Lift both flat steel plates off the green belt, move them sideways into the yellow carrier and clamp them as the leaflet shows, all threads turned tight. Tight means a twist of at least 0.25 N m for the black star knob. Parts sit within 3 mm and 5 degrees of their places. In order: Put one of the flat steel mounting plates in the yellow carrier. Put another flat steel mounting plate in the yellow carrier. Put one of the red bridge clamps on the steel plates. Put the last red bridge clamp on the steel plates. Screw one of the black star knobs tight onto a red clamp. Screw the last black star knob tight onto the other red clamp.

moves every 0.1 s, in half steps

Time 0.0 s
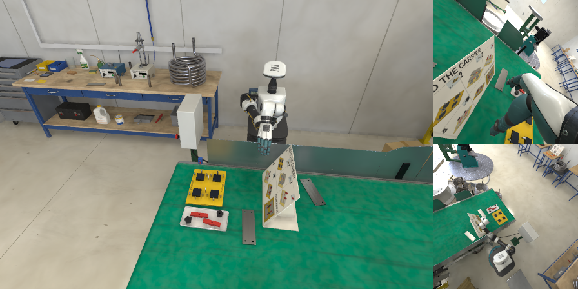C537 R568715534500600500486500401096t515488623i521606624m504606625r487607622l472604602e577728606

R503496503
hold
Ri501500500r500489501l500498501
R502498501i502500500m501500500r500458494l502476507
Rm502500500r502436467l506446496
Rm502500500r503447447l507438468
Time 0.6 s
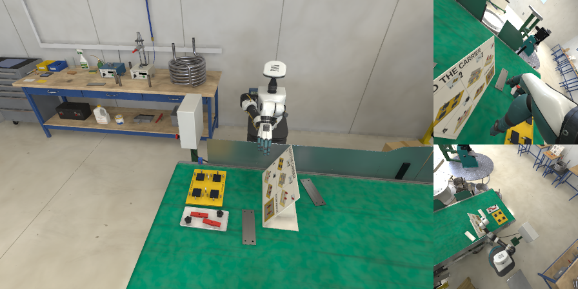C537 R568715534500600500486500401096t515488623i523605624m505606625r488565615l474579609e577728606

Ri501500500r502475452l504461454
Rl501488464
Rl501500483
Rt502501500i498499500m499499500l501500497
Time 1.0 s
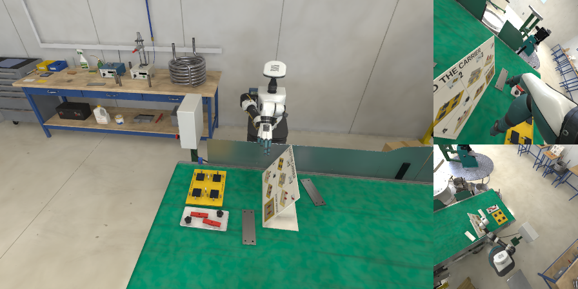C537 R568715534500600500486500401096t515488623i524605624m506606625r490540567l478539563e577728606

Rt502503501i498495501m498485501
Ri498484503m498482501
Ri499483503m499482500
Ri500485502m500483499
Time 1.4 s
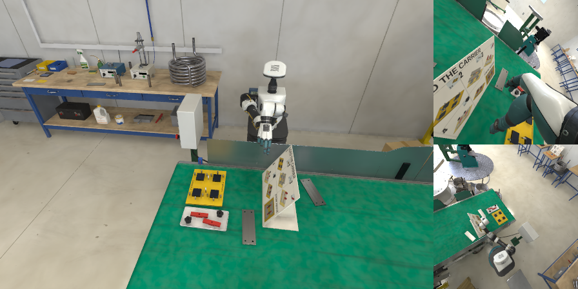C537 R568715534500600500486500401085t517491624i521592627m504589626r490540567l479539563e577728606

Ri500490500m500486499
Ri500493499
Ri500494499
Ri500494499
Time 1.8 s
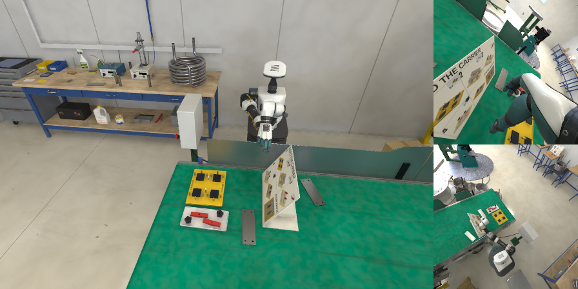C537 R568715534500600500486500401073t517491624i521581627m504576625r490540567l479539563e577728606

Ri500495499
hold
hold
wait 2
R503494503
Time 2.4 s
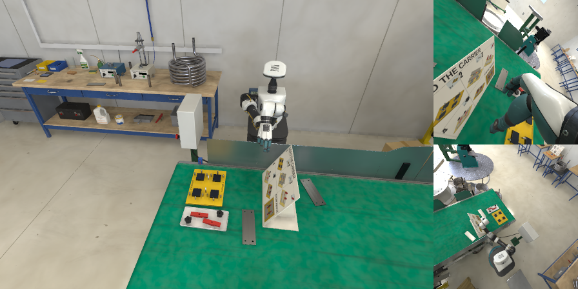C537 R568715534500600500486500401070t517491624i521576626m504576625r490540567l479539563e577728606

R504492505
hold
R503496503
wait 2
B500500501
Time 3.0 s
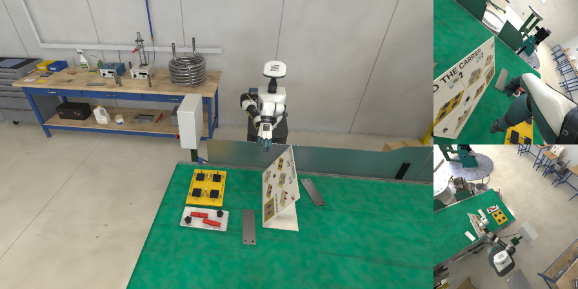C537 R568714534500600500486500401070t517491624i521576626m504576625r490540567l479539563e577728606

B500500506
B501501514
B501501523
B501502530
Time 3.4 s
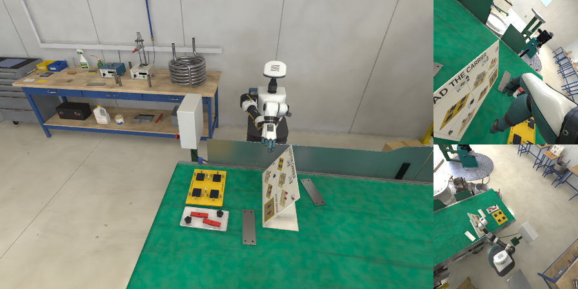C537 R575715533500600500490500400070t517491624i521576626m504576625r490540567l479539563e580728605

B501502538
B502503545
B502503553
B502503559
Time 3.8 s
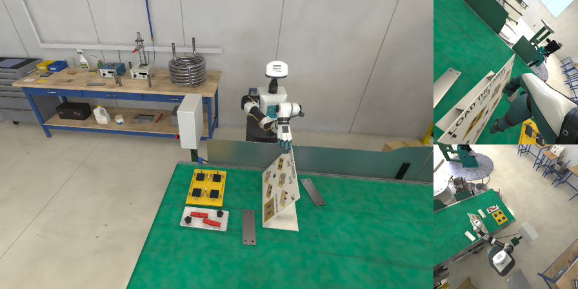C537 R597715530500600500504500400070t517491624i521576626m504576625r490540567l479539563e591728602

B503503565
B503504570
B503504576
B503504579
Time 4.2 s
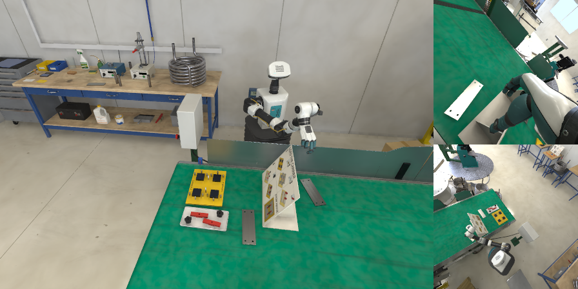C537 R629715531500600500524500403070t517491624i521576626m504576625r490540567l479539563e608728600

B503505584
B503505586
B503505587
B503505589
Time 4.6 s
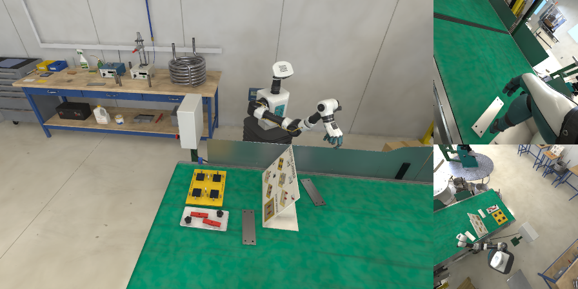C537 R667714541500600500547500412070t517491624i521576626m504576625r490540567l479539563e629728603

B503505590
B503505589
B503505586
B503505586
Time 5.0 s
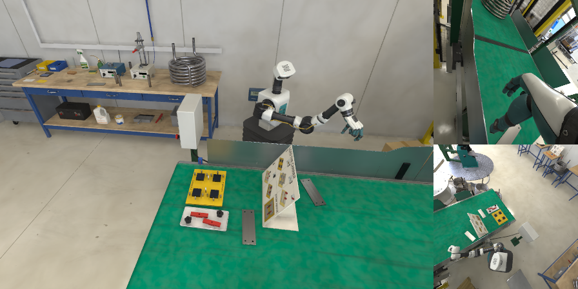C537 R699715558500600500565500424070t517491624i521576626m504576625r490540567l479539563e651728612

B503504583
B503504580
B503504575
B503504571
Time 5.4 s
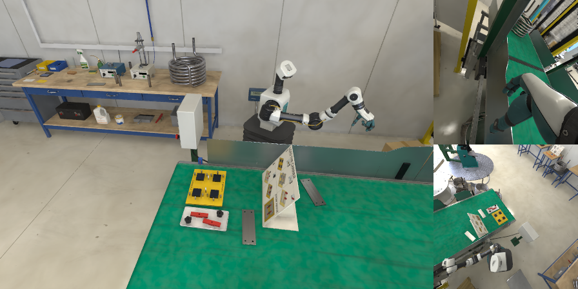C537 R729714585500600500582500443070t517491624i521576626m504576625r490540567l479539563e667728624

B503503566
B502503559
B502503553
B502503545
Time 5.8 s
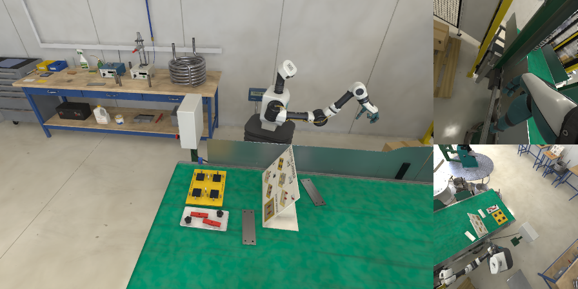C537 R744714607500600500590500457070t517491624i521576626m504576625r490540567l479539563e677728635

B502502538
B501502530
B501501522
B500501514
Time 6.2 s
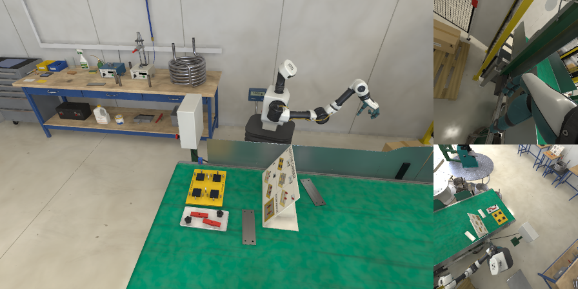C537 R751714618500600500594500465070t517491624i521576626m504576625r490540567l479539563e682728642

B500500506
hold
hold
hold
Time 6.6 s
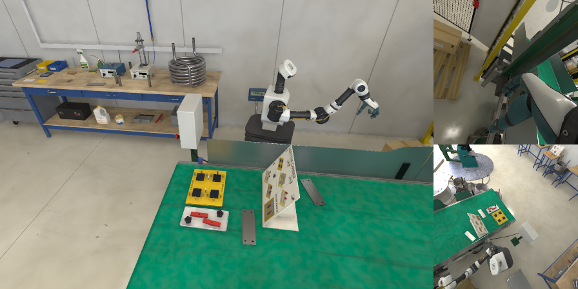C537 R751714619500600500594500465070t517491624i521576626m504576625r490540567l479539563e683728642

hold
hold
R495480485503500495500
R493458462505502490500
R490432432507502483500
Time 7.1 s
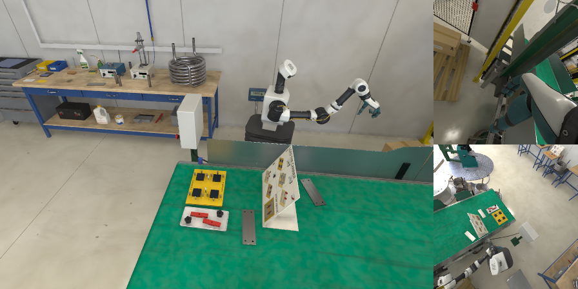C537 R751711615503600502594498465070t517491624i521576626m504576625r490540567l479539563e683726639

R488416414511502480500
R482404399511502476500
R475398399513504475500
R466398404513502473500
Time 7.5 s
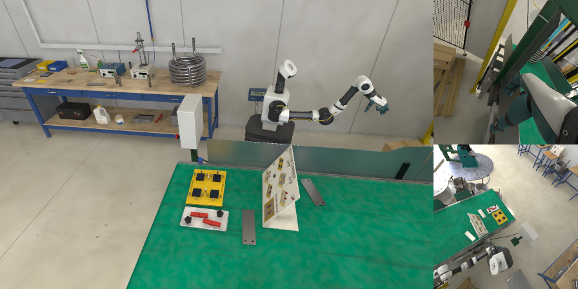C537 R749696599516598508592488463070t517491624i521576626m504576625r490540567l479539563e682717621

R457398409513502473500
R448400411513502473500
R440400414513502473500
R430404415513502473500
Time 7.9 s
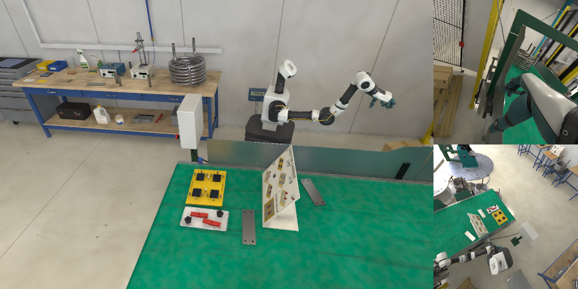C537 R739674578535592518588474460070t517491624i521576626m504576625r490540567l479539563e675706604

R423408419513500473500
R414412424513500473500
R409416428511500476500
R399422429511500476500
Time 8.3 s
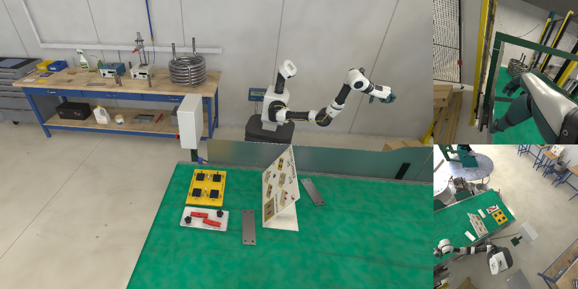C537 R723656561551582525582462457070t517491624i521576626m504576625r490540567l479539563e664698589

R392428433511500476500
R384436437511500476500
R379442441512500478500
R374452444512500478500
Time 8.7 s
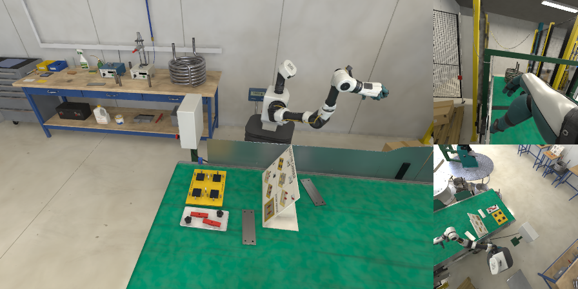C537 R705645549562572531576454454070t517491624i521576626m504576625r490540567l479539563e649694576

R371460448511500480500
R368468453511502480500
R363478456511502482500
R360490461512502484500
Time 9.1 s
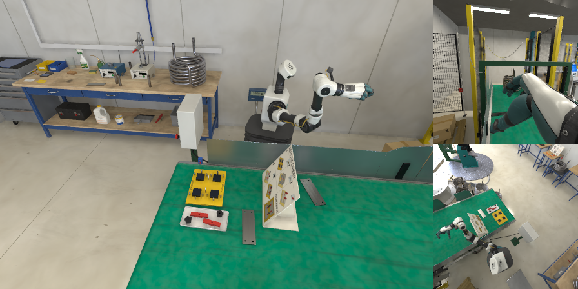C537 R679637539572560535568447449070t517491624i521576626m504576625r490540567l479539563e632695565

R360500466513504488500
R365514475514506491500
R373524480515508495500
R400524487512508498500
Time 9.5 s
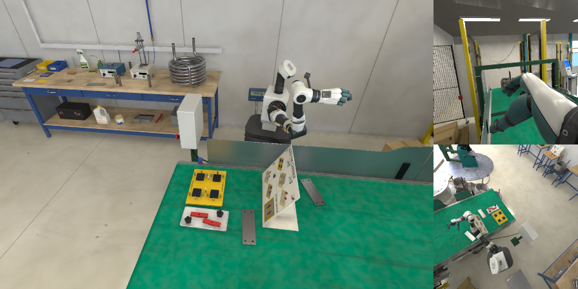C537 R649639531578550538562448441070t517491624i521576626m504576625r490540567l479539563e611701557

R431518494511506501500
R468510499
R492504502
hold
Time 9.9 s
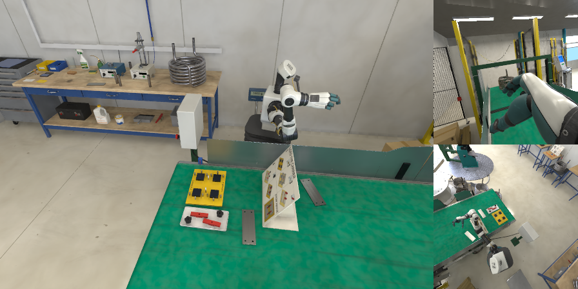C537 R639642530579548538560451437070t517491624i521576626m504576625r490540567l479539563e602705556

hold
hold
hold
hold
R503498503
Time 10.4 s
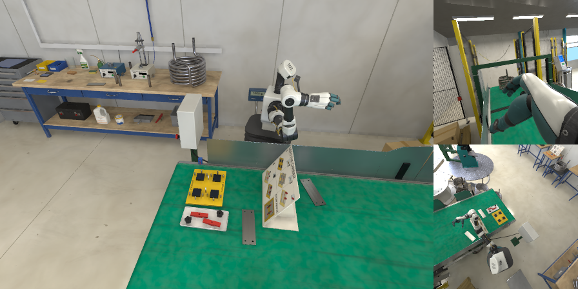C537 R639642530579548538560451437070t517491624i521576626m504576625r490540567l479539563e602705556

hold
hold
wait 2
R498498501500502500500
R489500497502504499500
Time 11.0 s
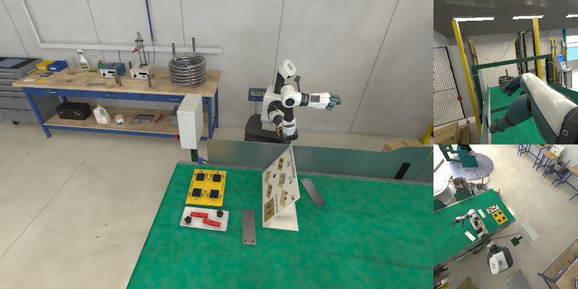C537 R640642529579548538560451437070t517491624i521576626m504576625r490540567l479539563e602705556

R475506493506506500500
R461510489511510501500
R447514485513516500500
R435514486515518500500
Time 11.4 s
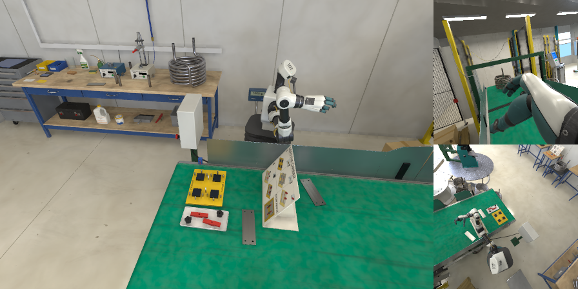C537 R634644527581547536557455431070t517491624i521576626m504576625r490540567l479539563e595708556

R423516488515522500500
R417514494517524501500
R414510499517524501500
R414506507517524501500e411510525
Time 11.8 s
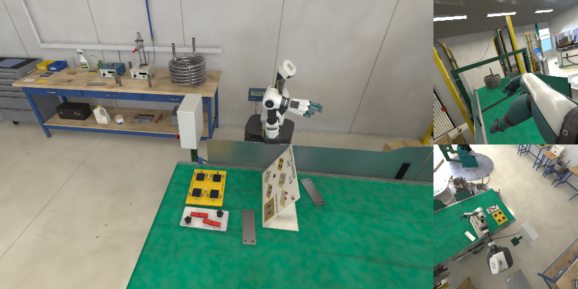C537 R616648524587543527543464417070t517491624i521576626m504576625r490540567l479539563e579712558

R418502513515526502500e402508534
R422498520515528502500e402504541
R429494526513526502500e413498543
R438490530511524503500e422492545
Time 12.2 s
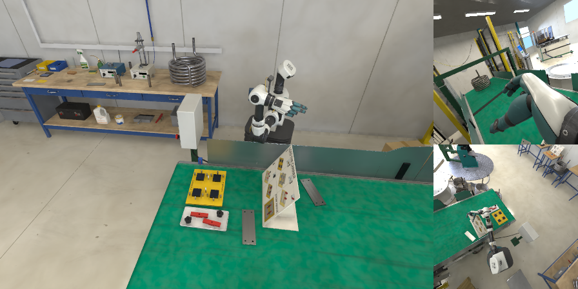C537 R600648527590541515527474407070t517491624i521576626m504576625r490540567l479539563e560713566

R451486530509520503500
R460486527509518501500
R472488523507514502500
R481488520504512501500
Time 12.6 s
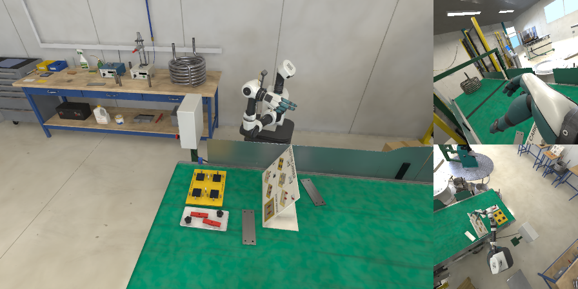C537 R590646531591542505515480403070t517491624i521576626m504576625r490540567l479539563e548710574

R490490516
R495494510502504499500
hold
hold
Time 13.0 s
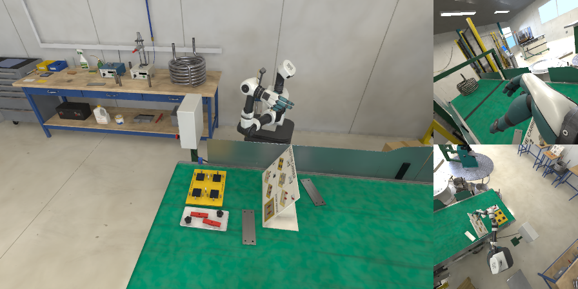C537 R588645533591542503512481402070t517491624i521576626m504576625r490540567l479539563e545709577

R504496501
hold
R507496502501500502500
R527504498506500506500
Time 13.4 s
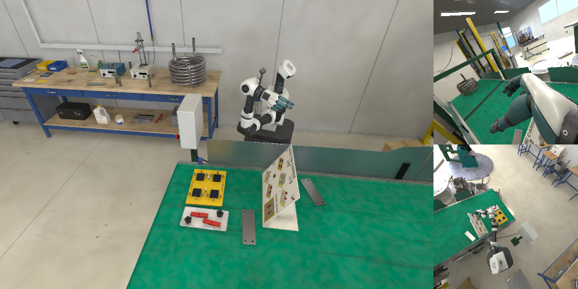C537 R589645533591542503512482402070t517491624i521576626m504576625r490540567l479539563e545709577

R553512494514502512500
R590526487524506522500
R616538481532508530500
R629554477538512534500
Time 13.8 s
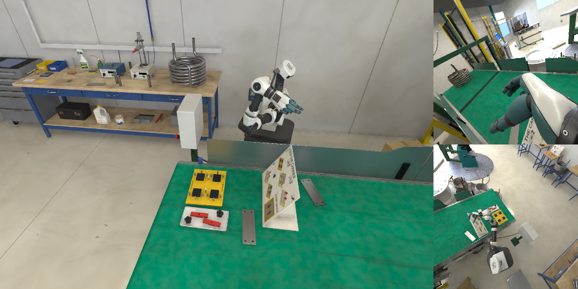C537 R603651531584553507510498401070t517491624i521576626m504576625r490540567l479539563e547703576

R625566476540516536500
R618580476540520536500
R610588477540524536500
R600600478538528536500
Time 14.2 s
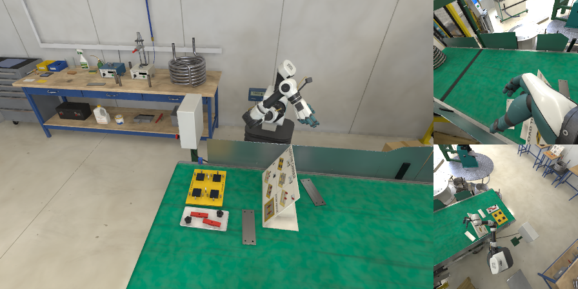C537 R626668526570569515494527404070t517491624i521576626m504576625r490540567l479539563e553690576

R592608478535530538500
R582616481530534537500
R573622484528538537500
R559626486526540538500
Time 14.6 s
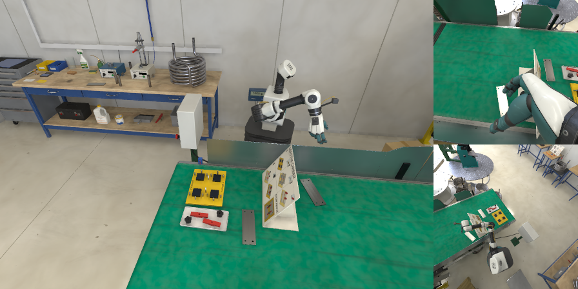C537 R642692522554582518464542417070t517491624i521576626m504576625r490540567l479539563e564680574

R548630487522542539500
R537636491517546541500
R525638494510546541500
R514640498507548542500
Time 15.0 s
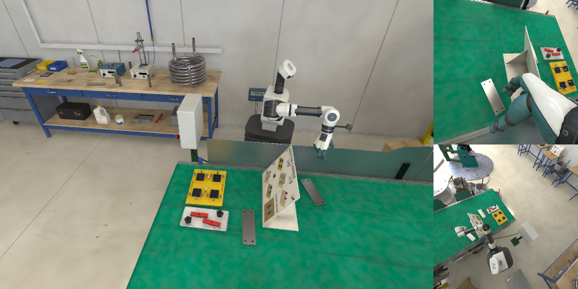C537 R649720519535592516430537439070t517491624i521576626m504576625r490540567l479539563e580674572

R502638499502548541500
R490638503496548543500
R481636506490546543500
R476634510487542540500
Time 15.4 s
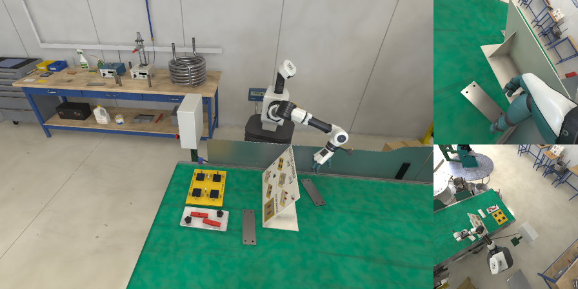C537 R647749519510599506407512466070t517491624i521576626m504576625r490540567l479539563e600675568

R476626510487534533500
R483602505492520521500
R490574503
R497536503500502500500
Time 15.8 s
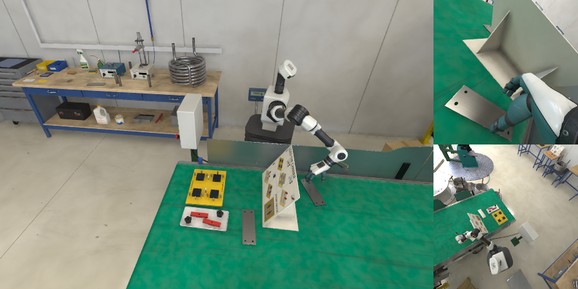C537 R643771519494600500402494482070t517491624i521576626m504576625r490540567l479539563e615681566

R497512505
hold
hold
hold
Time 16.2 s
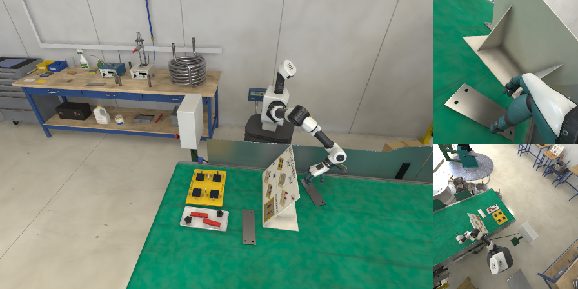C537 R643773519495600500402495482070t517491624i521576626m504576625r490540567l479539563e615682566

R499496502
R499498502
R499516504499500502500
R499540504497502505500
R500562506497502505500
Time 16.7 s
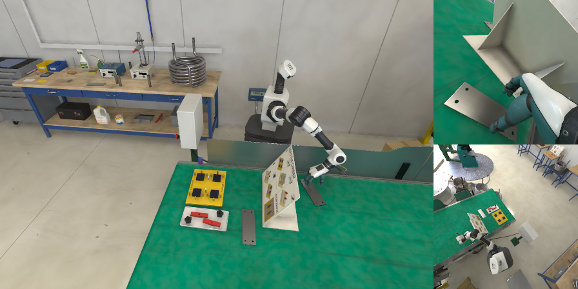C537 R643777519493600500402493482070t517491624i521576626m504576625r490540567l479539563e619683566

R500568506497502505500
R499560504
R499544502
R499528502
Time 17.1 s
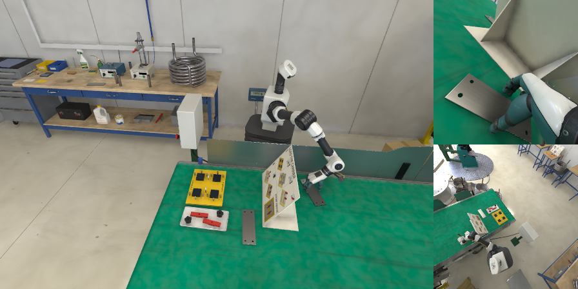C537 R643790520491600499402490483070t517491624i521576626m504576625r490540567l479539563e627689565

R497520505
R497516505t501501500
Rt502501501
R499514502t501502501
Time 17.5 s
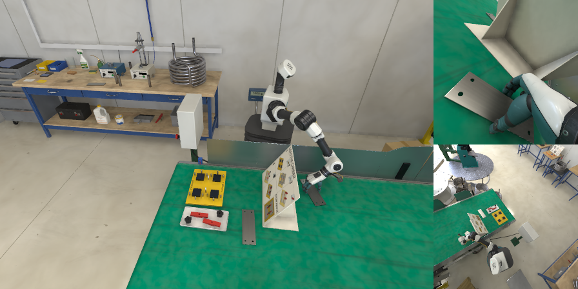C537 R643791520493600498402493484071t517490624i521576626m504576625r490540567l479539563e627690565

Rt501503501
Rt501504501
Rt498500500i502489500m502490500r500500499l500500497
R499510504t498510502i502496499m502496499r500500498
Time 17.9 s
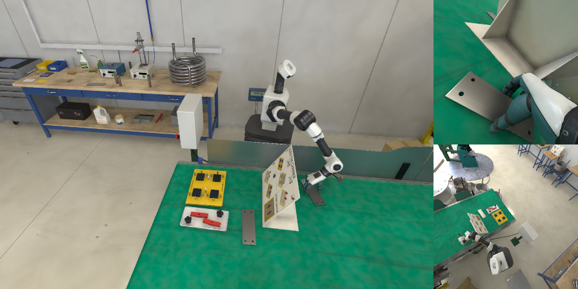C537 R643791520494600499402494483069t517491624i522574626m504574625r490540567l479539562e626690565

Rt499527503i501489497m501490496r500500497l501500497
R501508504t500546502i499483494m500484493r500500497l501500497
Rt500551500i498480494m500482493r500500497
Rt501551498i498480494m500482493r500500497l501500497
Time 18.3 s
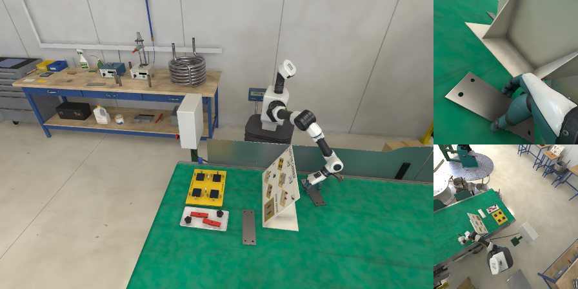C537 R643791520494600499402494484063t516493625i524572625m506571624r490540563l479539558e626689565

Rt501546499i498482495m500484495r500500497
Rr500500497l501500497
Rt501545498m499483494r500500497
Rt501547498i498483496m499482494l500500498
Rt501548497i498483495r500501498l500500498
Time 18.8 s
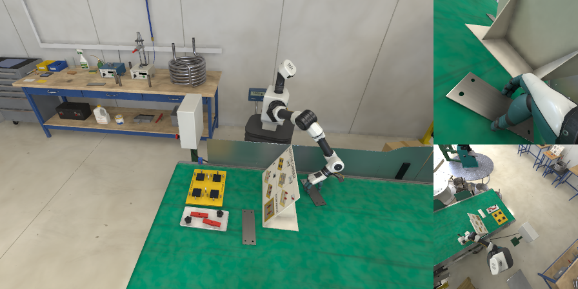C537 R644790519492600498402492483061t516495625i523569624m506572624r490539559l479539555e628690565

hold
R495510506502500501500t502549497i499482495m500481493r500501498l500501498
R495508506
R495504506502500499500
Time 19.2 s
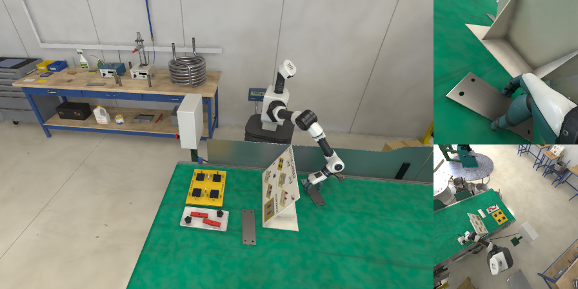C537 R644790520492600499402492483060t516495625i523569625m506572625r490540557l478540552e628690566

R495502506503500495500r500501499l500501499
R493498504
R493496504502500493500
R493494504502500493500i498481494r499502499l500501499
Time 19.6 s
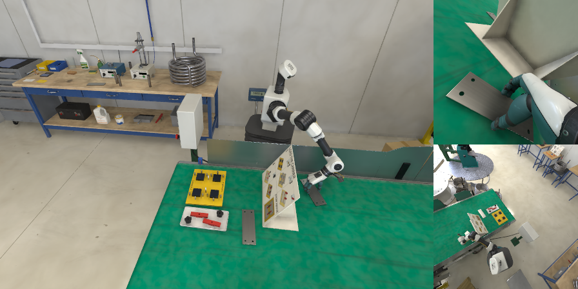C537 R644790520495600500401495484060t516496625i523569625m506572625r490541556l478541552e626689565

R493492504501500491500
R493490504502498493500
R495488504502500493500
R495486506500500494500
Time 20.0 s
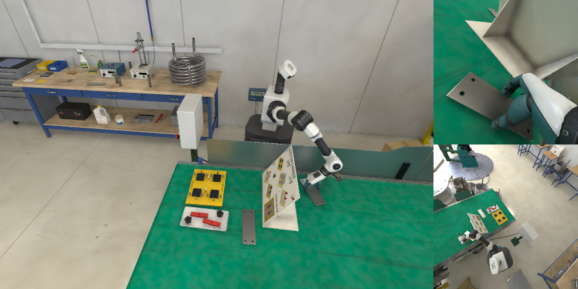C537 R643790520498600501401498483060t516497625i523570625m506573626r490543556l478542551e621688564

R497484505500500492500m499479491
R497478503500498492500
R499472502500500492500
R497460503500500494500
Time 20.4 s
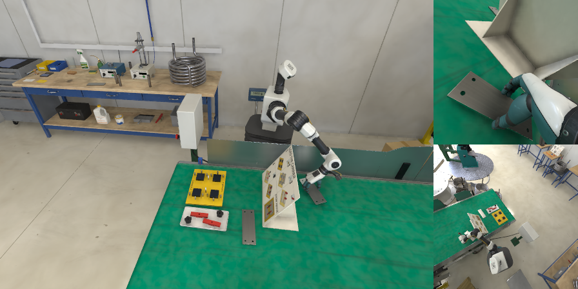C537 R643788520503600501401503483060t515498625i523571626m506573626r490543556l478542551e615688563

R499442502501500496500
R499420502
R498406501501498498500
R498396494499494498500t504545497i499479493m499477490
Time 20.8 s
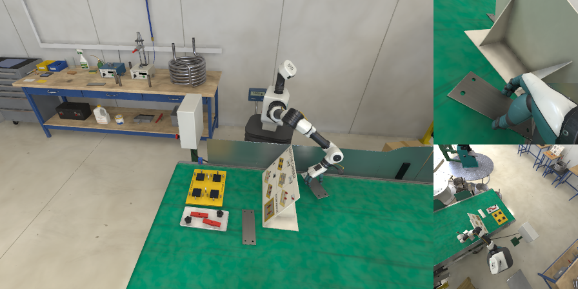C537 R643773519505600502402506482060t515498625i523571626m506573626r490543556l478542551e607684563

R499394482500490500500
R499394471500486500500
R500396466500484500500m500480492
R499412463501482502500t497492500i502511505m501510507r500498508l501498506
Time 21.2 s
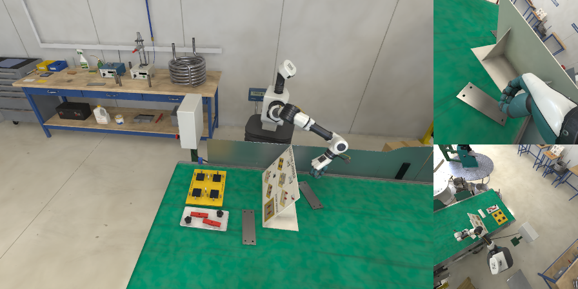C537 R643752513505600502404506473000t518539623i522551619m505552617r490543556l478542551e602678566

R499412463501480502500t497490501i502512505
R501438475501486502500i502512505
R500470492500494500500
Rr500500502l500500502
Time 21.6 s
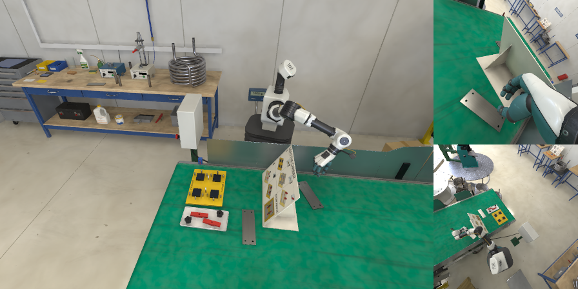C537 R643742508504600503406505465020t515529624i524564625m506564625r490541563l478540557e603675568

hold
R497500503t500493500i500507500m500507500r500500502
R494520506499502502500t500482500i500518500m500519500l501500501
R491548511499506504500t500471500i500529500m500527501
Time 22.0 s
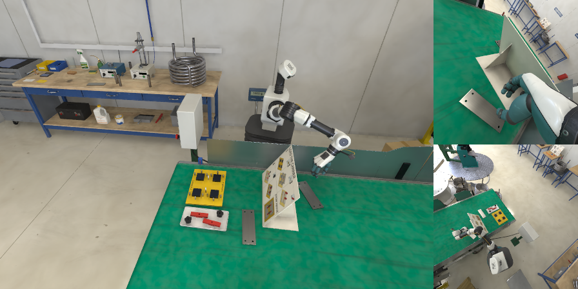C537 R642744509504600503406504466034t515523625i524571625m506571625r490541565l478540559e602676568

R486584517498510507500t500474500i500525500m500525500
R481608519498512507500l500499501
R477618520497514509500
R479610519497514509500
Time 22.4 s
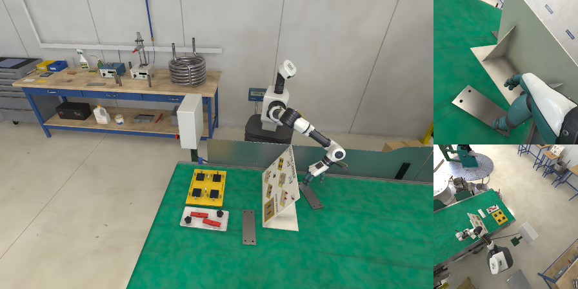C537 R639764511499600501404499473084t515497625i524596625m506595625r490541566l479539560e603684563

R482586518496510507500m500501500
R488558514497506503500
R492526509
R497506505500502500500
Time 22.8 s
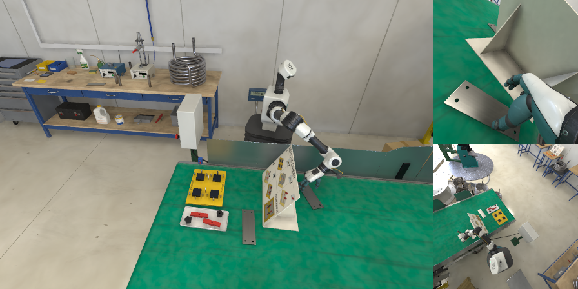C537 R636778514495600499402495478085t515497625i524596625m506596625r490541566l478539560e607688561

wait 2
R499496502
hold
Rt502494500i497492500m498492500
Ri497482501m498484500
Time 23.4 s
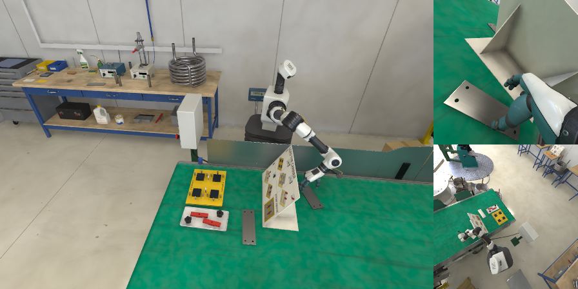C537 R636778514495600500402495479084t516496625i523595625m506595625r490541566l478539560e607688561

Ri498482501m498485500
Ri499487500m499486500
hold
hold
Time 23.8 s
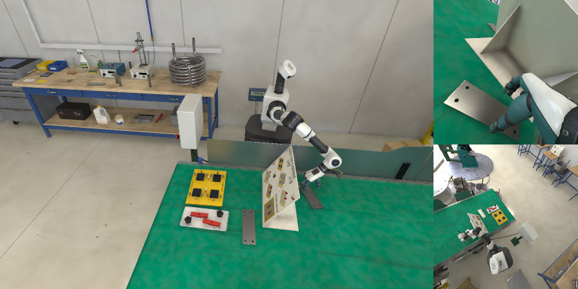C537 R636778514495600500402495479071t517491624i521576626m504577625r490541566l478539560e607688561

hold
hold
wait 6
R499514504499500504500
R499534504498500507500
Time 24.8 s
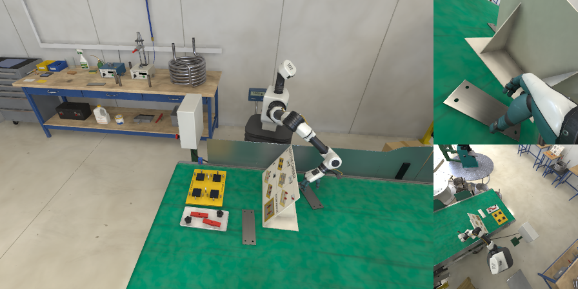C537 R636780514493600500403493479070t517491624i521576626m504575625r490541566l478539560e608688561

R499546504498500507500
R499544504499500504500
R499536504
R499528502
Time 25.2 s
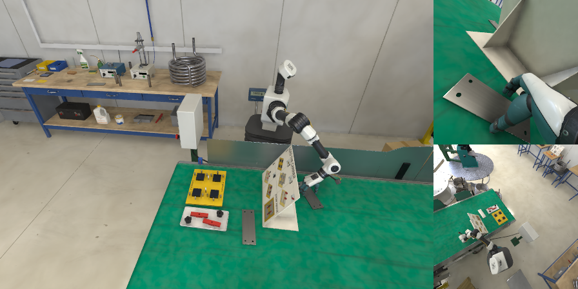C537 R636789514490600499403490479070t517491624i521576626m504575625r490541566l478539560e617691562

R499522502
R497518503
R497514505t501502501
Rt501502501
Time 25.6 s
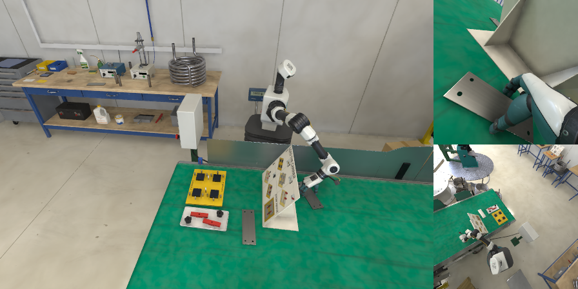C537 R636791514493600499403493479071t517490624i521576626m504575625r490541566l478539560e618692561

Rt501504501
hold
Rt502505502
Rt498500500i503489500m503489500
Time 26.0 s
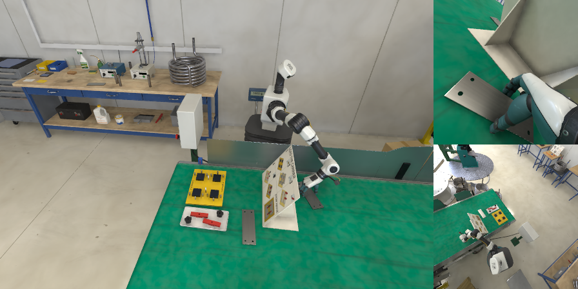C537 R636791514494600499402494479069t517491624i521575626m504575625r490541566l478539560e617692561

Rt498512503i502495499m502495499l501500499
Rt499530503i501488497m501489496r500500497l501501498
Rt500549500i498483494m500484492l501500497
Rt502552499i498481494m500482492l501500497
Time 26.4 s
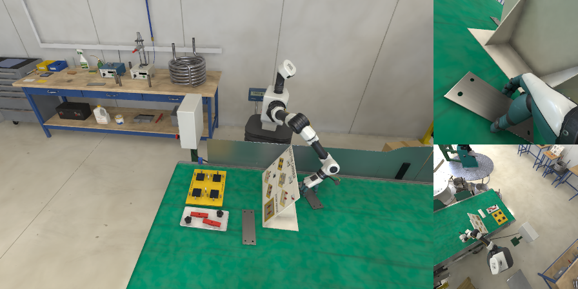C537 R636791514494600499402493479064t516493624i523572625m506571624r490541563l479539557e617692561

Rt503552498i498480494m500482493r500500497l501500497
Rt501547499i499482495m499484495
Rt501547498m499483494r500500497l500500498
Rt501548497i499483495m499482493r500501497l500500498
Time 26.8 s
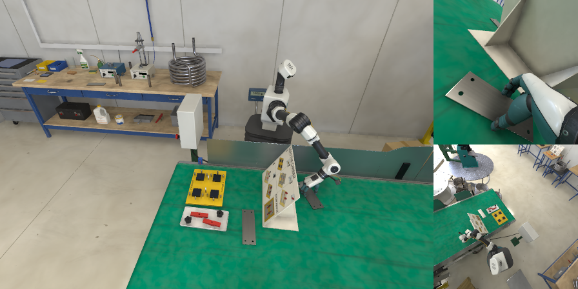C537 R637790514492600498403492479061t516495625i522569624m506572624r490541560l479539555e618692562

hold
Rt501549497m499481493r500501497l500501498
hold
R495510506501500502500
R495508506502500499500r500501498l500501499
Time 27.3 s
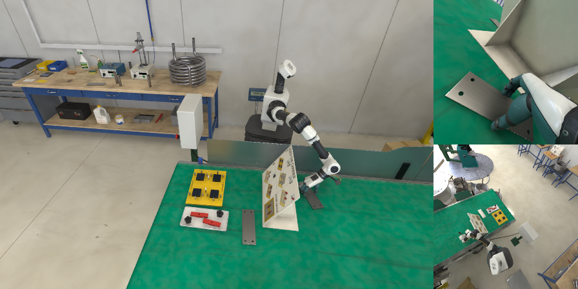C537 R637790514492600498403492479061t516495625i522569624m506572624r490542557l478540552e618692562

R495504506503500497500
R495500506503500495500
R494498506504500493500
R493496504503500491500
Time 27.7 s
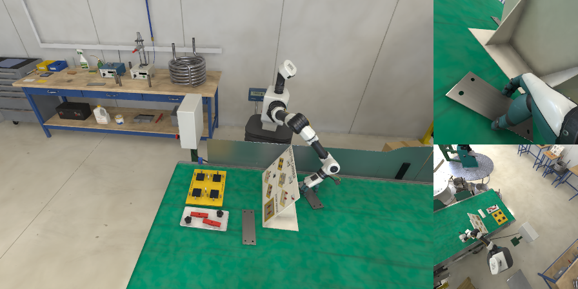C537 R637790514495600500402496479060t516496625i522569625m506572625r490542556l478541551e615692561

R493492504503500491500
R493490504501500489500
R493488504501500489500
R495486504501500489500
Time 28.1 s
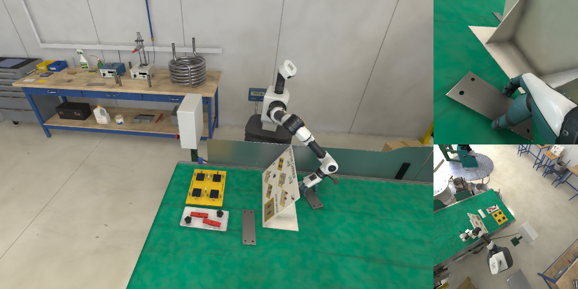C537 R636789514501600501402502479060t515497625i522570625m506573625r490542556l478541551e608692560

R497484503503500491500t502546497i499480494m499479491r500501500l500501499
R502482501503500489500
R510478499502500487500
R518476499502500485500
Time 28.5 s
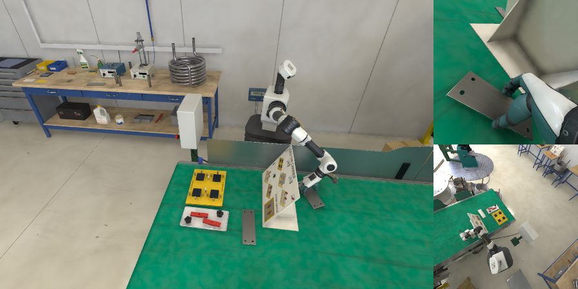C537 R637788513509600503403510479060t515498625i523571625m506574626r490543556l478542550e603693559

R526470496502500485500
R533460492503500482500
R542452487504500478500
R545454488505500475500
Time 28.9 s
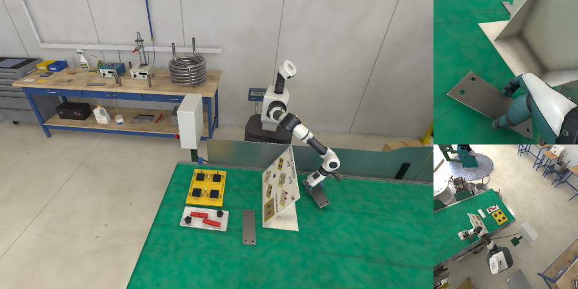C537 R646782511522597506405522480060t515498625i523571625m505574626r490543556l478542550e603690560

R543458489504500478500
R533466492503500482500
R518476497t504544497i498478493m500477490
Rt502546496i499480494m500478491
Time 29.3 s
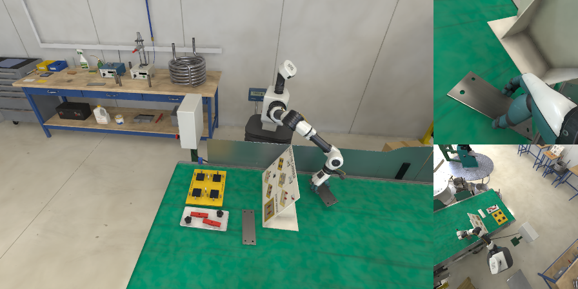C537 R652777509531595508407532480060t515498626i523572626m506574626r490543556l478542550e607686562

hold
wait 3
R497490505
hold
hold
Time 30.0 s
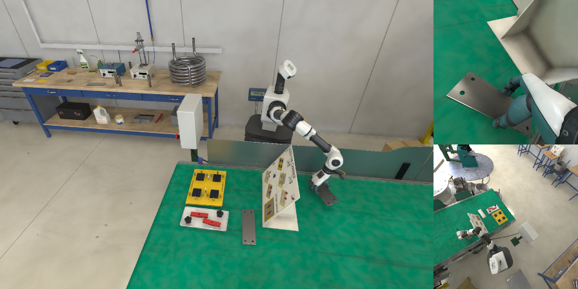C537 R652778510531595508407532480059t514500626i524572626m507575627r490543556l478542550e607686562

hold
R494472500500498500500
R493452496500494500500
R488426489499492502500
R488412487499490504500
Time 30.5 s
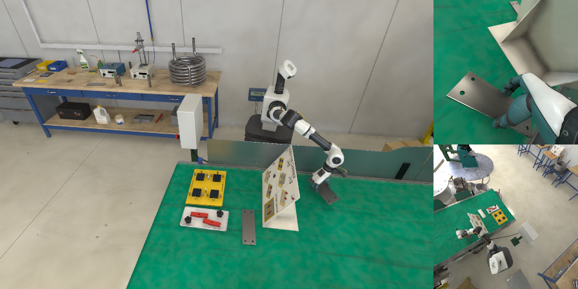C537 R651771508530595509408531477059t514500626i524572626m507575627r490543556l478542550e604685563

R486400483497488505500
R486396483498486507500
R484392482498486507500
R486390483500486506500
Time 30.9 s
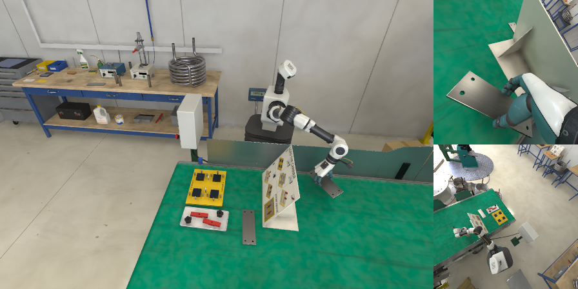C537 R648752504524597510409526469059t514500626i524572626m507575627r490543556l478542550e603679566

R486392483499486504500
R486392481497486505500
R484392482498486507500
R485392484498486507500
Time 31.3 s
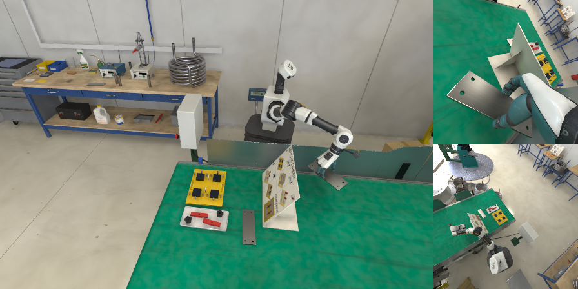C537 R645732499519598512411522460059t514500626i524572626m507575627r490543556l478542550e607673569

R487398485497486505500
R488408487497488505500
R489424491499492504500
R492444494499494502500
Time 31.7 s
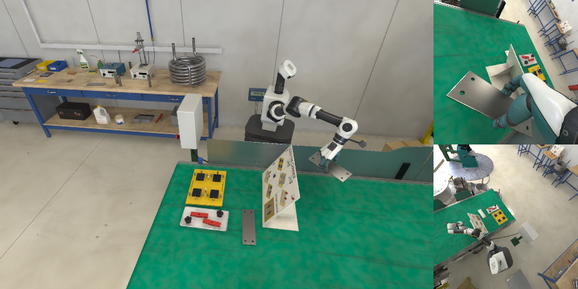C537 R643715496514598512414518452059t514500626i524572626m507575627r490543556l478542550e613670572

R496466499
R495482504500498500500
hold
hold
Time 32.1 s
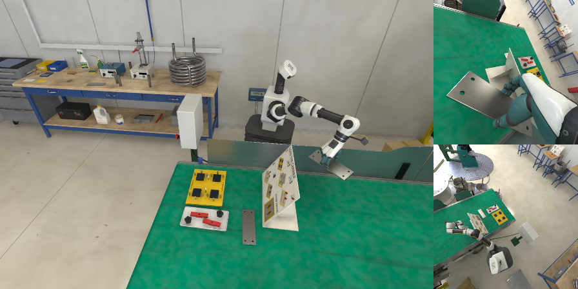C537 R643712495513598512415518451059t514500626i524572626m507575627r490543556l478542550e615670573

R498492507
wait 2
R496492507
hold
R496492507
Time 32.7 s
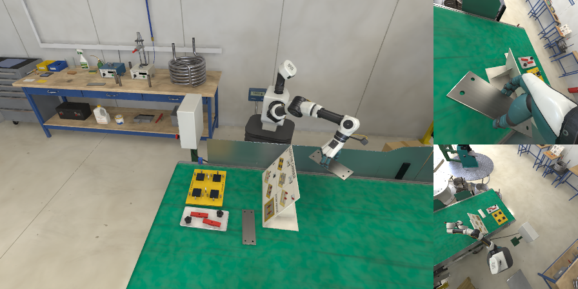C537 R643712495513598512415518451059t514500626i524572626m507575627r490543556l478542550e615670573

hold
hold
B499500497
B497499489
B493498476
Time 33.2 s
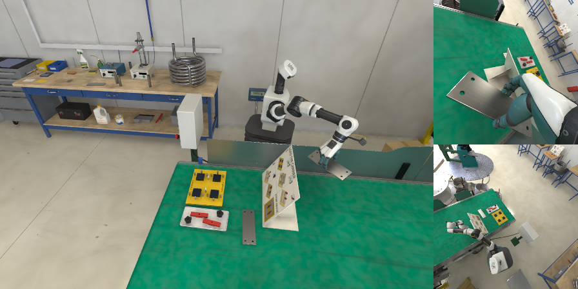C537 R641712495513598512414517452059t514500626i524572626m507575627r490543556l478542550e613670573

B489498463
B485497451
B482497441
B480496432
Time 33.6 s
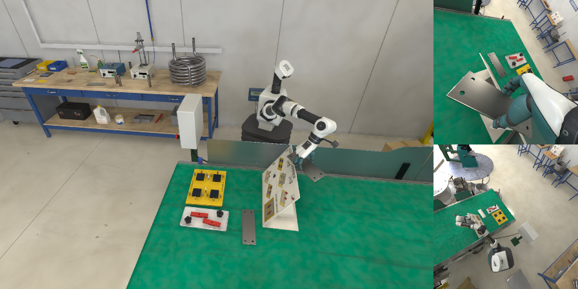C537 R604712494515598510408518466059t514500626i524572626m507575627r490543556l478542550e592670575

B478497426
B476496420
B475496418
B476496418
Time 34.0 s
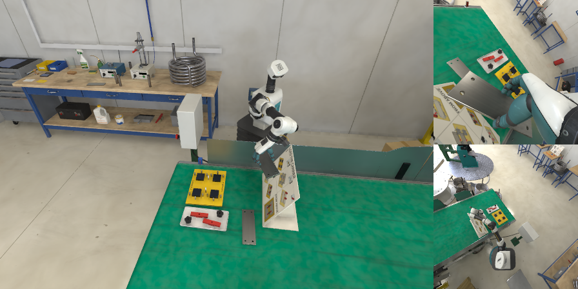C537 R559712501517598507403518484059t514500626i524572626m507575627r490543556l478542550e560670584

B477497421
B478496425
B480496432
B482497440
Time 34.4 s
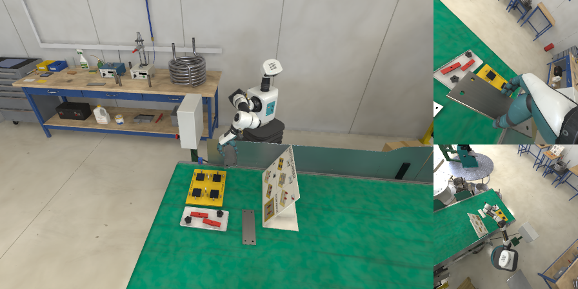C537 R509712521518598503402518507059t514500626i524572626m507575627r490543556l478542550e532670599

B485498451
B489498464
B493498475
hold
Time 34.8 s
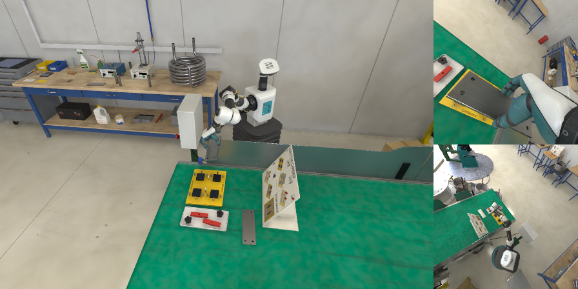C537 R489712533518598501403518517059t514500626i524572626m507575627r490543556l478542550e519670609

hold
hold
hold
hold
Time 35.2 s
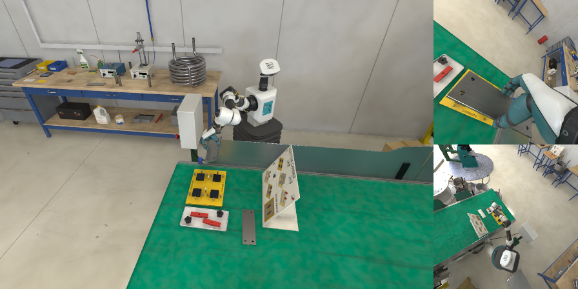C537 R490712531518598501403518517059t514500626i524572626m507575627r490543556l478542550e518670610

hold
R500508508
R504530505500500500500
R505556503501500502500
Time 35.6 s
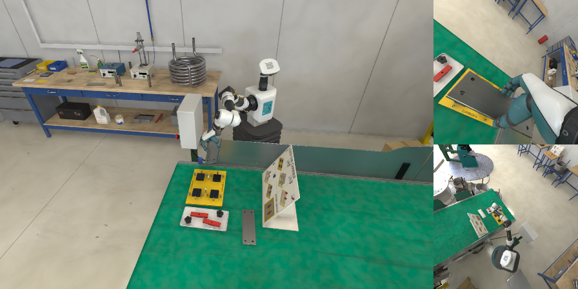C537 R490717532518598501403517517059t514500626i524572626m507575627r490543556l478542550e517671610

R505570503
R506584505501500502500
R506588505501500502500
R506590505499500504500
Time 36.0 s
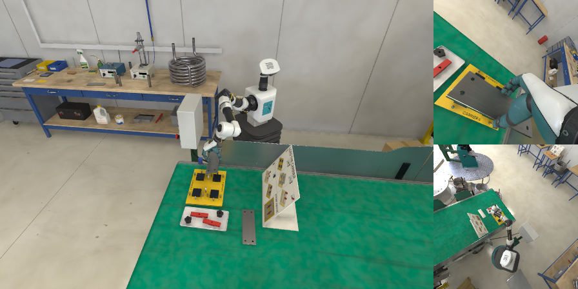C537 R491736531516599502403515517059t514500626i524572626m507575627r490543556l478542550e511675610

R505590503499500504500
R506590505
R505590503501500502500
R505588503
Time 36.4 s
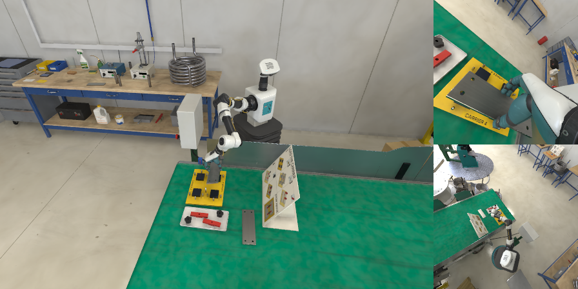C537 R492756531513599502402512517059t514500626i524572626m507575627r490543556l478542550e508681607

R505584503501500502500
R504570505
R502554506
R502540506498500501500
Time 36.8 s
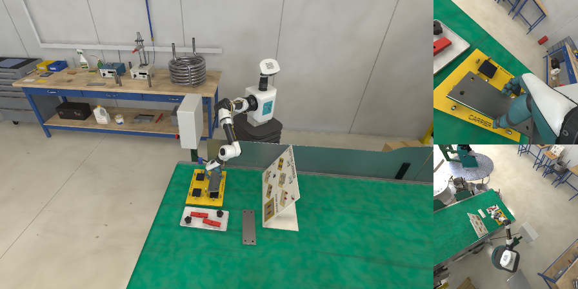C537 R492771530512599502402512517059t514500626i524572626m507575627r490543556l478542550e510687603

R502530506
R502514506
hold
hold
hold
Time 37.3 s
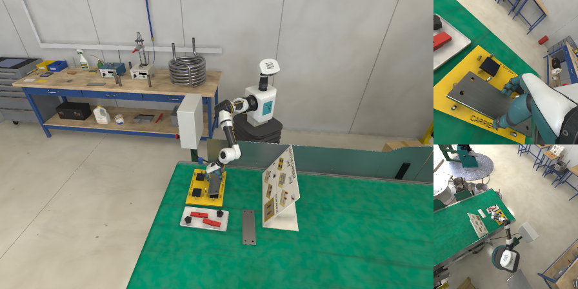C537 R492776530512599502402511517059t514500626i524572626m507575627r490543556l478542550e511689602

hold
hold
R499486502
hold
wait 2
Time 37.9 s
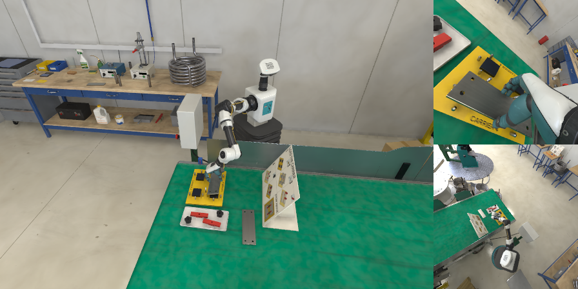C537 R492775530512599502402511517059t514500626i524572626m507575627r490543556l478542550e511689602

R504498505501498504500
R506506506502498508500
R508510506503498510500
R506508505500500508500
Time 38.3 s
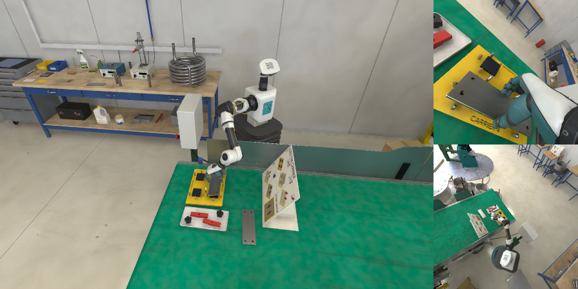C537 R493778530507600504401506516059t514500626i524572626m507575627r490543556l478542550e513690600

R503504503500500508500
R504504505500500508500
R504502505500498508500
R504504505502500508500
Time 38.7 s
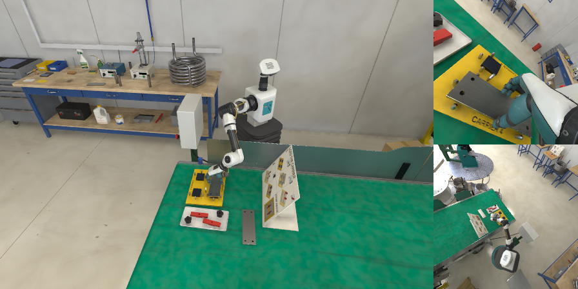C537 R493781530501600504401500515059t514500626i524572626m507575627r490543556l478542550e516691598

R503500503502500508500
R503498503500500508500
R504496505500500508500
R504494505500500508500
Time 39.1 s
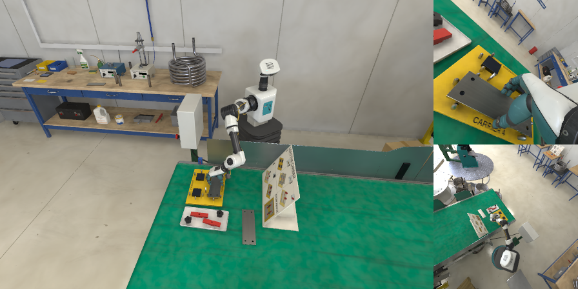C537 R493783530495600505401494515059t514500626i524572626m507575627r490543556l478542550e520692596

R503494503500500506500
R503496503500498506500
R504498505502500506500
R504500505502500506500
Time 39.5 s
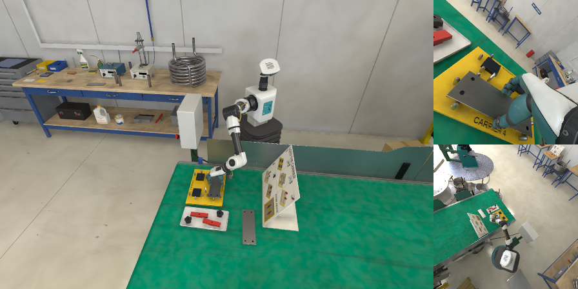C537 R493783530490599506402489515059t514500626i524572626m507575627r490543556l478542550e522693595

R502500506501500504500
hold
hold
R499502504t502534499i498484495m499483493
Rt500511501i499495499m500494498
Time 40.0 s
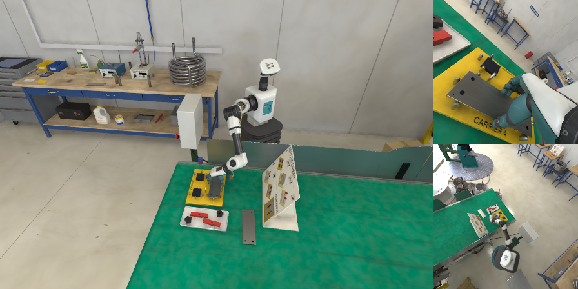C537 R493783530488599506402487515059t514499626i524572626m507575626r490543556l478542550e523694594

R499500504t500499500i500501500m500501500
R499494504t500497500i500503500m500503500
R499478504t500495499i500505500m500506500
R499454504500500500500t501493498i500524499m500522499r500498503l501498504
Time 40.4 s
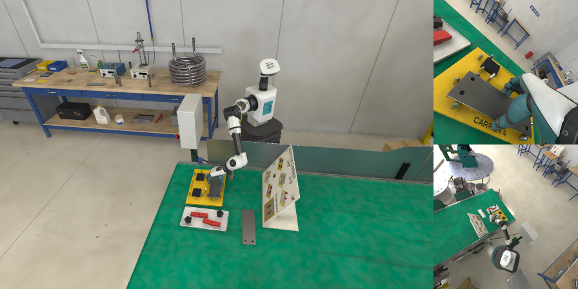C537 R493783530488599506402487515064t514496625i524574626m507577626r490543556l478542550e523693594

R499420504t501493498i500523499l500499503
R499392504499498498500i500517500m500514499r500498507l501498506
R497372503498494494500t500498500i500505500r500500504l500499503
R492364500500492492500t500502501r500499503l501498503
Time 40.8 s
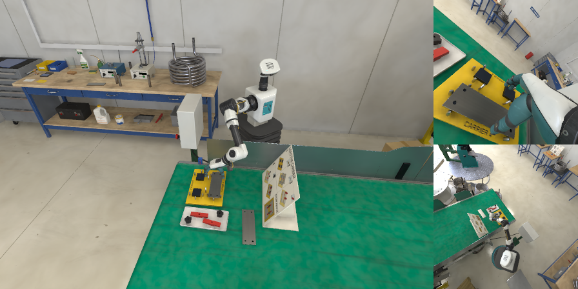C537 R493763530490599505401489513093t515489623i524597625m507597625r490541562l478540556e517685601

R490360501500492492500t500506501i500499500r500500502l501499503
R489362504500492492500t500508501
R486362515499492490500m500499500r500500502
R483364526499492490500r500500502
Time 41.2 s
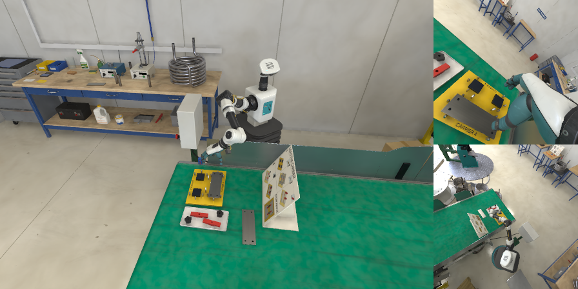C537 R491736530496600504400496507085t515497625i524596626m507597625r490541564l479539559e512675609

R478366538501492489500l500500501
R477370547501492489500
R475380554500492487500
R475392556500492487500
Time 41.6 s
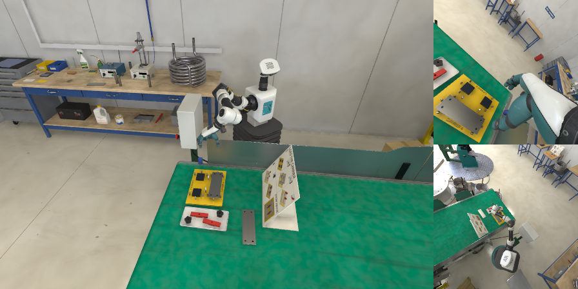C537 R486711539504600504400504502084t515498625i524596626m507596625r490541565l479539560e506669619

R477414549501494489500
R486440536502496493500
R496468520
hold
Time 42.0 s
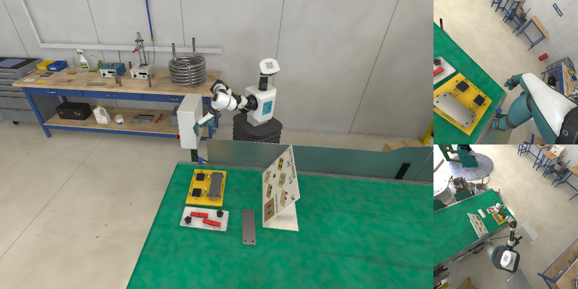C537 R483698546510599505400510498084t515498625i524596626m507596625r490541566l479539560e503666625

R502496501
hold
hold
B499499498
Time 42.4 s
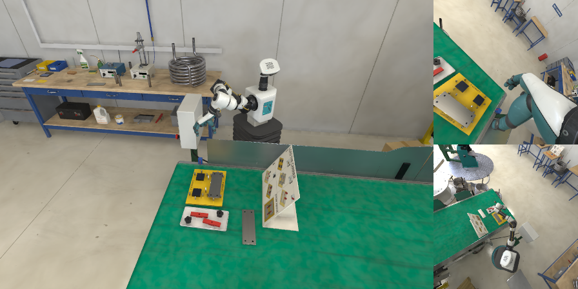C537 R482698546509599506400510498084t515498625i524596626m507596625r490541566l479539560e504666625

B498497491
B495494480
B492491469
B488488459
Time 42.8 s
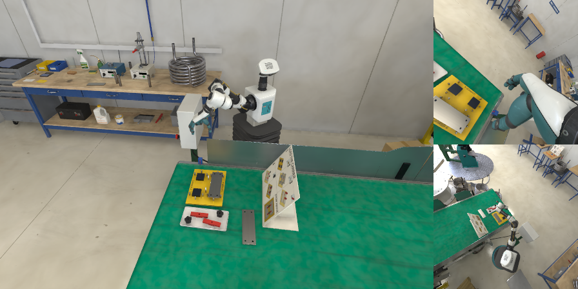C537 R473698551509599505400509503084t515498625i524596626m507596625r490541566l479539560e497666630

B486485450
B483482441
B481480434
B479479428
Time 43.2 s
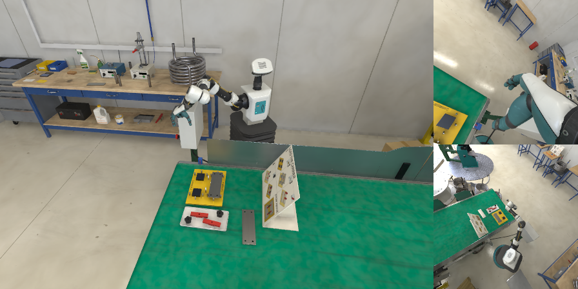C537 R442698574510599503402510519084t515498625i524596626m507596625r490541566l479539560e479666647

B477477421
B476476418
B476476416
B475476415
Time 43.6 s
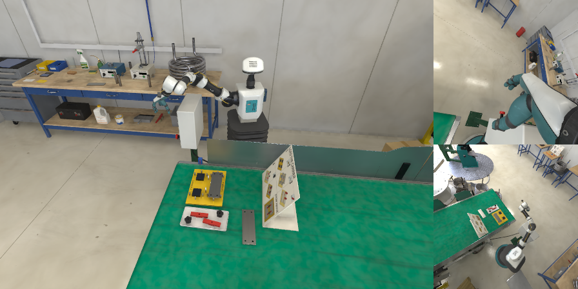C537 R405698614511599501409510541084t515498625i524596626m507596625r490541566l479539560e458666677

B475476415
B476476418
B477477421
B479478426
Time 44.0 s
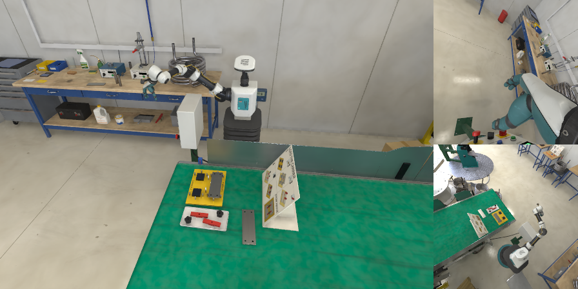C537 R378698664511599498422510561084t515498625i524596626m507596625r490541566l479539560e444665712

B481480431
B483482439
B485485447
B487487456
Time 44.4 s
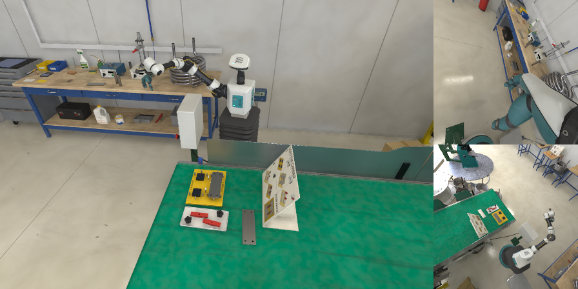C537 R366698704510599496434510574084t515498625i524596626m507596625r490541566l479539560e439665740

B491490467
B494493477
B497497488
hold
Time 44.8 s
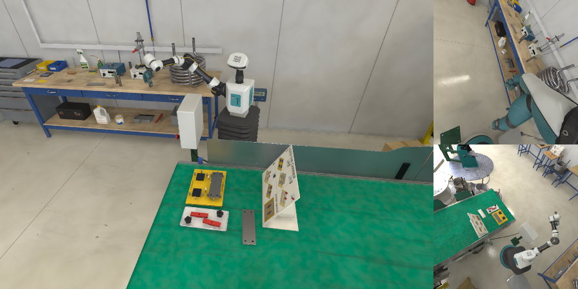C537 R363697722510599495439510579084t515498625i524596626m507596625r490541566l479539560e439665751

hold
hold
hold
hold
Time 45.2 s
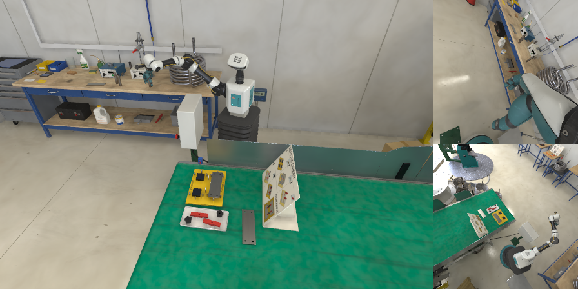C537 R363697721510599496439509579084t515498625i524596626m507596625r490541566l479539560e439666751

hold
hold
hold
hold
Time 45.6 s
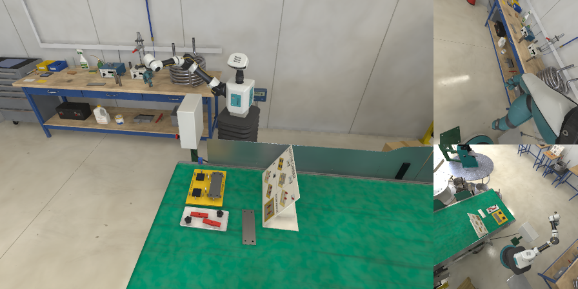C537 R363698721510599496439510579084t515498625i524596626m507596625r490541566l479539560e439666751

B499498501
B498496504
B497493507
B496489509
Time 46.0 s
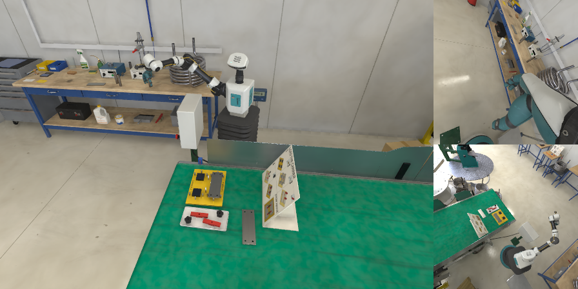C537 R362697720510599496439509578084t515498625i524596626m507596625r490541566l479539560e438666751

B494486512
R501498502 B493483515
B492480517
B491478519
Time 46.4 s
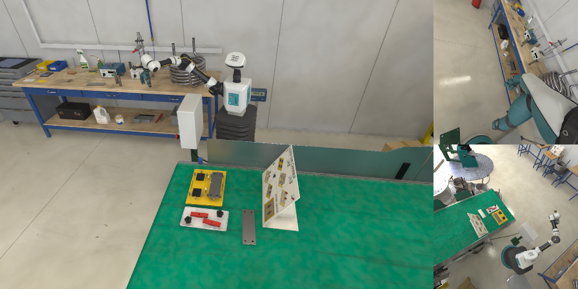C537 R358698718510599496436510576084t515498625i524596626m507596625r490541566l479539560e431666752

B490475521
B489473524
B488470526
B487467528
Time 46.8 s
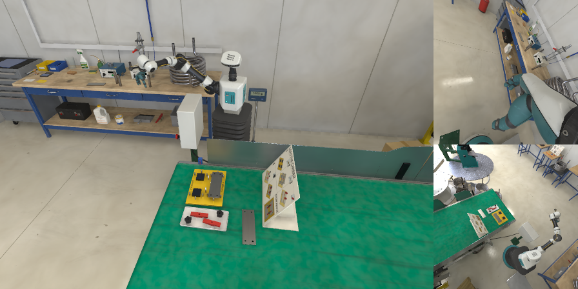C537 R350698714510599497431509571084t515498625i524596626m507596625r490541566l479539560e422666753

B487465530
B486464531
B485462533
B485460534
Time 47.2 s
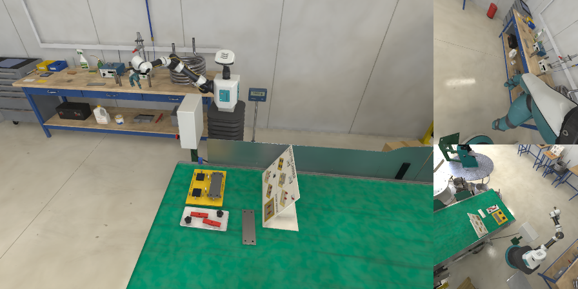C537 R340698708511599498425510565084t515498625i524596626m507596625r490541566l479539560e408666753

B484459535
B484458536
B483457537
B484457538
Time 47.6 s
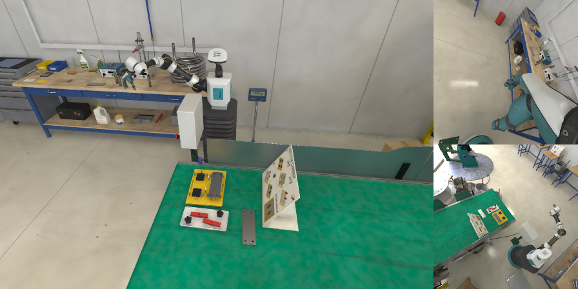C537 R330698700511599499418510557084t515498625i524596626m507596625r490541566l479539560e393666751

B483456539
B483456538
B483456538
B483455538
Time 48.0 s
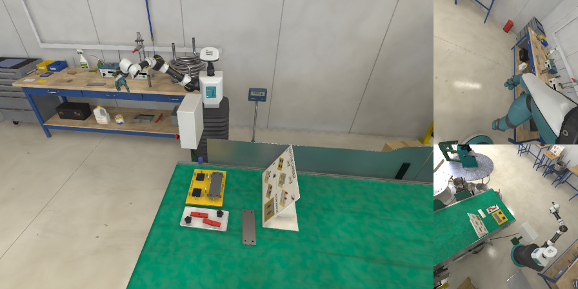C537 R320697690511599500413509548084t515498625i524596626m507596625r490541566l479539560e377666748

B483456537
B483456537
B484458537
B484459536
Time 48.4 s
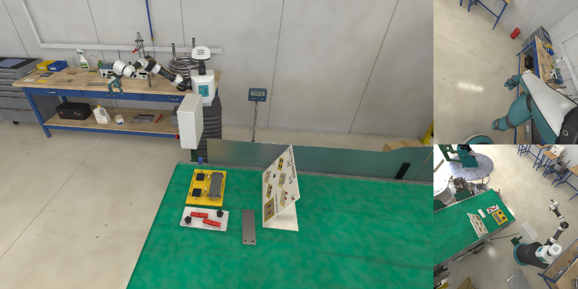C537 R312698681511599501409510539084t515498625i524596626m507596625r490541566l479539560e362666743

B485460534
B485461533
B486463532
B486466530
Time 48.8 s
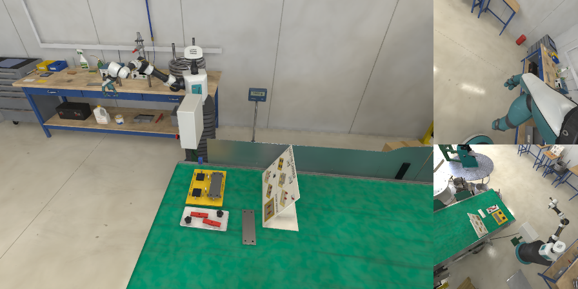C537 R305698669511599502405510529084t515498625i524596626m507596625r490541566l479539560e349666738

B487467528
B488470526
B489472525
B490475523
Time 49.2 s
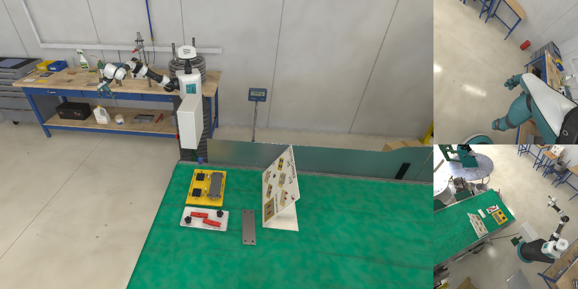C537 R300697660510599503403510522084t515498625i524596626m507596625r490541566l479539560e339665732

B491477519
B492480517
B493483515
B494486513
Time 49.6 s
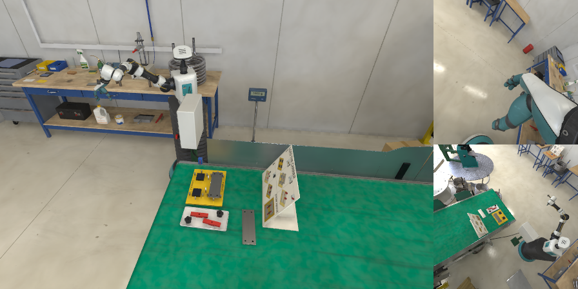C537 R297698654510599504402510517084t515498625i524596626m507596625r490541566l479539560e333665728

B496489509
B497492507
B498495504
hold
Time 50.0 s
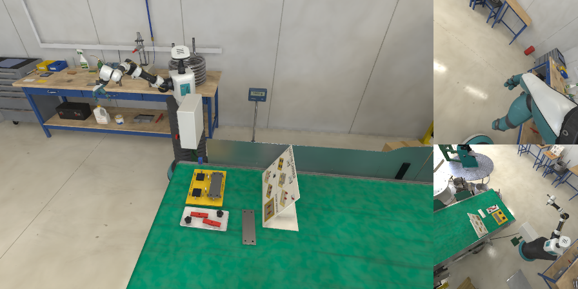C537 R296698652510599504402510515084t515498625i524596626m507596625r490541566l479539560e330665726

hold
hold
hold
hold
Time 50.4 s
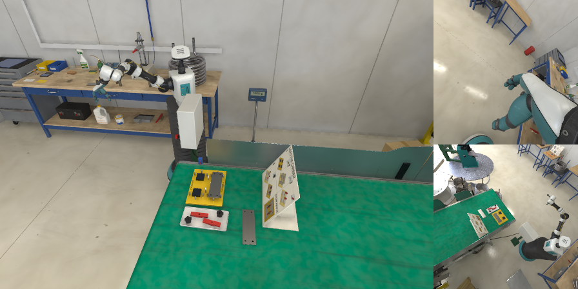C537 R297697652510599504402509514084t515498625i524596626m507596625r490541566l479539560e330666726

hold
hold
B500498502
B500496503
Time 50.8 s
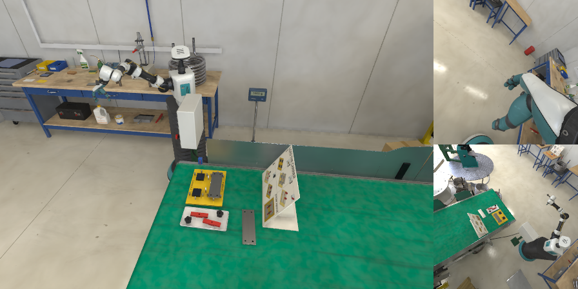C537 R296698652510599504402510514084t515498625i524596626m507596625r490541566l479539560e330666726

B500494505
B500492506
B501489508
B501487510
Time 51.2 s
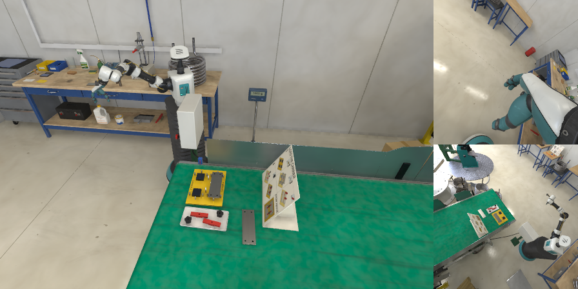C537 R296698648510599504401510513084t515498625i524596626m507596625r490541566l479539560e328666723

B501485511
B501484513
B501482514
B501480516
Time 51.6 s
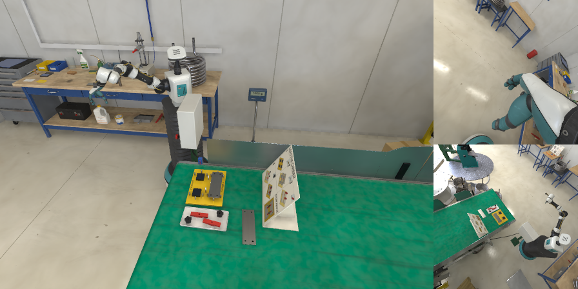C537 R295698641510599504401510509084t515498625i524596626m507596625r490541566l479539560e324666717

B501478517
B501476519
B501474520
B502472522
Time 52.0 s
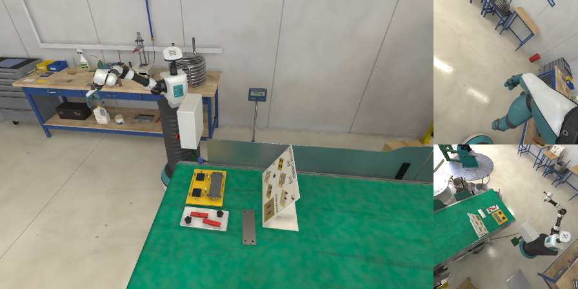C537 R293698632510599505401510505084t515498625i524596626m507596625r490541566l479539560e319666708

B502470523
B502468525
B502467526
B503465527
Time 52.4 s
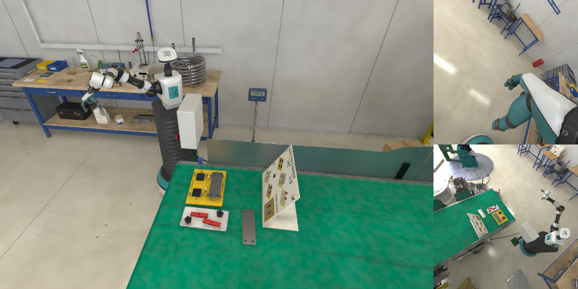C537 R293698618509599506400510498084t515498625i524596626m507596625r490541566l479539560e313666696

B503464528
B502462530
B502461531
B503459532
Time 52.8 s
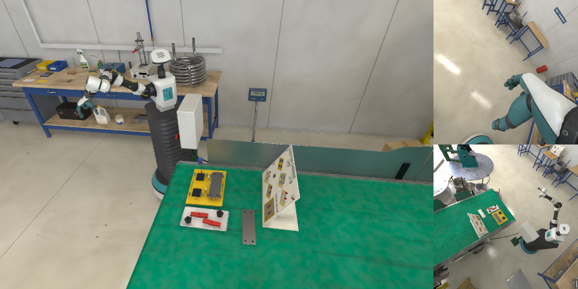C537 R293698600509599506401510489084t515498625i524596626m507596625r490541566l479539560e306666680

B503457533
B503456535
B503455536
B504453537
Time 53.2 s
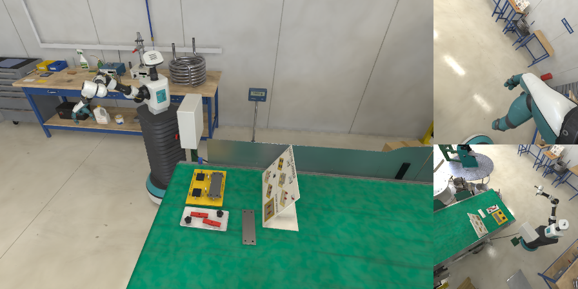C537 R295698580508599507403510479084t515498625i524596626m507596625r490541566l479539560e301666662

B504451537
B504451538
B504450539
B504449540
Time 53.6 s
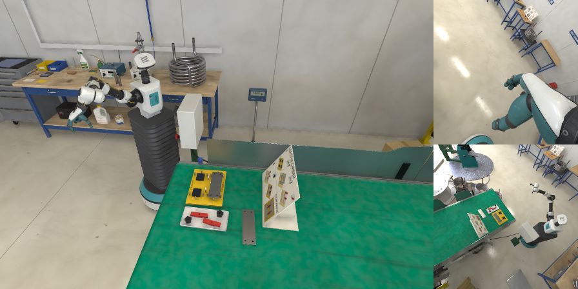C537 R299698561508599508405510470084t515498625i524596626m507596625r490541566l479539560e297666640

B504448541
B504447542
B504446542
B504445542
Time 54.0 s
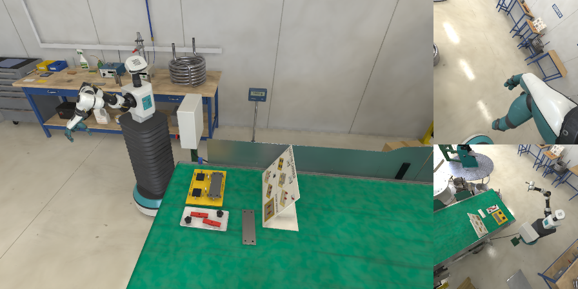C537 R307697539506599509409509459084t515498625i524596626m507596625r490541566l479539560e295666617

B504445543
B505444545
B505444544
B505443544
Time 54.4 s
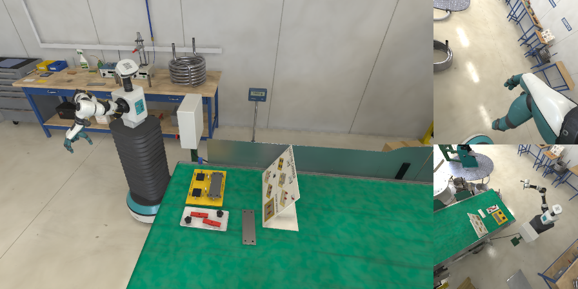C537 R319698514505599510416510447084t515498625i524596626m507596625r490541566l479539560e296666592

B504443544
B505443545
B505442546
B505442545
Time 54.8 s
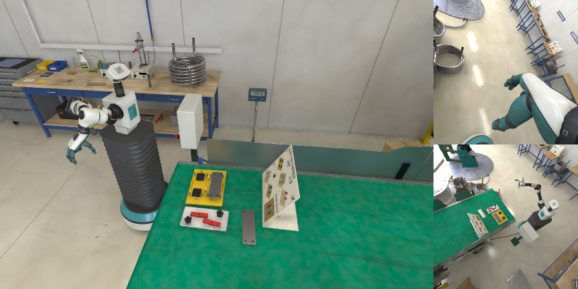C537 R331697495504599510422510438084t515498625i524596626m507596625r490541566l479539560e300666567

B504443545
B505442546
B505442545
B505441545
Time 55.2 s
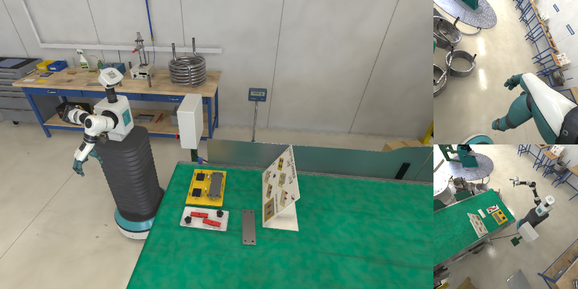C537 R350697472503599510432509427084t515498625i524596626m507596625r490541566l479539560e308666542

B504443545
B505442545
B505444544
B505443544
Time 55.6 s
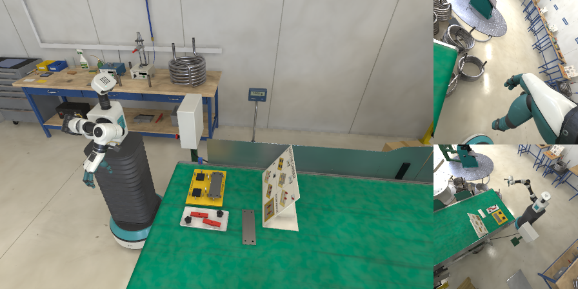C537 R366698457501599511441510420084t515498625i524596626m507596625r490541566l479539560e318666519

B504445544
B504445543
B504445543
B504445543
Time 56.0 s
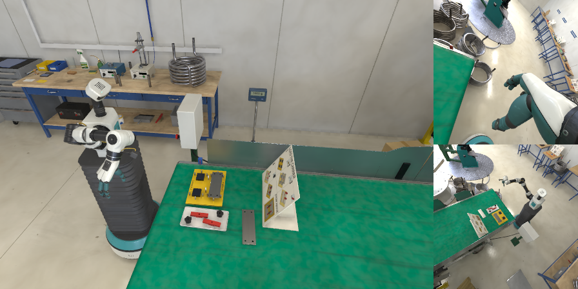C537 R390697441500599511453509412084t515498625i524596626m507596625r490541566l479539560e331666498

B504447542
B505448541
B504449540
B504449540
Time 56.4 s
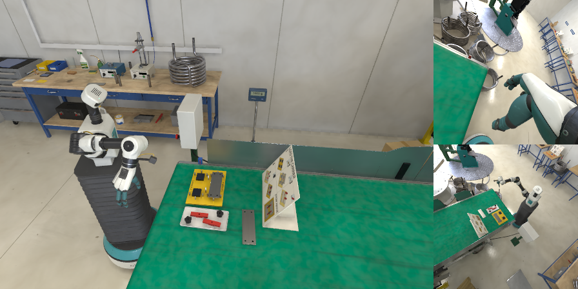C537 R411697430499599511463510407084t515498625i524596626m507596625r490541566l479539560e346665480

B504450539
B504452537
B503453536
B503454536
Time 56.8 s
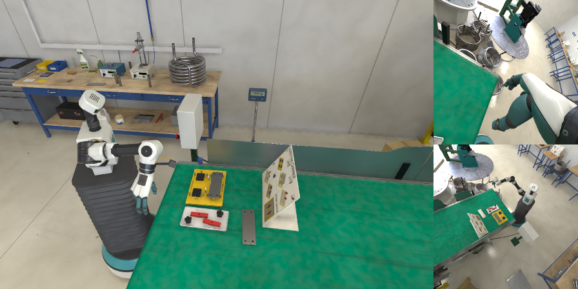C537 R431698421497599511474510404084t515498625i524596626m507596625r490541566l479539560e361666464

B503455535
B503457534
B503458533
B503460532
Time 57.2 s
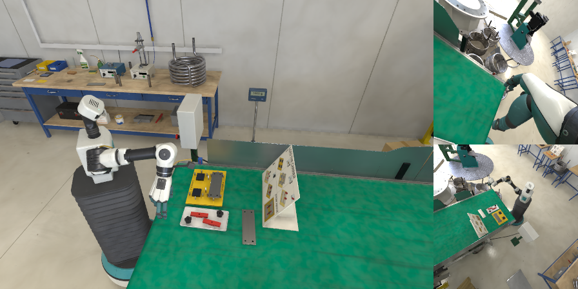C537 R450698416496599510483510402084t515498625i524596626m507596625r490541566l479539560e377666452

B503461531
B503463529
B503464528
B502466526
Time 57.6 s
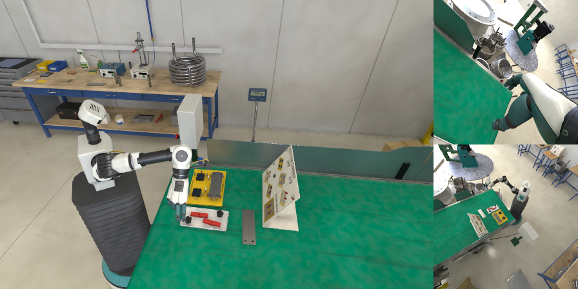C537 R465698414496599510491510401084t515498625i524596626m507596625r490541566l479539560e391665443

B502467525
B502469524
B502471523
B501474521
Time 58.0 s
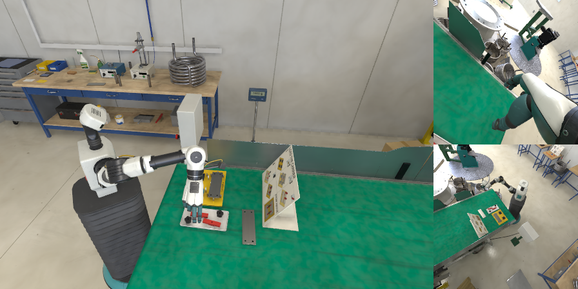C537 R481698412495599510498510400084t515498625i524596626m507596625r490541566l479539560e403666436

B501476519
B501477518
B501478517
B501480515
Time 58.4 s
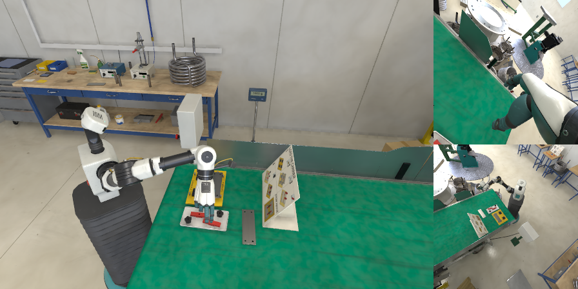C537 R490697412494599509503509400084t515498625i524596626m507596625r490541566l479539560e412665431

B501483513
B501485512
B501487511
B501489509
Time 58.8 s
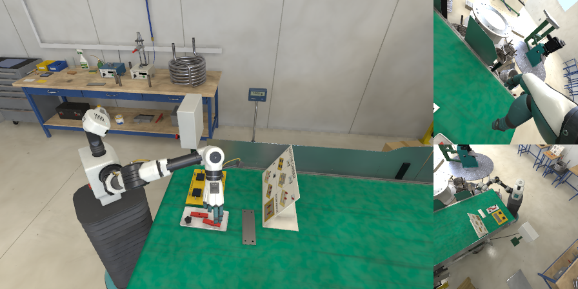C537 R499698412494599509507510401084t515498625i524596626m507596625r490541566l479539560e419665429

B501491507
B500493505
B500495504
hold
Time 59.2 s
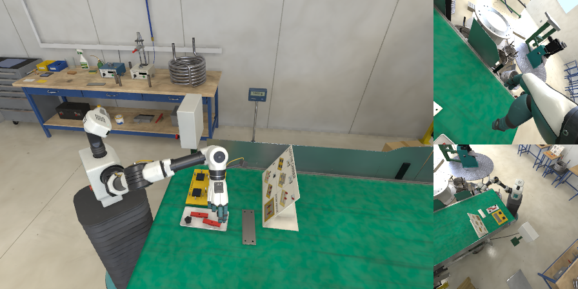C537 R502698412494599509509510401084t515498625i524596626m507596625r490541566l479539560e422665427

hold
hold
Rt502495500i497496500m497496500
Rt503493500i497484501m497484500
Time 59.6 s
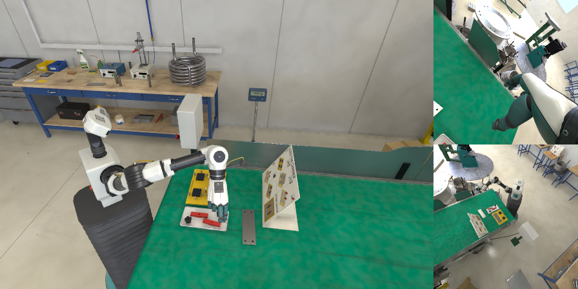C537 R502697412494599509509509401084t515498625i524596626m507596625r490541566l479539560e422665427

Ri498482501
Ri499485500m500485500
Ri500492499m500491500
Rm500495500
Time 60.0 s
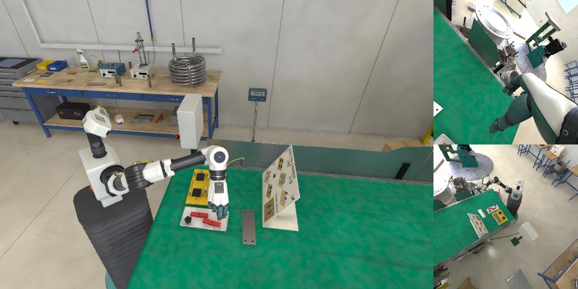C537 R502698412494599509509510401071t517491624i521577626m504577626r490541566l479539560e422666427

hold
hold
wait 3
R499500502
R501500502
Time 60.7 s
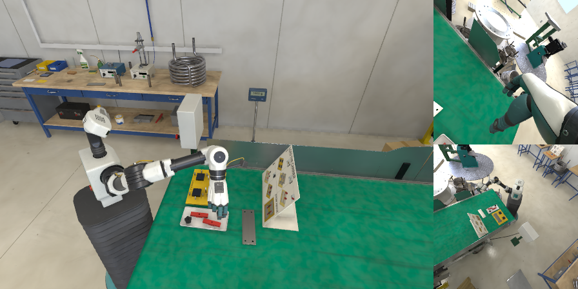C537 R502698412494599509509510401070t518491624i521575625m504575626r490541566l479539560e422666427

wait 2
R497496503
hold
R496496501
R496498495
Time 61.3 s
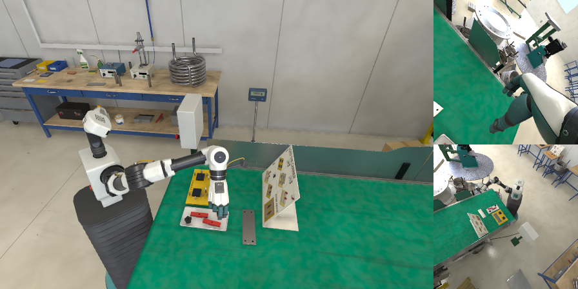C537 R503698412494599509509509401070t518491624i521575625m504575626r490541566l479539560e422666428

R495500485502498499500
R496502472505494496500
R493504458507492496500
R492510448509492495500
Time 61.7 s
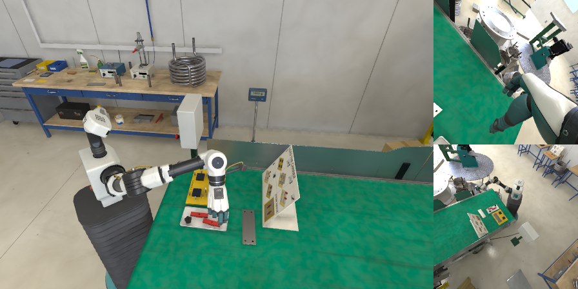C537 R502699407495599512512512402070t518491624i521575625m504575626r490541566l479539560e421669423

R492516440509490495500
R495524437511486495500
R497532434511484495500
R499542435510484493500
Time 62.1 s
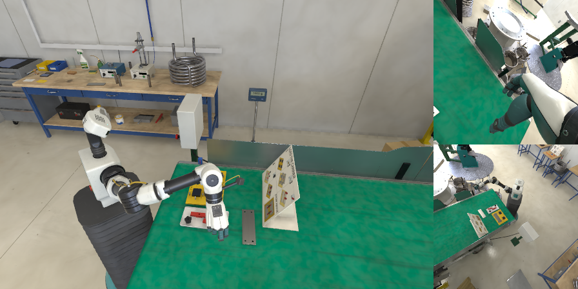C537 R502705392497598520523520405070t518491624i521575625m504575626r490541566l479539560e419678412

R503552441510480493500
R508562450512478492500
R513568460510476493500
R521574475510476491500
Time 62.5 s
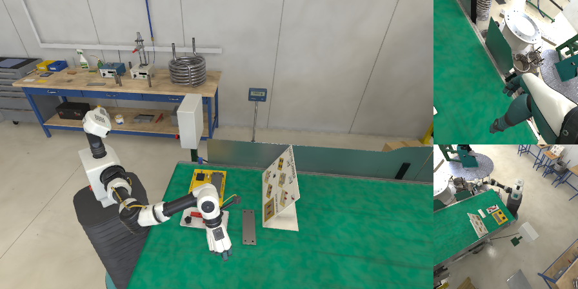C537 R504718382499596528539526411070t518491624i521575625m504575626r490541566l479539560e420696403

R529576491508474491500
R536572508508472491500
R541568523505470490500
R545562536503470491500e541588525
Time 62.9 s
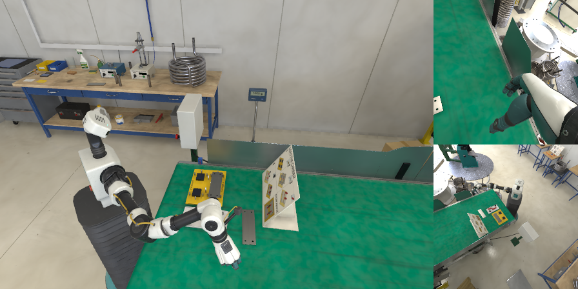C537 R512732384499594533557527423070t518491624i521575625m504575626r490541566l479539560e426714403

R547552550503472489500e545574538
R547542557501474489500e545558543
R547530563501474489500
R543520566499474490500
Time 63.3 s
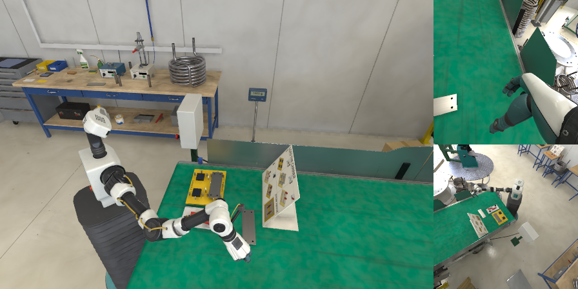C537 R523740395499594534572524435070t518491624i521575625m504575626r490541566l479539560e435728412

R538510564499478490500
R533504561497480490500
R527498553498484492500
R520496544498486494500
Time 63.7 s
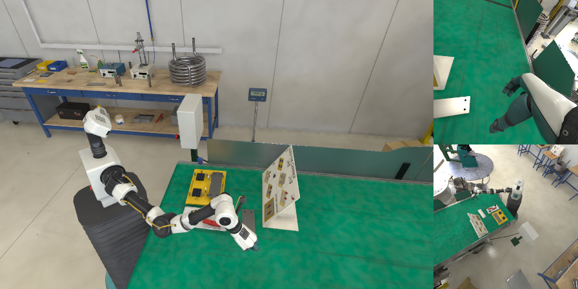C537 R530741406500595532581518445070t518491624i521575625m504575626r490541566l479539560e441733420

R514494531499490496500
R506496519
hold
R494496502499500498500
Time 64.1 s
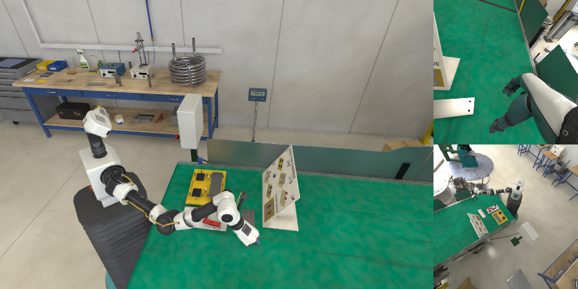C537 R532741409500595532583517448070t518491624i521575625m504575626r490541566l479539560e444733425

hold
hold
hold
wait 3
R494498502
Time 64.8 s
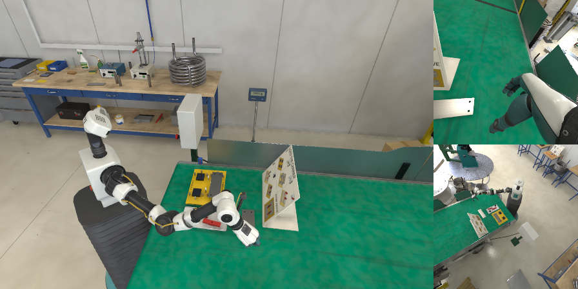C537 R532741409501595532584517448070t518491624i521575625m504575626r490541566l479539560e443734424

hold
hold
hold
R505508522496494499500
R513522544491488499500
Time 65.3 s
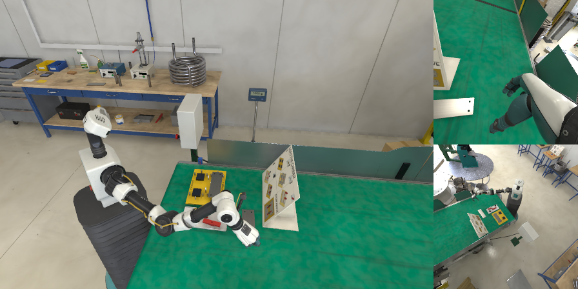C537 R532741409501595531584517448070t518491624i521575625m504575626r490541566l479539560e443734424

R528542577484478496500
R534554596479472494500
R535562613477468492500
R530562618477466492500
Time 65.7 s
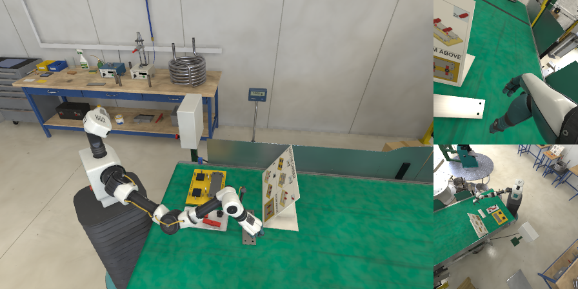C537 R539752427499598518593507463070t518491624i521575625m504575626r490541566l479539560e446743433

R525562622477466492500
R517562624479466492500
R511564616481468491500
R505564599484472490500
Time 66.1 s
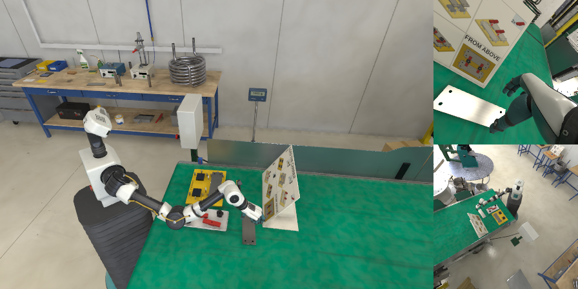C537 R543766451502600503599498485070t518491624i521575625m504575626r490541566l479539560e447755447

R500562561490482495500
R497554524
R496532501
hold
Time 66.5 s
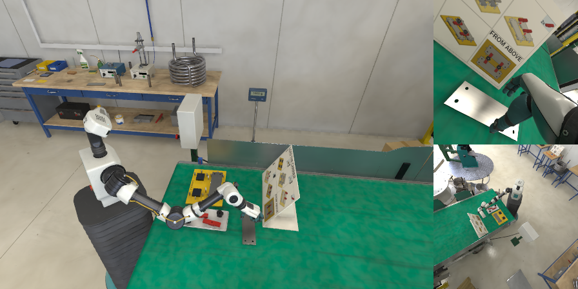C537 R544777458504600499600496493070t518491624i521575625m504575626r490541566l479539560e444762451

hold
hold
hold
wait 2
R499494498
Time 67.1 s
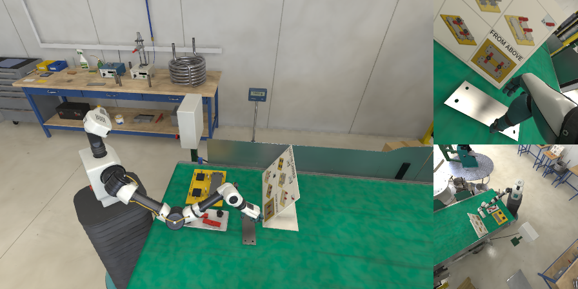C537 R544777458504600499600496493070t518491624i521575625m504575626r490541566l479539560e444762451

hold
hold
hold
R494516502499500496500
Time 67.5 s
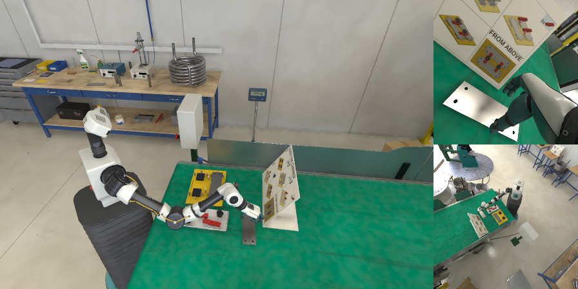C537 R544777458504600499600496493070t518491624i521575625m504575626r490541566l479539560e444762451

R494536500498500492500
R492552500498500492500
R494550500500500494500
R496544501
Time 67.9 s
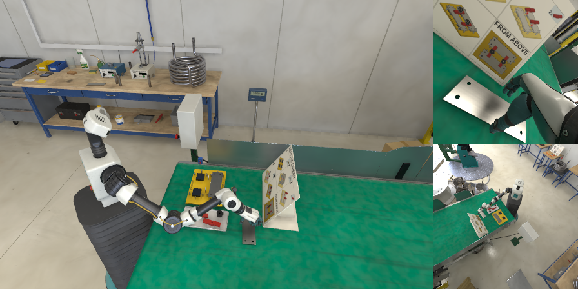C537 R544785458508600498599492493070t518491624i521575625m504575626r490541566l479539560e440767448

R496532501
R496524501
R496518501
R496518499t500502501
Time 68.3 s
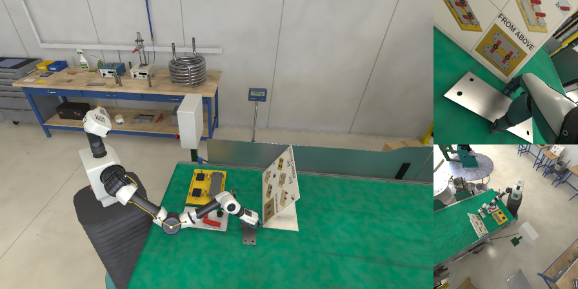C537 R544790458509600498599491493071t517490624i521575625m504575626r490541566l479539560e439768448

Rt500503501
Rt500504501
Rt499504501
Rt499505501
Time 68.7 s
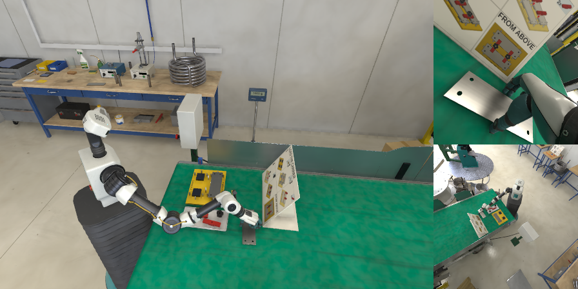C537 R544790458508600499599492493070t518490624i521575625m504575626r490541566l479539560e440768448

Rt497501500i503489500m502489500
Rt498512502i502496499m502495498l500501499
Rt498529503i501490497m501489496r500500498l500501498
Rt499548501i498484494m500484492r500500497l501500497
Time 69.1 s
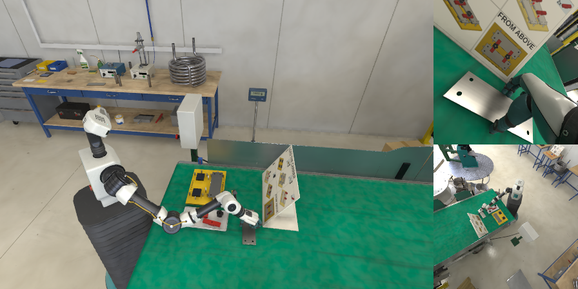C537 R544790458508600499599492493067t518490624i523572625m506572625r490541565l479539559e440768448

Rt500549501i498483496m500484494l501500497
Rt501543500i499487498m500484495r500500497
Rt500544499i499486497r500500497l500500498
R500520500t500545498i499485496l500500498
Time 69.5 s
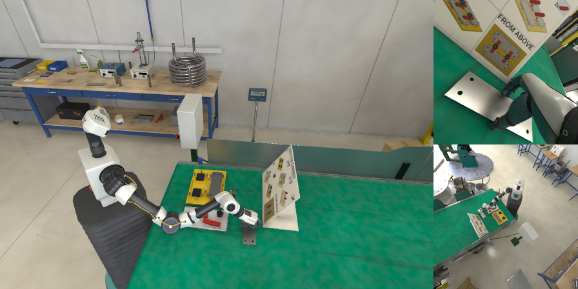C537 R543790458509600499599491493061t517495625i523569625m506571625r490541561l479539556e439768448

Rt500546497i499484495m500482493r500500497l500500498
Rt500548497m500481493l500501498
Rt500549496i498483494m499481492r500501497l500501498
hold
R498516501498500501500
R496512501499500504500t501550496m500481492r499501499l500501499
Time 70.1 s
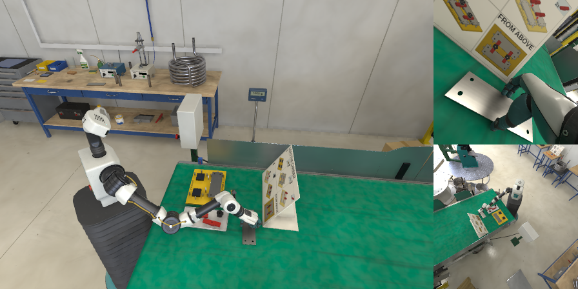C537 R543790458509600499599491493060t516495625i523569624m505571625r491541557l479540552e439768448

R498508501500500506500
R498504501499500509500
R498500501499500511500i499482495m500480492r500501499l500501499
R500496500500500513500
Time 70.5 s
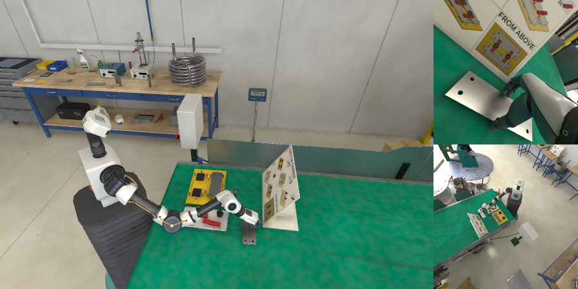C537 R543790458506600498600494493060t517496625i523570624m506572625r490542557l478541552e441767449

R500494500502500512500
R501492502502500512500
R501490502501500510500
R501486502499498511500
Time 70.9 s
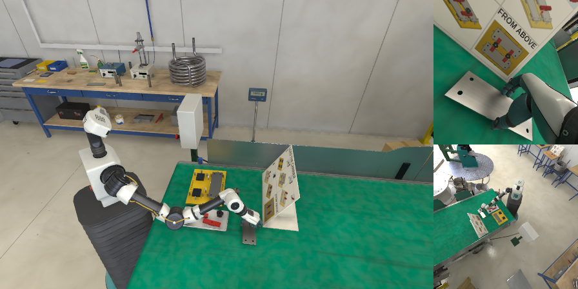C537 R544789458498600499600502492060t517496625i524570625m507572625r490543556l478542551e443764453

R499484502499498511500
R499480502502500512500t501547496i497480494m499478491
R497476505502500512500
R494472508502500514500
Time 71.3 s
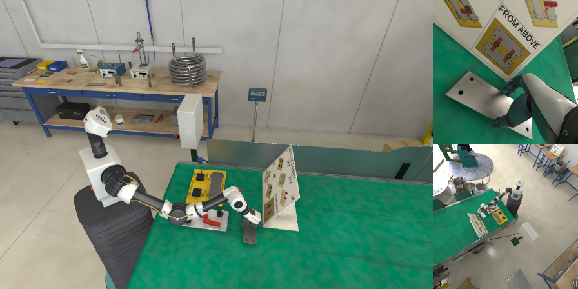C537 R544788458490599499599510492059t516498625i523571626m506574626r490543556l478542551e447760456

R488462514501498516500t503545496i498478492m499475489
R479454521501500516500
R475438533500500515500
R473436548502500514500
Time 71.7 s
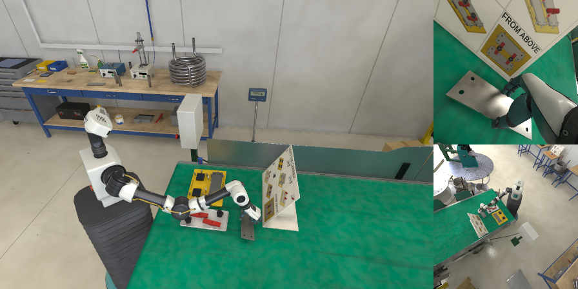C537 R541782462479598500598521492059t516499625i523571625m506574626r490543556l478542551e450754462

R478442572
R483460589500500506500
R487468602
R490468604
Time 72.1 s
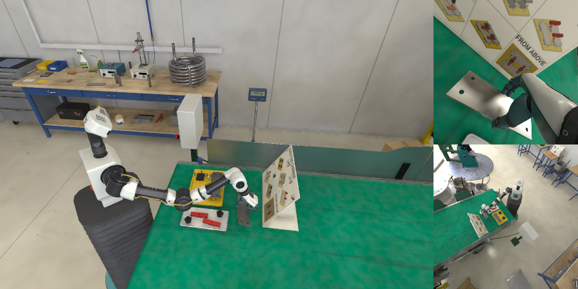C537 R538774478475597500596525492059t516499625i523571625m506574626r490543556l478542551e452751474

R486470605
R481472602t502546495i499480493m499477490
R474476598
R465478598
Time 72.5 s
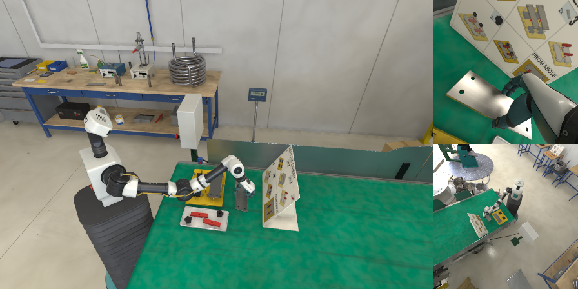C537 R535770499475597500596525492059t516499625i523572625m506575627r490543556l478542551e451749487

R458480596
R453482594
R452484590
R456484582
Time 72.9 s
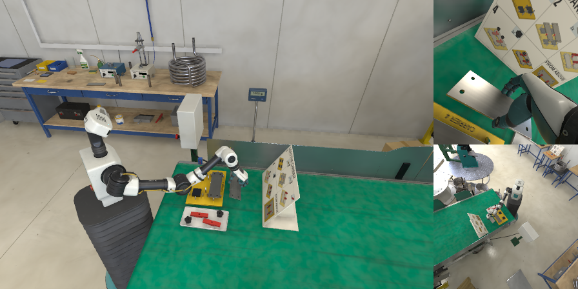C537 R527769518475597500597525492059t516500625i523573625m506575627r490543556l478542551e446751499

R465484563
R474486546
R484488524
hold
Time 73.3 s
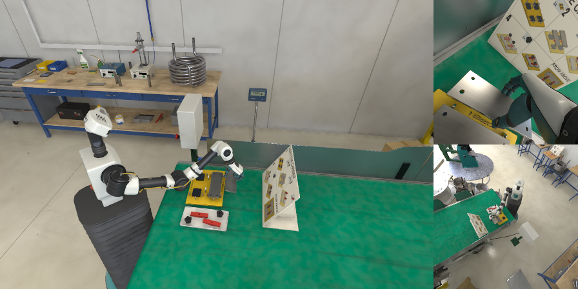C537 R522768528475597500597525492059t516500625i523573625m506575627r490543556l478542551e443751506

hold
hold
B494505499
B484513496
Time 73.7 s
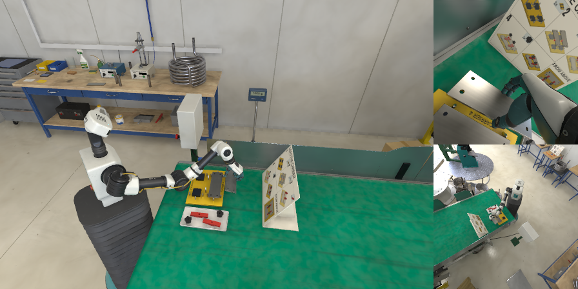C537 R522768528475597501596525492059t516500625i523573625m506575627r490543556l478542551e442751506

B473522492
B464530489
B459535488
B456537488
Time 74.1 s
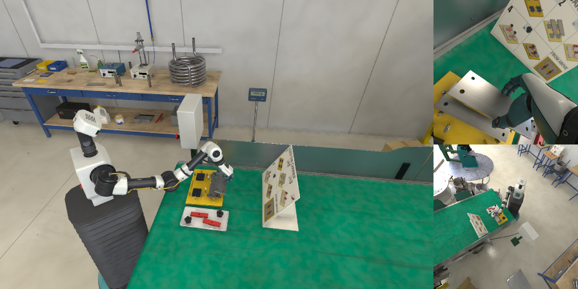C537 R504767525475597501596525490059t515500625i523573625m506575627r490543556l478542551e424752505

B459535488
B465530490
B473523492
B484513496
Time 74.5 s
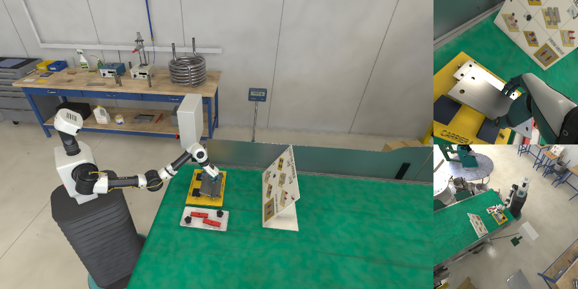C537 R486767523475597502596525487059t515500625i523573625m506575627r490543556l478542551e406750505

hold
hold
hold
hold
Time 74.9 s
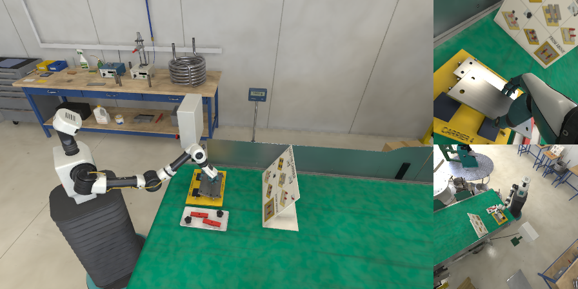C537 R485768522474597502596526487059t515500625i523573625m506575627r490543556l478542551e404750505

hold
hold
hold
hold
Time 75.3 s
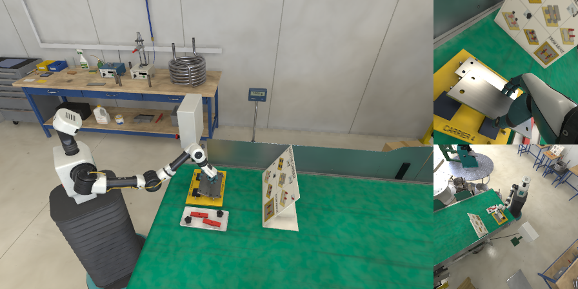C537 R483767523475597502596525487059t515500625i523573625m506575627r490543556l478542551e404751505

hold
hold
R483490512499500496500
R467492523498500492500
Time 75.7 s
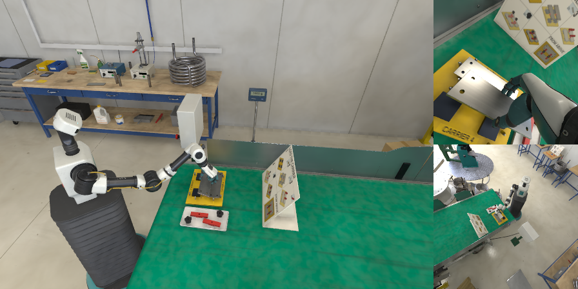C537 R483768523476597502596524487059t515500625i523573625m506575627r490543556l478542551e403752505

R449494539496500487500
R440496543495500483500
R442506543495500483500
R452518536494500487500
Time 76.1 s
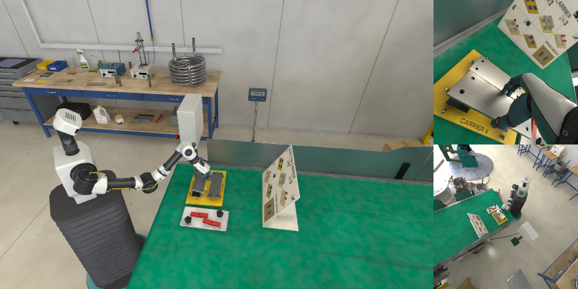C537 R473769531487599499598513486059t515500625i523573625m506575627r490543556l478542551e394762512

R473526521
R490524507
R499512498500500500500
R498500499
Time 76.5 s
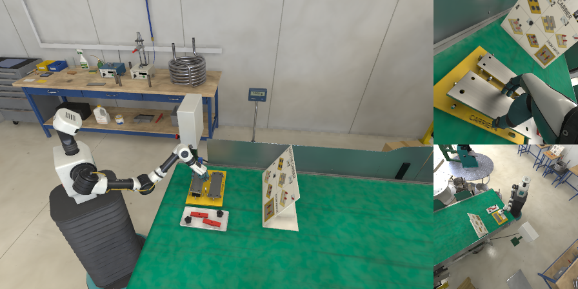C537 R471775533489599497598510486059t515500625i523573625m506575627r490543556l478542551e389767513

hold
hold
hold
hold
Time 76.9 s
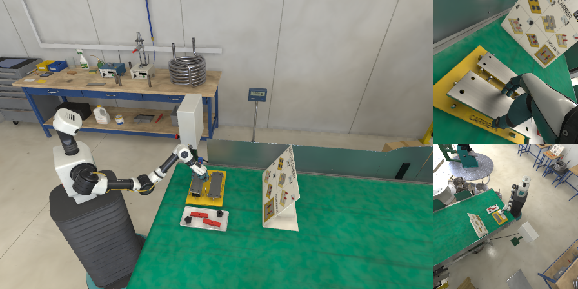C537 R470776533490599497598510486059t515500625i523573625m506575627r490543556l478542551e388767513

R494498502501498498500
R492506500502498493500
R490510501501498491500
R492506502501500491500
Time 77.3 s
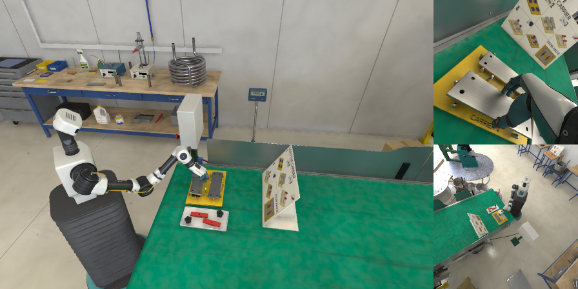C537 R470778533493600498599506487059t515500625i523573625m506575627r490543556l478542551e386770513

R494504502500500492500
R494504502500500492500
R496504499500500492500
R494504502500500492500
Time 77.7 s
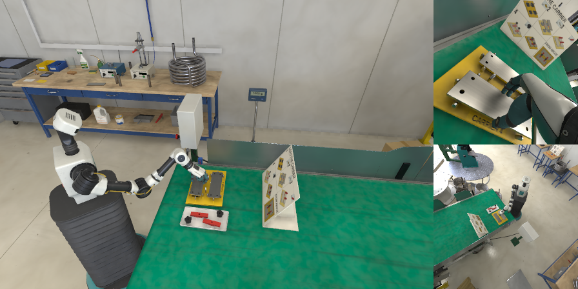C537 R470781533499600498599501487059t515500625i523573625m506575627r490543556l478542551e382774513

R494500502498500492500
R494498502498500492500
R494496502500500492500
R494496500500500492500
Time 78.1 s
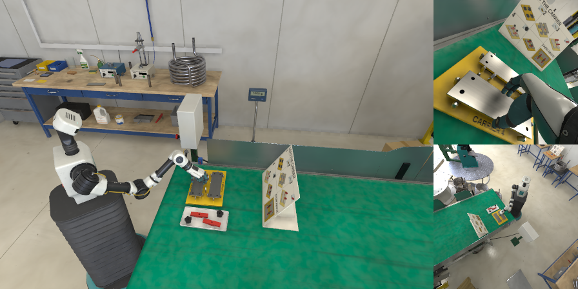C537 R470782533504600497599496487059t515500625i523573625m506575627r490543556l478542551e380776513

R494496500500500494500
R494498500498500494500
R494500502498500494500
R494500502498498494500
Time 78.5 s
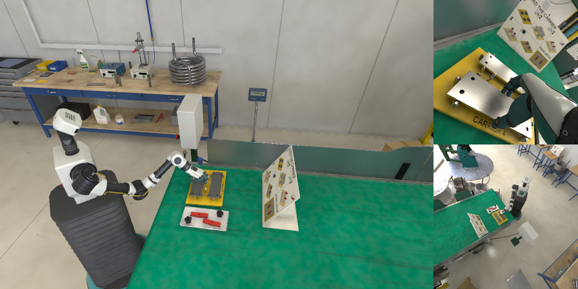C537 R469783533510599496599489487059t515500625i524573625m506575627r490543556l478542551e377778513

R494500502
R496500501500500500500
hold
hold
R496504501500500500500t501535499i498484496m500482494
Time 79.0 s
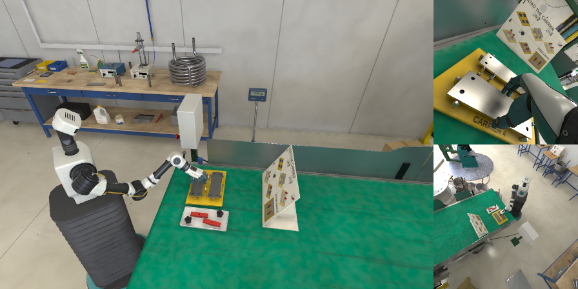C537 R469783533512599496598488487059t515500625i524573625m506575627r490543556l478542551e376779513

R496502501t500512501i499494499m500494498
Rt500499500i500501500m500501500
R498498501t500497500i500503500m500503500
R498480501t500495500i500505500m500505500
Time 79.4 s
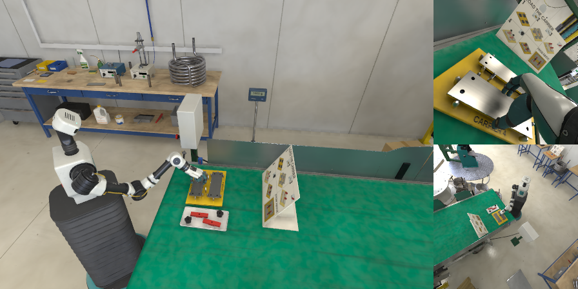C537 R469783533512599496598487487062t515497625i523573625m506576626r490543556l478542551e376779513

R498462501t500491498i500529499m500527498r500500503l500498504
R498446501i500526500r500499504l500499503
R496446501i500518499m500518498r500497505l501498506
R496462501i500504500m501504500r500498506l500500503
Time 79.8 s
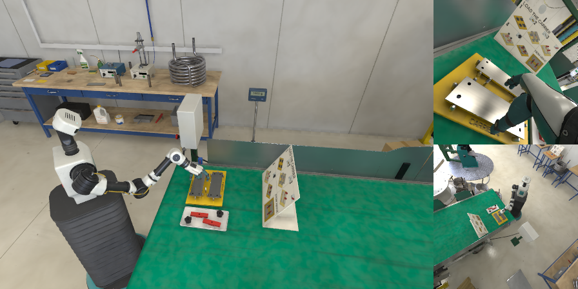C537 R469775533512599496598487487096t515489623i523600625m506601625r490541560l478540554e379775515

Rt500502501l500500503
Rt500505501r500500504l500500502
R498496501
hold
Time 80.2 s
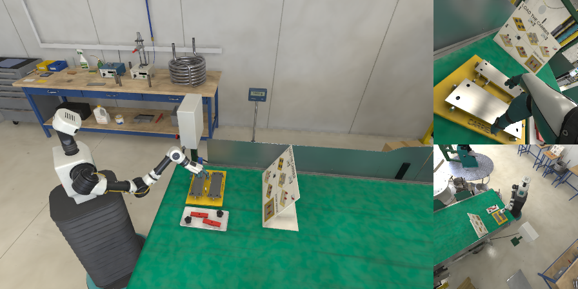C537 R469773533512599496598488487094t515492624i523600626m507601626r490540565l478540558e379775515

R501494489500494500500t500511501i500489500m500489500r500500501l501499502
R507494469500482500500t500510500
R514494437500466500500i500491499m500489499
R522496409502452499500t500505499i500491500m500488500
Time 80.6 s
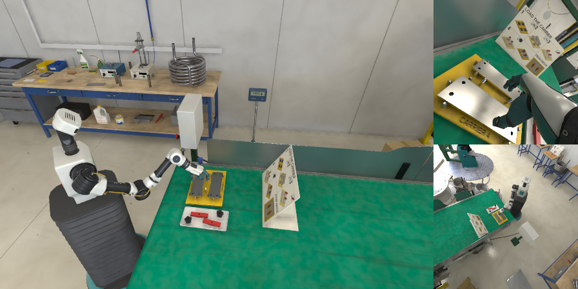C537 R471773528512599497599488499072t515503625i523589626m507590625r490540566l479539560e382777508

R528496393502442499500t500510500i500490500m500488500
R528494395502440499500t500512500i500489500m500488500
R527492398500440500500t500510500i500489500
R524494401502442501500t500509500i500495500m500495500
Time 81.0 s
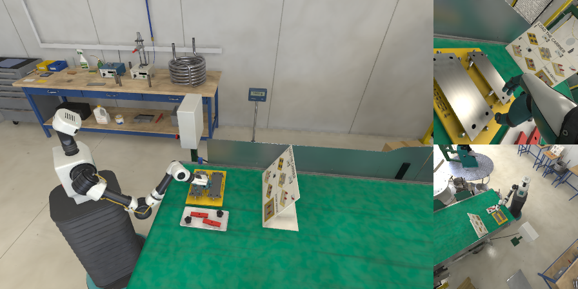C537 R477773507512599502592488538048t515514625i523577626m507576625r490540566l479539560e392779475

R524496401502442501500t500499500m500499500
R527496398502442501500t500508499i500495499m500494499r500500499l500500499
R530496386502438501500t500503500i500497500m500498500r499500500l500500499
R532494386502438501500t500512498i500494499m500495499r500500499
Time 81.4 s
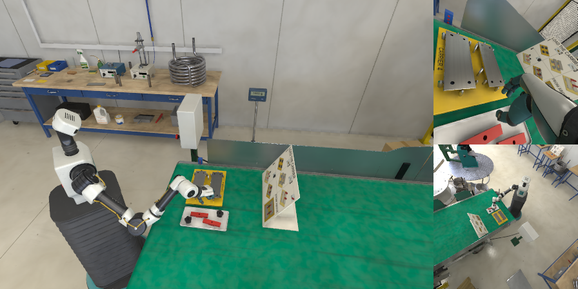C537 R483773486509599507569489572037t515520624i523572625m507572625r490540566l479539559e397766443

R529492397502444501500t500501500i500501500m500501500r500500501l500500501
R527494410502450501500m500501500
R519496427502456499500
R515494439502464499500
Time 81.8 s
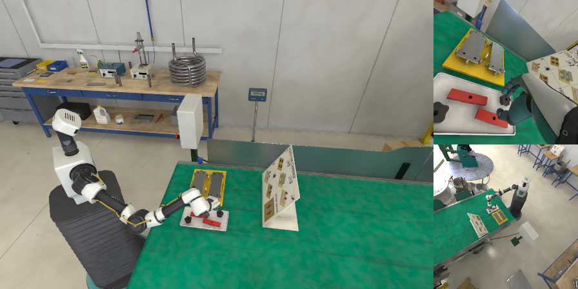C537 R489773467505599511539488591035t515522624i523572625m507572625r490540567l478539560e404752441

R507496460500476500500r500500499
hold
hold
hold
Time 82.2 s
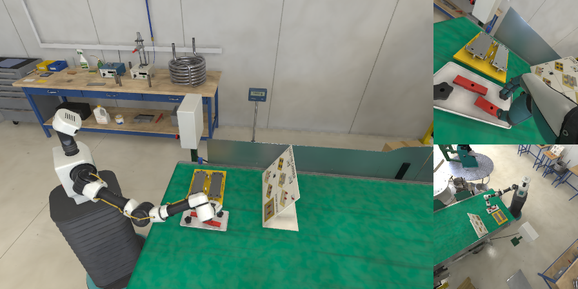C537 R490773462503599512529488595036t515522624i523572625m507572625r490540566l478539560e408745444

hold
R496496501
hold
R496508501
R494528502
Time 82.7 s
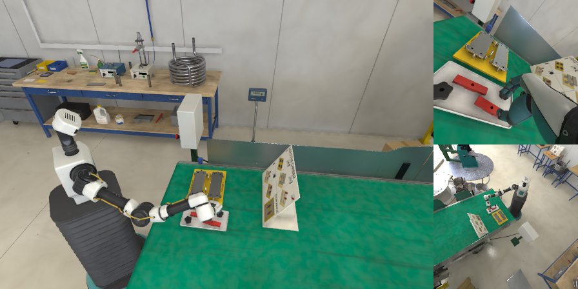C537 R490774462503599511530488595036t515522624i523572625m507572625r490540566l478539560e408746444

R492548500
R494560500
R494558500
R496546501
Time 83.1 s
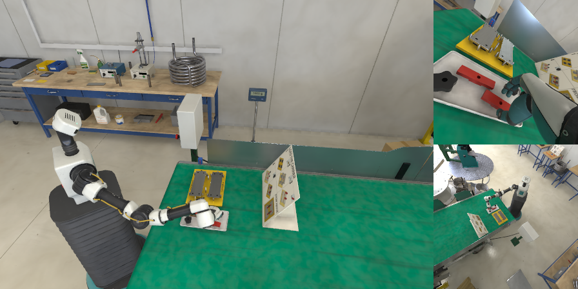C537 R490785462503599511530488595036t515522624i523572625m507572625r490540566l478539560e406750444

R496526501
R496508501
R494498502
hold
hold
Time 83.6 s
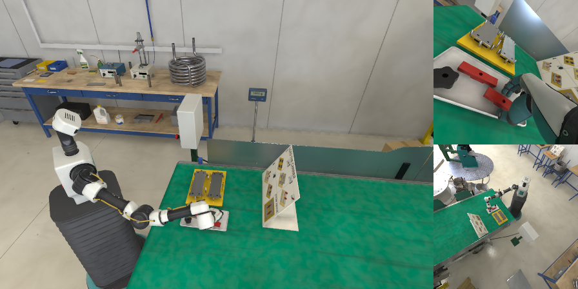C537 R490788462503599511530488595036t515522624i523572625m507572625r490540566l478539560e406751445

Rt500507500i500493500m500494500
Rt500512500i500489500m500489500
Rt500511500i500489500m500489500
Rt501511498i500495499m499495499r500500499l500500499
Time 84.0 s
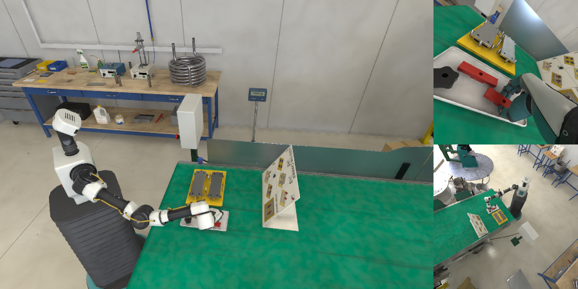C537 R490789462503599511530488595021t515529625i524564626m507564626r490540566l478539560e406751445

Rt503524491i498490496m499491495r500500497l501500497
Rt505538481i497483492m499484491
R496492501t505538480i497481492m499482491r500500497l501501497
R494474502t505538481i498478492m499480491r500500497l501501497
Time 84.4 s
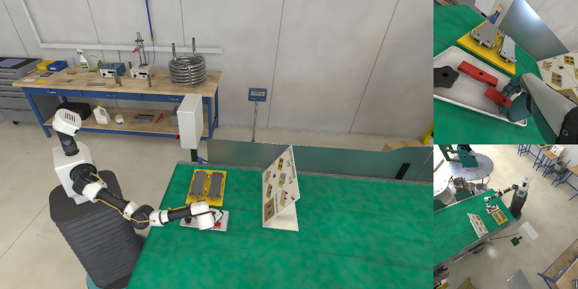C537 R490789462503599511530488595018t515532624i523565625m506565625r490540563l479540557e406751445

R494450502i498478492
R494420502r500500497l500500498
R492404515499498498500t505538480r500500497l500500498
R484424557499494498500t504537482i496481493m498482492l500500498
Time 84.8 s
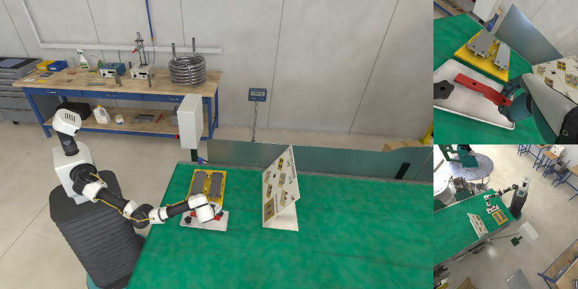C537 R490774464504599511529488595018t515531624i524564625m507564625r490540559l479540554e407748444

R477460601500490500500t504536483r500501498l500501498
R472486628501486502500t504534483i497482493m499483492r500501498l500501498
R473492632500486500500t504534484
R474494633502486499500r500501499l500501499
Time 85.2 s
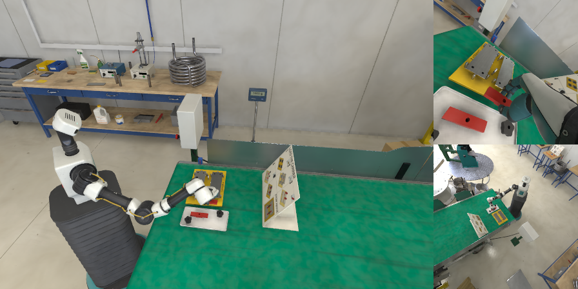C537 R485772489503599511520488597018t515531624i524564625m507564625r490541557l478541552e407753453

R473496630502488499500i498482494m499484493l500501499
R472494626502488499500
R474496615500488500500t504533485r499502499
R481502587500490500500
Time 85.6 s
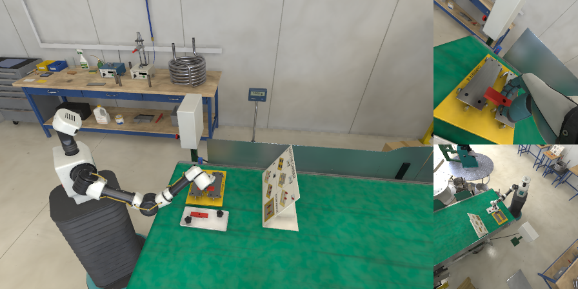C537 R481772513502599512512488599018t515531624i524564625m507564625r490542556l478542551e408758469

R486506557500494500500t503531486i497484494m499484493
R491504526t503530487m499485493
hold
hold
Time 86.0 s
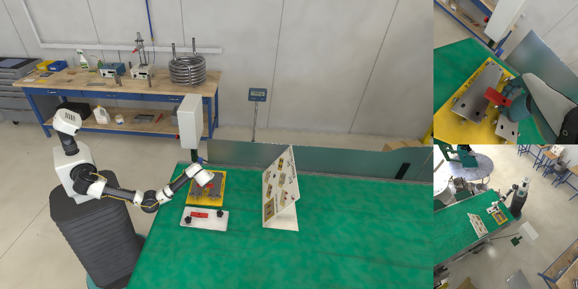C537 R480773518501599512511488599018t515531624i523564625m507564625r490543556l478542551e407759474

hold
hold
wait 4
R496496501
R496500501
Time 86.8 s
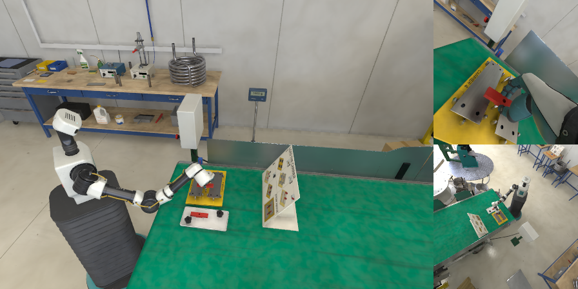C537 R479773518501599512511488599018t515531624i523564625m507564625r490543556l478542551e407759474

R498504501498500501500
R498506499
R498506501498502501500
R496506499
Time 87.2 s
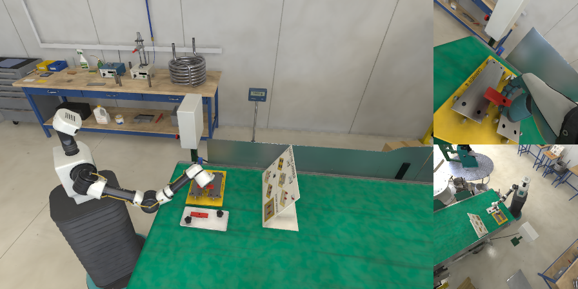C537 R480776518501599511511489599018t515531624i523564625m507564625r490543556l478542551e407759475

R496506501
R496506501
R496508501
R496506501
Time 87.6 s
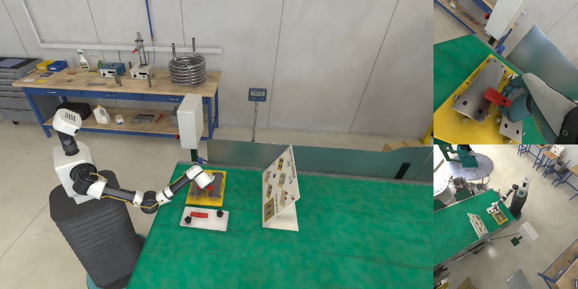C537 R480778518501599511512489599018t515531624i523564625m507564625r490543556l478542551e406760475

R496506499t504531486
R496506501
R496506501
R496506501
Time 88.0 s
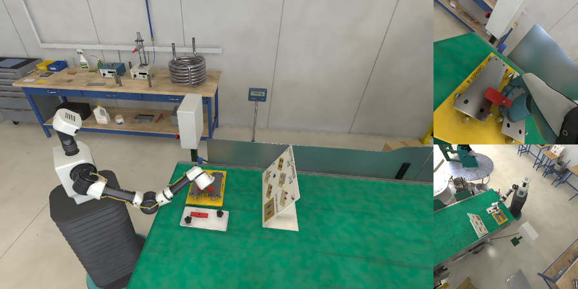C537 R480780518501599511511489599018t515531624i523564625m507564625r490543556l478542551e406761475

R496506499t504532486i498483494m498484493
R496508499
R496506501
hold
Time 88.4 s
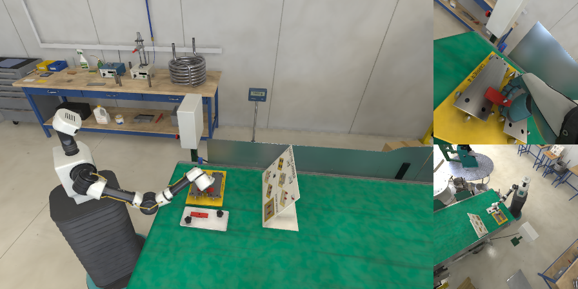C537 R480782518501599511511489599018t515531624i524564625m505564625r490543556l478542551e405762474

R496500501
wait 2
Rt503524491i498488496m500489495
Rt501507498i499496499m500496499
R496498501t500499500i500501500m500501500
Rt500497500i500503500m500503500
Rt500494500i500506500m500506500
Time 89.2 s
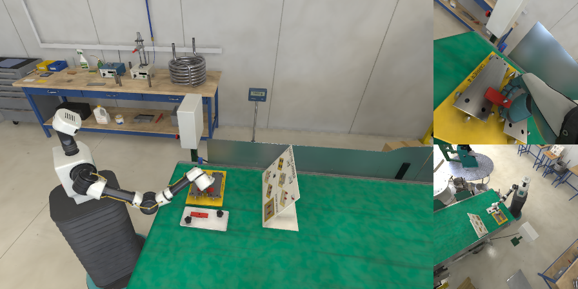C537 R480782518501599511511489599024t515528624i524566625m506566625r490543556l478542551e406762475

Rt500493500i500507500m500507500r500499502l500499501
Ri500503500m500503500r500498506l501498505
Rt500498500r500498505l500498504
Rm501499500r500497505l501498506
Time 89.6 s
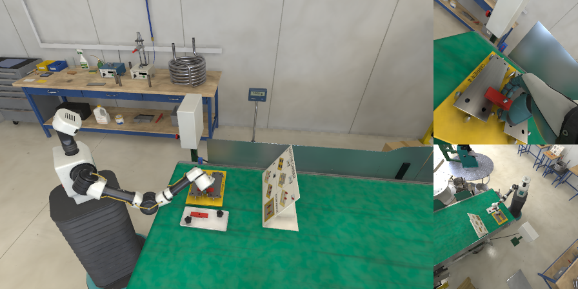C537 R480782518501599511511489599034t514522624i524570625m506571625r490541561l478540555e405762474

R498484501t501499500i500502500m501502500r500498503
R498462501i500502500r500499503l501500504
R493448483l500500502
R487448452r500501502
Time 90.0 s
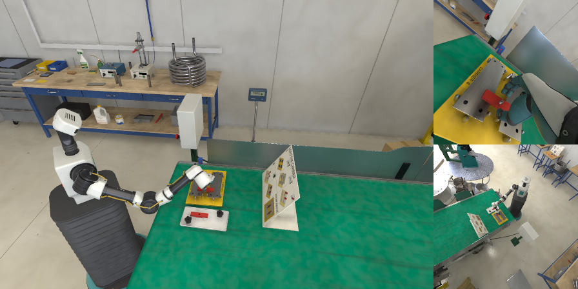C537 R479776516501599511511489599036t515521624i524572625m507573625r490539564l478539559e407760474

R481462412
R476478380
R473492364502502499500r500501501
R472496362
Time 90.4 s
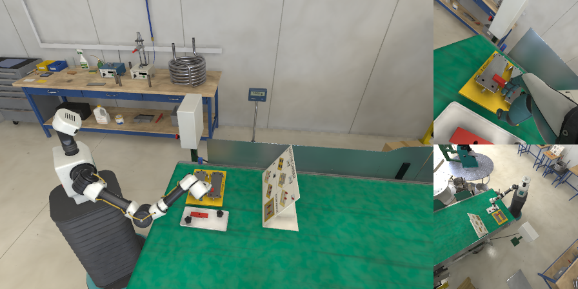C537 R475773492502599511512489599036t515521624i524572625m507573625r490540566l478539559e404760453

R474496380r500500501
R479494412
R486496448
R494496479
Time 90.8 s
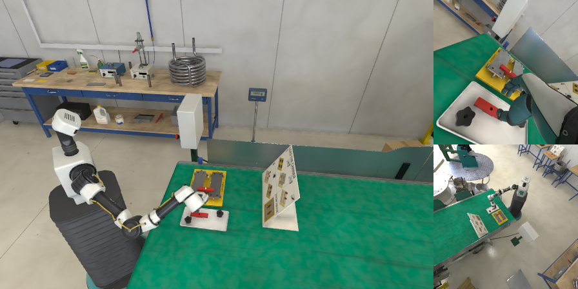C537 R472772476502599512512488599036t515521624i524572625m507573625r490540566l478539559e398755433

R496498495
hold
hold
hold
hold
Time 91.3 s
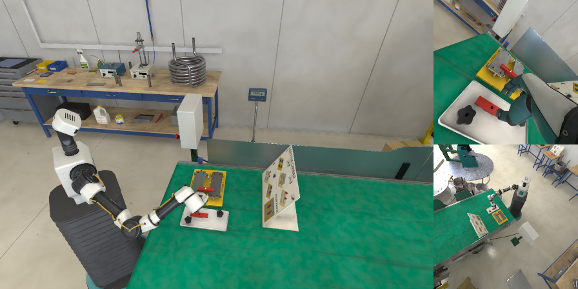C537 R472772475502599512512488599036t515521624i524572625m507573625r490540566l478539559e398755432

R496516501500502500500
R496538501
R496560501
R498564501
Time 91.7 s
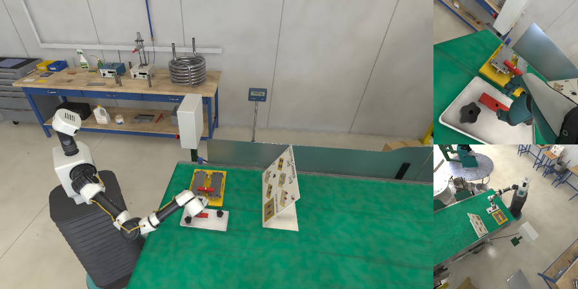C537 R472781475502599512513488598036t515521624i524572625m507573625r490540566l478539559e396757432

R499556502
R498540501
R496518501
R496504501
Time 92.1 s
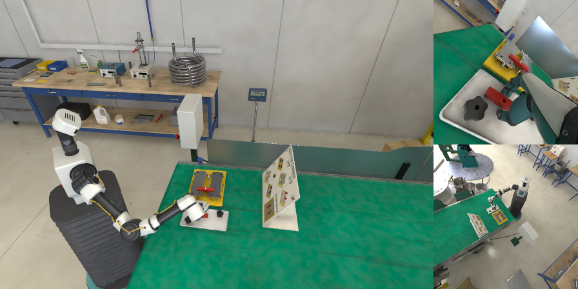C537 R472789475502599512513488598036t515521624i524572625m507573625r490540566l478539559e395760432

hold
hold
Rt500511500i500488500m500488500
hold
Rt500508500i500492500m500492500
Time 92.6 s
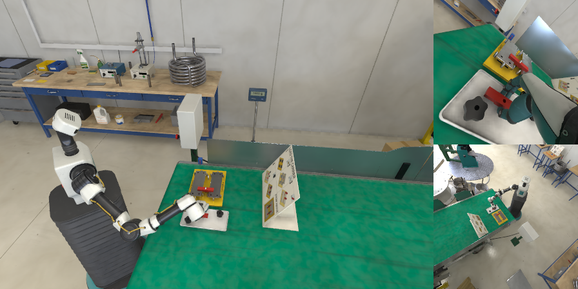C537 R472789476502599512513488598022t515528624i524565626m507565626r490540566l478539559e395760433

Rt500508497i499497498m499498498r500500499
Rt502524491i498490496m499491495r500500497l501501498
Rt504538482i497483493m499484491
R496486501t505537481i498481492m499483491r500500497l501501497
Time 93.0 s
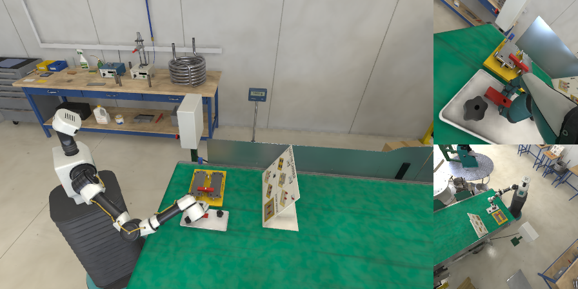C537 R472789475501599512513488598018t515531623i523564625m506564624r490540564l479540557e395761433

R496468501t505538482i497479492m499481491r500500497
R497438503r500500497l500500498
R497408505i497479492r500500497l500500498
R501408531t505538481r500500497l500500498
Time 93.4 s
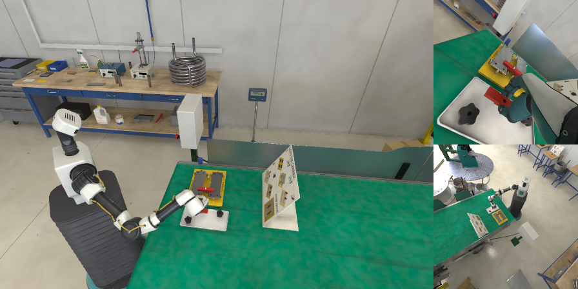C537 R472779476502599512513488598018t515531624i522564625m506563624r490540561l479540555e396757432

R509438577
R515472619r500501497l500501498
R519488636
R519494636
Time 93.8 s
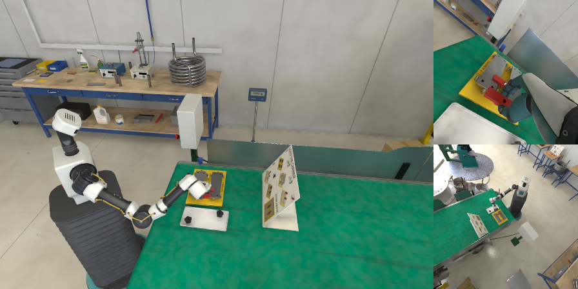C537 R476772499501599512513488598018t515531624i523563625m506563624r490541558l478541553e404760452

R518494633500498500500r500501499l500501498
R518494633
R517494631
R517496631t504538481m499482492r499501499
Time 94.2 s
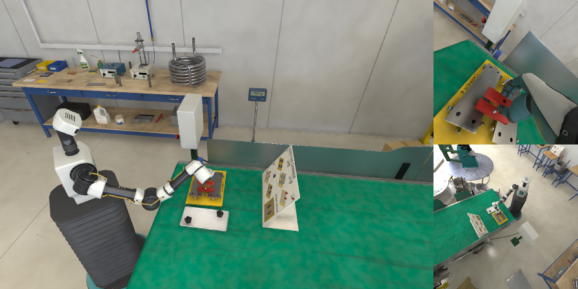C537 R480771525500599512512488599018t515531624i523563625m506563624r490542557l478542551e408757478

R516496627501498498500
R513500605
R508506575
R504508541t505537482i497481493r500501500
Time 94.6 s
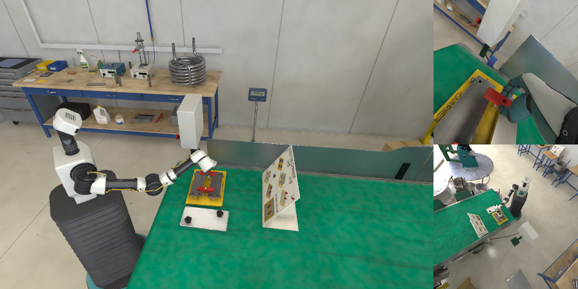C537 R483772543500599512511488599018t515531624i524563625m507564625r489542556l478542551e408748495

R500502515
R499496502499500498500t505536483m498482492
hold
R496496501
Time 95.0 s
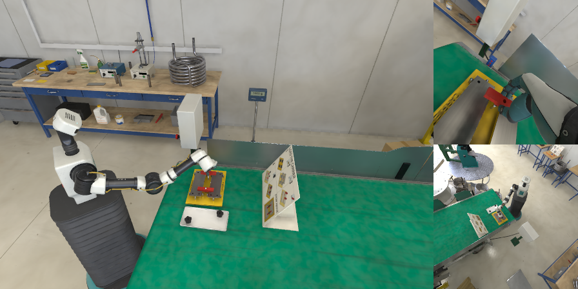C537 R483773545501599512511488599018t515531624i523563625m506564625r490543556l478542551e408747497

Rt505535483i498482493m499483492
R494500500500502500500t505535484
R494502500498502501500
R493506498
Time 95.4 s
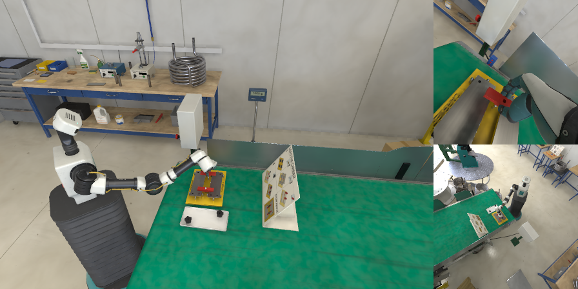C537 R483774545501599511512489599018t515531624i524563625m507564625r490543556l478542551e408748497

R494504500498502499500
R494508500
R494506502
R496508501t504534485m498484493
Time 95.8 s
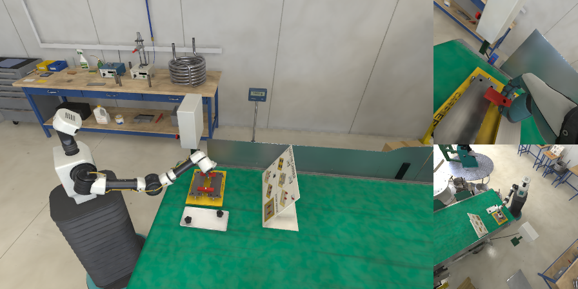C537 R483777545502599510513490599018t515531624i524563625m507564625r490543556l478542551e407750497

R496506501
R496506501
R496506499
R496506499
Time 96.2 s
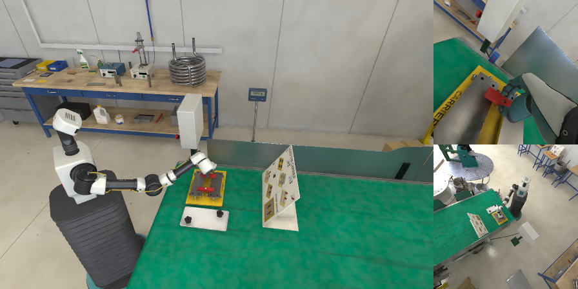C537 R483779545501599510513490599018t515531624i524563625m505563625r490543556l478542551e407751497

R496506499
R496506501
R496508501
R496506499
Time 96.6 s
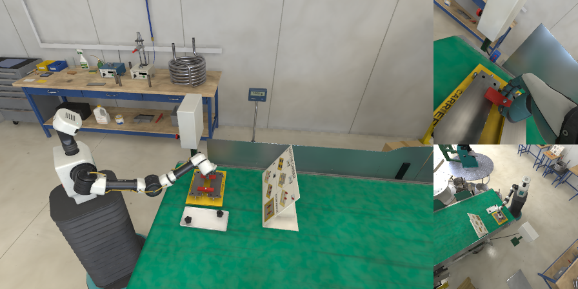C537 R483782545502599510513490599018t515531624i524563625m505563625r490543556l478542551e407752497

R496506499
hold
hold
Rt503527489i498486495m500488495
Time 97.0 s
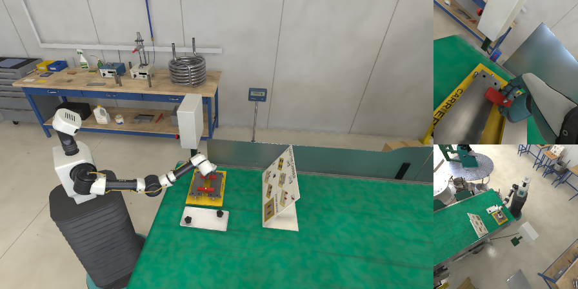C537 R483782545502599510513490599018t515531624i524563625m505564625r490543556l478542551e407752497

Rt501509498i499495499m500496499
Rt500499500i500501500m500501500
R496498501t500497500i500503500m500503500
Rt500495500i500505500m500505500
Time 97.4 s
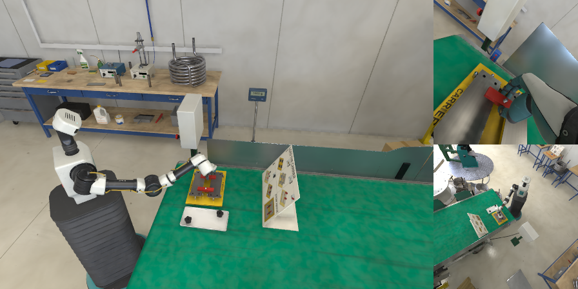C537 R483782545502599510513490599023t515528624i523566625m505566625r490543556l478542551e407752497

Rt500493500i500507500m500507500r500499502l500498504
Ri500504500m501504500r500498506l500499503
R496494499t500497500i500501500m501501500r500499504l501498506
hold
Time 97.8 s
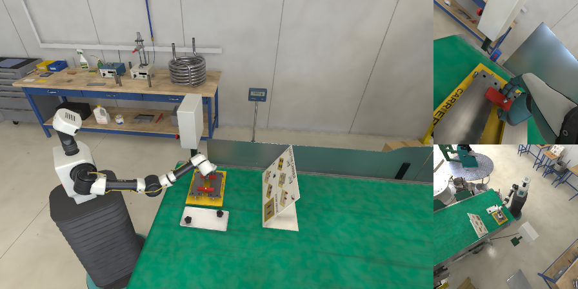C537 R483782545502599510513490599034t515522624i523571625m506571625r490541561l478540555e406752497

R496484499t500493500i500507500m500507500r500498504l500500503
R496466501m500508500l500500502
R493450485500498500500r500499504
R483446459498494501500l501500501
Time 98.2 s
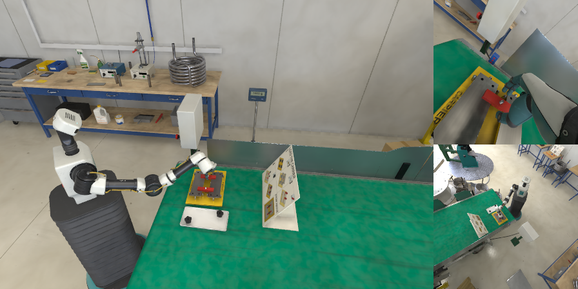C537 R482776543501599510512490599047t515516624i523578625m506578625r490540565l478540558e407751496

R472460423496490501500l501500501
R463478392496486501500
R456494369496484501500r500500501
R454498364496484501500l500499501
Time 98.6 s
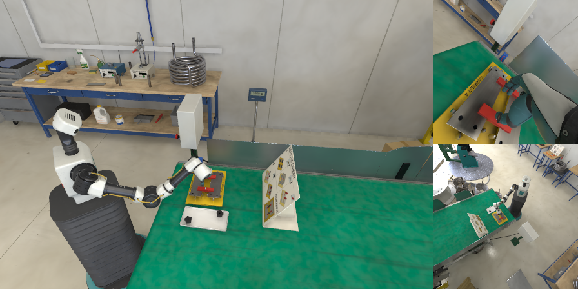C537 R476772525501600508504492600048t515515624i523578625m506578625r490540566l479540559e407758482

R452498364494482502500
R453496368494482502500
R453496366494482502500
R453498368496484501500
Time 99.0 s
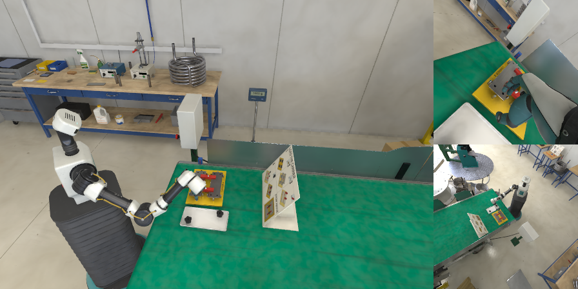C537 R466772495500600504491496599048t515515624i523578625m506578625r490540566l478539560e404761456

R455498367496484501500
R456496369496484501500
R462494388496486501500
R468496418496490501500
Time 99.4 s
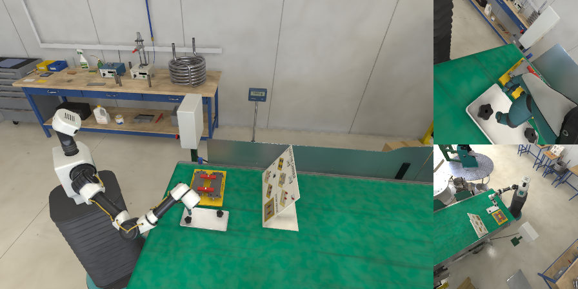C537 R459772470500600501481499598048t515515624i523578625m506578625r490540566l478539560e396754430

R481496451498494501500
R489496478498496501500
hold
hold
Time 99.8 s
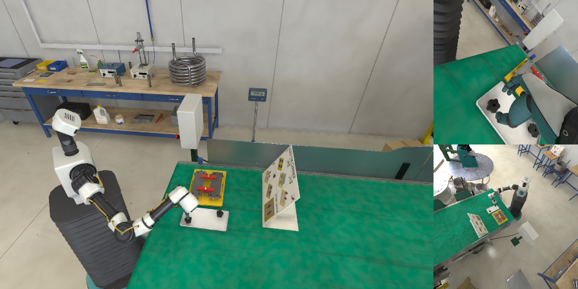C537 R457772466500600500478500598048t515515624i523578625m506578625r490540566l478539560e394750423

hold
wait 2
R498498501
hold
R498498501
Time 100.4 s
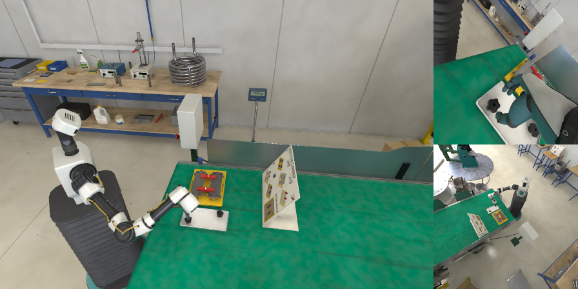C537 R457773466500600500478500598048t515515624i523578625m506578625r490540566l478539560e394750424

hold
hold
R496514501
R496534501500502500500
R496552501
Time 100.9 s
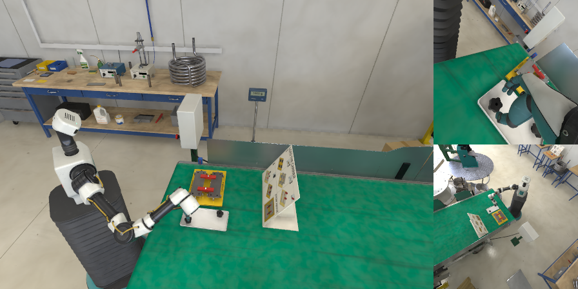C537 R457777466499600500479500598048t515515624i523578625m506578625r490540566l478539560e393751423

R496556501
R496548501
R498534501
R498518501
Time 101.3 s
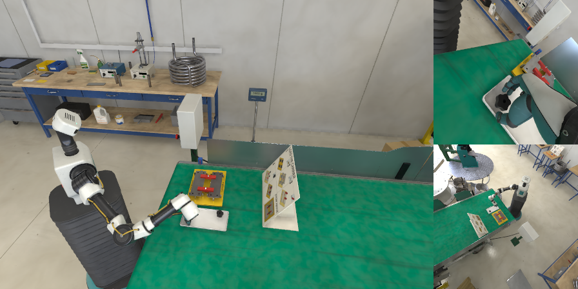C537 R457787466499600500479500598048t515515624i523578625m506578625r490540566l478539560e391755423

hold
hold
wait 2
Rt500506500i500495500m500494500
Rt500510500m500490500
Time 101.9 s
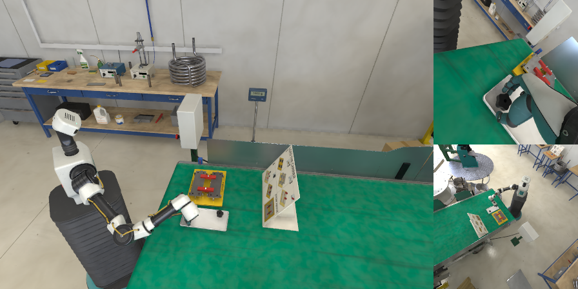C537 R457787466500600500479500598043t515518624i523576625m506576625r490540566l478539560e391755423

Rt500504500i500495500m500495500
Rt500503500i500495500m500495500
Rt500498500i500495500m500501500
Rt501507499i500497499m500496499r500500499
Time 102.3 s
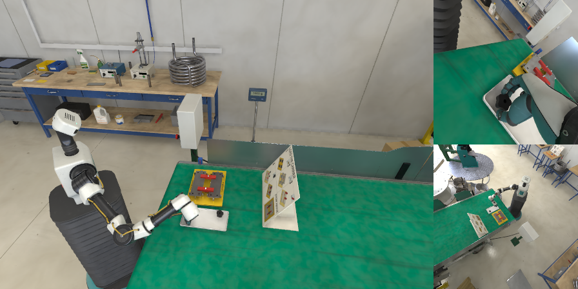C537 R457787466500600500479500598037t515519624i524571626m506572626r490540566l478539560e391755423

Rt502525494i499491498m500489496r500500497l501501498
Rt503532490i499488496m500485494
R496492501t502525493i499489498m500488496r500500497l501501497
R496478501t503528491i498486496m500486495r500500497l501500497
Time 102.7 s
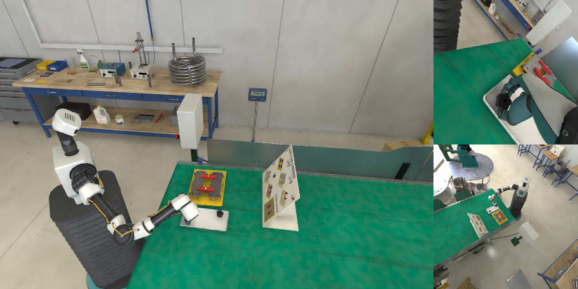C537 R457787466500600500479500598033t515524624i524571625m506571625r490540563l479540557e391755423

R496456501r500500497
R499426502r500500497l500500498
R502408512499502498500t502527491r500500497l500500498
R518426551499510498500t502526492i498487497m499487495l500500498
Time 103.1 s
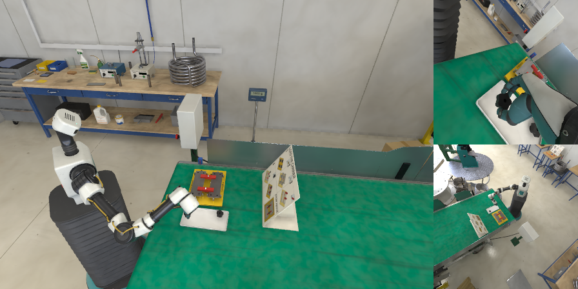C537 R458773467501600500480500598032t515524624i524571625m506571625r490540560l479540554e393751423

R536460591500518500500t502525492i498488497r500501497l500501498
R550486621501522502500
R552494628500522500500t502528490i498486496m500486495l500501498
R550498629500524500500
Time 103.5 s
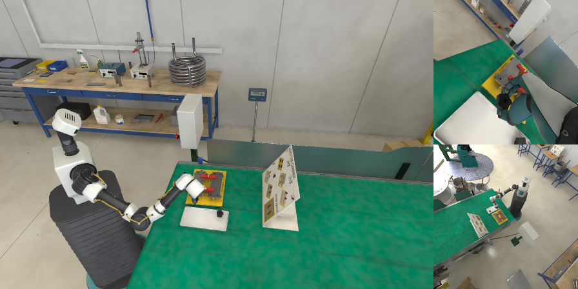C537 R468770490499600500495500600032t515524624i523571625m505570625r490541557l478541552e403758447

R549496625499524498500r500501499l500501499
R547498619499524498500
R544500610499522498500
R532506584499516498500t502529490i499485496m500485495r499502499
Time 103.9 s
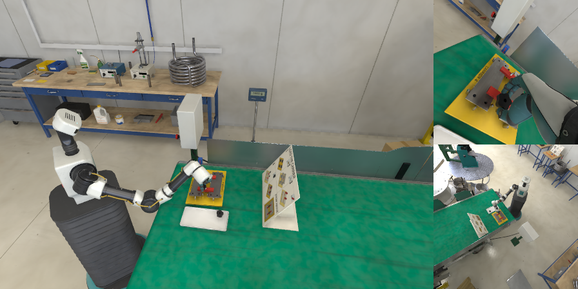C537 R477770513499600501511500599032t515524624i523571625m505570625r490541557l478542551e408757474

R521508556499510498500
R510508526
R501502510
Rt502527491i498486496m500486495
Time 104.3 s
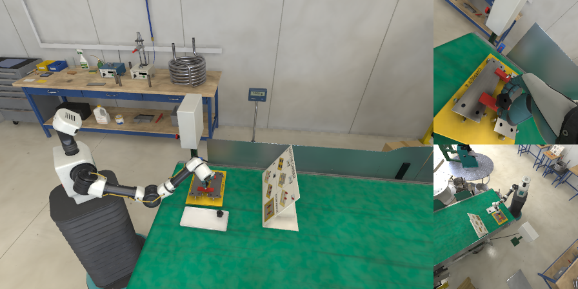C537 R480772518499600500513500599032t515524624i524571625m505571625r490543556l478542551e408755481

R496496501501502498500
hold
R496496501499500498500t502526492i498487497
hold
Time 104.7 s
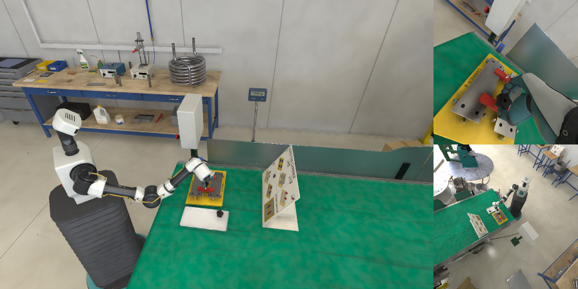C537 R480772518501600500514499599032t515524624i524571625m506571625r489543556l478542551e408756481

hold
R498500499
R497504497
R497506497501500502500
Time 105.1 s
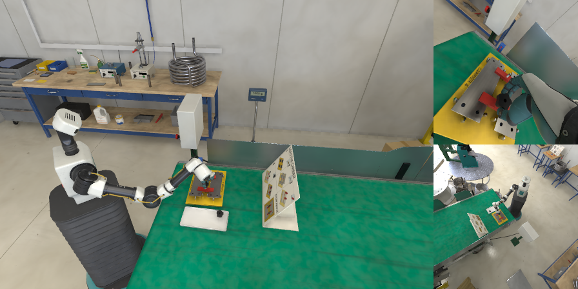C537 R480773518501600500514500599032t515524624i524571625m506571625r489543556l478542551e408756480

R497506497
R498508499
R496508501
R496508501
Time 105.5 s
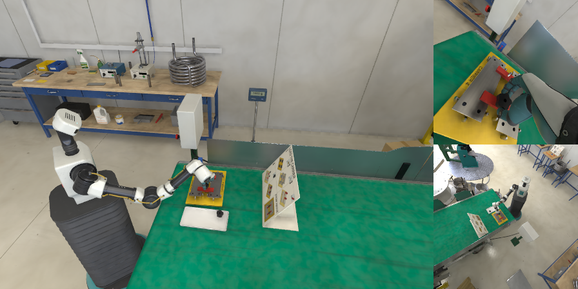C537 R480775518500600501514499599032t515524624i524571625m505571625r489543556l478542551e408757480

R496508501
R496506499
hold
R496496499
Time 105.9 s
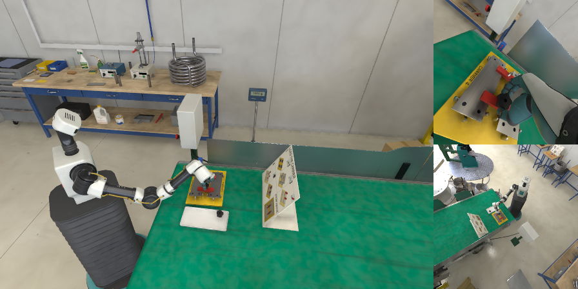C537 R480775518500600501514499599032t515524624i523571625m505571625r489543556l478542551e408757480

hold
hold
hold
hold
hold
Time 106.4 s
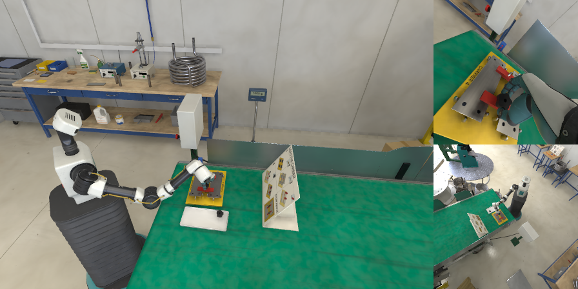C537 R480775518500600501514499599032t515524624i523571625m505571625r489543556l478542551e408757480

R496496499500516500500t502527491i498485496
R496496499500536500500
R496498499500560500500
R496498501500574500500
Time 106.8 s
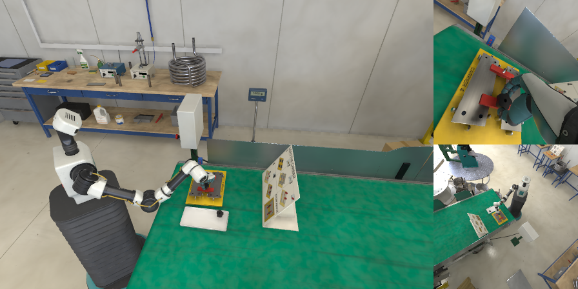C537 R480775518500600501541499591032t514524624i523571625m505571625r489543556l478542551e405763479

R496496501499568498500
R496496501499552498500
R498496501500528500500
R498496501500512500500
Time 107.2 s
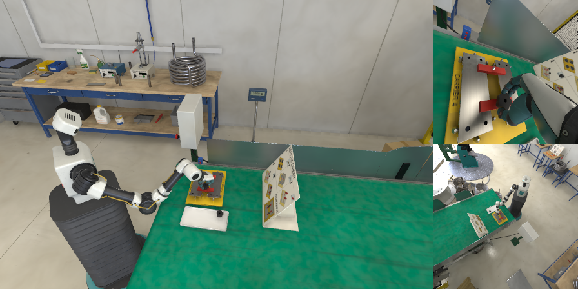C537 R480775518501600501567499575032t514524624i523571625m505571625r489543556l478542551e400769480

hold
hold
Rt502520494i499489497m500489496
R499496502t501507499i500496499m500496499
R502496506t500499500i500501500m500501500
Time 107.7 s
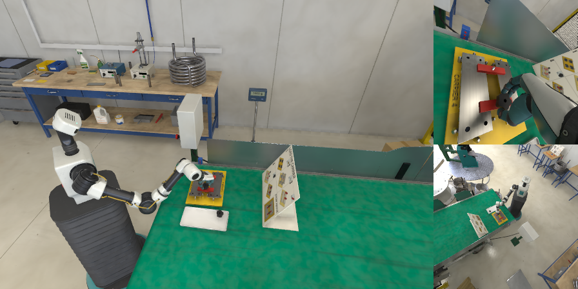C537 R480775518501600501567499574034t514522624i524571625m505571625r489543556l478542551e400769481

R505496511t500497500i500504500m500503500
R511496515t500498499i499505500m500505500
R511496524i500503500m500503500
R492498536i499500500
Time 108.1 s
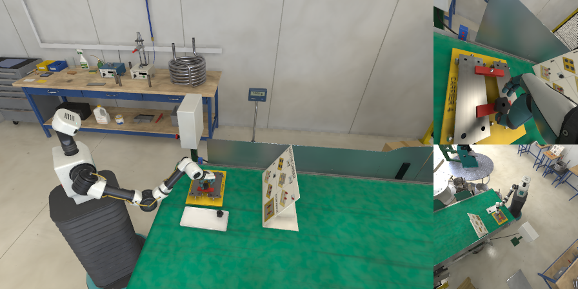C537 R482775520500600501568499574050t514510624i523575625m505575625r489543556l478542551e401767484

R469498541t499509500i500499500
R445498511t501513500
R441496466t502514499
R476496442t501503500r500499502l500499502
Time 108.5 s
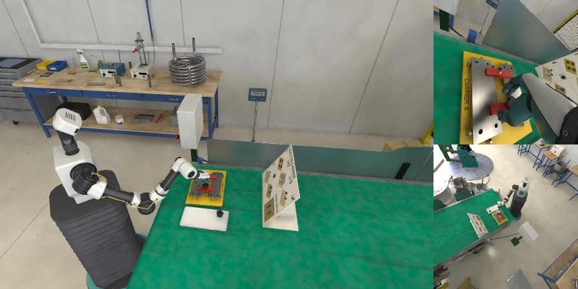C537 R473775520501600501567498574039t514522623i523574625m506578626r489543556l478542551e397773483

R518496444t501498500r500499504l501498503
R544498445t500496501m499494499
R549498449m498487498r500500503l501499502
R554498484m499486498r500500502l500500502
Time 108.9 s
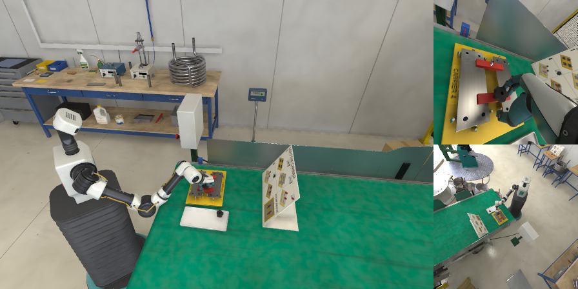C537 R482775512501600501567499574045t514519624i524583625m506575625r490542560l478540555e401769475

R551498530498502501500t500499500i498487500m500494499
R514496559m500501500r500500502l500500502
R472496559t501500500i500499500r500500502
R449498553i500502500r500500502l501500502
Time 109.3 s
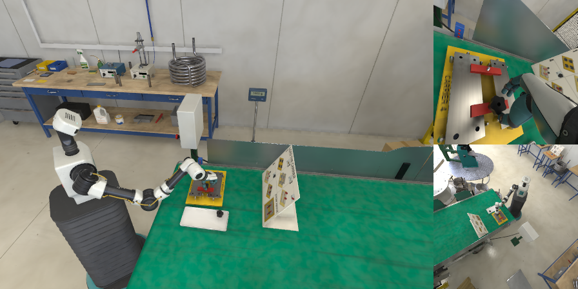C537 R483775520500600500568500574046t507513624i523573625m506574625r490542562l478540557e402766484

R443496547r500500502
R439496512t511510500
R444496467t507511500r500499501l500499501
R480498443t501503500m501501500r500499501
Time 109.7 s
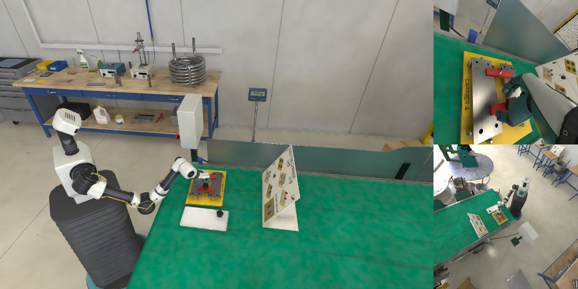C537 R473775520501600501567499574041t517520624i523575625m506577625r490541564l478539558e397773483

R520498444t499499500l500500501
R546498444t498498500m499495500r500499501
R549500449m497488499
R554500484m498486498
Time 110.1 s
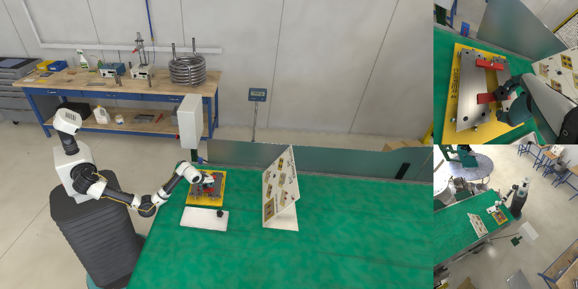C537 R481776512500600501567499574046t516519624i524583626m506576625r490540565l478539559e401769475

R551498530i498487499m499494499
R514494559m500501500
R474494558i500499500r500500501
R449496551
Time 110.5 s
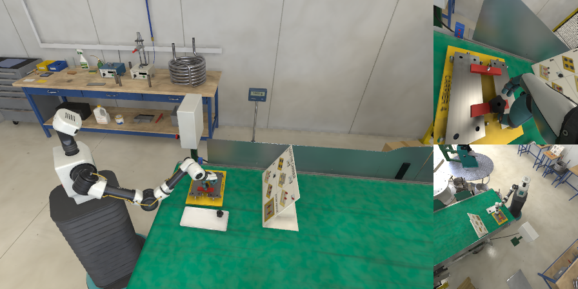C537 R483775520500600500568500574047t508512624i523573625m506575625r490540566l478539559e402766484

R445496546i501502500
R441496512t510510501
R444498467t506510500i500501500
R478498442t501503500
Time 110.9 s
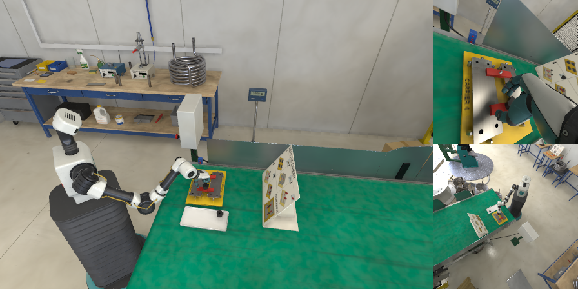C537 R473775520501600501567499574042t517520624i524575625m506577625r490540566l478539559e397773483

R520498444t499500500
R546498444t498498500
R553500448m498488498
R555498483i498493500m499486498
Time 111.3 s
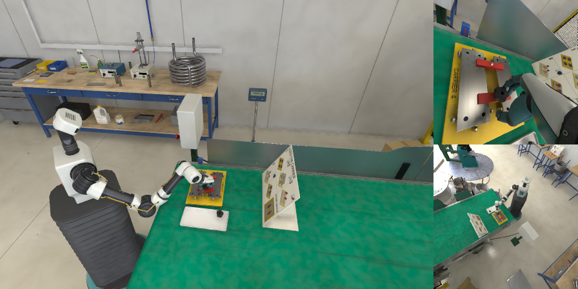C537 R481776512500600501567499574047t515518624i525583626m506576625r490540566l478539559e400770475

R551498530i498487500m500494499
R516494558m500500501
R474494558i500499500m500502501
R451496551i500502500
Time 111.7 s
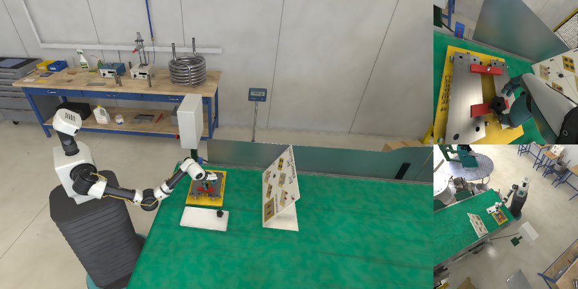C537 R485776519500600500568500574044t509515624i523573626m506574625r490540566l478539559e402766484

R443496547m500501500
R440496510t510511501m500501500
R445496465t506511500
R480498441t501503500
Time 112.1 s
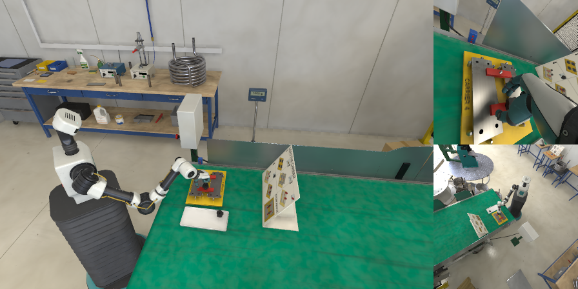C537 R473775520501600501567499574041t517520625i523575626m507577626r490540566l478539559e397773483

R520498444t499499500
R546498446
R551500449m497488498
R555500483i498493499m498486497
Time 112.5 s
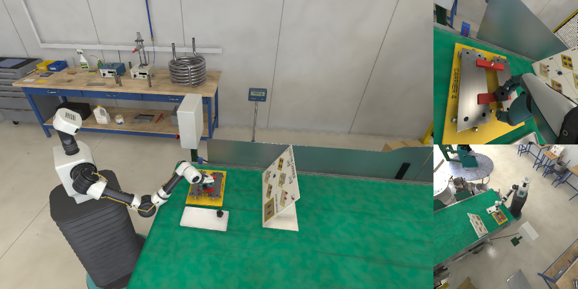C537 R481776512500600501567499574047t516518625i525583626m506576625r490540566l478539559e400770475

R552498528i498488499m499493498
R515492556m501500500
R473494556i500499500m500503501
R451496551i500501500
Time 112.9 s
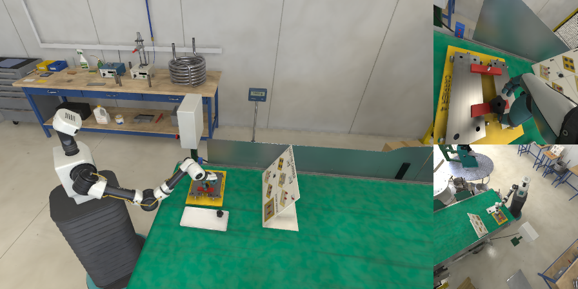C537 R483776520500600500568500574047t508512624i523574625m506574625r490540566l478539559e402766484

R445496546
R440496510t509510500
R443498465t506511499
R480498441t501503499
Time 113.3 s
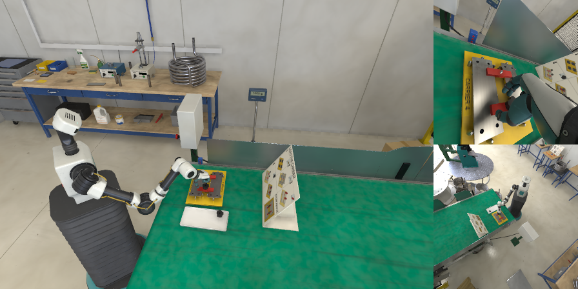C537 R472776520501600501567499574041t517520624i523575625m506577625r490540566l478539559e397773483

R519496446t499500500
R529498464t498498500m499495499
R516500478m498488498
Rm498485498
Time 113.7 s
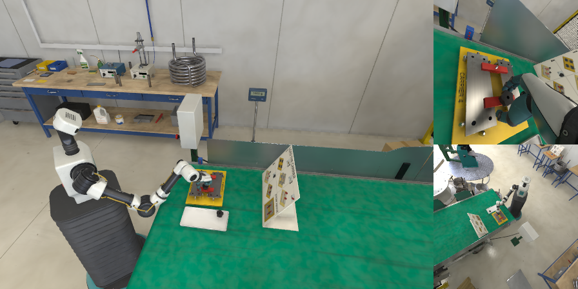C537 R477776517501600502567498575049t515519624i525580625m507585626r490540566l478539559e399772477

Ri499494500m499484497
Ri499493500m499483497
Ri499491500m499482496
Ri498490500m499480496
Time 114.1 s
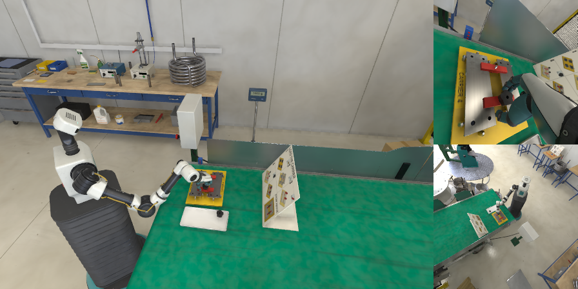C537 R477775516501600502567498574049t515519624i525581626m506584626r490540566l478539559e399772477

R503498476i498489499m499479495
R521500458i498488499m500478495
R542500466m500477494
R552500507i498482498m500481494
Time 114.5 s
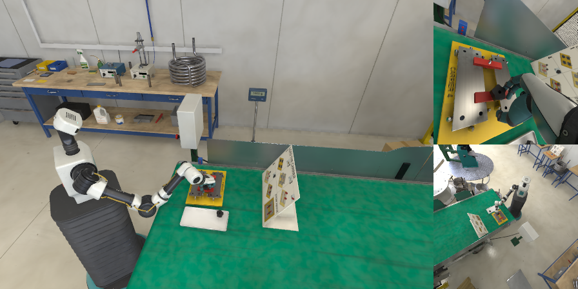C537 R482776512501600501567498574040t515519624i524581626m506565622r490540566l478539559e401769474

R535498546i498483498m500502501
R495496560i500498499m500512504
R463496555i501507501m501514504
R449496551i501509501
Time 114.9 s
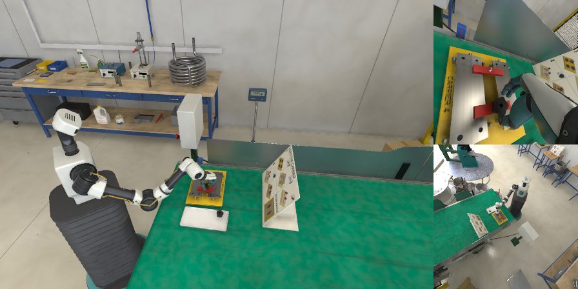C537 R482776521500600500568500574048t507509624i523571625m506573625r490540566l478539559e401767484

R442496530t509507501m500504501
R438496488t509512500
R459498450t503506500
R501498441t500501500
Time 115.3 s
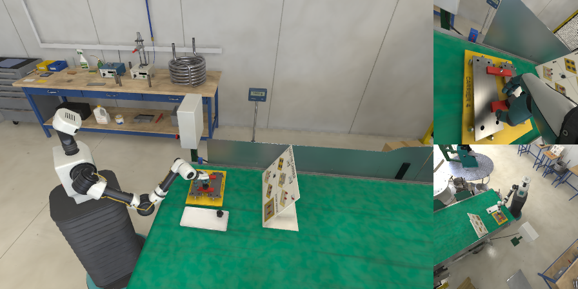C537 R473776520501600501567498574043t517520624i523575625m507580626r490540566l478539559e396774481

R536498447
R551498440t498499500m498492499
R553500463t499499500m498487498
R558500505i498489500m499488498
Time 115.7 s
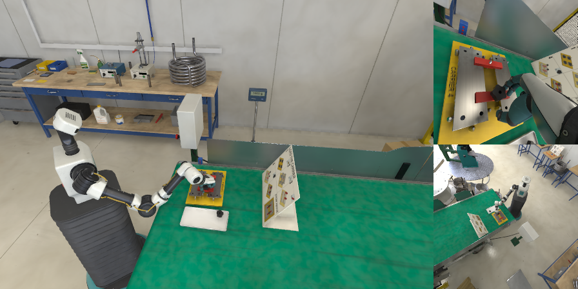C537 R483776512500600501567499574043t515519624i524579625m506575625r490540566l478539559e401769475

R535496546i498489499m500498499
R493494561i500497500m500502500
R460496554i500501500
R447496552
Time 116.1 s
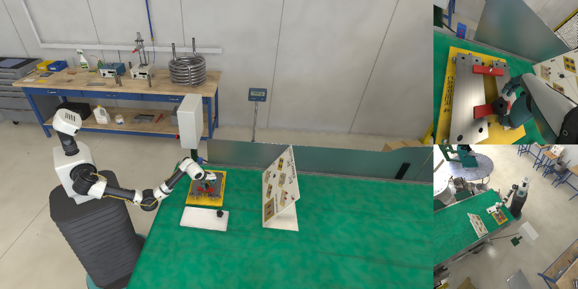C537 R483776520500600500568500574048t507512624i523574625m506575625r490540566l478539559e401767484

R442496530t509507500
R438496488t509512500
R461498449t503506500
R501498441t500501500
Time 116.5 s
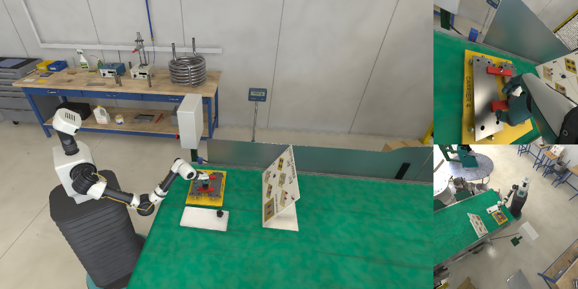C537 R473776520501600501567498574043t517520624i524575625m507580626r490540566l478539559e396774481

R535496445m500499500
R551498442m498492499
R555500462t499499500m498486498
R557500508i498489499m499488498
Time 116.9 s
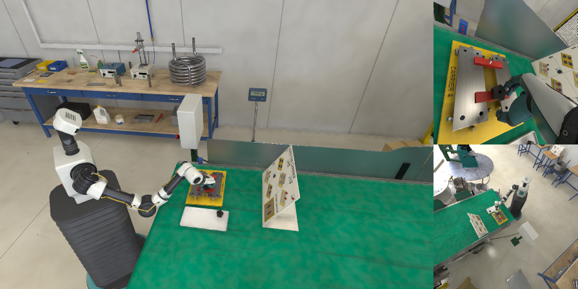C537 R483777512500600501567499574043t515519624i524579626m506574625r490540566l478539559e401769475

R533496546i499489499m500497500
R493492559i500497500m500502501
R460494554i500501500
R449496551
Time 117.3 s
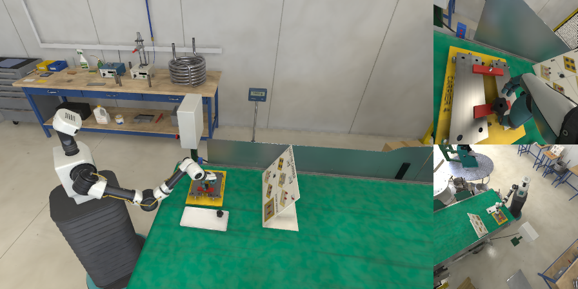C537 R482776521500600500568500574050t507509624i524574625m506575625r490540566l478539559e401767484

R442496530t509507500i500502500m500501500
R438496488t509512500
R459498450t503506500
R501498441t500501500
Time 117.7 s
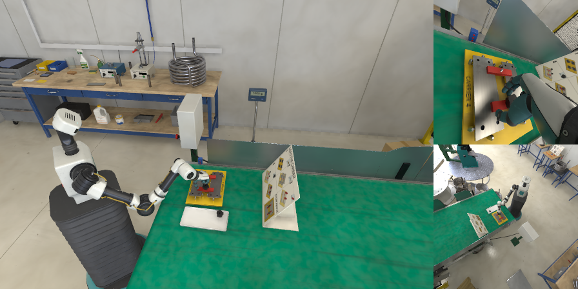C537 R473776519501600501567498574043t517520624i524575625m507580626r490540566l478539559e396774481

R536496447t498499500
R551498442m498491498
R553500463i499497500m497486498
R558498505i497490500m498487498
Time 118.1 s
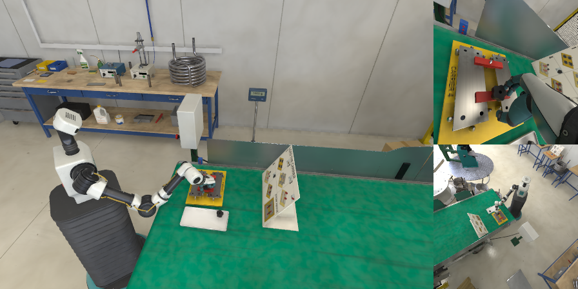C537 R483777512500600501567499574044t515519624i524579626m506574625r490540566l478539559e401769475

R535494546i498489500m500497500
R493494561i500497500m501502500
R460496554i500501500
R447496552
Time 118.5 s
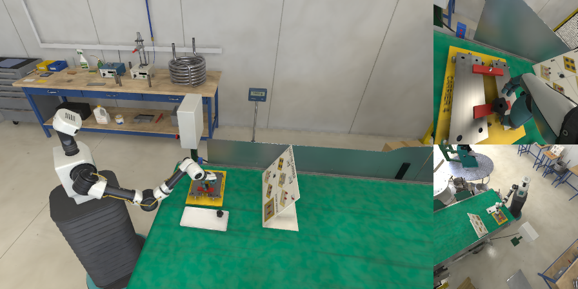C537 R482776521501600500568500574048t504511623i523574626m507575625r490540566l478539559e401767484

R440496531t512505501
R434496491t514511501
R459498450t505507500
R501498441t500501500
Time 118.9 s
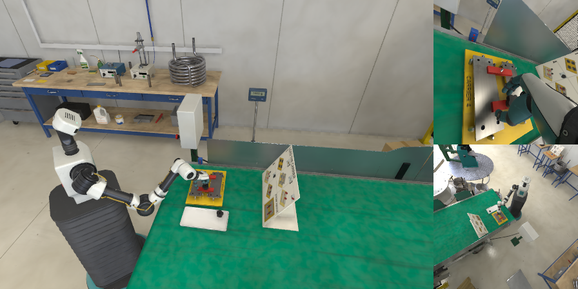C537 R472776519501600501567498574043t517519624i523576626m508579626r490540566l478539559e396774481

R533496465t498499500
R543498489t498499500
R531498505m497488499
Ri500498500m498490499
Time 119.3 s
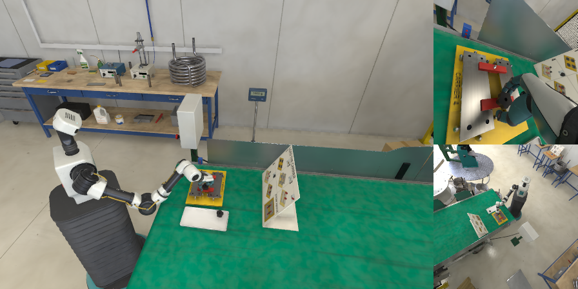C537 R480777518500600501567499574042t515519624i523576626m507575625r490540566l478539559e400770480

R499494504m499496500
Rm500501500
hold
Rm500502500
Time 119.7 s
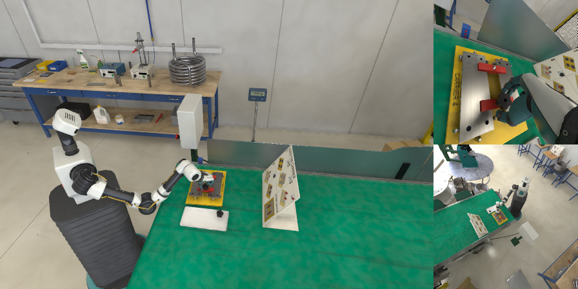C537 R479776518500600501567499574042t515519624i524575626m506575625r490540566l478539559e400770481

R498496501m500501500
hold
R500494500
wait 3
Rt500506500i500493500m500494500
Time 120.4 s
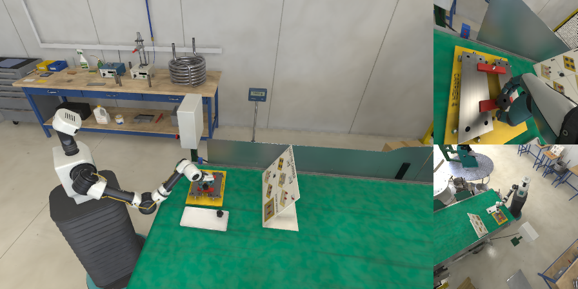C537 R480776518500600501567499574042t515519624i524575626m506575625r490540566l478539559e400770481

Rt500504500i500497500m500498500
Rt501517496i499491498m500492497r500500498l501500499
Rt502531490i498484496m500486495r500500497l501500497
R496496501500502500500t504541482i497478493m499481492
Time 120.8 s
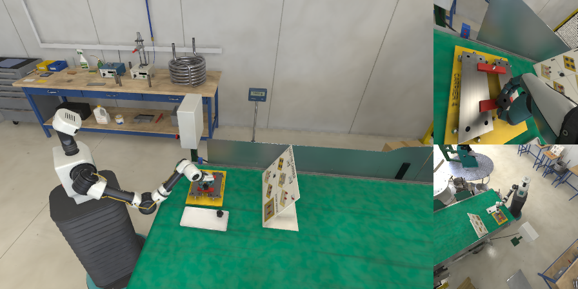C537 R480776518500600501567499574033t516524624i524572625m506571624r490540565l479540558e400770481

R497496503500512500500t504539483r500500497
R497496503500526500500t504540483i497477493m499480493r500500497l500500498
R499496502499534498500l501500498
R498496501499536498500r500500497l500501498
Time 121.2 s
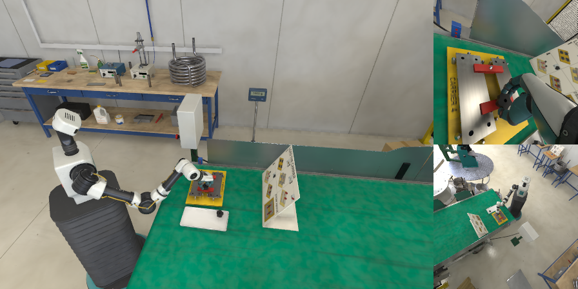C537 R480776518500600501577499564031t512524624i524570625m505571625r490540561l479540555e398771483

R500496500500536500500t508541482r500501497l500501498
R500496500500536500500
R499496498500534500500i497479493r500501497l500501498
R499496498499536498500
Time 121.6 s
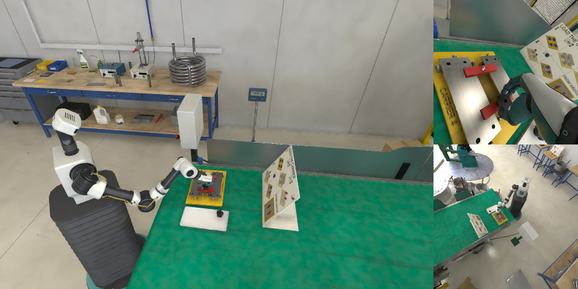C537 R480776518501600501589499546031t511524624i524570625m505571625r490540559l478541553e396773487

R499496498498536499500
R499496498498534501500t511541482m500480492r500501499l500501499
R499496498500528500500
R499496498500520500500
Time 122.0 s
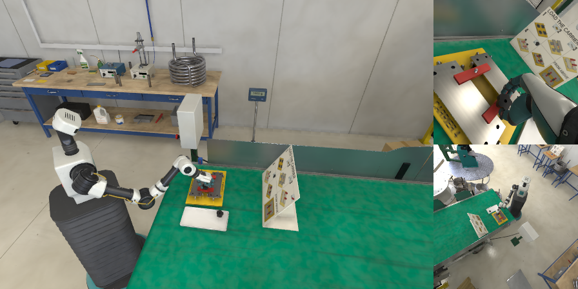C537 R480776518501600501597499524031t511524624i524569625m506571625r490541557l478542551e394774492

R499496498499514498500t512541481r499501499
R499496498498514501500
R499496498500514500500t513542481r500502499
R499496498500514500500
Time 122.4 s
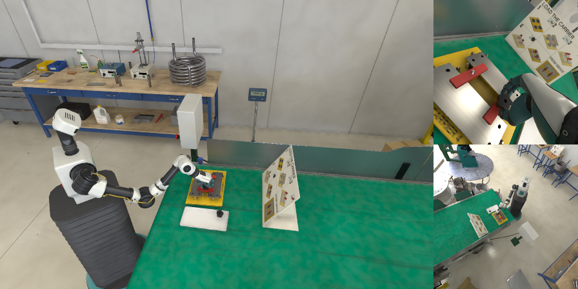C537 R480776518500600501599499515031t511524624i524569625m507571625r490542556l478542551e393773494

R497496497499514498500
R499496498498514499500t514542481
R499496498498514501500
R499496498500514500500
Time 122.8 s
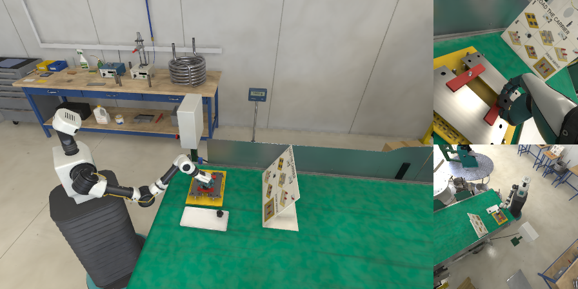C537 R480776518501600500600499508031t511524624i524569625m507571625r490544556l478542551e393773496

R498496501500500500500
Rt515542481
hold
hold
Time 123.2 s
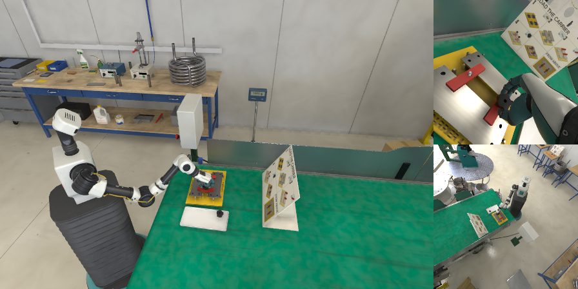C537 R480776518501600500600499509031t512524624i524569625m507571625r490544556l478542551e393773496

hold
Rt515541482m499481492
Rt508521495i498490498m499490497
R498494501t500499500i500501500m500500501
Rt500498500i500502500m500502500
R496492501t500496500i500504500m500504500
Rt502491499i500510500m500510499r500498502l500499502
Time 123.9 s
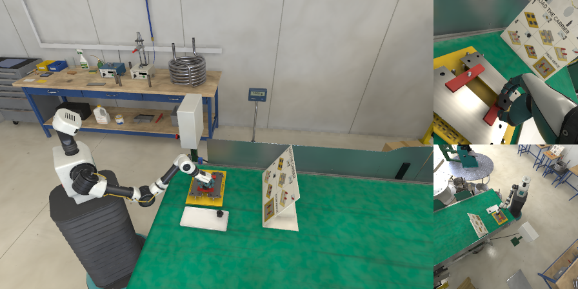C537 R480776518501600500600499508039t512520624i524573625m507574625r490543556l478542551e393773496

R496492501t503491500m500509500r500499504l500499503
Rt502496500i499504500m500503500r500498507l501498505
Rl500499503
Rt501503500r500500504l501498504
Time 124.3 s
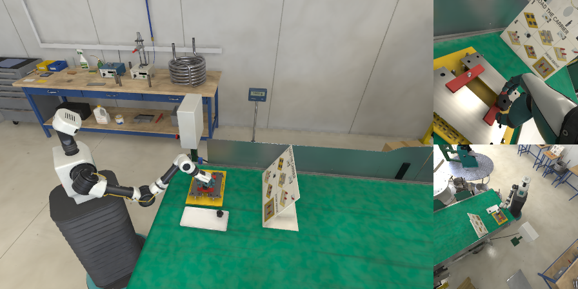C537 R480776518501600500600499508050t514514624i524579625m507579625r490541562l478540556e393773496

Ri500499500r500500502
Rr500500502l501499503
R496486501
R496468501r500499502
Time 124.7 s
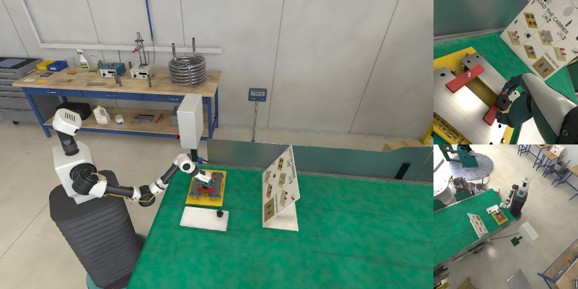C537 R480774518501600500600499508048t515516624i524578625m507578625r490541565l479539559e393773497

R503458491l500500501
R512464471
R526476442
R540488412
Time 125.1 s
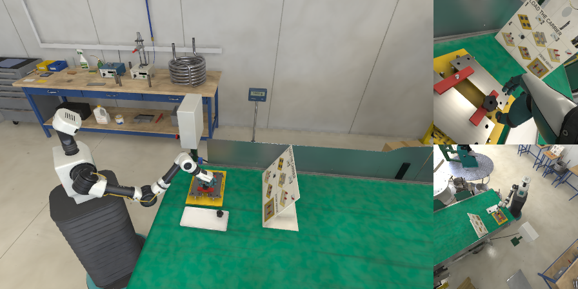C537 R484769511501600500600499508048t515516624i524578625m507578625r490540566l479539560e398769493

R551494392
R555494385500498500500
R553494387
R551494394
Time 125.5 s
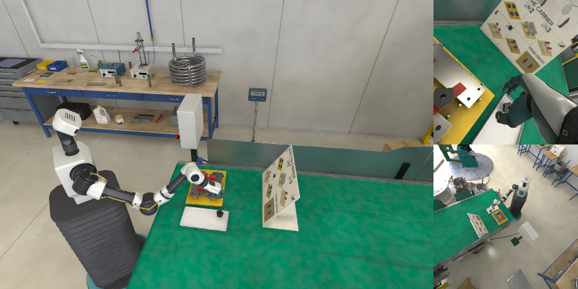C537 R495768488500600500600500509048t515516624i524578625m507578625r490540566l479539560e404764475

R542496412
R530494434
R517494459
R505496482
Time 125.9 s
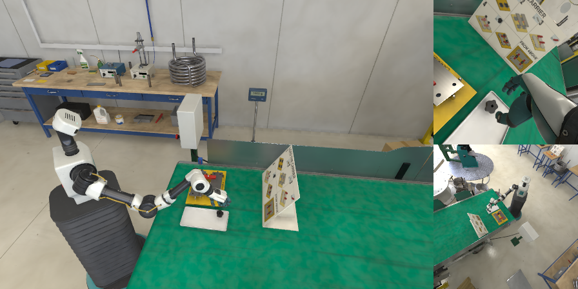C537 R501768476500600500600500509048t515516624i524578625m507578625r490540566l479539560e407758467

hold
hold
hold
hold
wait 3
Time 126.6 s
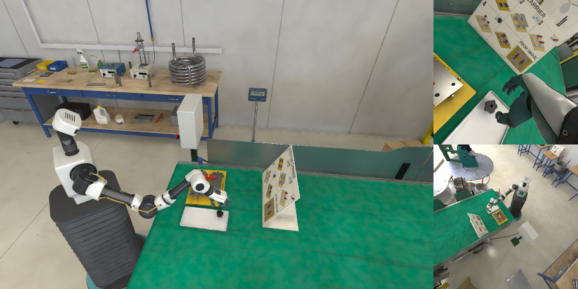C537 R501768476500600500600500509048t515516624i524578625m507578625r490540566l479539560e407759466

R494520502
R494544502
R496568501501500502500
R498572501
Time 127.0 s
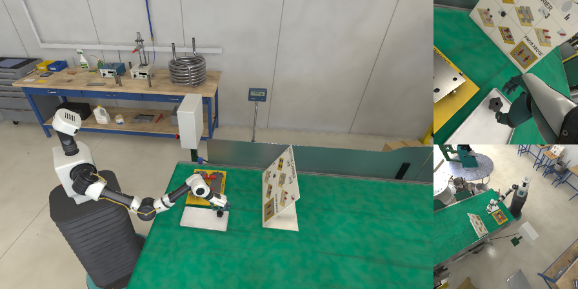C537 R501776476500600500600500509048t515516624i524578625m507578625r490540566l479539560e405762465

R496564501
R496546501
R496522501
hold
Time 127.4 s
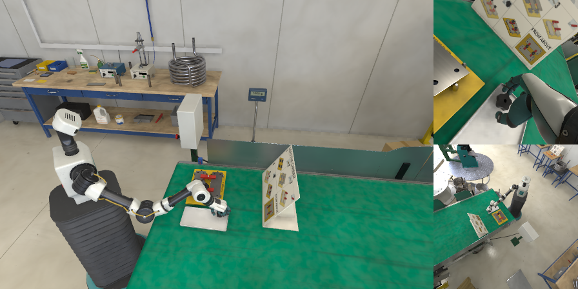C537 R501787476500600500600500509048t515516624i524578625m507578625r490540566l479539560e402766464

hold
hold
Rt500510500i500495500m500490500
hold
Rt500504500i500495500m500495500
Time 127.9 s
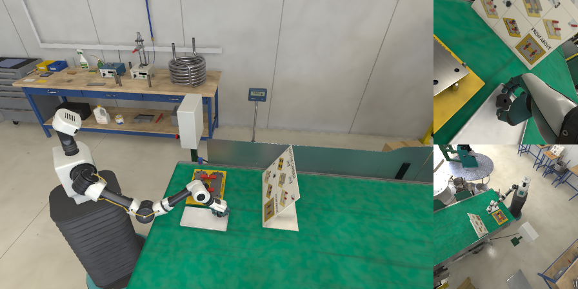C537 R501787476500600500600500509037t515521624i524574625m507572626r490540566l479539560e402767464

Rt500498500i500495500
Ri500495500
Rt501516497i499493499m499492498r500500499l500500499
Rt503532491i498488497m499485495r500500497l501500497
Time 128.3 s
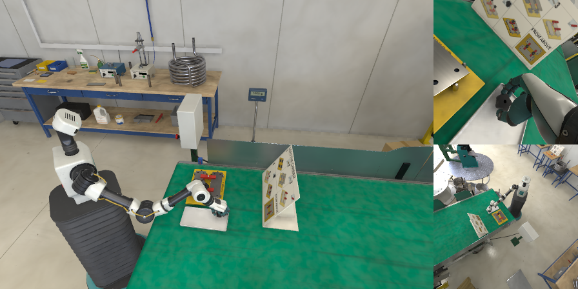C537 R501787476500600500600500509034t515522624i524570626m506571625r490540565l479539559e402766464

Rt503529492i499490497m499487496
R496484501i499488497m500486496r500500497
R496464501t502527491i499487496m500486495r500500497l501500497
R496430501t502525492i498488497
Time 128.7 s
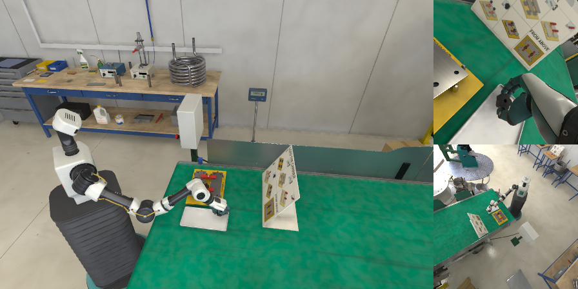C537 R501783476500600500600500509032t515523624i524570625m506571625r491540562l479539556e403766464

R496398501500498500500t501523493i498490497m500487495r500500497
R490394528498484501500r500500497l500500498
R477424576498458501500t501520495i499491498m500489497l500500498
R466464621500436500500t501521494m500489496r499501497
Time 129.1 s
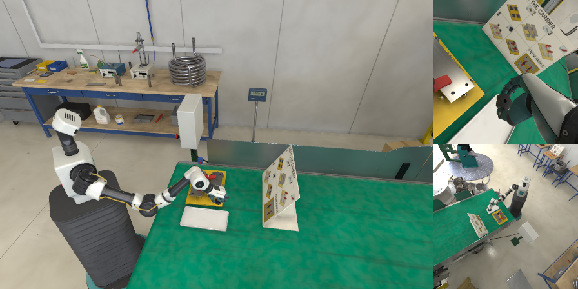C537 R499767482500600500598501521033t515523624i523570625m506571625r491540559l479539553e407759469

R461486640500424500500t501519495i499492498l500501499
R458494643500420500500t501522494i499490498m500488496l500501499
R458496643500420500500t502525493i498488497m500486495r500501499
R458496643502420501500t502529490i498486496m500484494l500501499
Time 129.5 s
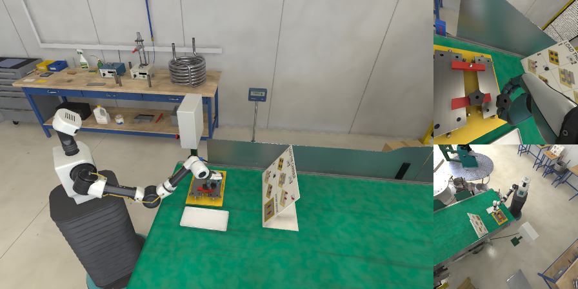C537 R491766513500600499569501573033t515523624i524570625m506571625r490541557l479540552e408757481

R459498645502420501500r500502499
R459498640502424499500m499485494l500501499
R461502631500428500500
R470512599500444500500
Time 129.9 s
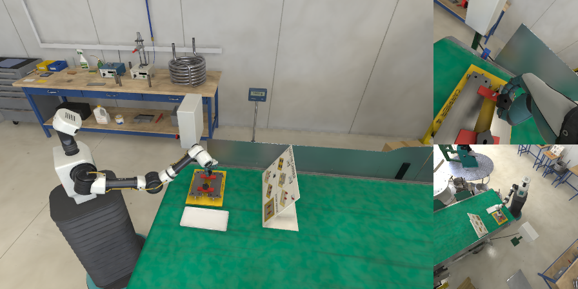C537 R483767541499600499523501597032t515524624i524570625m506571625r490543556l478541551e408747498

R480528558500466500500t502527491i499487497l500501500
R491532519
R497518503502498499500t502526492i499488497m500486495
Rt501518495i498492498m500490496r500501499
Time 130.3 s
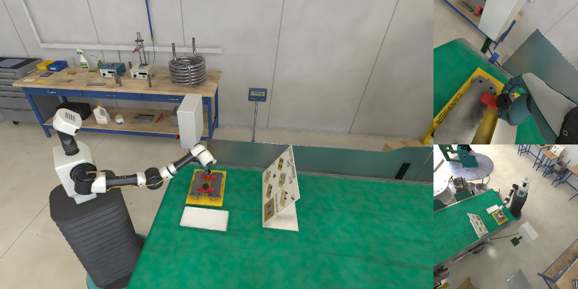C537 R482772545500600499513501599032t515523624i524570625m506571625r490543556l478542551e408743502

R496496499t500516496i498493498m501491497
hold
Rt501517496m500490497
Rt502522494i499491498m500488496
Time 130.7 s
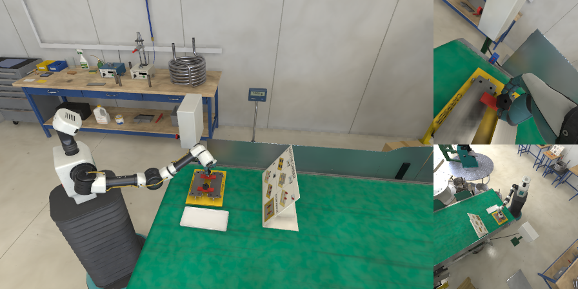C537 R482772545500600499514501599033t515523624i523570625m506571625r490544555l478542551e408743502

R498500501t502524493i499490498
R498504499t502527492i499488497m500485495
R496506499i498487497
R496506501
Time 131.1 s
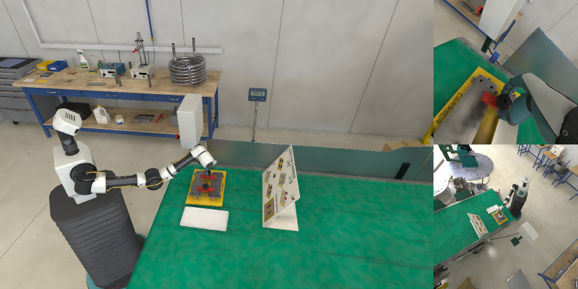C537 R482774545500600499514501599033t515523624i524570625m507570625r490544555l478542551e408744501

R496504501i498488497
R496506501
R496508499t503525493i499489498m499487496
R496508499
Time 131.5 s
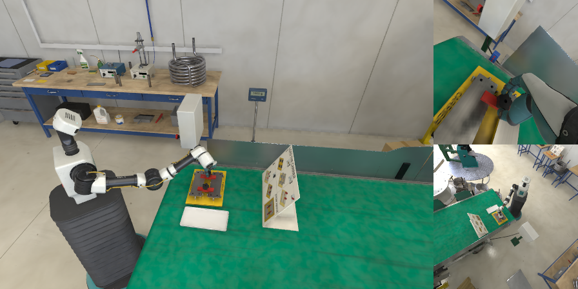C537 R483775546500600500514500599033t514523624i524570625m506571625r490544555l478542551e408744501

R494504500500500500500t504527492i498489497m499485495
Rt504528491i498488497
R496496501t504529491i498487497m500484495
R496496499
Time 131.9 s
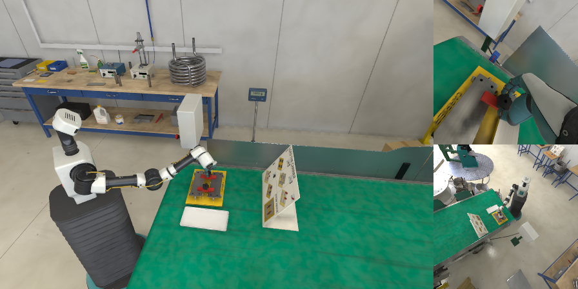C537 R483775546500600500514500599032t514523624i524570625m506570625r490544555l478542551e408744501

hold
Ri498487496m500484494
hold
hold
R496498499500516500500t505527492i499489497m500485495
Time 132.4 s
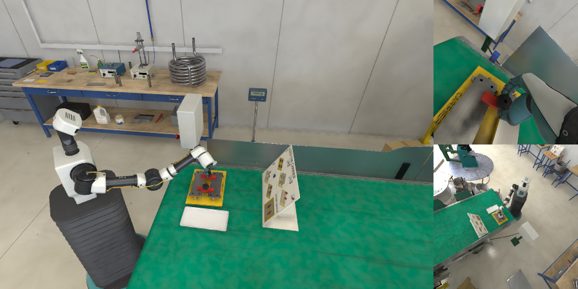C537 R483775546500600500514500599032t514523624i523569625m506570625r490544555l478542551e408744501

R496498499500536500500t504525493m500486495
R496498499500560500500t504524493i499490497
R496498499500574500500t504523494m499487496
R496498499500570500500i498490498
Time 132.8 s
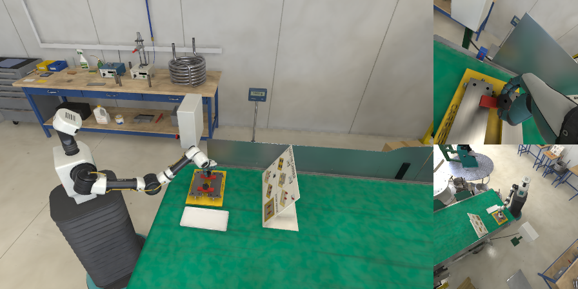C537 R483775546500600500547500588033t514523624i524570625m506571625r490544555l478542551e403756502

R496498499500552500500
R496498499498530501500t504524493i498489497m500486495
hold
Rt503522494
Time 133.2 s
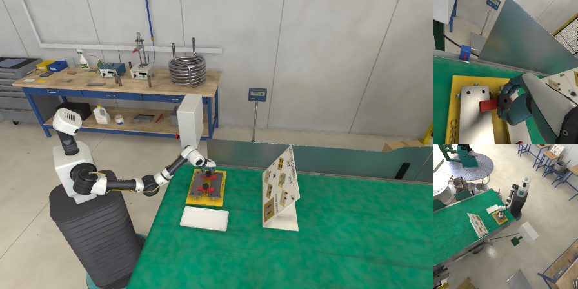C537 R483775545500600500567500574032t515524624i524571625m506571625r490544555l478542551e399760504

hold
Rt503525493i498487497m500485495
Rt502513497i499493499m500492498
R498496501t500500499i501500500m500499500
R499496502t500498500i500502500m500502500
R502496508t500496500i500504500m500504500
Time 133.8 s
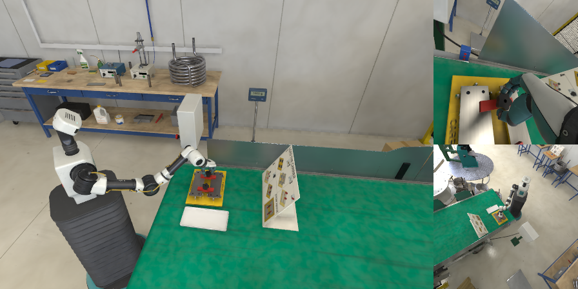C537 R483775546499600500567501574037t515521624i524572625m506573626r490544555l478542551e400759504

R508496512
R514496519i500502500
R502496529
R479496542
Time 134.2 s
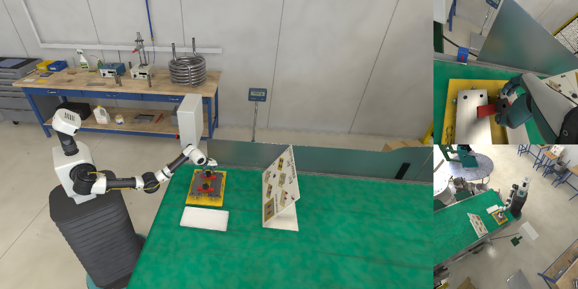C537 R484775549499600499567501574051t513510624i524575625m506575626r490544555l478542551e400756506

R456498526t501510500
R439496485t502513499
R457496448t501505500r500499502l500499501
R499496442t500499500r500499504l501498503
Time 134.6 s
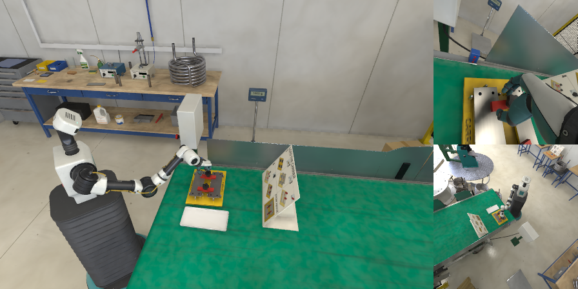C537 R476775548500600500567500574040t515521624i524575625m506577626r490543556l478542551e395765506

R536496447500500500500r500499503l500499503
R551498442m498492498
R553500461m497486498r500500502l500500502
R555498502i497490499m499487497
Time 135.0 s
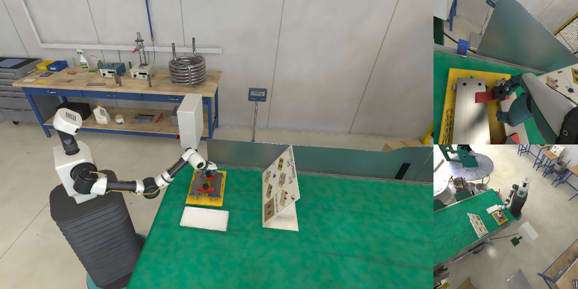C537 R486776539500600500567500574044t515518624i525580626m506575625r490542560l478541554e401761500

R538496543i497488499m500497499
R499492557i499497500m501501500r500500502l500500502
R463496555i500500501m501503501
R447498552i501502500r500500502
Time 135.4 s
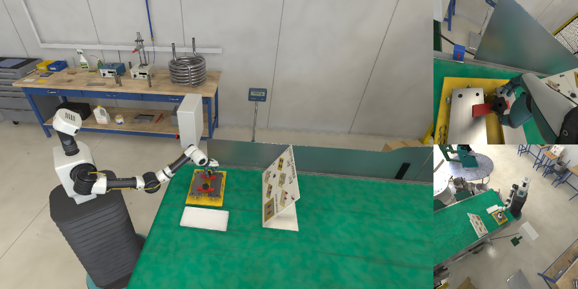C537 R486775548500600499567501574049t507511624i523574626m506574625r490542562l478540556e401755506

R441496539t508505501r500500502l501500501
R437496498t510512501i500501500
R453498456t504507500r500499501l501500501
R492500440t500502499r500499501
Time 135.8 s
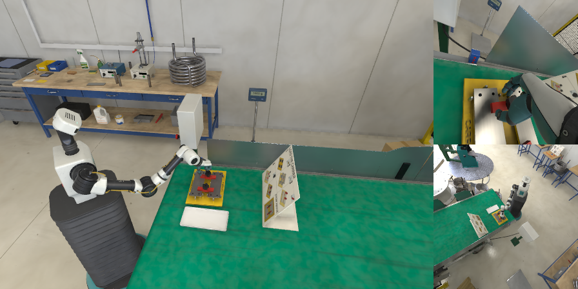C537 R475775547500600500567499574042t517520625i524575625m507578626r490542564l479540557e395764506

R531496444t498499499l500499501
R549498443t498498500r500499501
R553500454m497487499r500499501l500499501
R554500492i498491499m497486498r500499501
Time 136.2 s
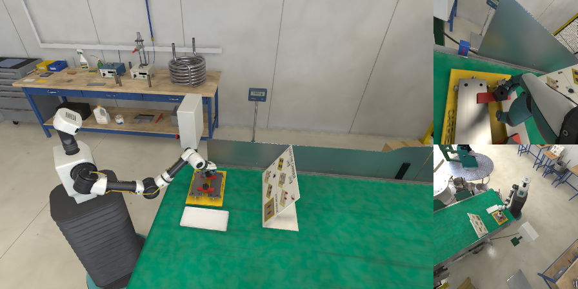C537 R484775540500600500567500575049t515518624i525585626m507578626r490541565l478539558e400761500

R546498534i498487499m499495499l500500501
R509492558i499495500m500501500r500500501
R469494556i500500501
R449498551i500502500
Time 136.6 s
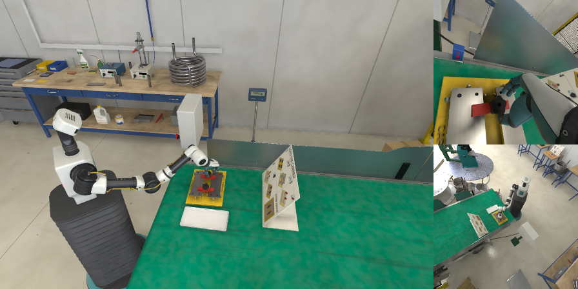C537 R486775547500600499567501574048t507512624i523574626m506574625r490540566l478539559e402754505

R443496545t508504500m500501500
R438496509t510510500
R447498462t506509500
R484500440t501502500
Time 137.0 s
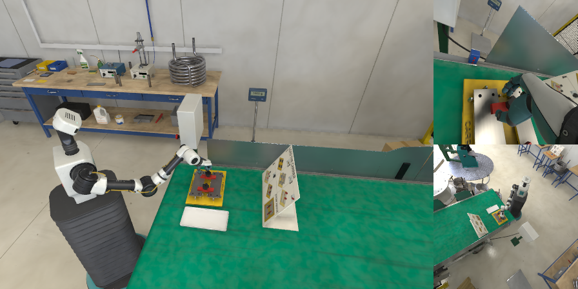C537 R475776548500600500567500574042t517519624i523575625m506577625r490540566l478539559e395764507

R525496444t499500500
R548498444t498499500
R553500448t498499500m497488498
R555500483m498486498
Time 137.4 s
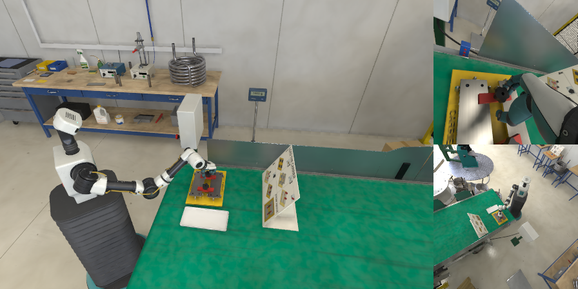C537 R484776540500600500567500574046t515519624i525584625m506576625r490540566l478539559e400762500

R552498526i498487500
R517494555m500500501
R475494556i500499500
R451496551m501503500
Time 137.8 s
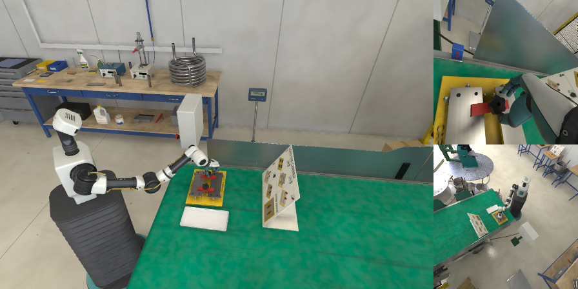C537 R487776547500600499567501574046t507513624i524574625m506574626r490540566l478539559e402754505

R444496549t506503500i500502500
R438496517t510509500m500501500
R441498470t507511500
R476498442t502503500
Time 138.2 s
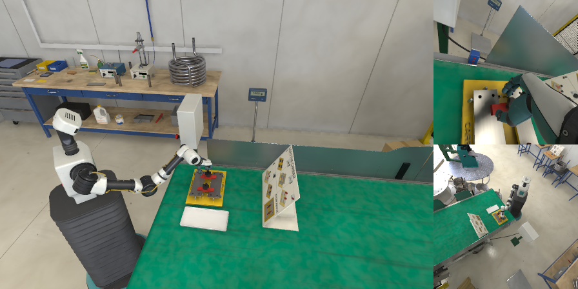C537 R476776550500600500567500574042t516519624i524575625m506576625r490540566l478539559e395764507

R520498444t499500500
R548496444t498498500
R554498444m498490498
R555498475m498486497
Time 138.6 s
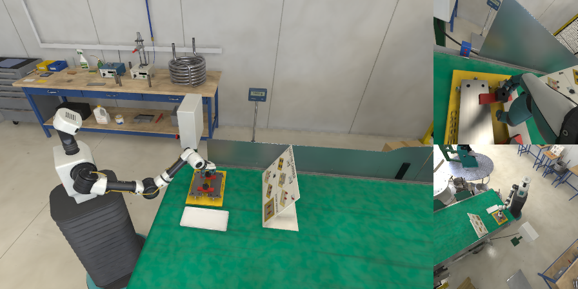C537 R484776540500600500567500574048t515518624i525585626m506577625r490540566l478539559e400762500

R554498519i497488499m499491498
R524494551i499492499m500499500
R482494556i500499500m500502501
R453496552
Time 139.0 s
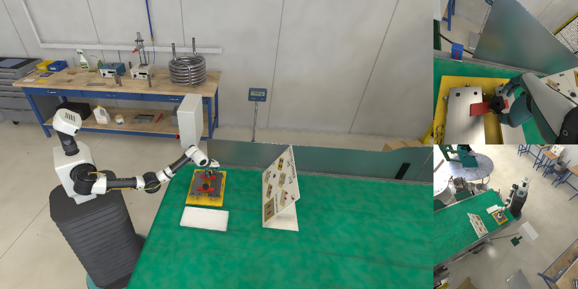C537 R488776546500600500567501574043t510516624i523573625m506573625r490540566l478539559e402754505

R447496552
R442496524t509509500m500501500
R439496477t507512500
R466500444t502504500
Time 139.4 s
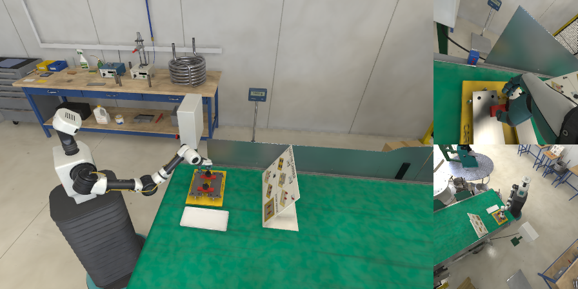C537 R477776550500600500567500574042t516519624i523575625m506575625r490540566l478539559e396763507

R509498441t499500500
R529496460
R525498471m498492499
Rm497486498
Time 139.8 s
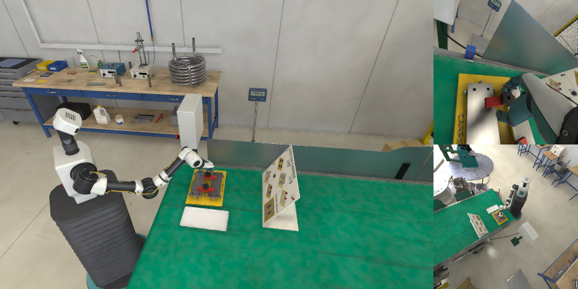C537 R479776544500600501566499575049t515519624i525579626m507585626r490540566l478539559e398764502

Rm498485498
Ri498494499m499483497
Rm499482496
Ri498492499m499480496
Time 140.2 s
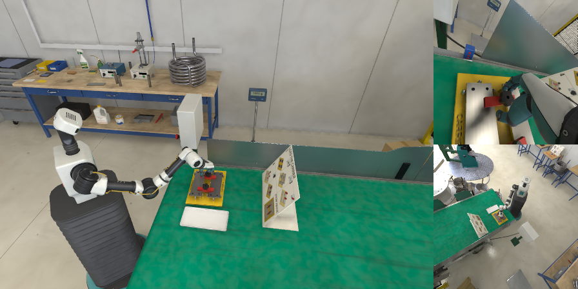C537 R480776544500600501567499575049t515519624i525580625m506584626r490540566l478539559e398764502

R499498482i498491499m499479495
R515498466i498490499m500477495
R533498456i498489499m500476494
R547498483i498486499m500477494
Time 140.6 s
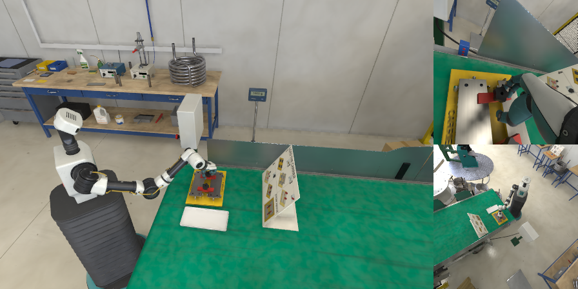C537 R485776539500600500567500574040t515519624i524582626m505565622r490540566l478539559e400762500

R547498525i498482499
R517496555i499489499m501509503
R478496557i501502500m501514504
R453498552i501507501m501514504
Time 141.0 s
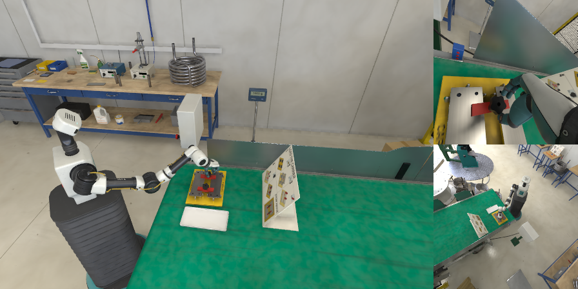C537 R488776546500600500567501574037t509515624i522567624m506568624r490540566l478539559e402754505

R446498548t506503501i501508501
R440498516t510509501
R443498470t507511500
R475498441t502503500
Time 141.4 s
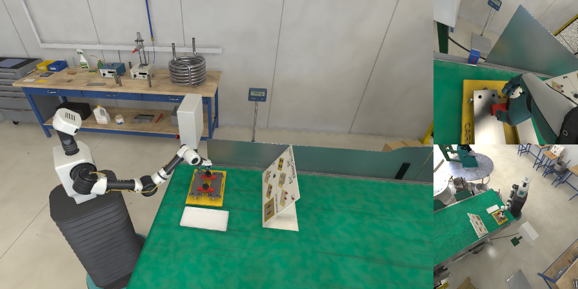C537 R475776548500600500567500574041t517519625i523575625m506575625r490540566l478539559e395764507

R518496442t499500500
R546496444
R556498443m497491499
R557500474m497486498
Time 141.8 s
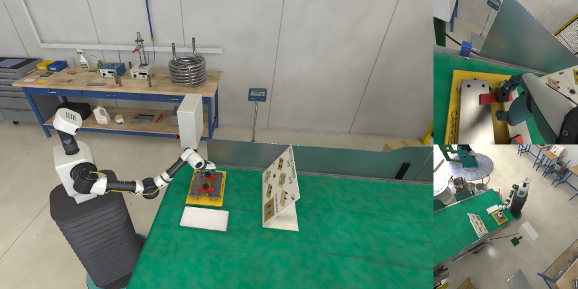C537 R484776540500600500567500574048t515519625i525585626m506578626r490540566l478539559e400762500

R555498517i498488499m499489498
R524494551i499492499m500498499
R482492556i500499500m500502501
R453496552
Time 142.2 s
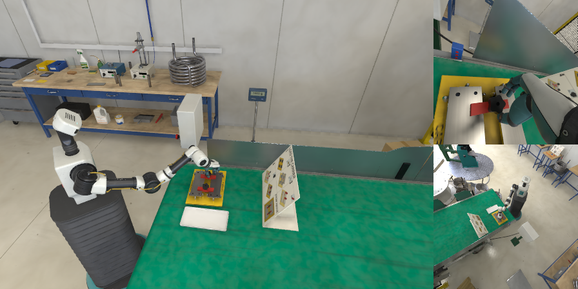C537 R488776546500600500567501574042t510516625i523573625m506573625r490540566l478539559e402754505

R447496552t505502500
R442496524t509508500i500501500
R439496477t508512499
R468498443t502504499
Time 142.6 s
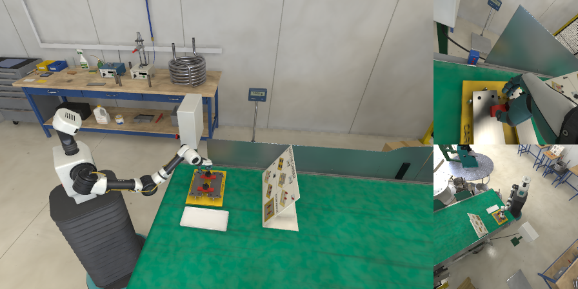C537 R475776549500600500567500574041t517519624i524575625m506575626r490540566l478539559e395763507

R509498441t499500500
R542496445m500498499
R555498439m498492498
R556500466m498486497
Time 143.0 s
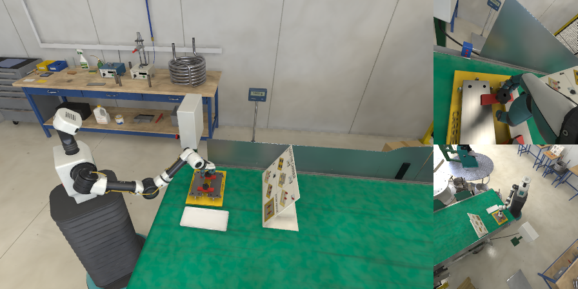C537 R483776541500600501567500575049t515518624i526586626m506579626r490540566l478539559e399763501

R557498510i497489499m499488497
R531496547i498489499m500498499
R490492557i500498500m500502501
R458496553
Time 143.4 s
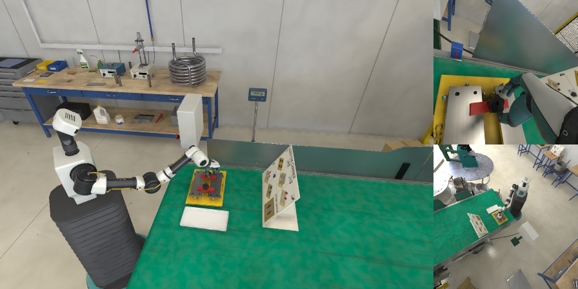C537 R488776545499600500567501574042t512517624i523573625m506573624r490540566l478539559e402754505

R447496552i501502501
R442496530t509508500
R439496485t509512500i500501500
R461498447t503505500
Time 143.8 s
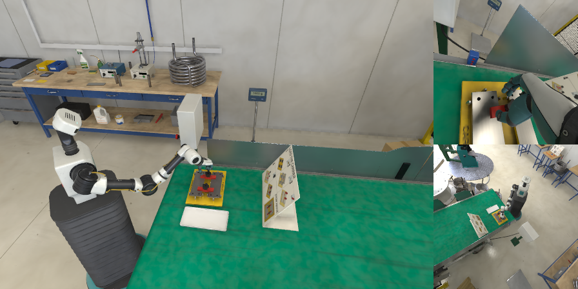C537 R476776549500600500567500574041t517519624i524575626m506575625r490540566l478539559e396762508

R503498441t500501500
R538496447t498499500
R553498440
R555498460m497487498
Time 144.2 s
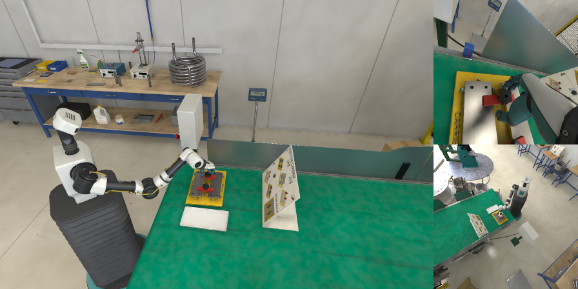C537 R482776541500600501566500575050t515519624i527585626m507581626r490540566l478539559e399763501

R560498496i497492499m498486497
R541496538i497489499m500495499
R500494554i499496500m500501500
R462494553i500500501m501503501
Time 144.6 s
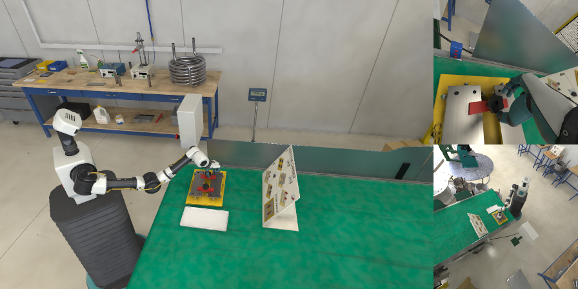C537 R488777546500600500567501574042t509517624i523574625m506573625r490540566l478539559e402754504

R449496551
R441496539t510503501i501501500
R435494501t513510501
R451496456
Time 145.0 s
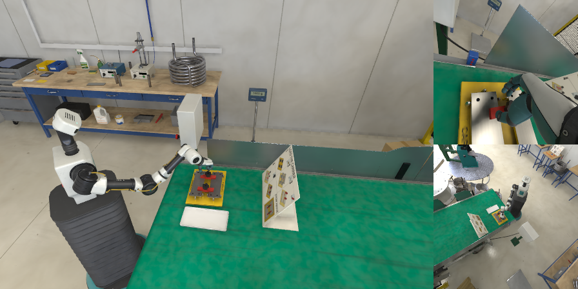C537 R476776550500600500567500574042t516518625i524575625m507575625r490540566l478539559e396762508

R494498439t500502500
R530498455t498500500
R545498482t498499500
R540500500m497492499
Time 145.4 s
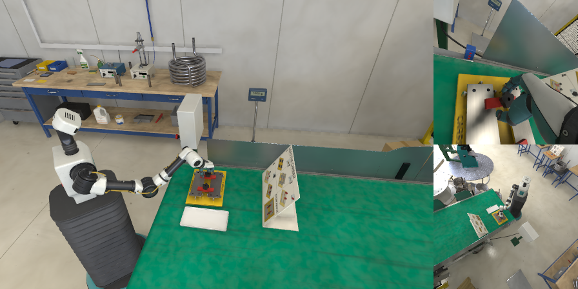C537 R480776545500600500566500575045t516519625i524575625m509583626r490540566l478539559e398763503

R518498505m497490498
Ri499500500
Rm499500500
hold
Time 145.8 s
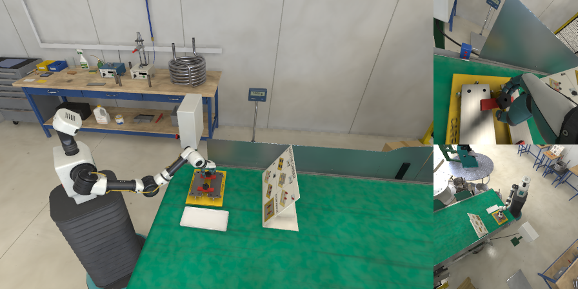C537 R482777545500600500567500574042t515518625i523575625m506575625r490540566l478539559e399761504

hold
Rm501500500
Rt500510500i500490500
Rt500508499i500496500m500497500
R498496501t501521495i499490498m500489497r500500498l501500498
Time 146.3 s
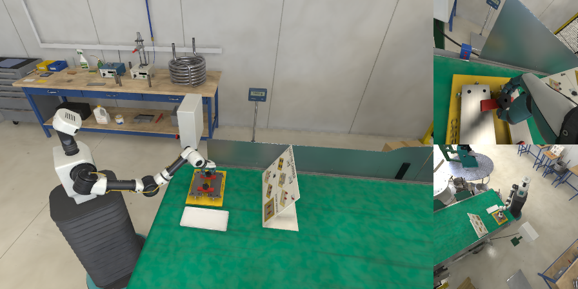C537 R482776545500600500567500574036t515523625i524572626m506575625r490540566l478539559e399760504

Rt503533487i498484495m499483494r500500497
R498496501500504500500t503532488l501500497
R498494501500518500500t503529490i499484496m499485496r500500497
R498494501500530500500t503530489i498483495m500484495r500500497l500500498
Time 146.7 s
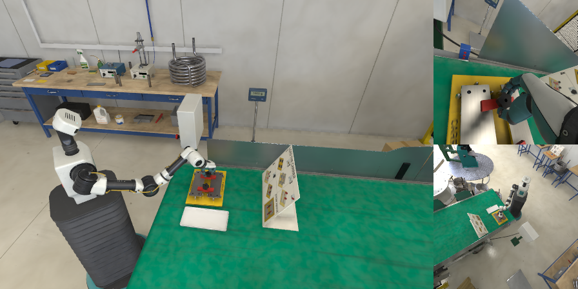C537 R482777545499600500570500571032t515525624i524571625m506572625r490540563l479539557e398761505

R498494501499534498500t504535486i498481495m500482494l500500498
R498496501499534498500t507539483i497480494m499479492r500500497l500500498
R499494498499536498500t509541482i497479494m499478492l500501498
R499494498500536500500t511541482r500500497l500501498
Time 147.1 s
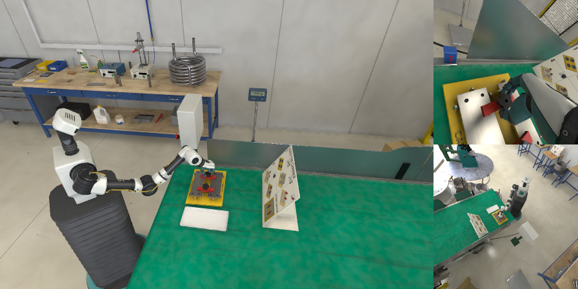C537 R482777546500600500583500556031t510525624i525570625m507572625r491540560l479540554e395763508

R499494498500536500500l500501498
R499496498498534501500
R499496496498526499500t513541481m497478491r499501499l500501498
R499494496498518499500
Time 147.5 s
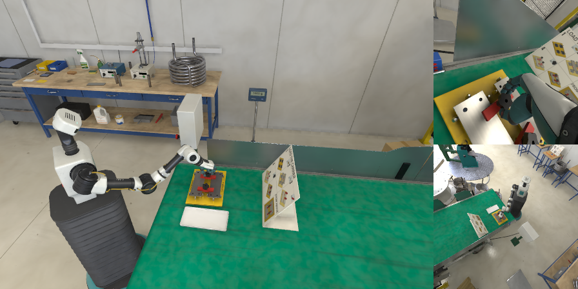C537 R482777546500600500594500534031t509525624i525569625m508573625r490540557l478541552e393763511

R499494496500514500500t515541481m497477491
R499494496500514500500t516541481r500501499
R499496496500514500500
R496496501500498500500
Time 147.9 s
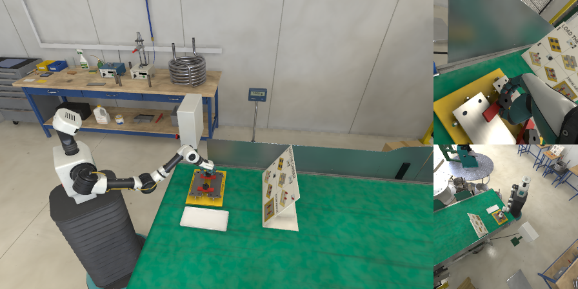C537 R482777546500600501596500527031t511525624i526569625m506572625r490542556l478542551e393763512

Rt515541481i495479493r500502499
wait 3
Rt512532488i496484495m500484494
R496494501t505511498i499494499m500494499
R496492501t500499500i500501500m500501500
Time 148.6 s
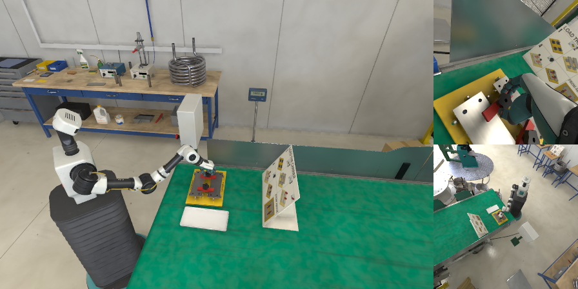C537 R482777546500600501595500531032t512525624i525570626m505572625r490543556l478542551e393763512

Rt500497500i500503500m500503500
R496492501t501495500i500505500m500505500
R496492501t503489500i499509500m500510500r500498504l500499504
Rt503491500i499506500m501507500l500499503
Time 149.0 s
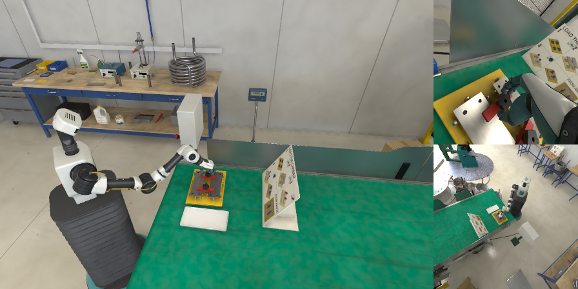C537 R482776546500600501595500530043t512519624i525576626m505578626r490543556l478541551e393763512

R498496501t502496500i499503500m501501500r500498507l501498506
Ri499499500m501496500l500499503
Rt501502500l500500503
Rr500500502l500500502
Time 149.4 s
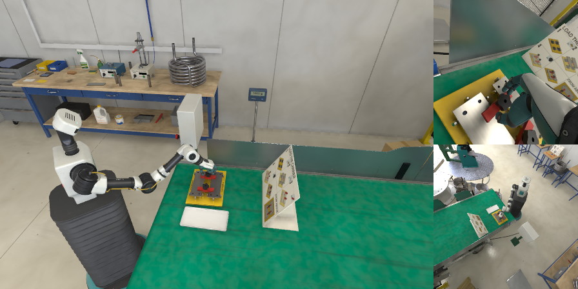C537 R482776546500600501596500530049t514515624i524578626m506579626r490541563l478540557e393762512

R496490499t501494500i500506500m500506500r500500502
R496476499r500500502
R498452501l501500501
R498432501t500498500r500499501
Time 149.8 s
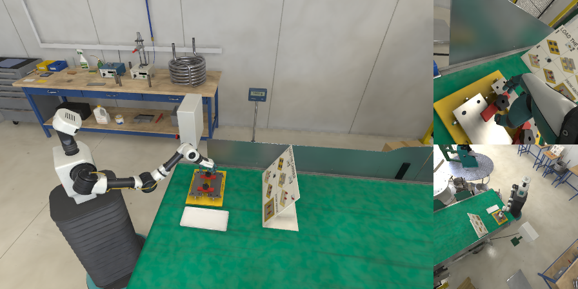C537 R482773546500600501596500530058t515510624i524583626m506583626r490541565l478539558e394761512

R496416501l500500501
R496410501
R496416501
R496434501
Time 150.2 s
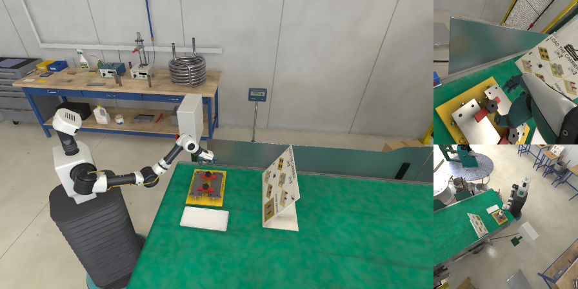C537 R482756546500600501596500530060t515509624i524584626m506584626r490540566l478539559e398751515

R496458501
R496480499
hold
R498496501
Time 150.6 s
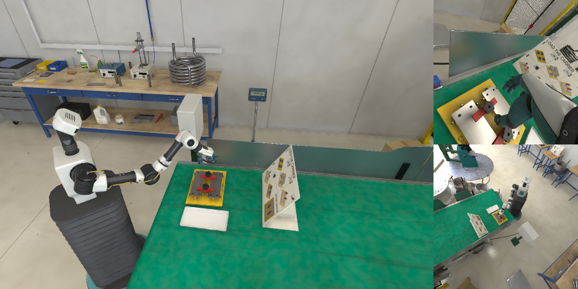C537 R482750546500600501596500530060t515509624i524584626m506584626r490540566l478539559e399748515

hold
hold
hold
hold
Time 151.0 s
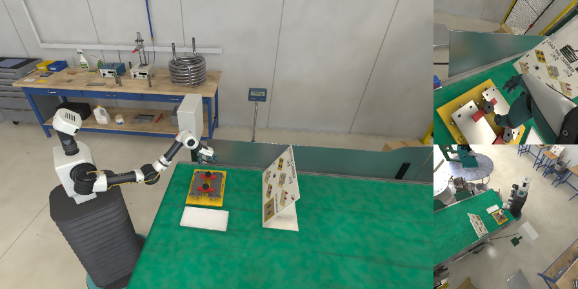C537 R482750546500600501596500530060t515509624i524584626m506584626r490540566l478539559e399748515

hold
hold
hold
hold
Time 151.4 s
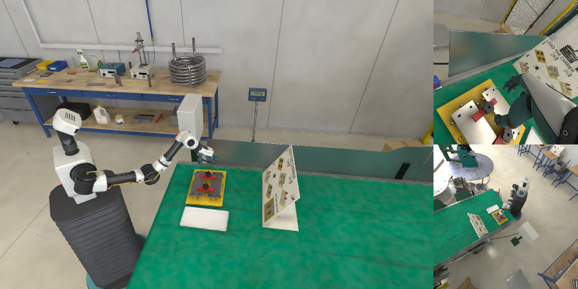C537 R482750546500600501596500530060t515509624i524584626m506584626r490540566l478539559e399748515

done
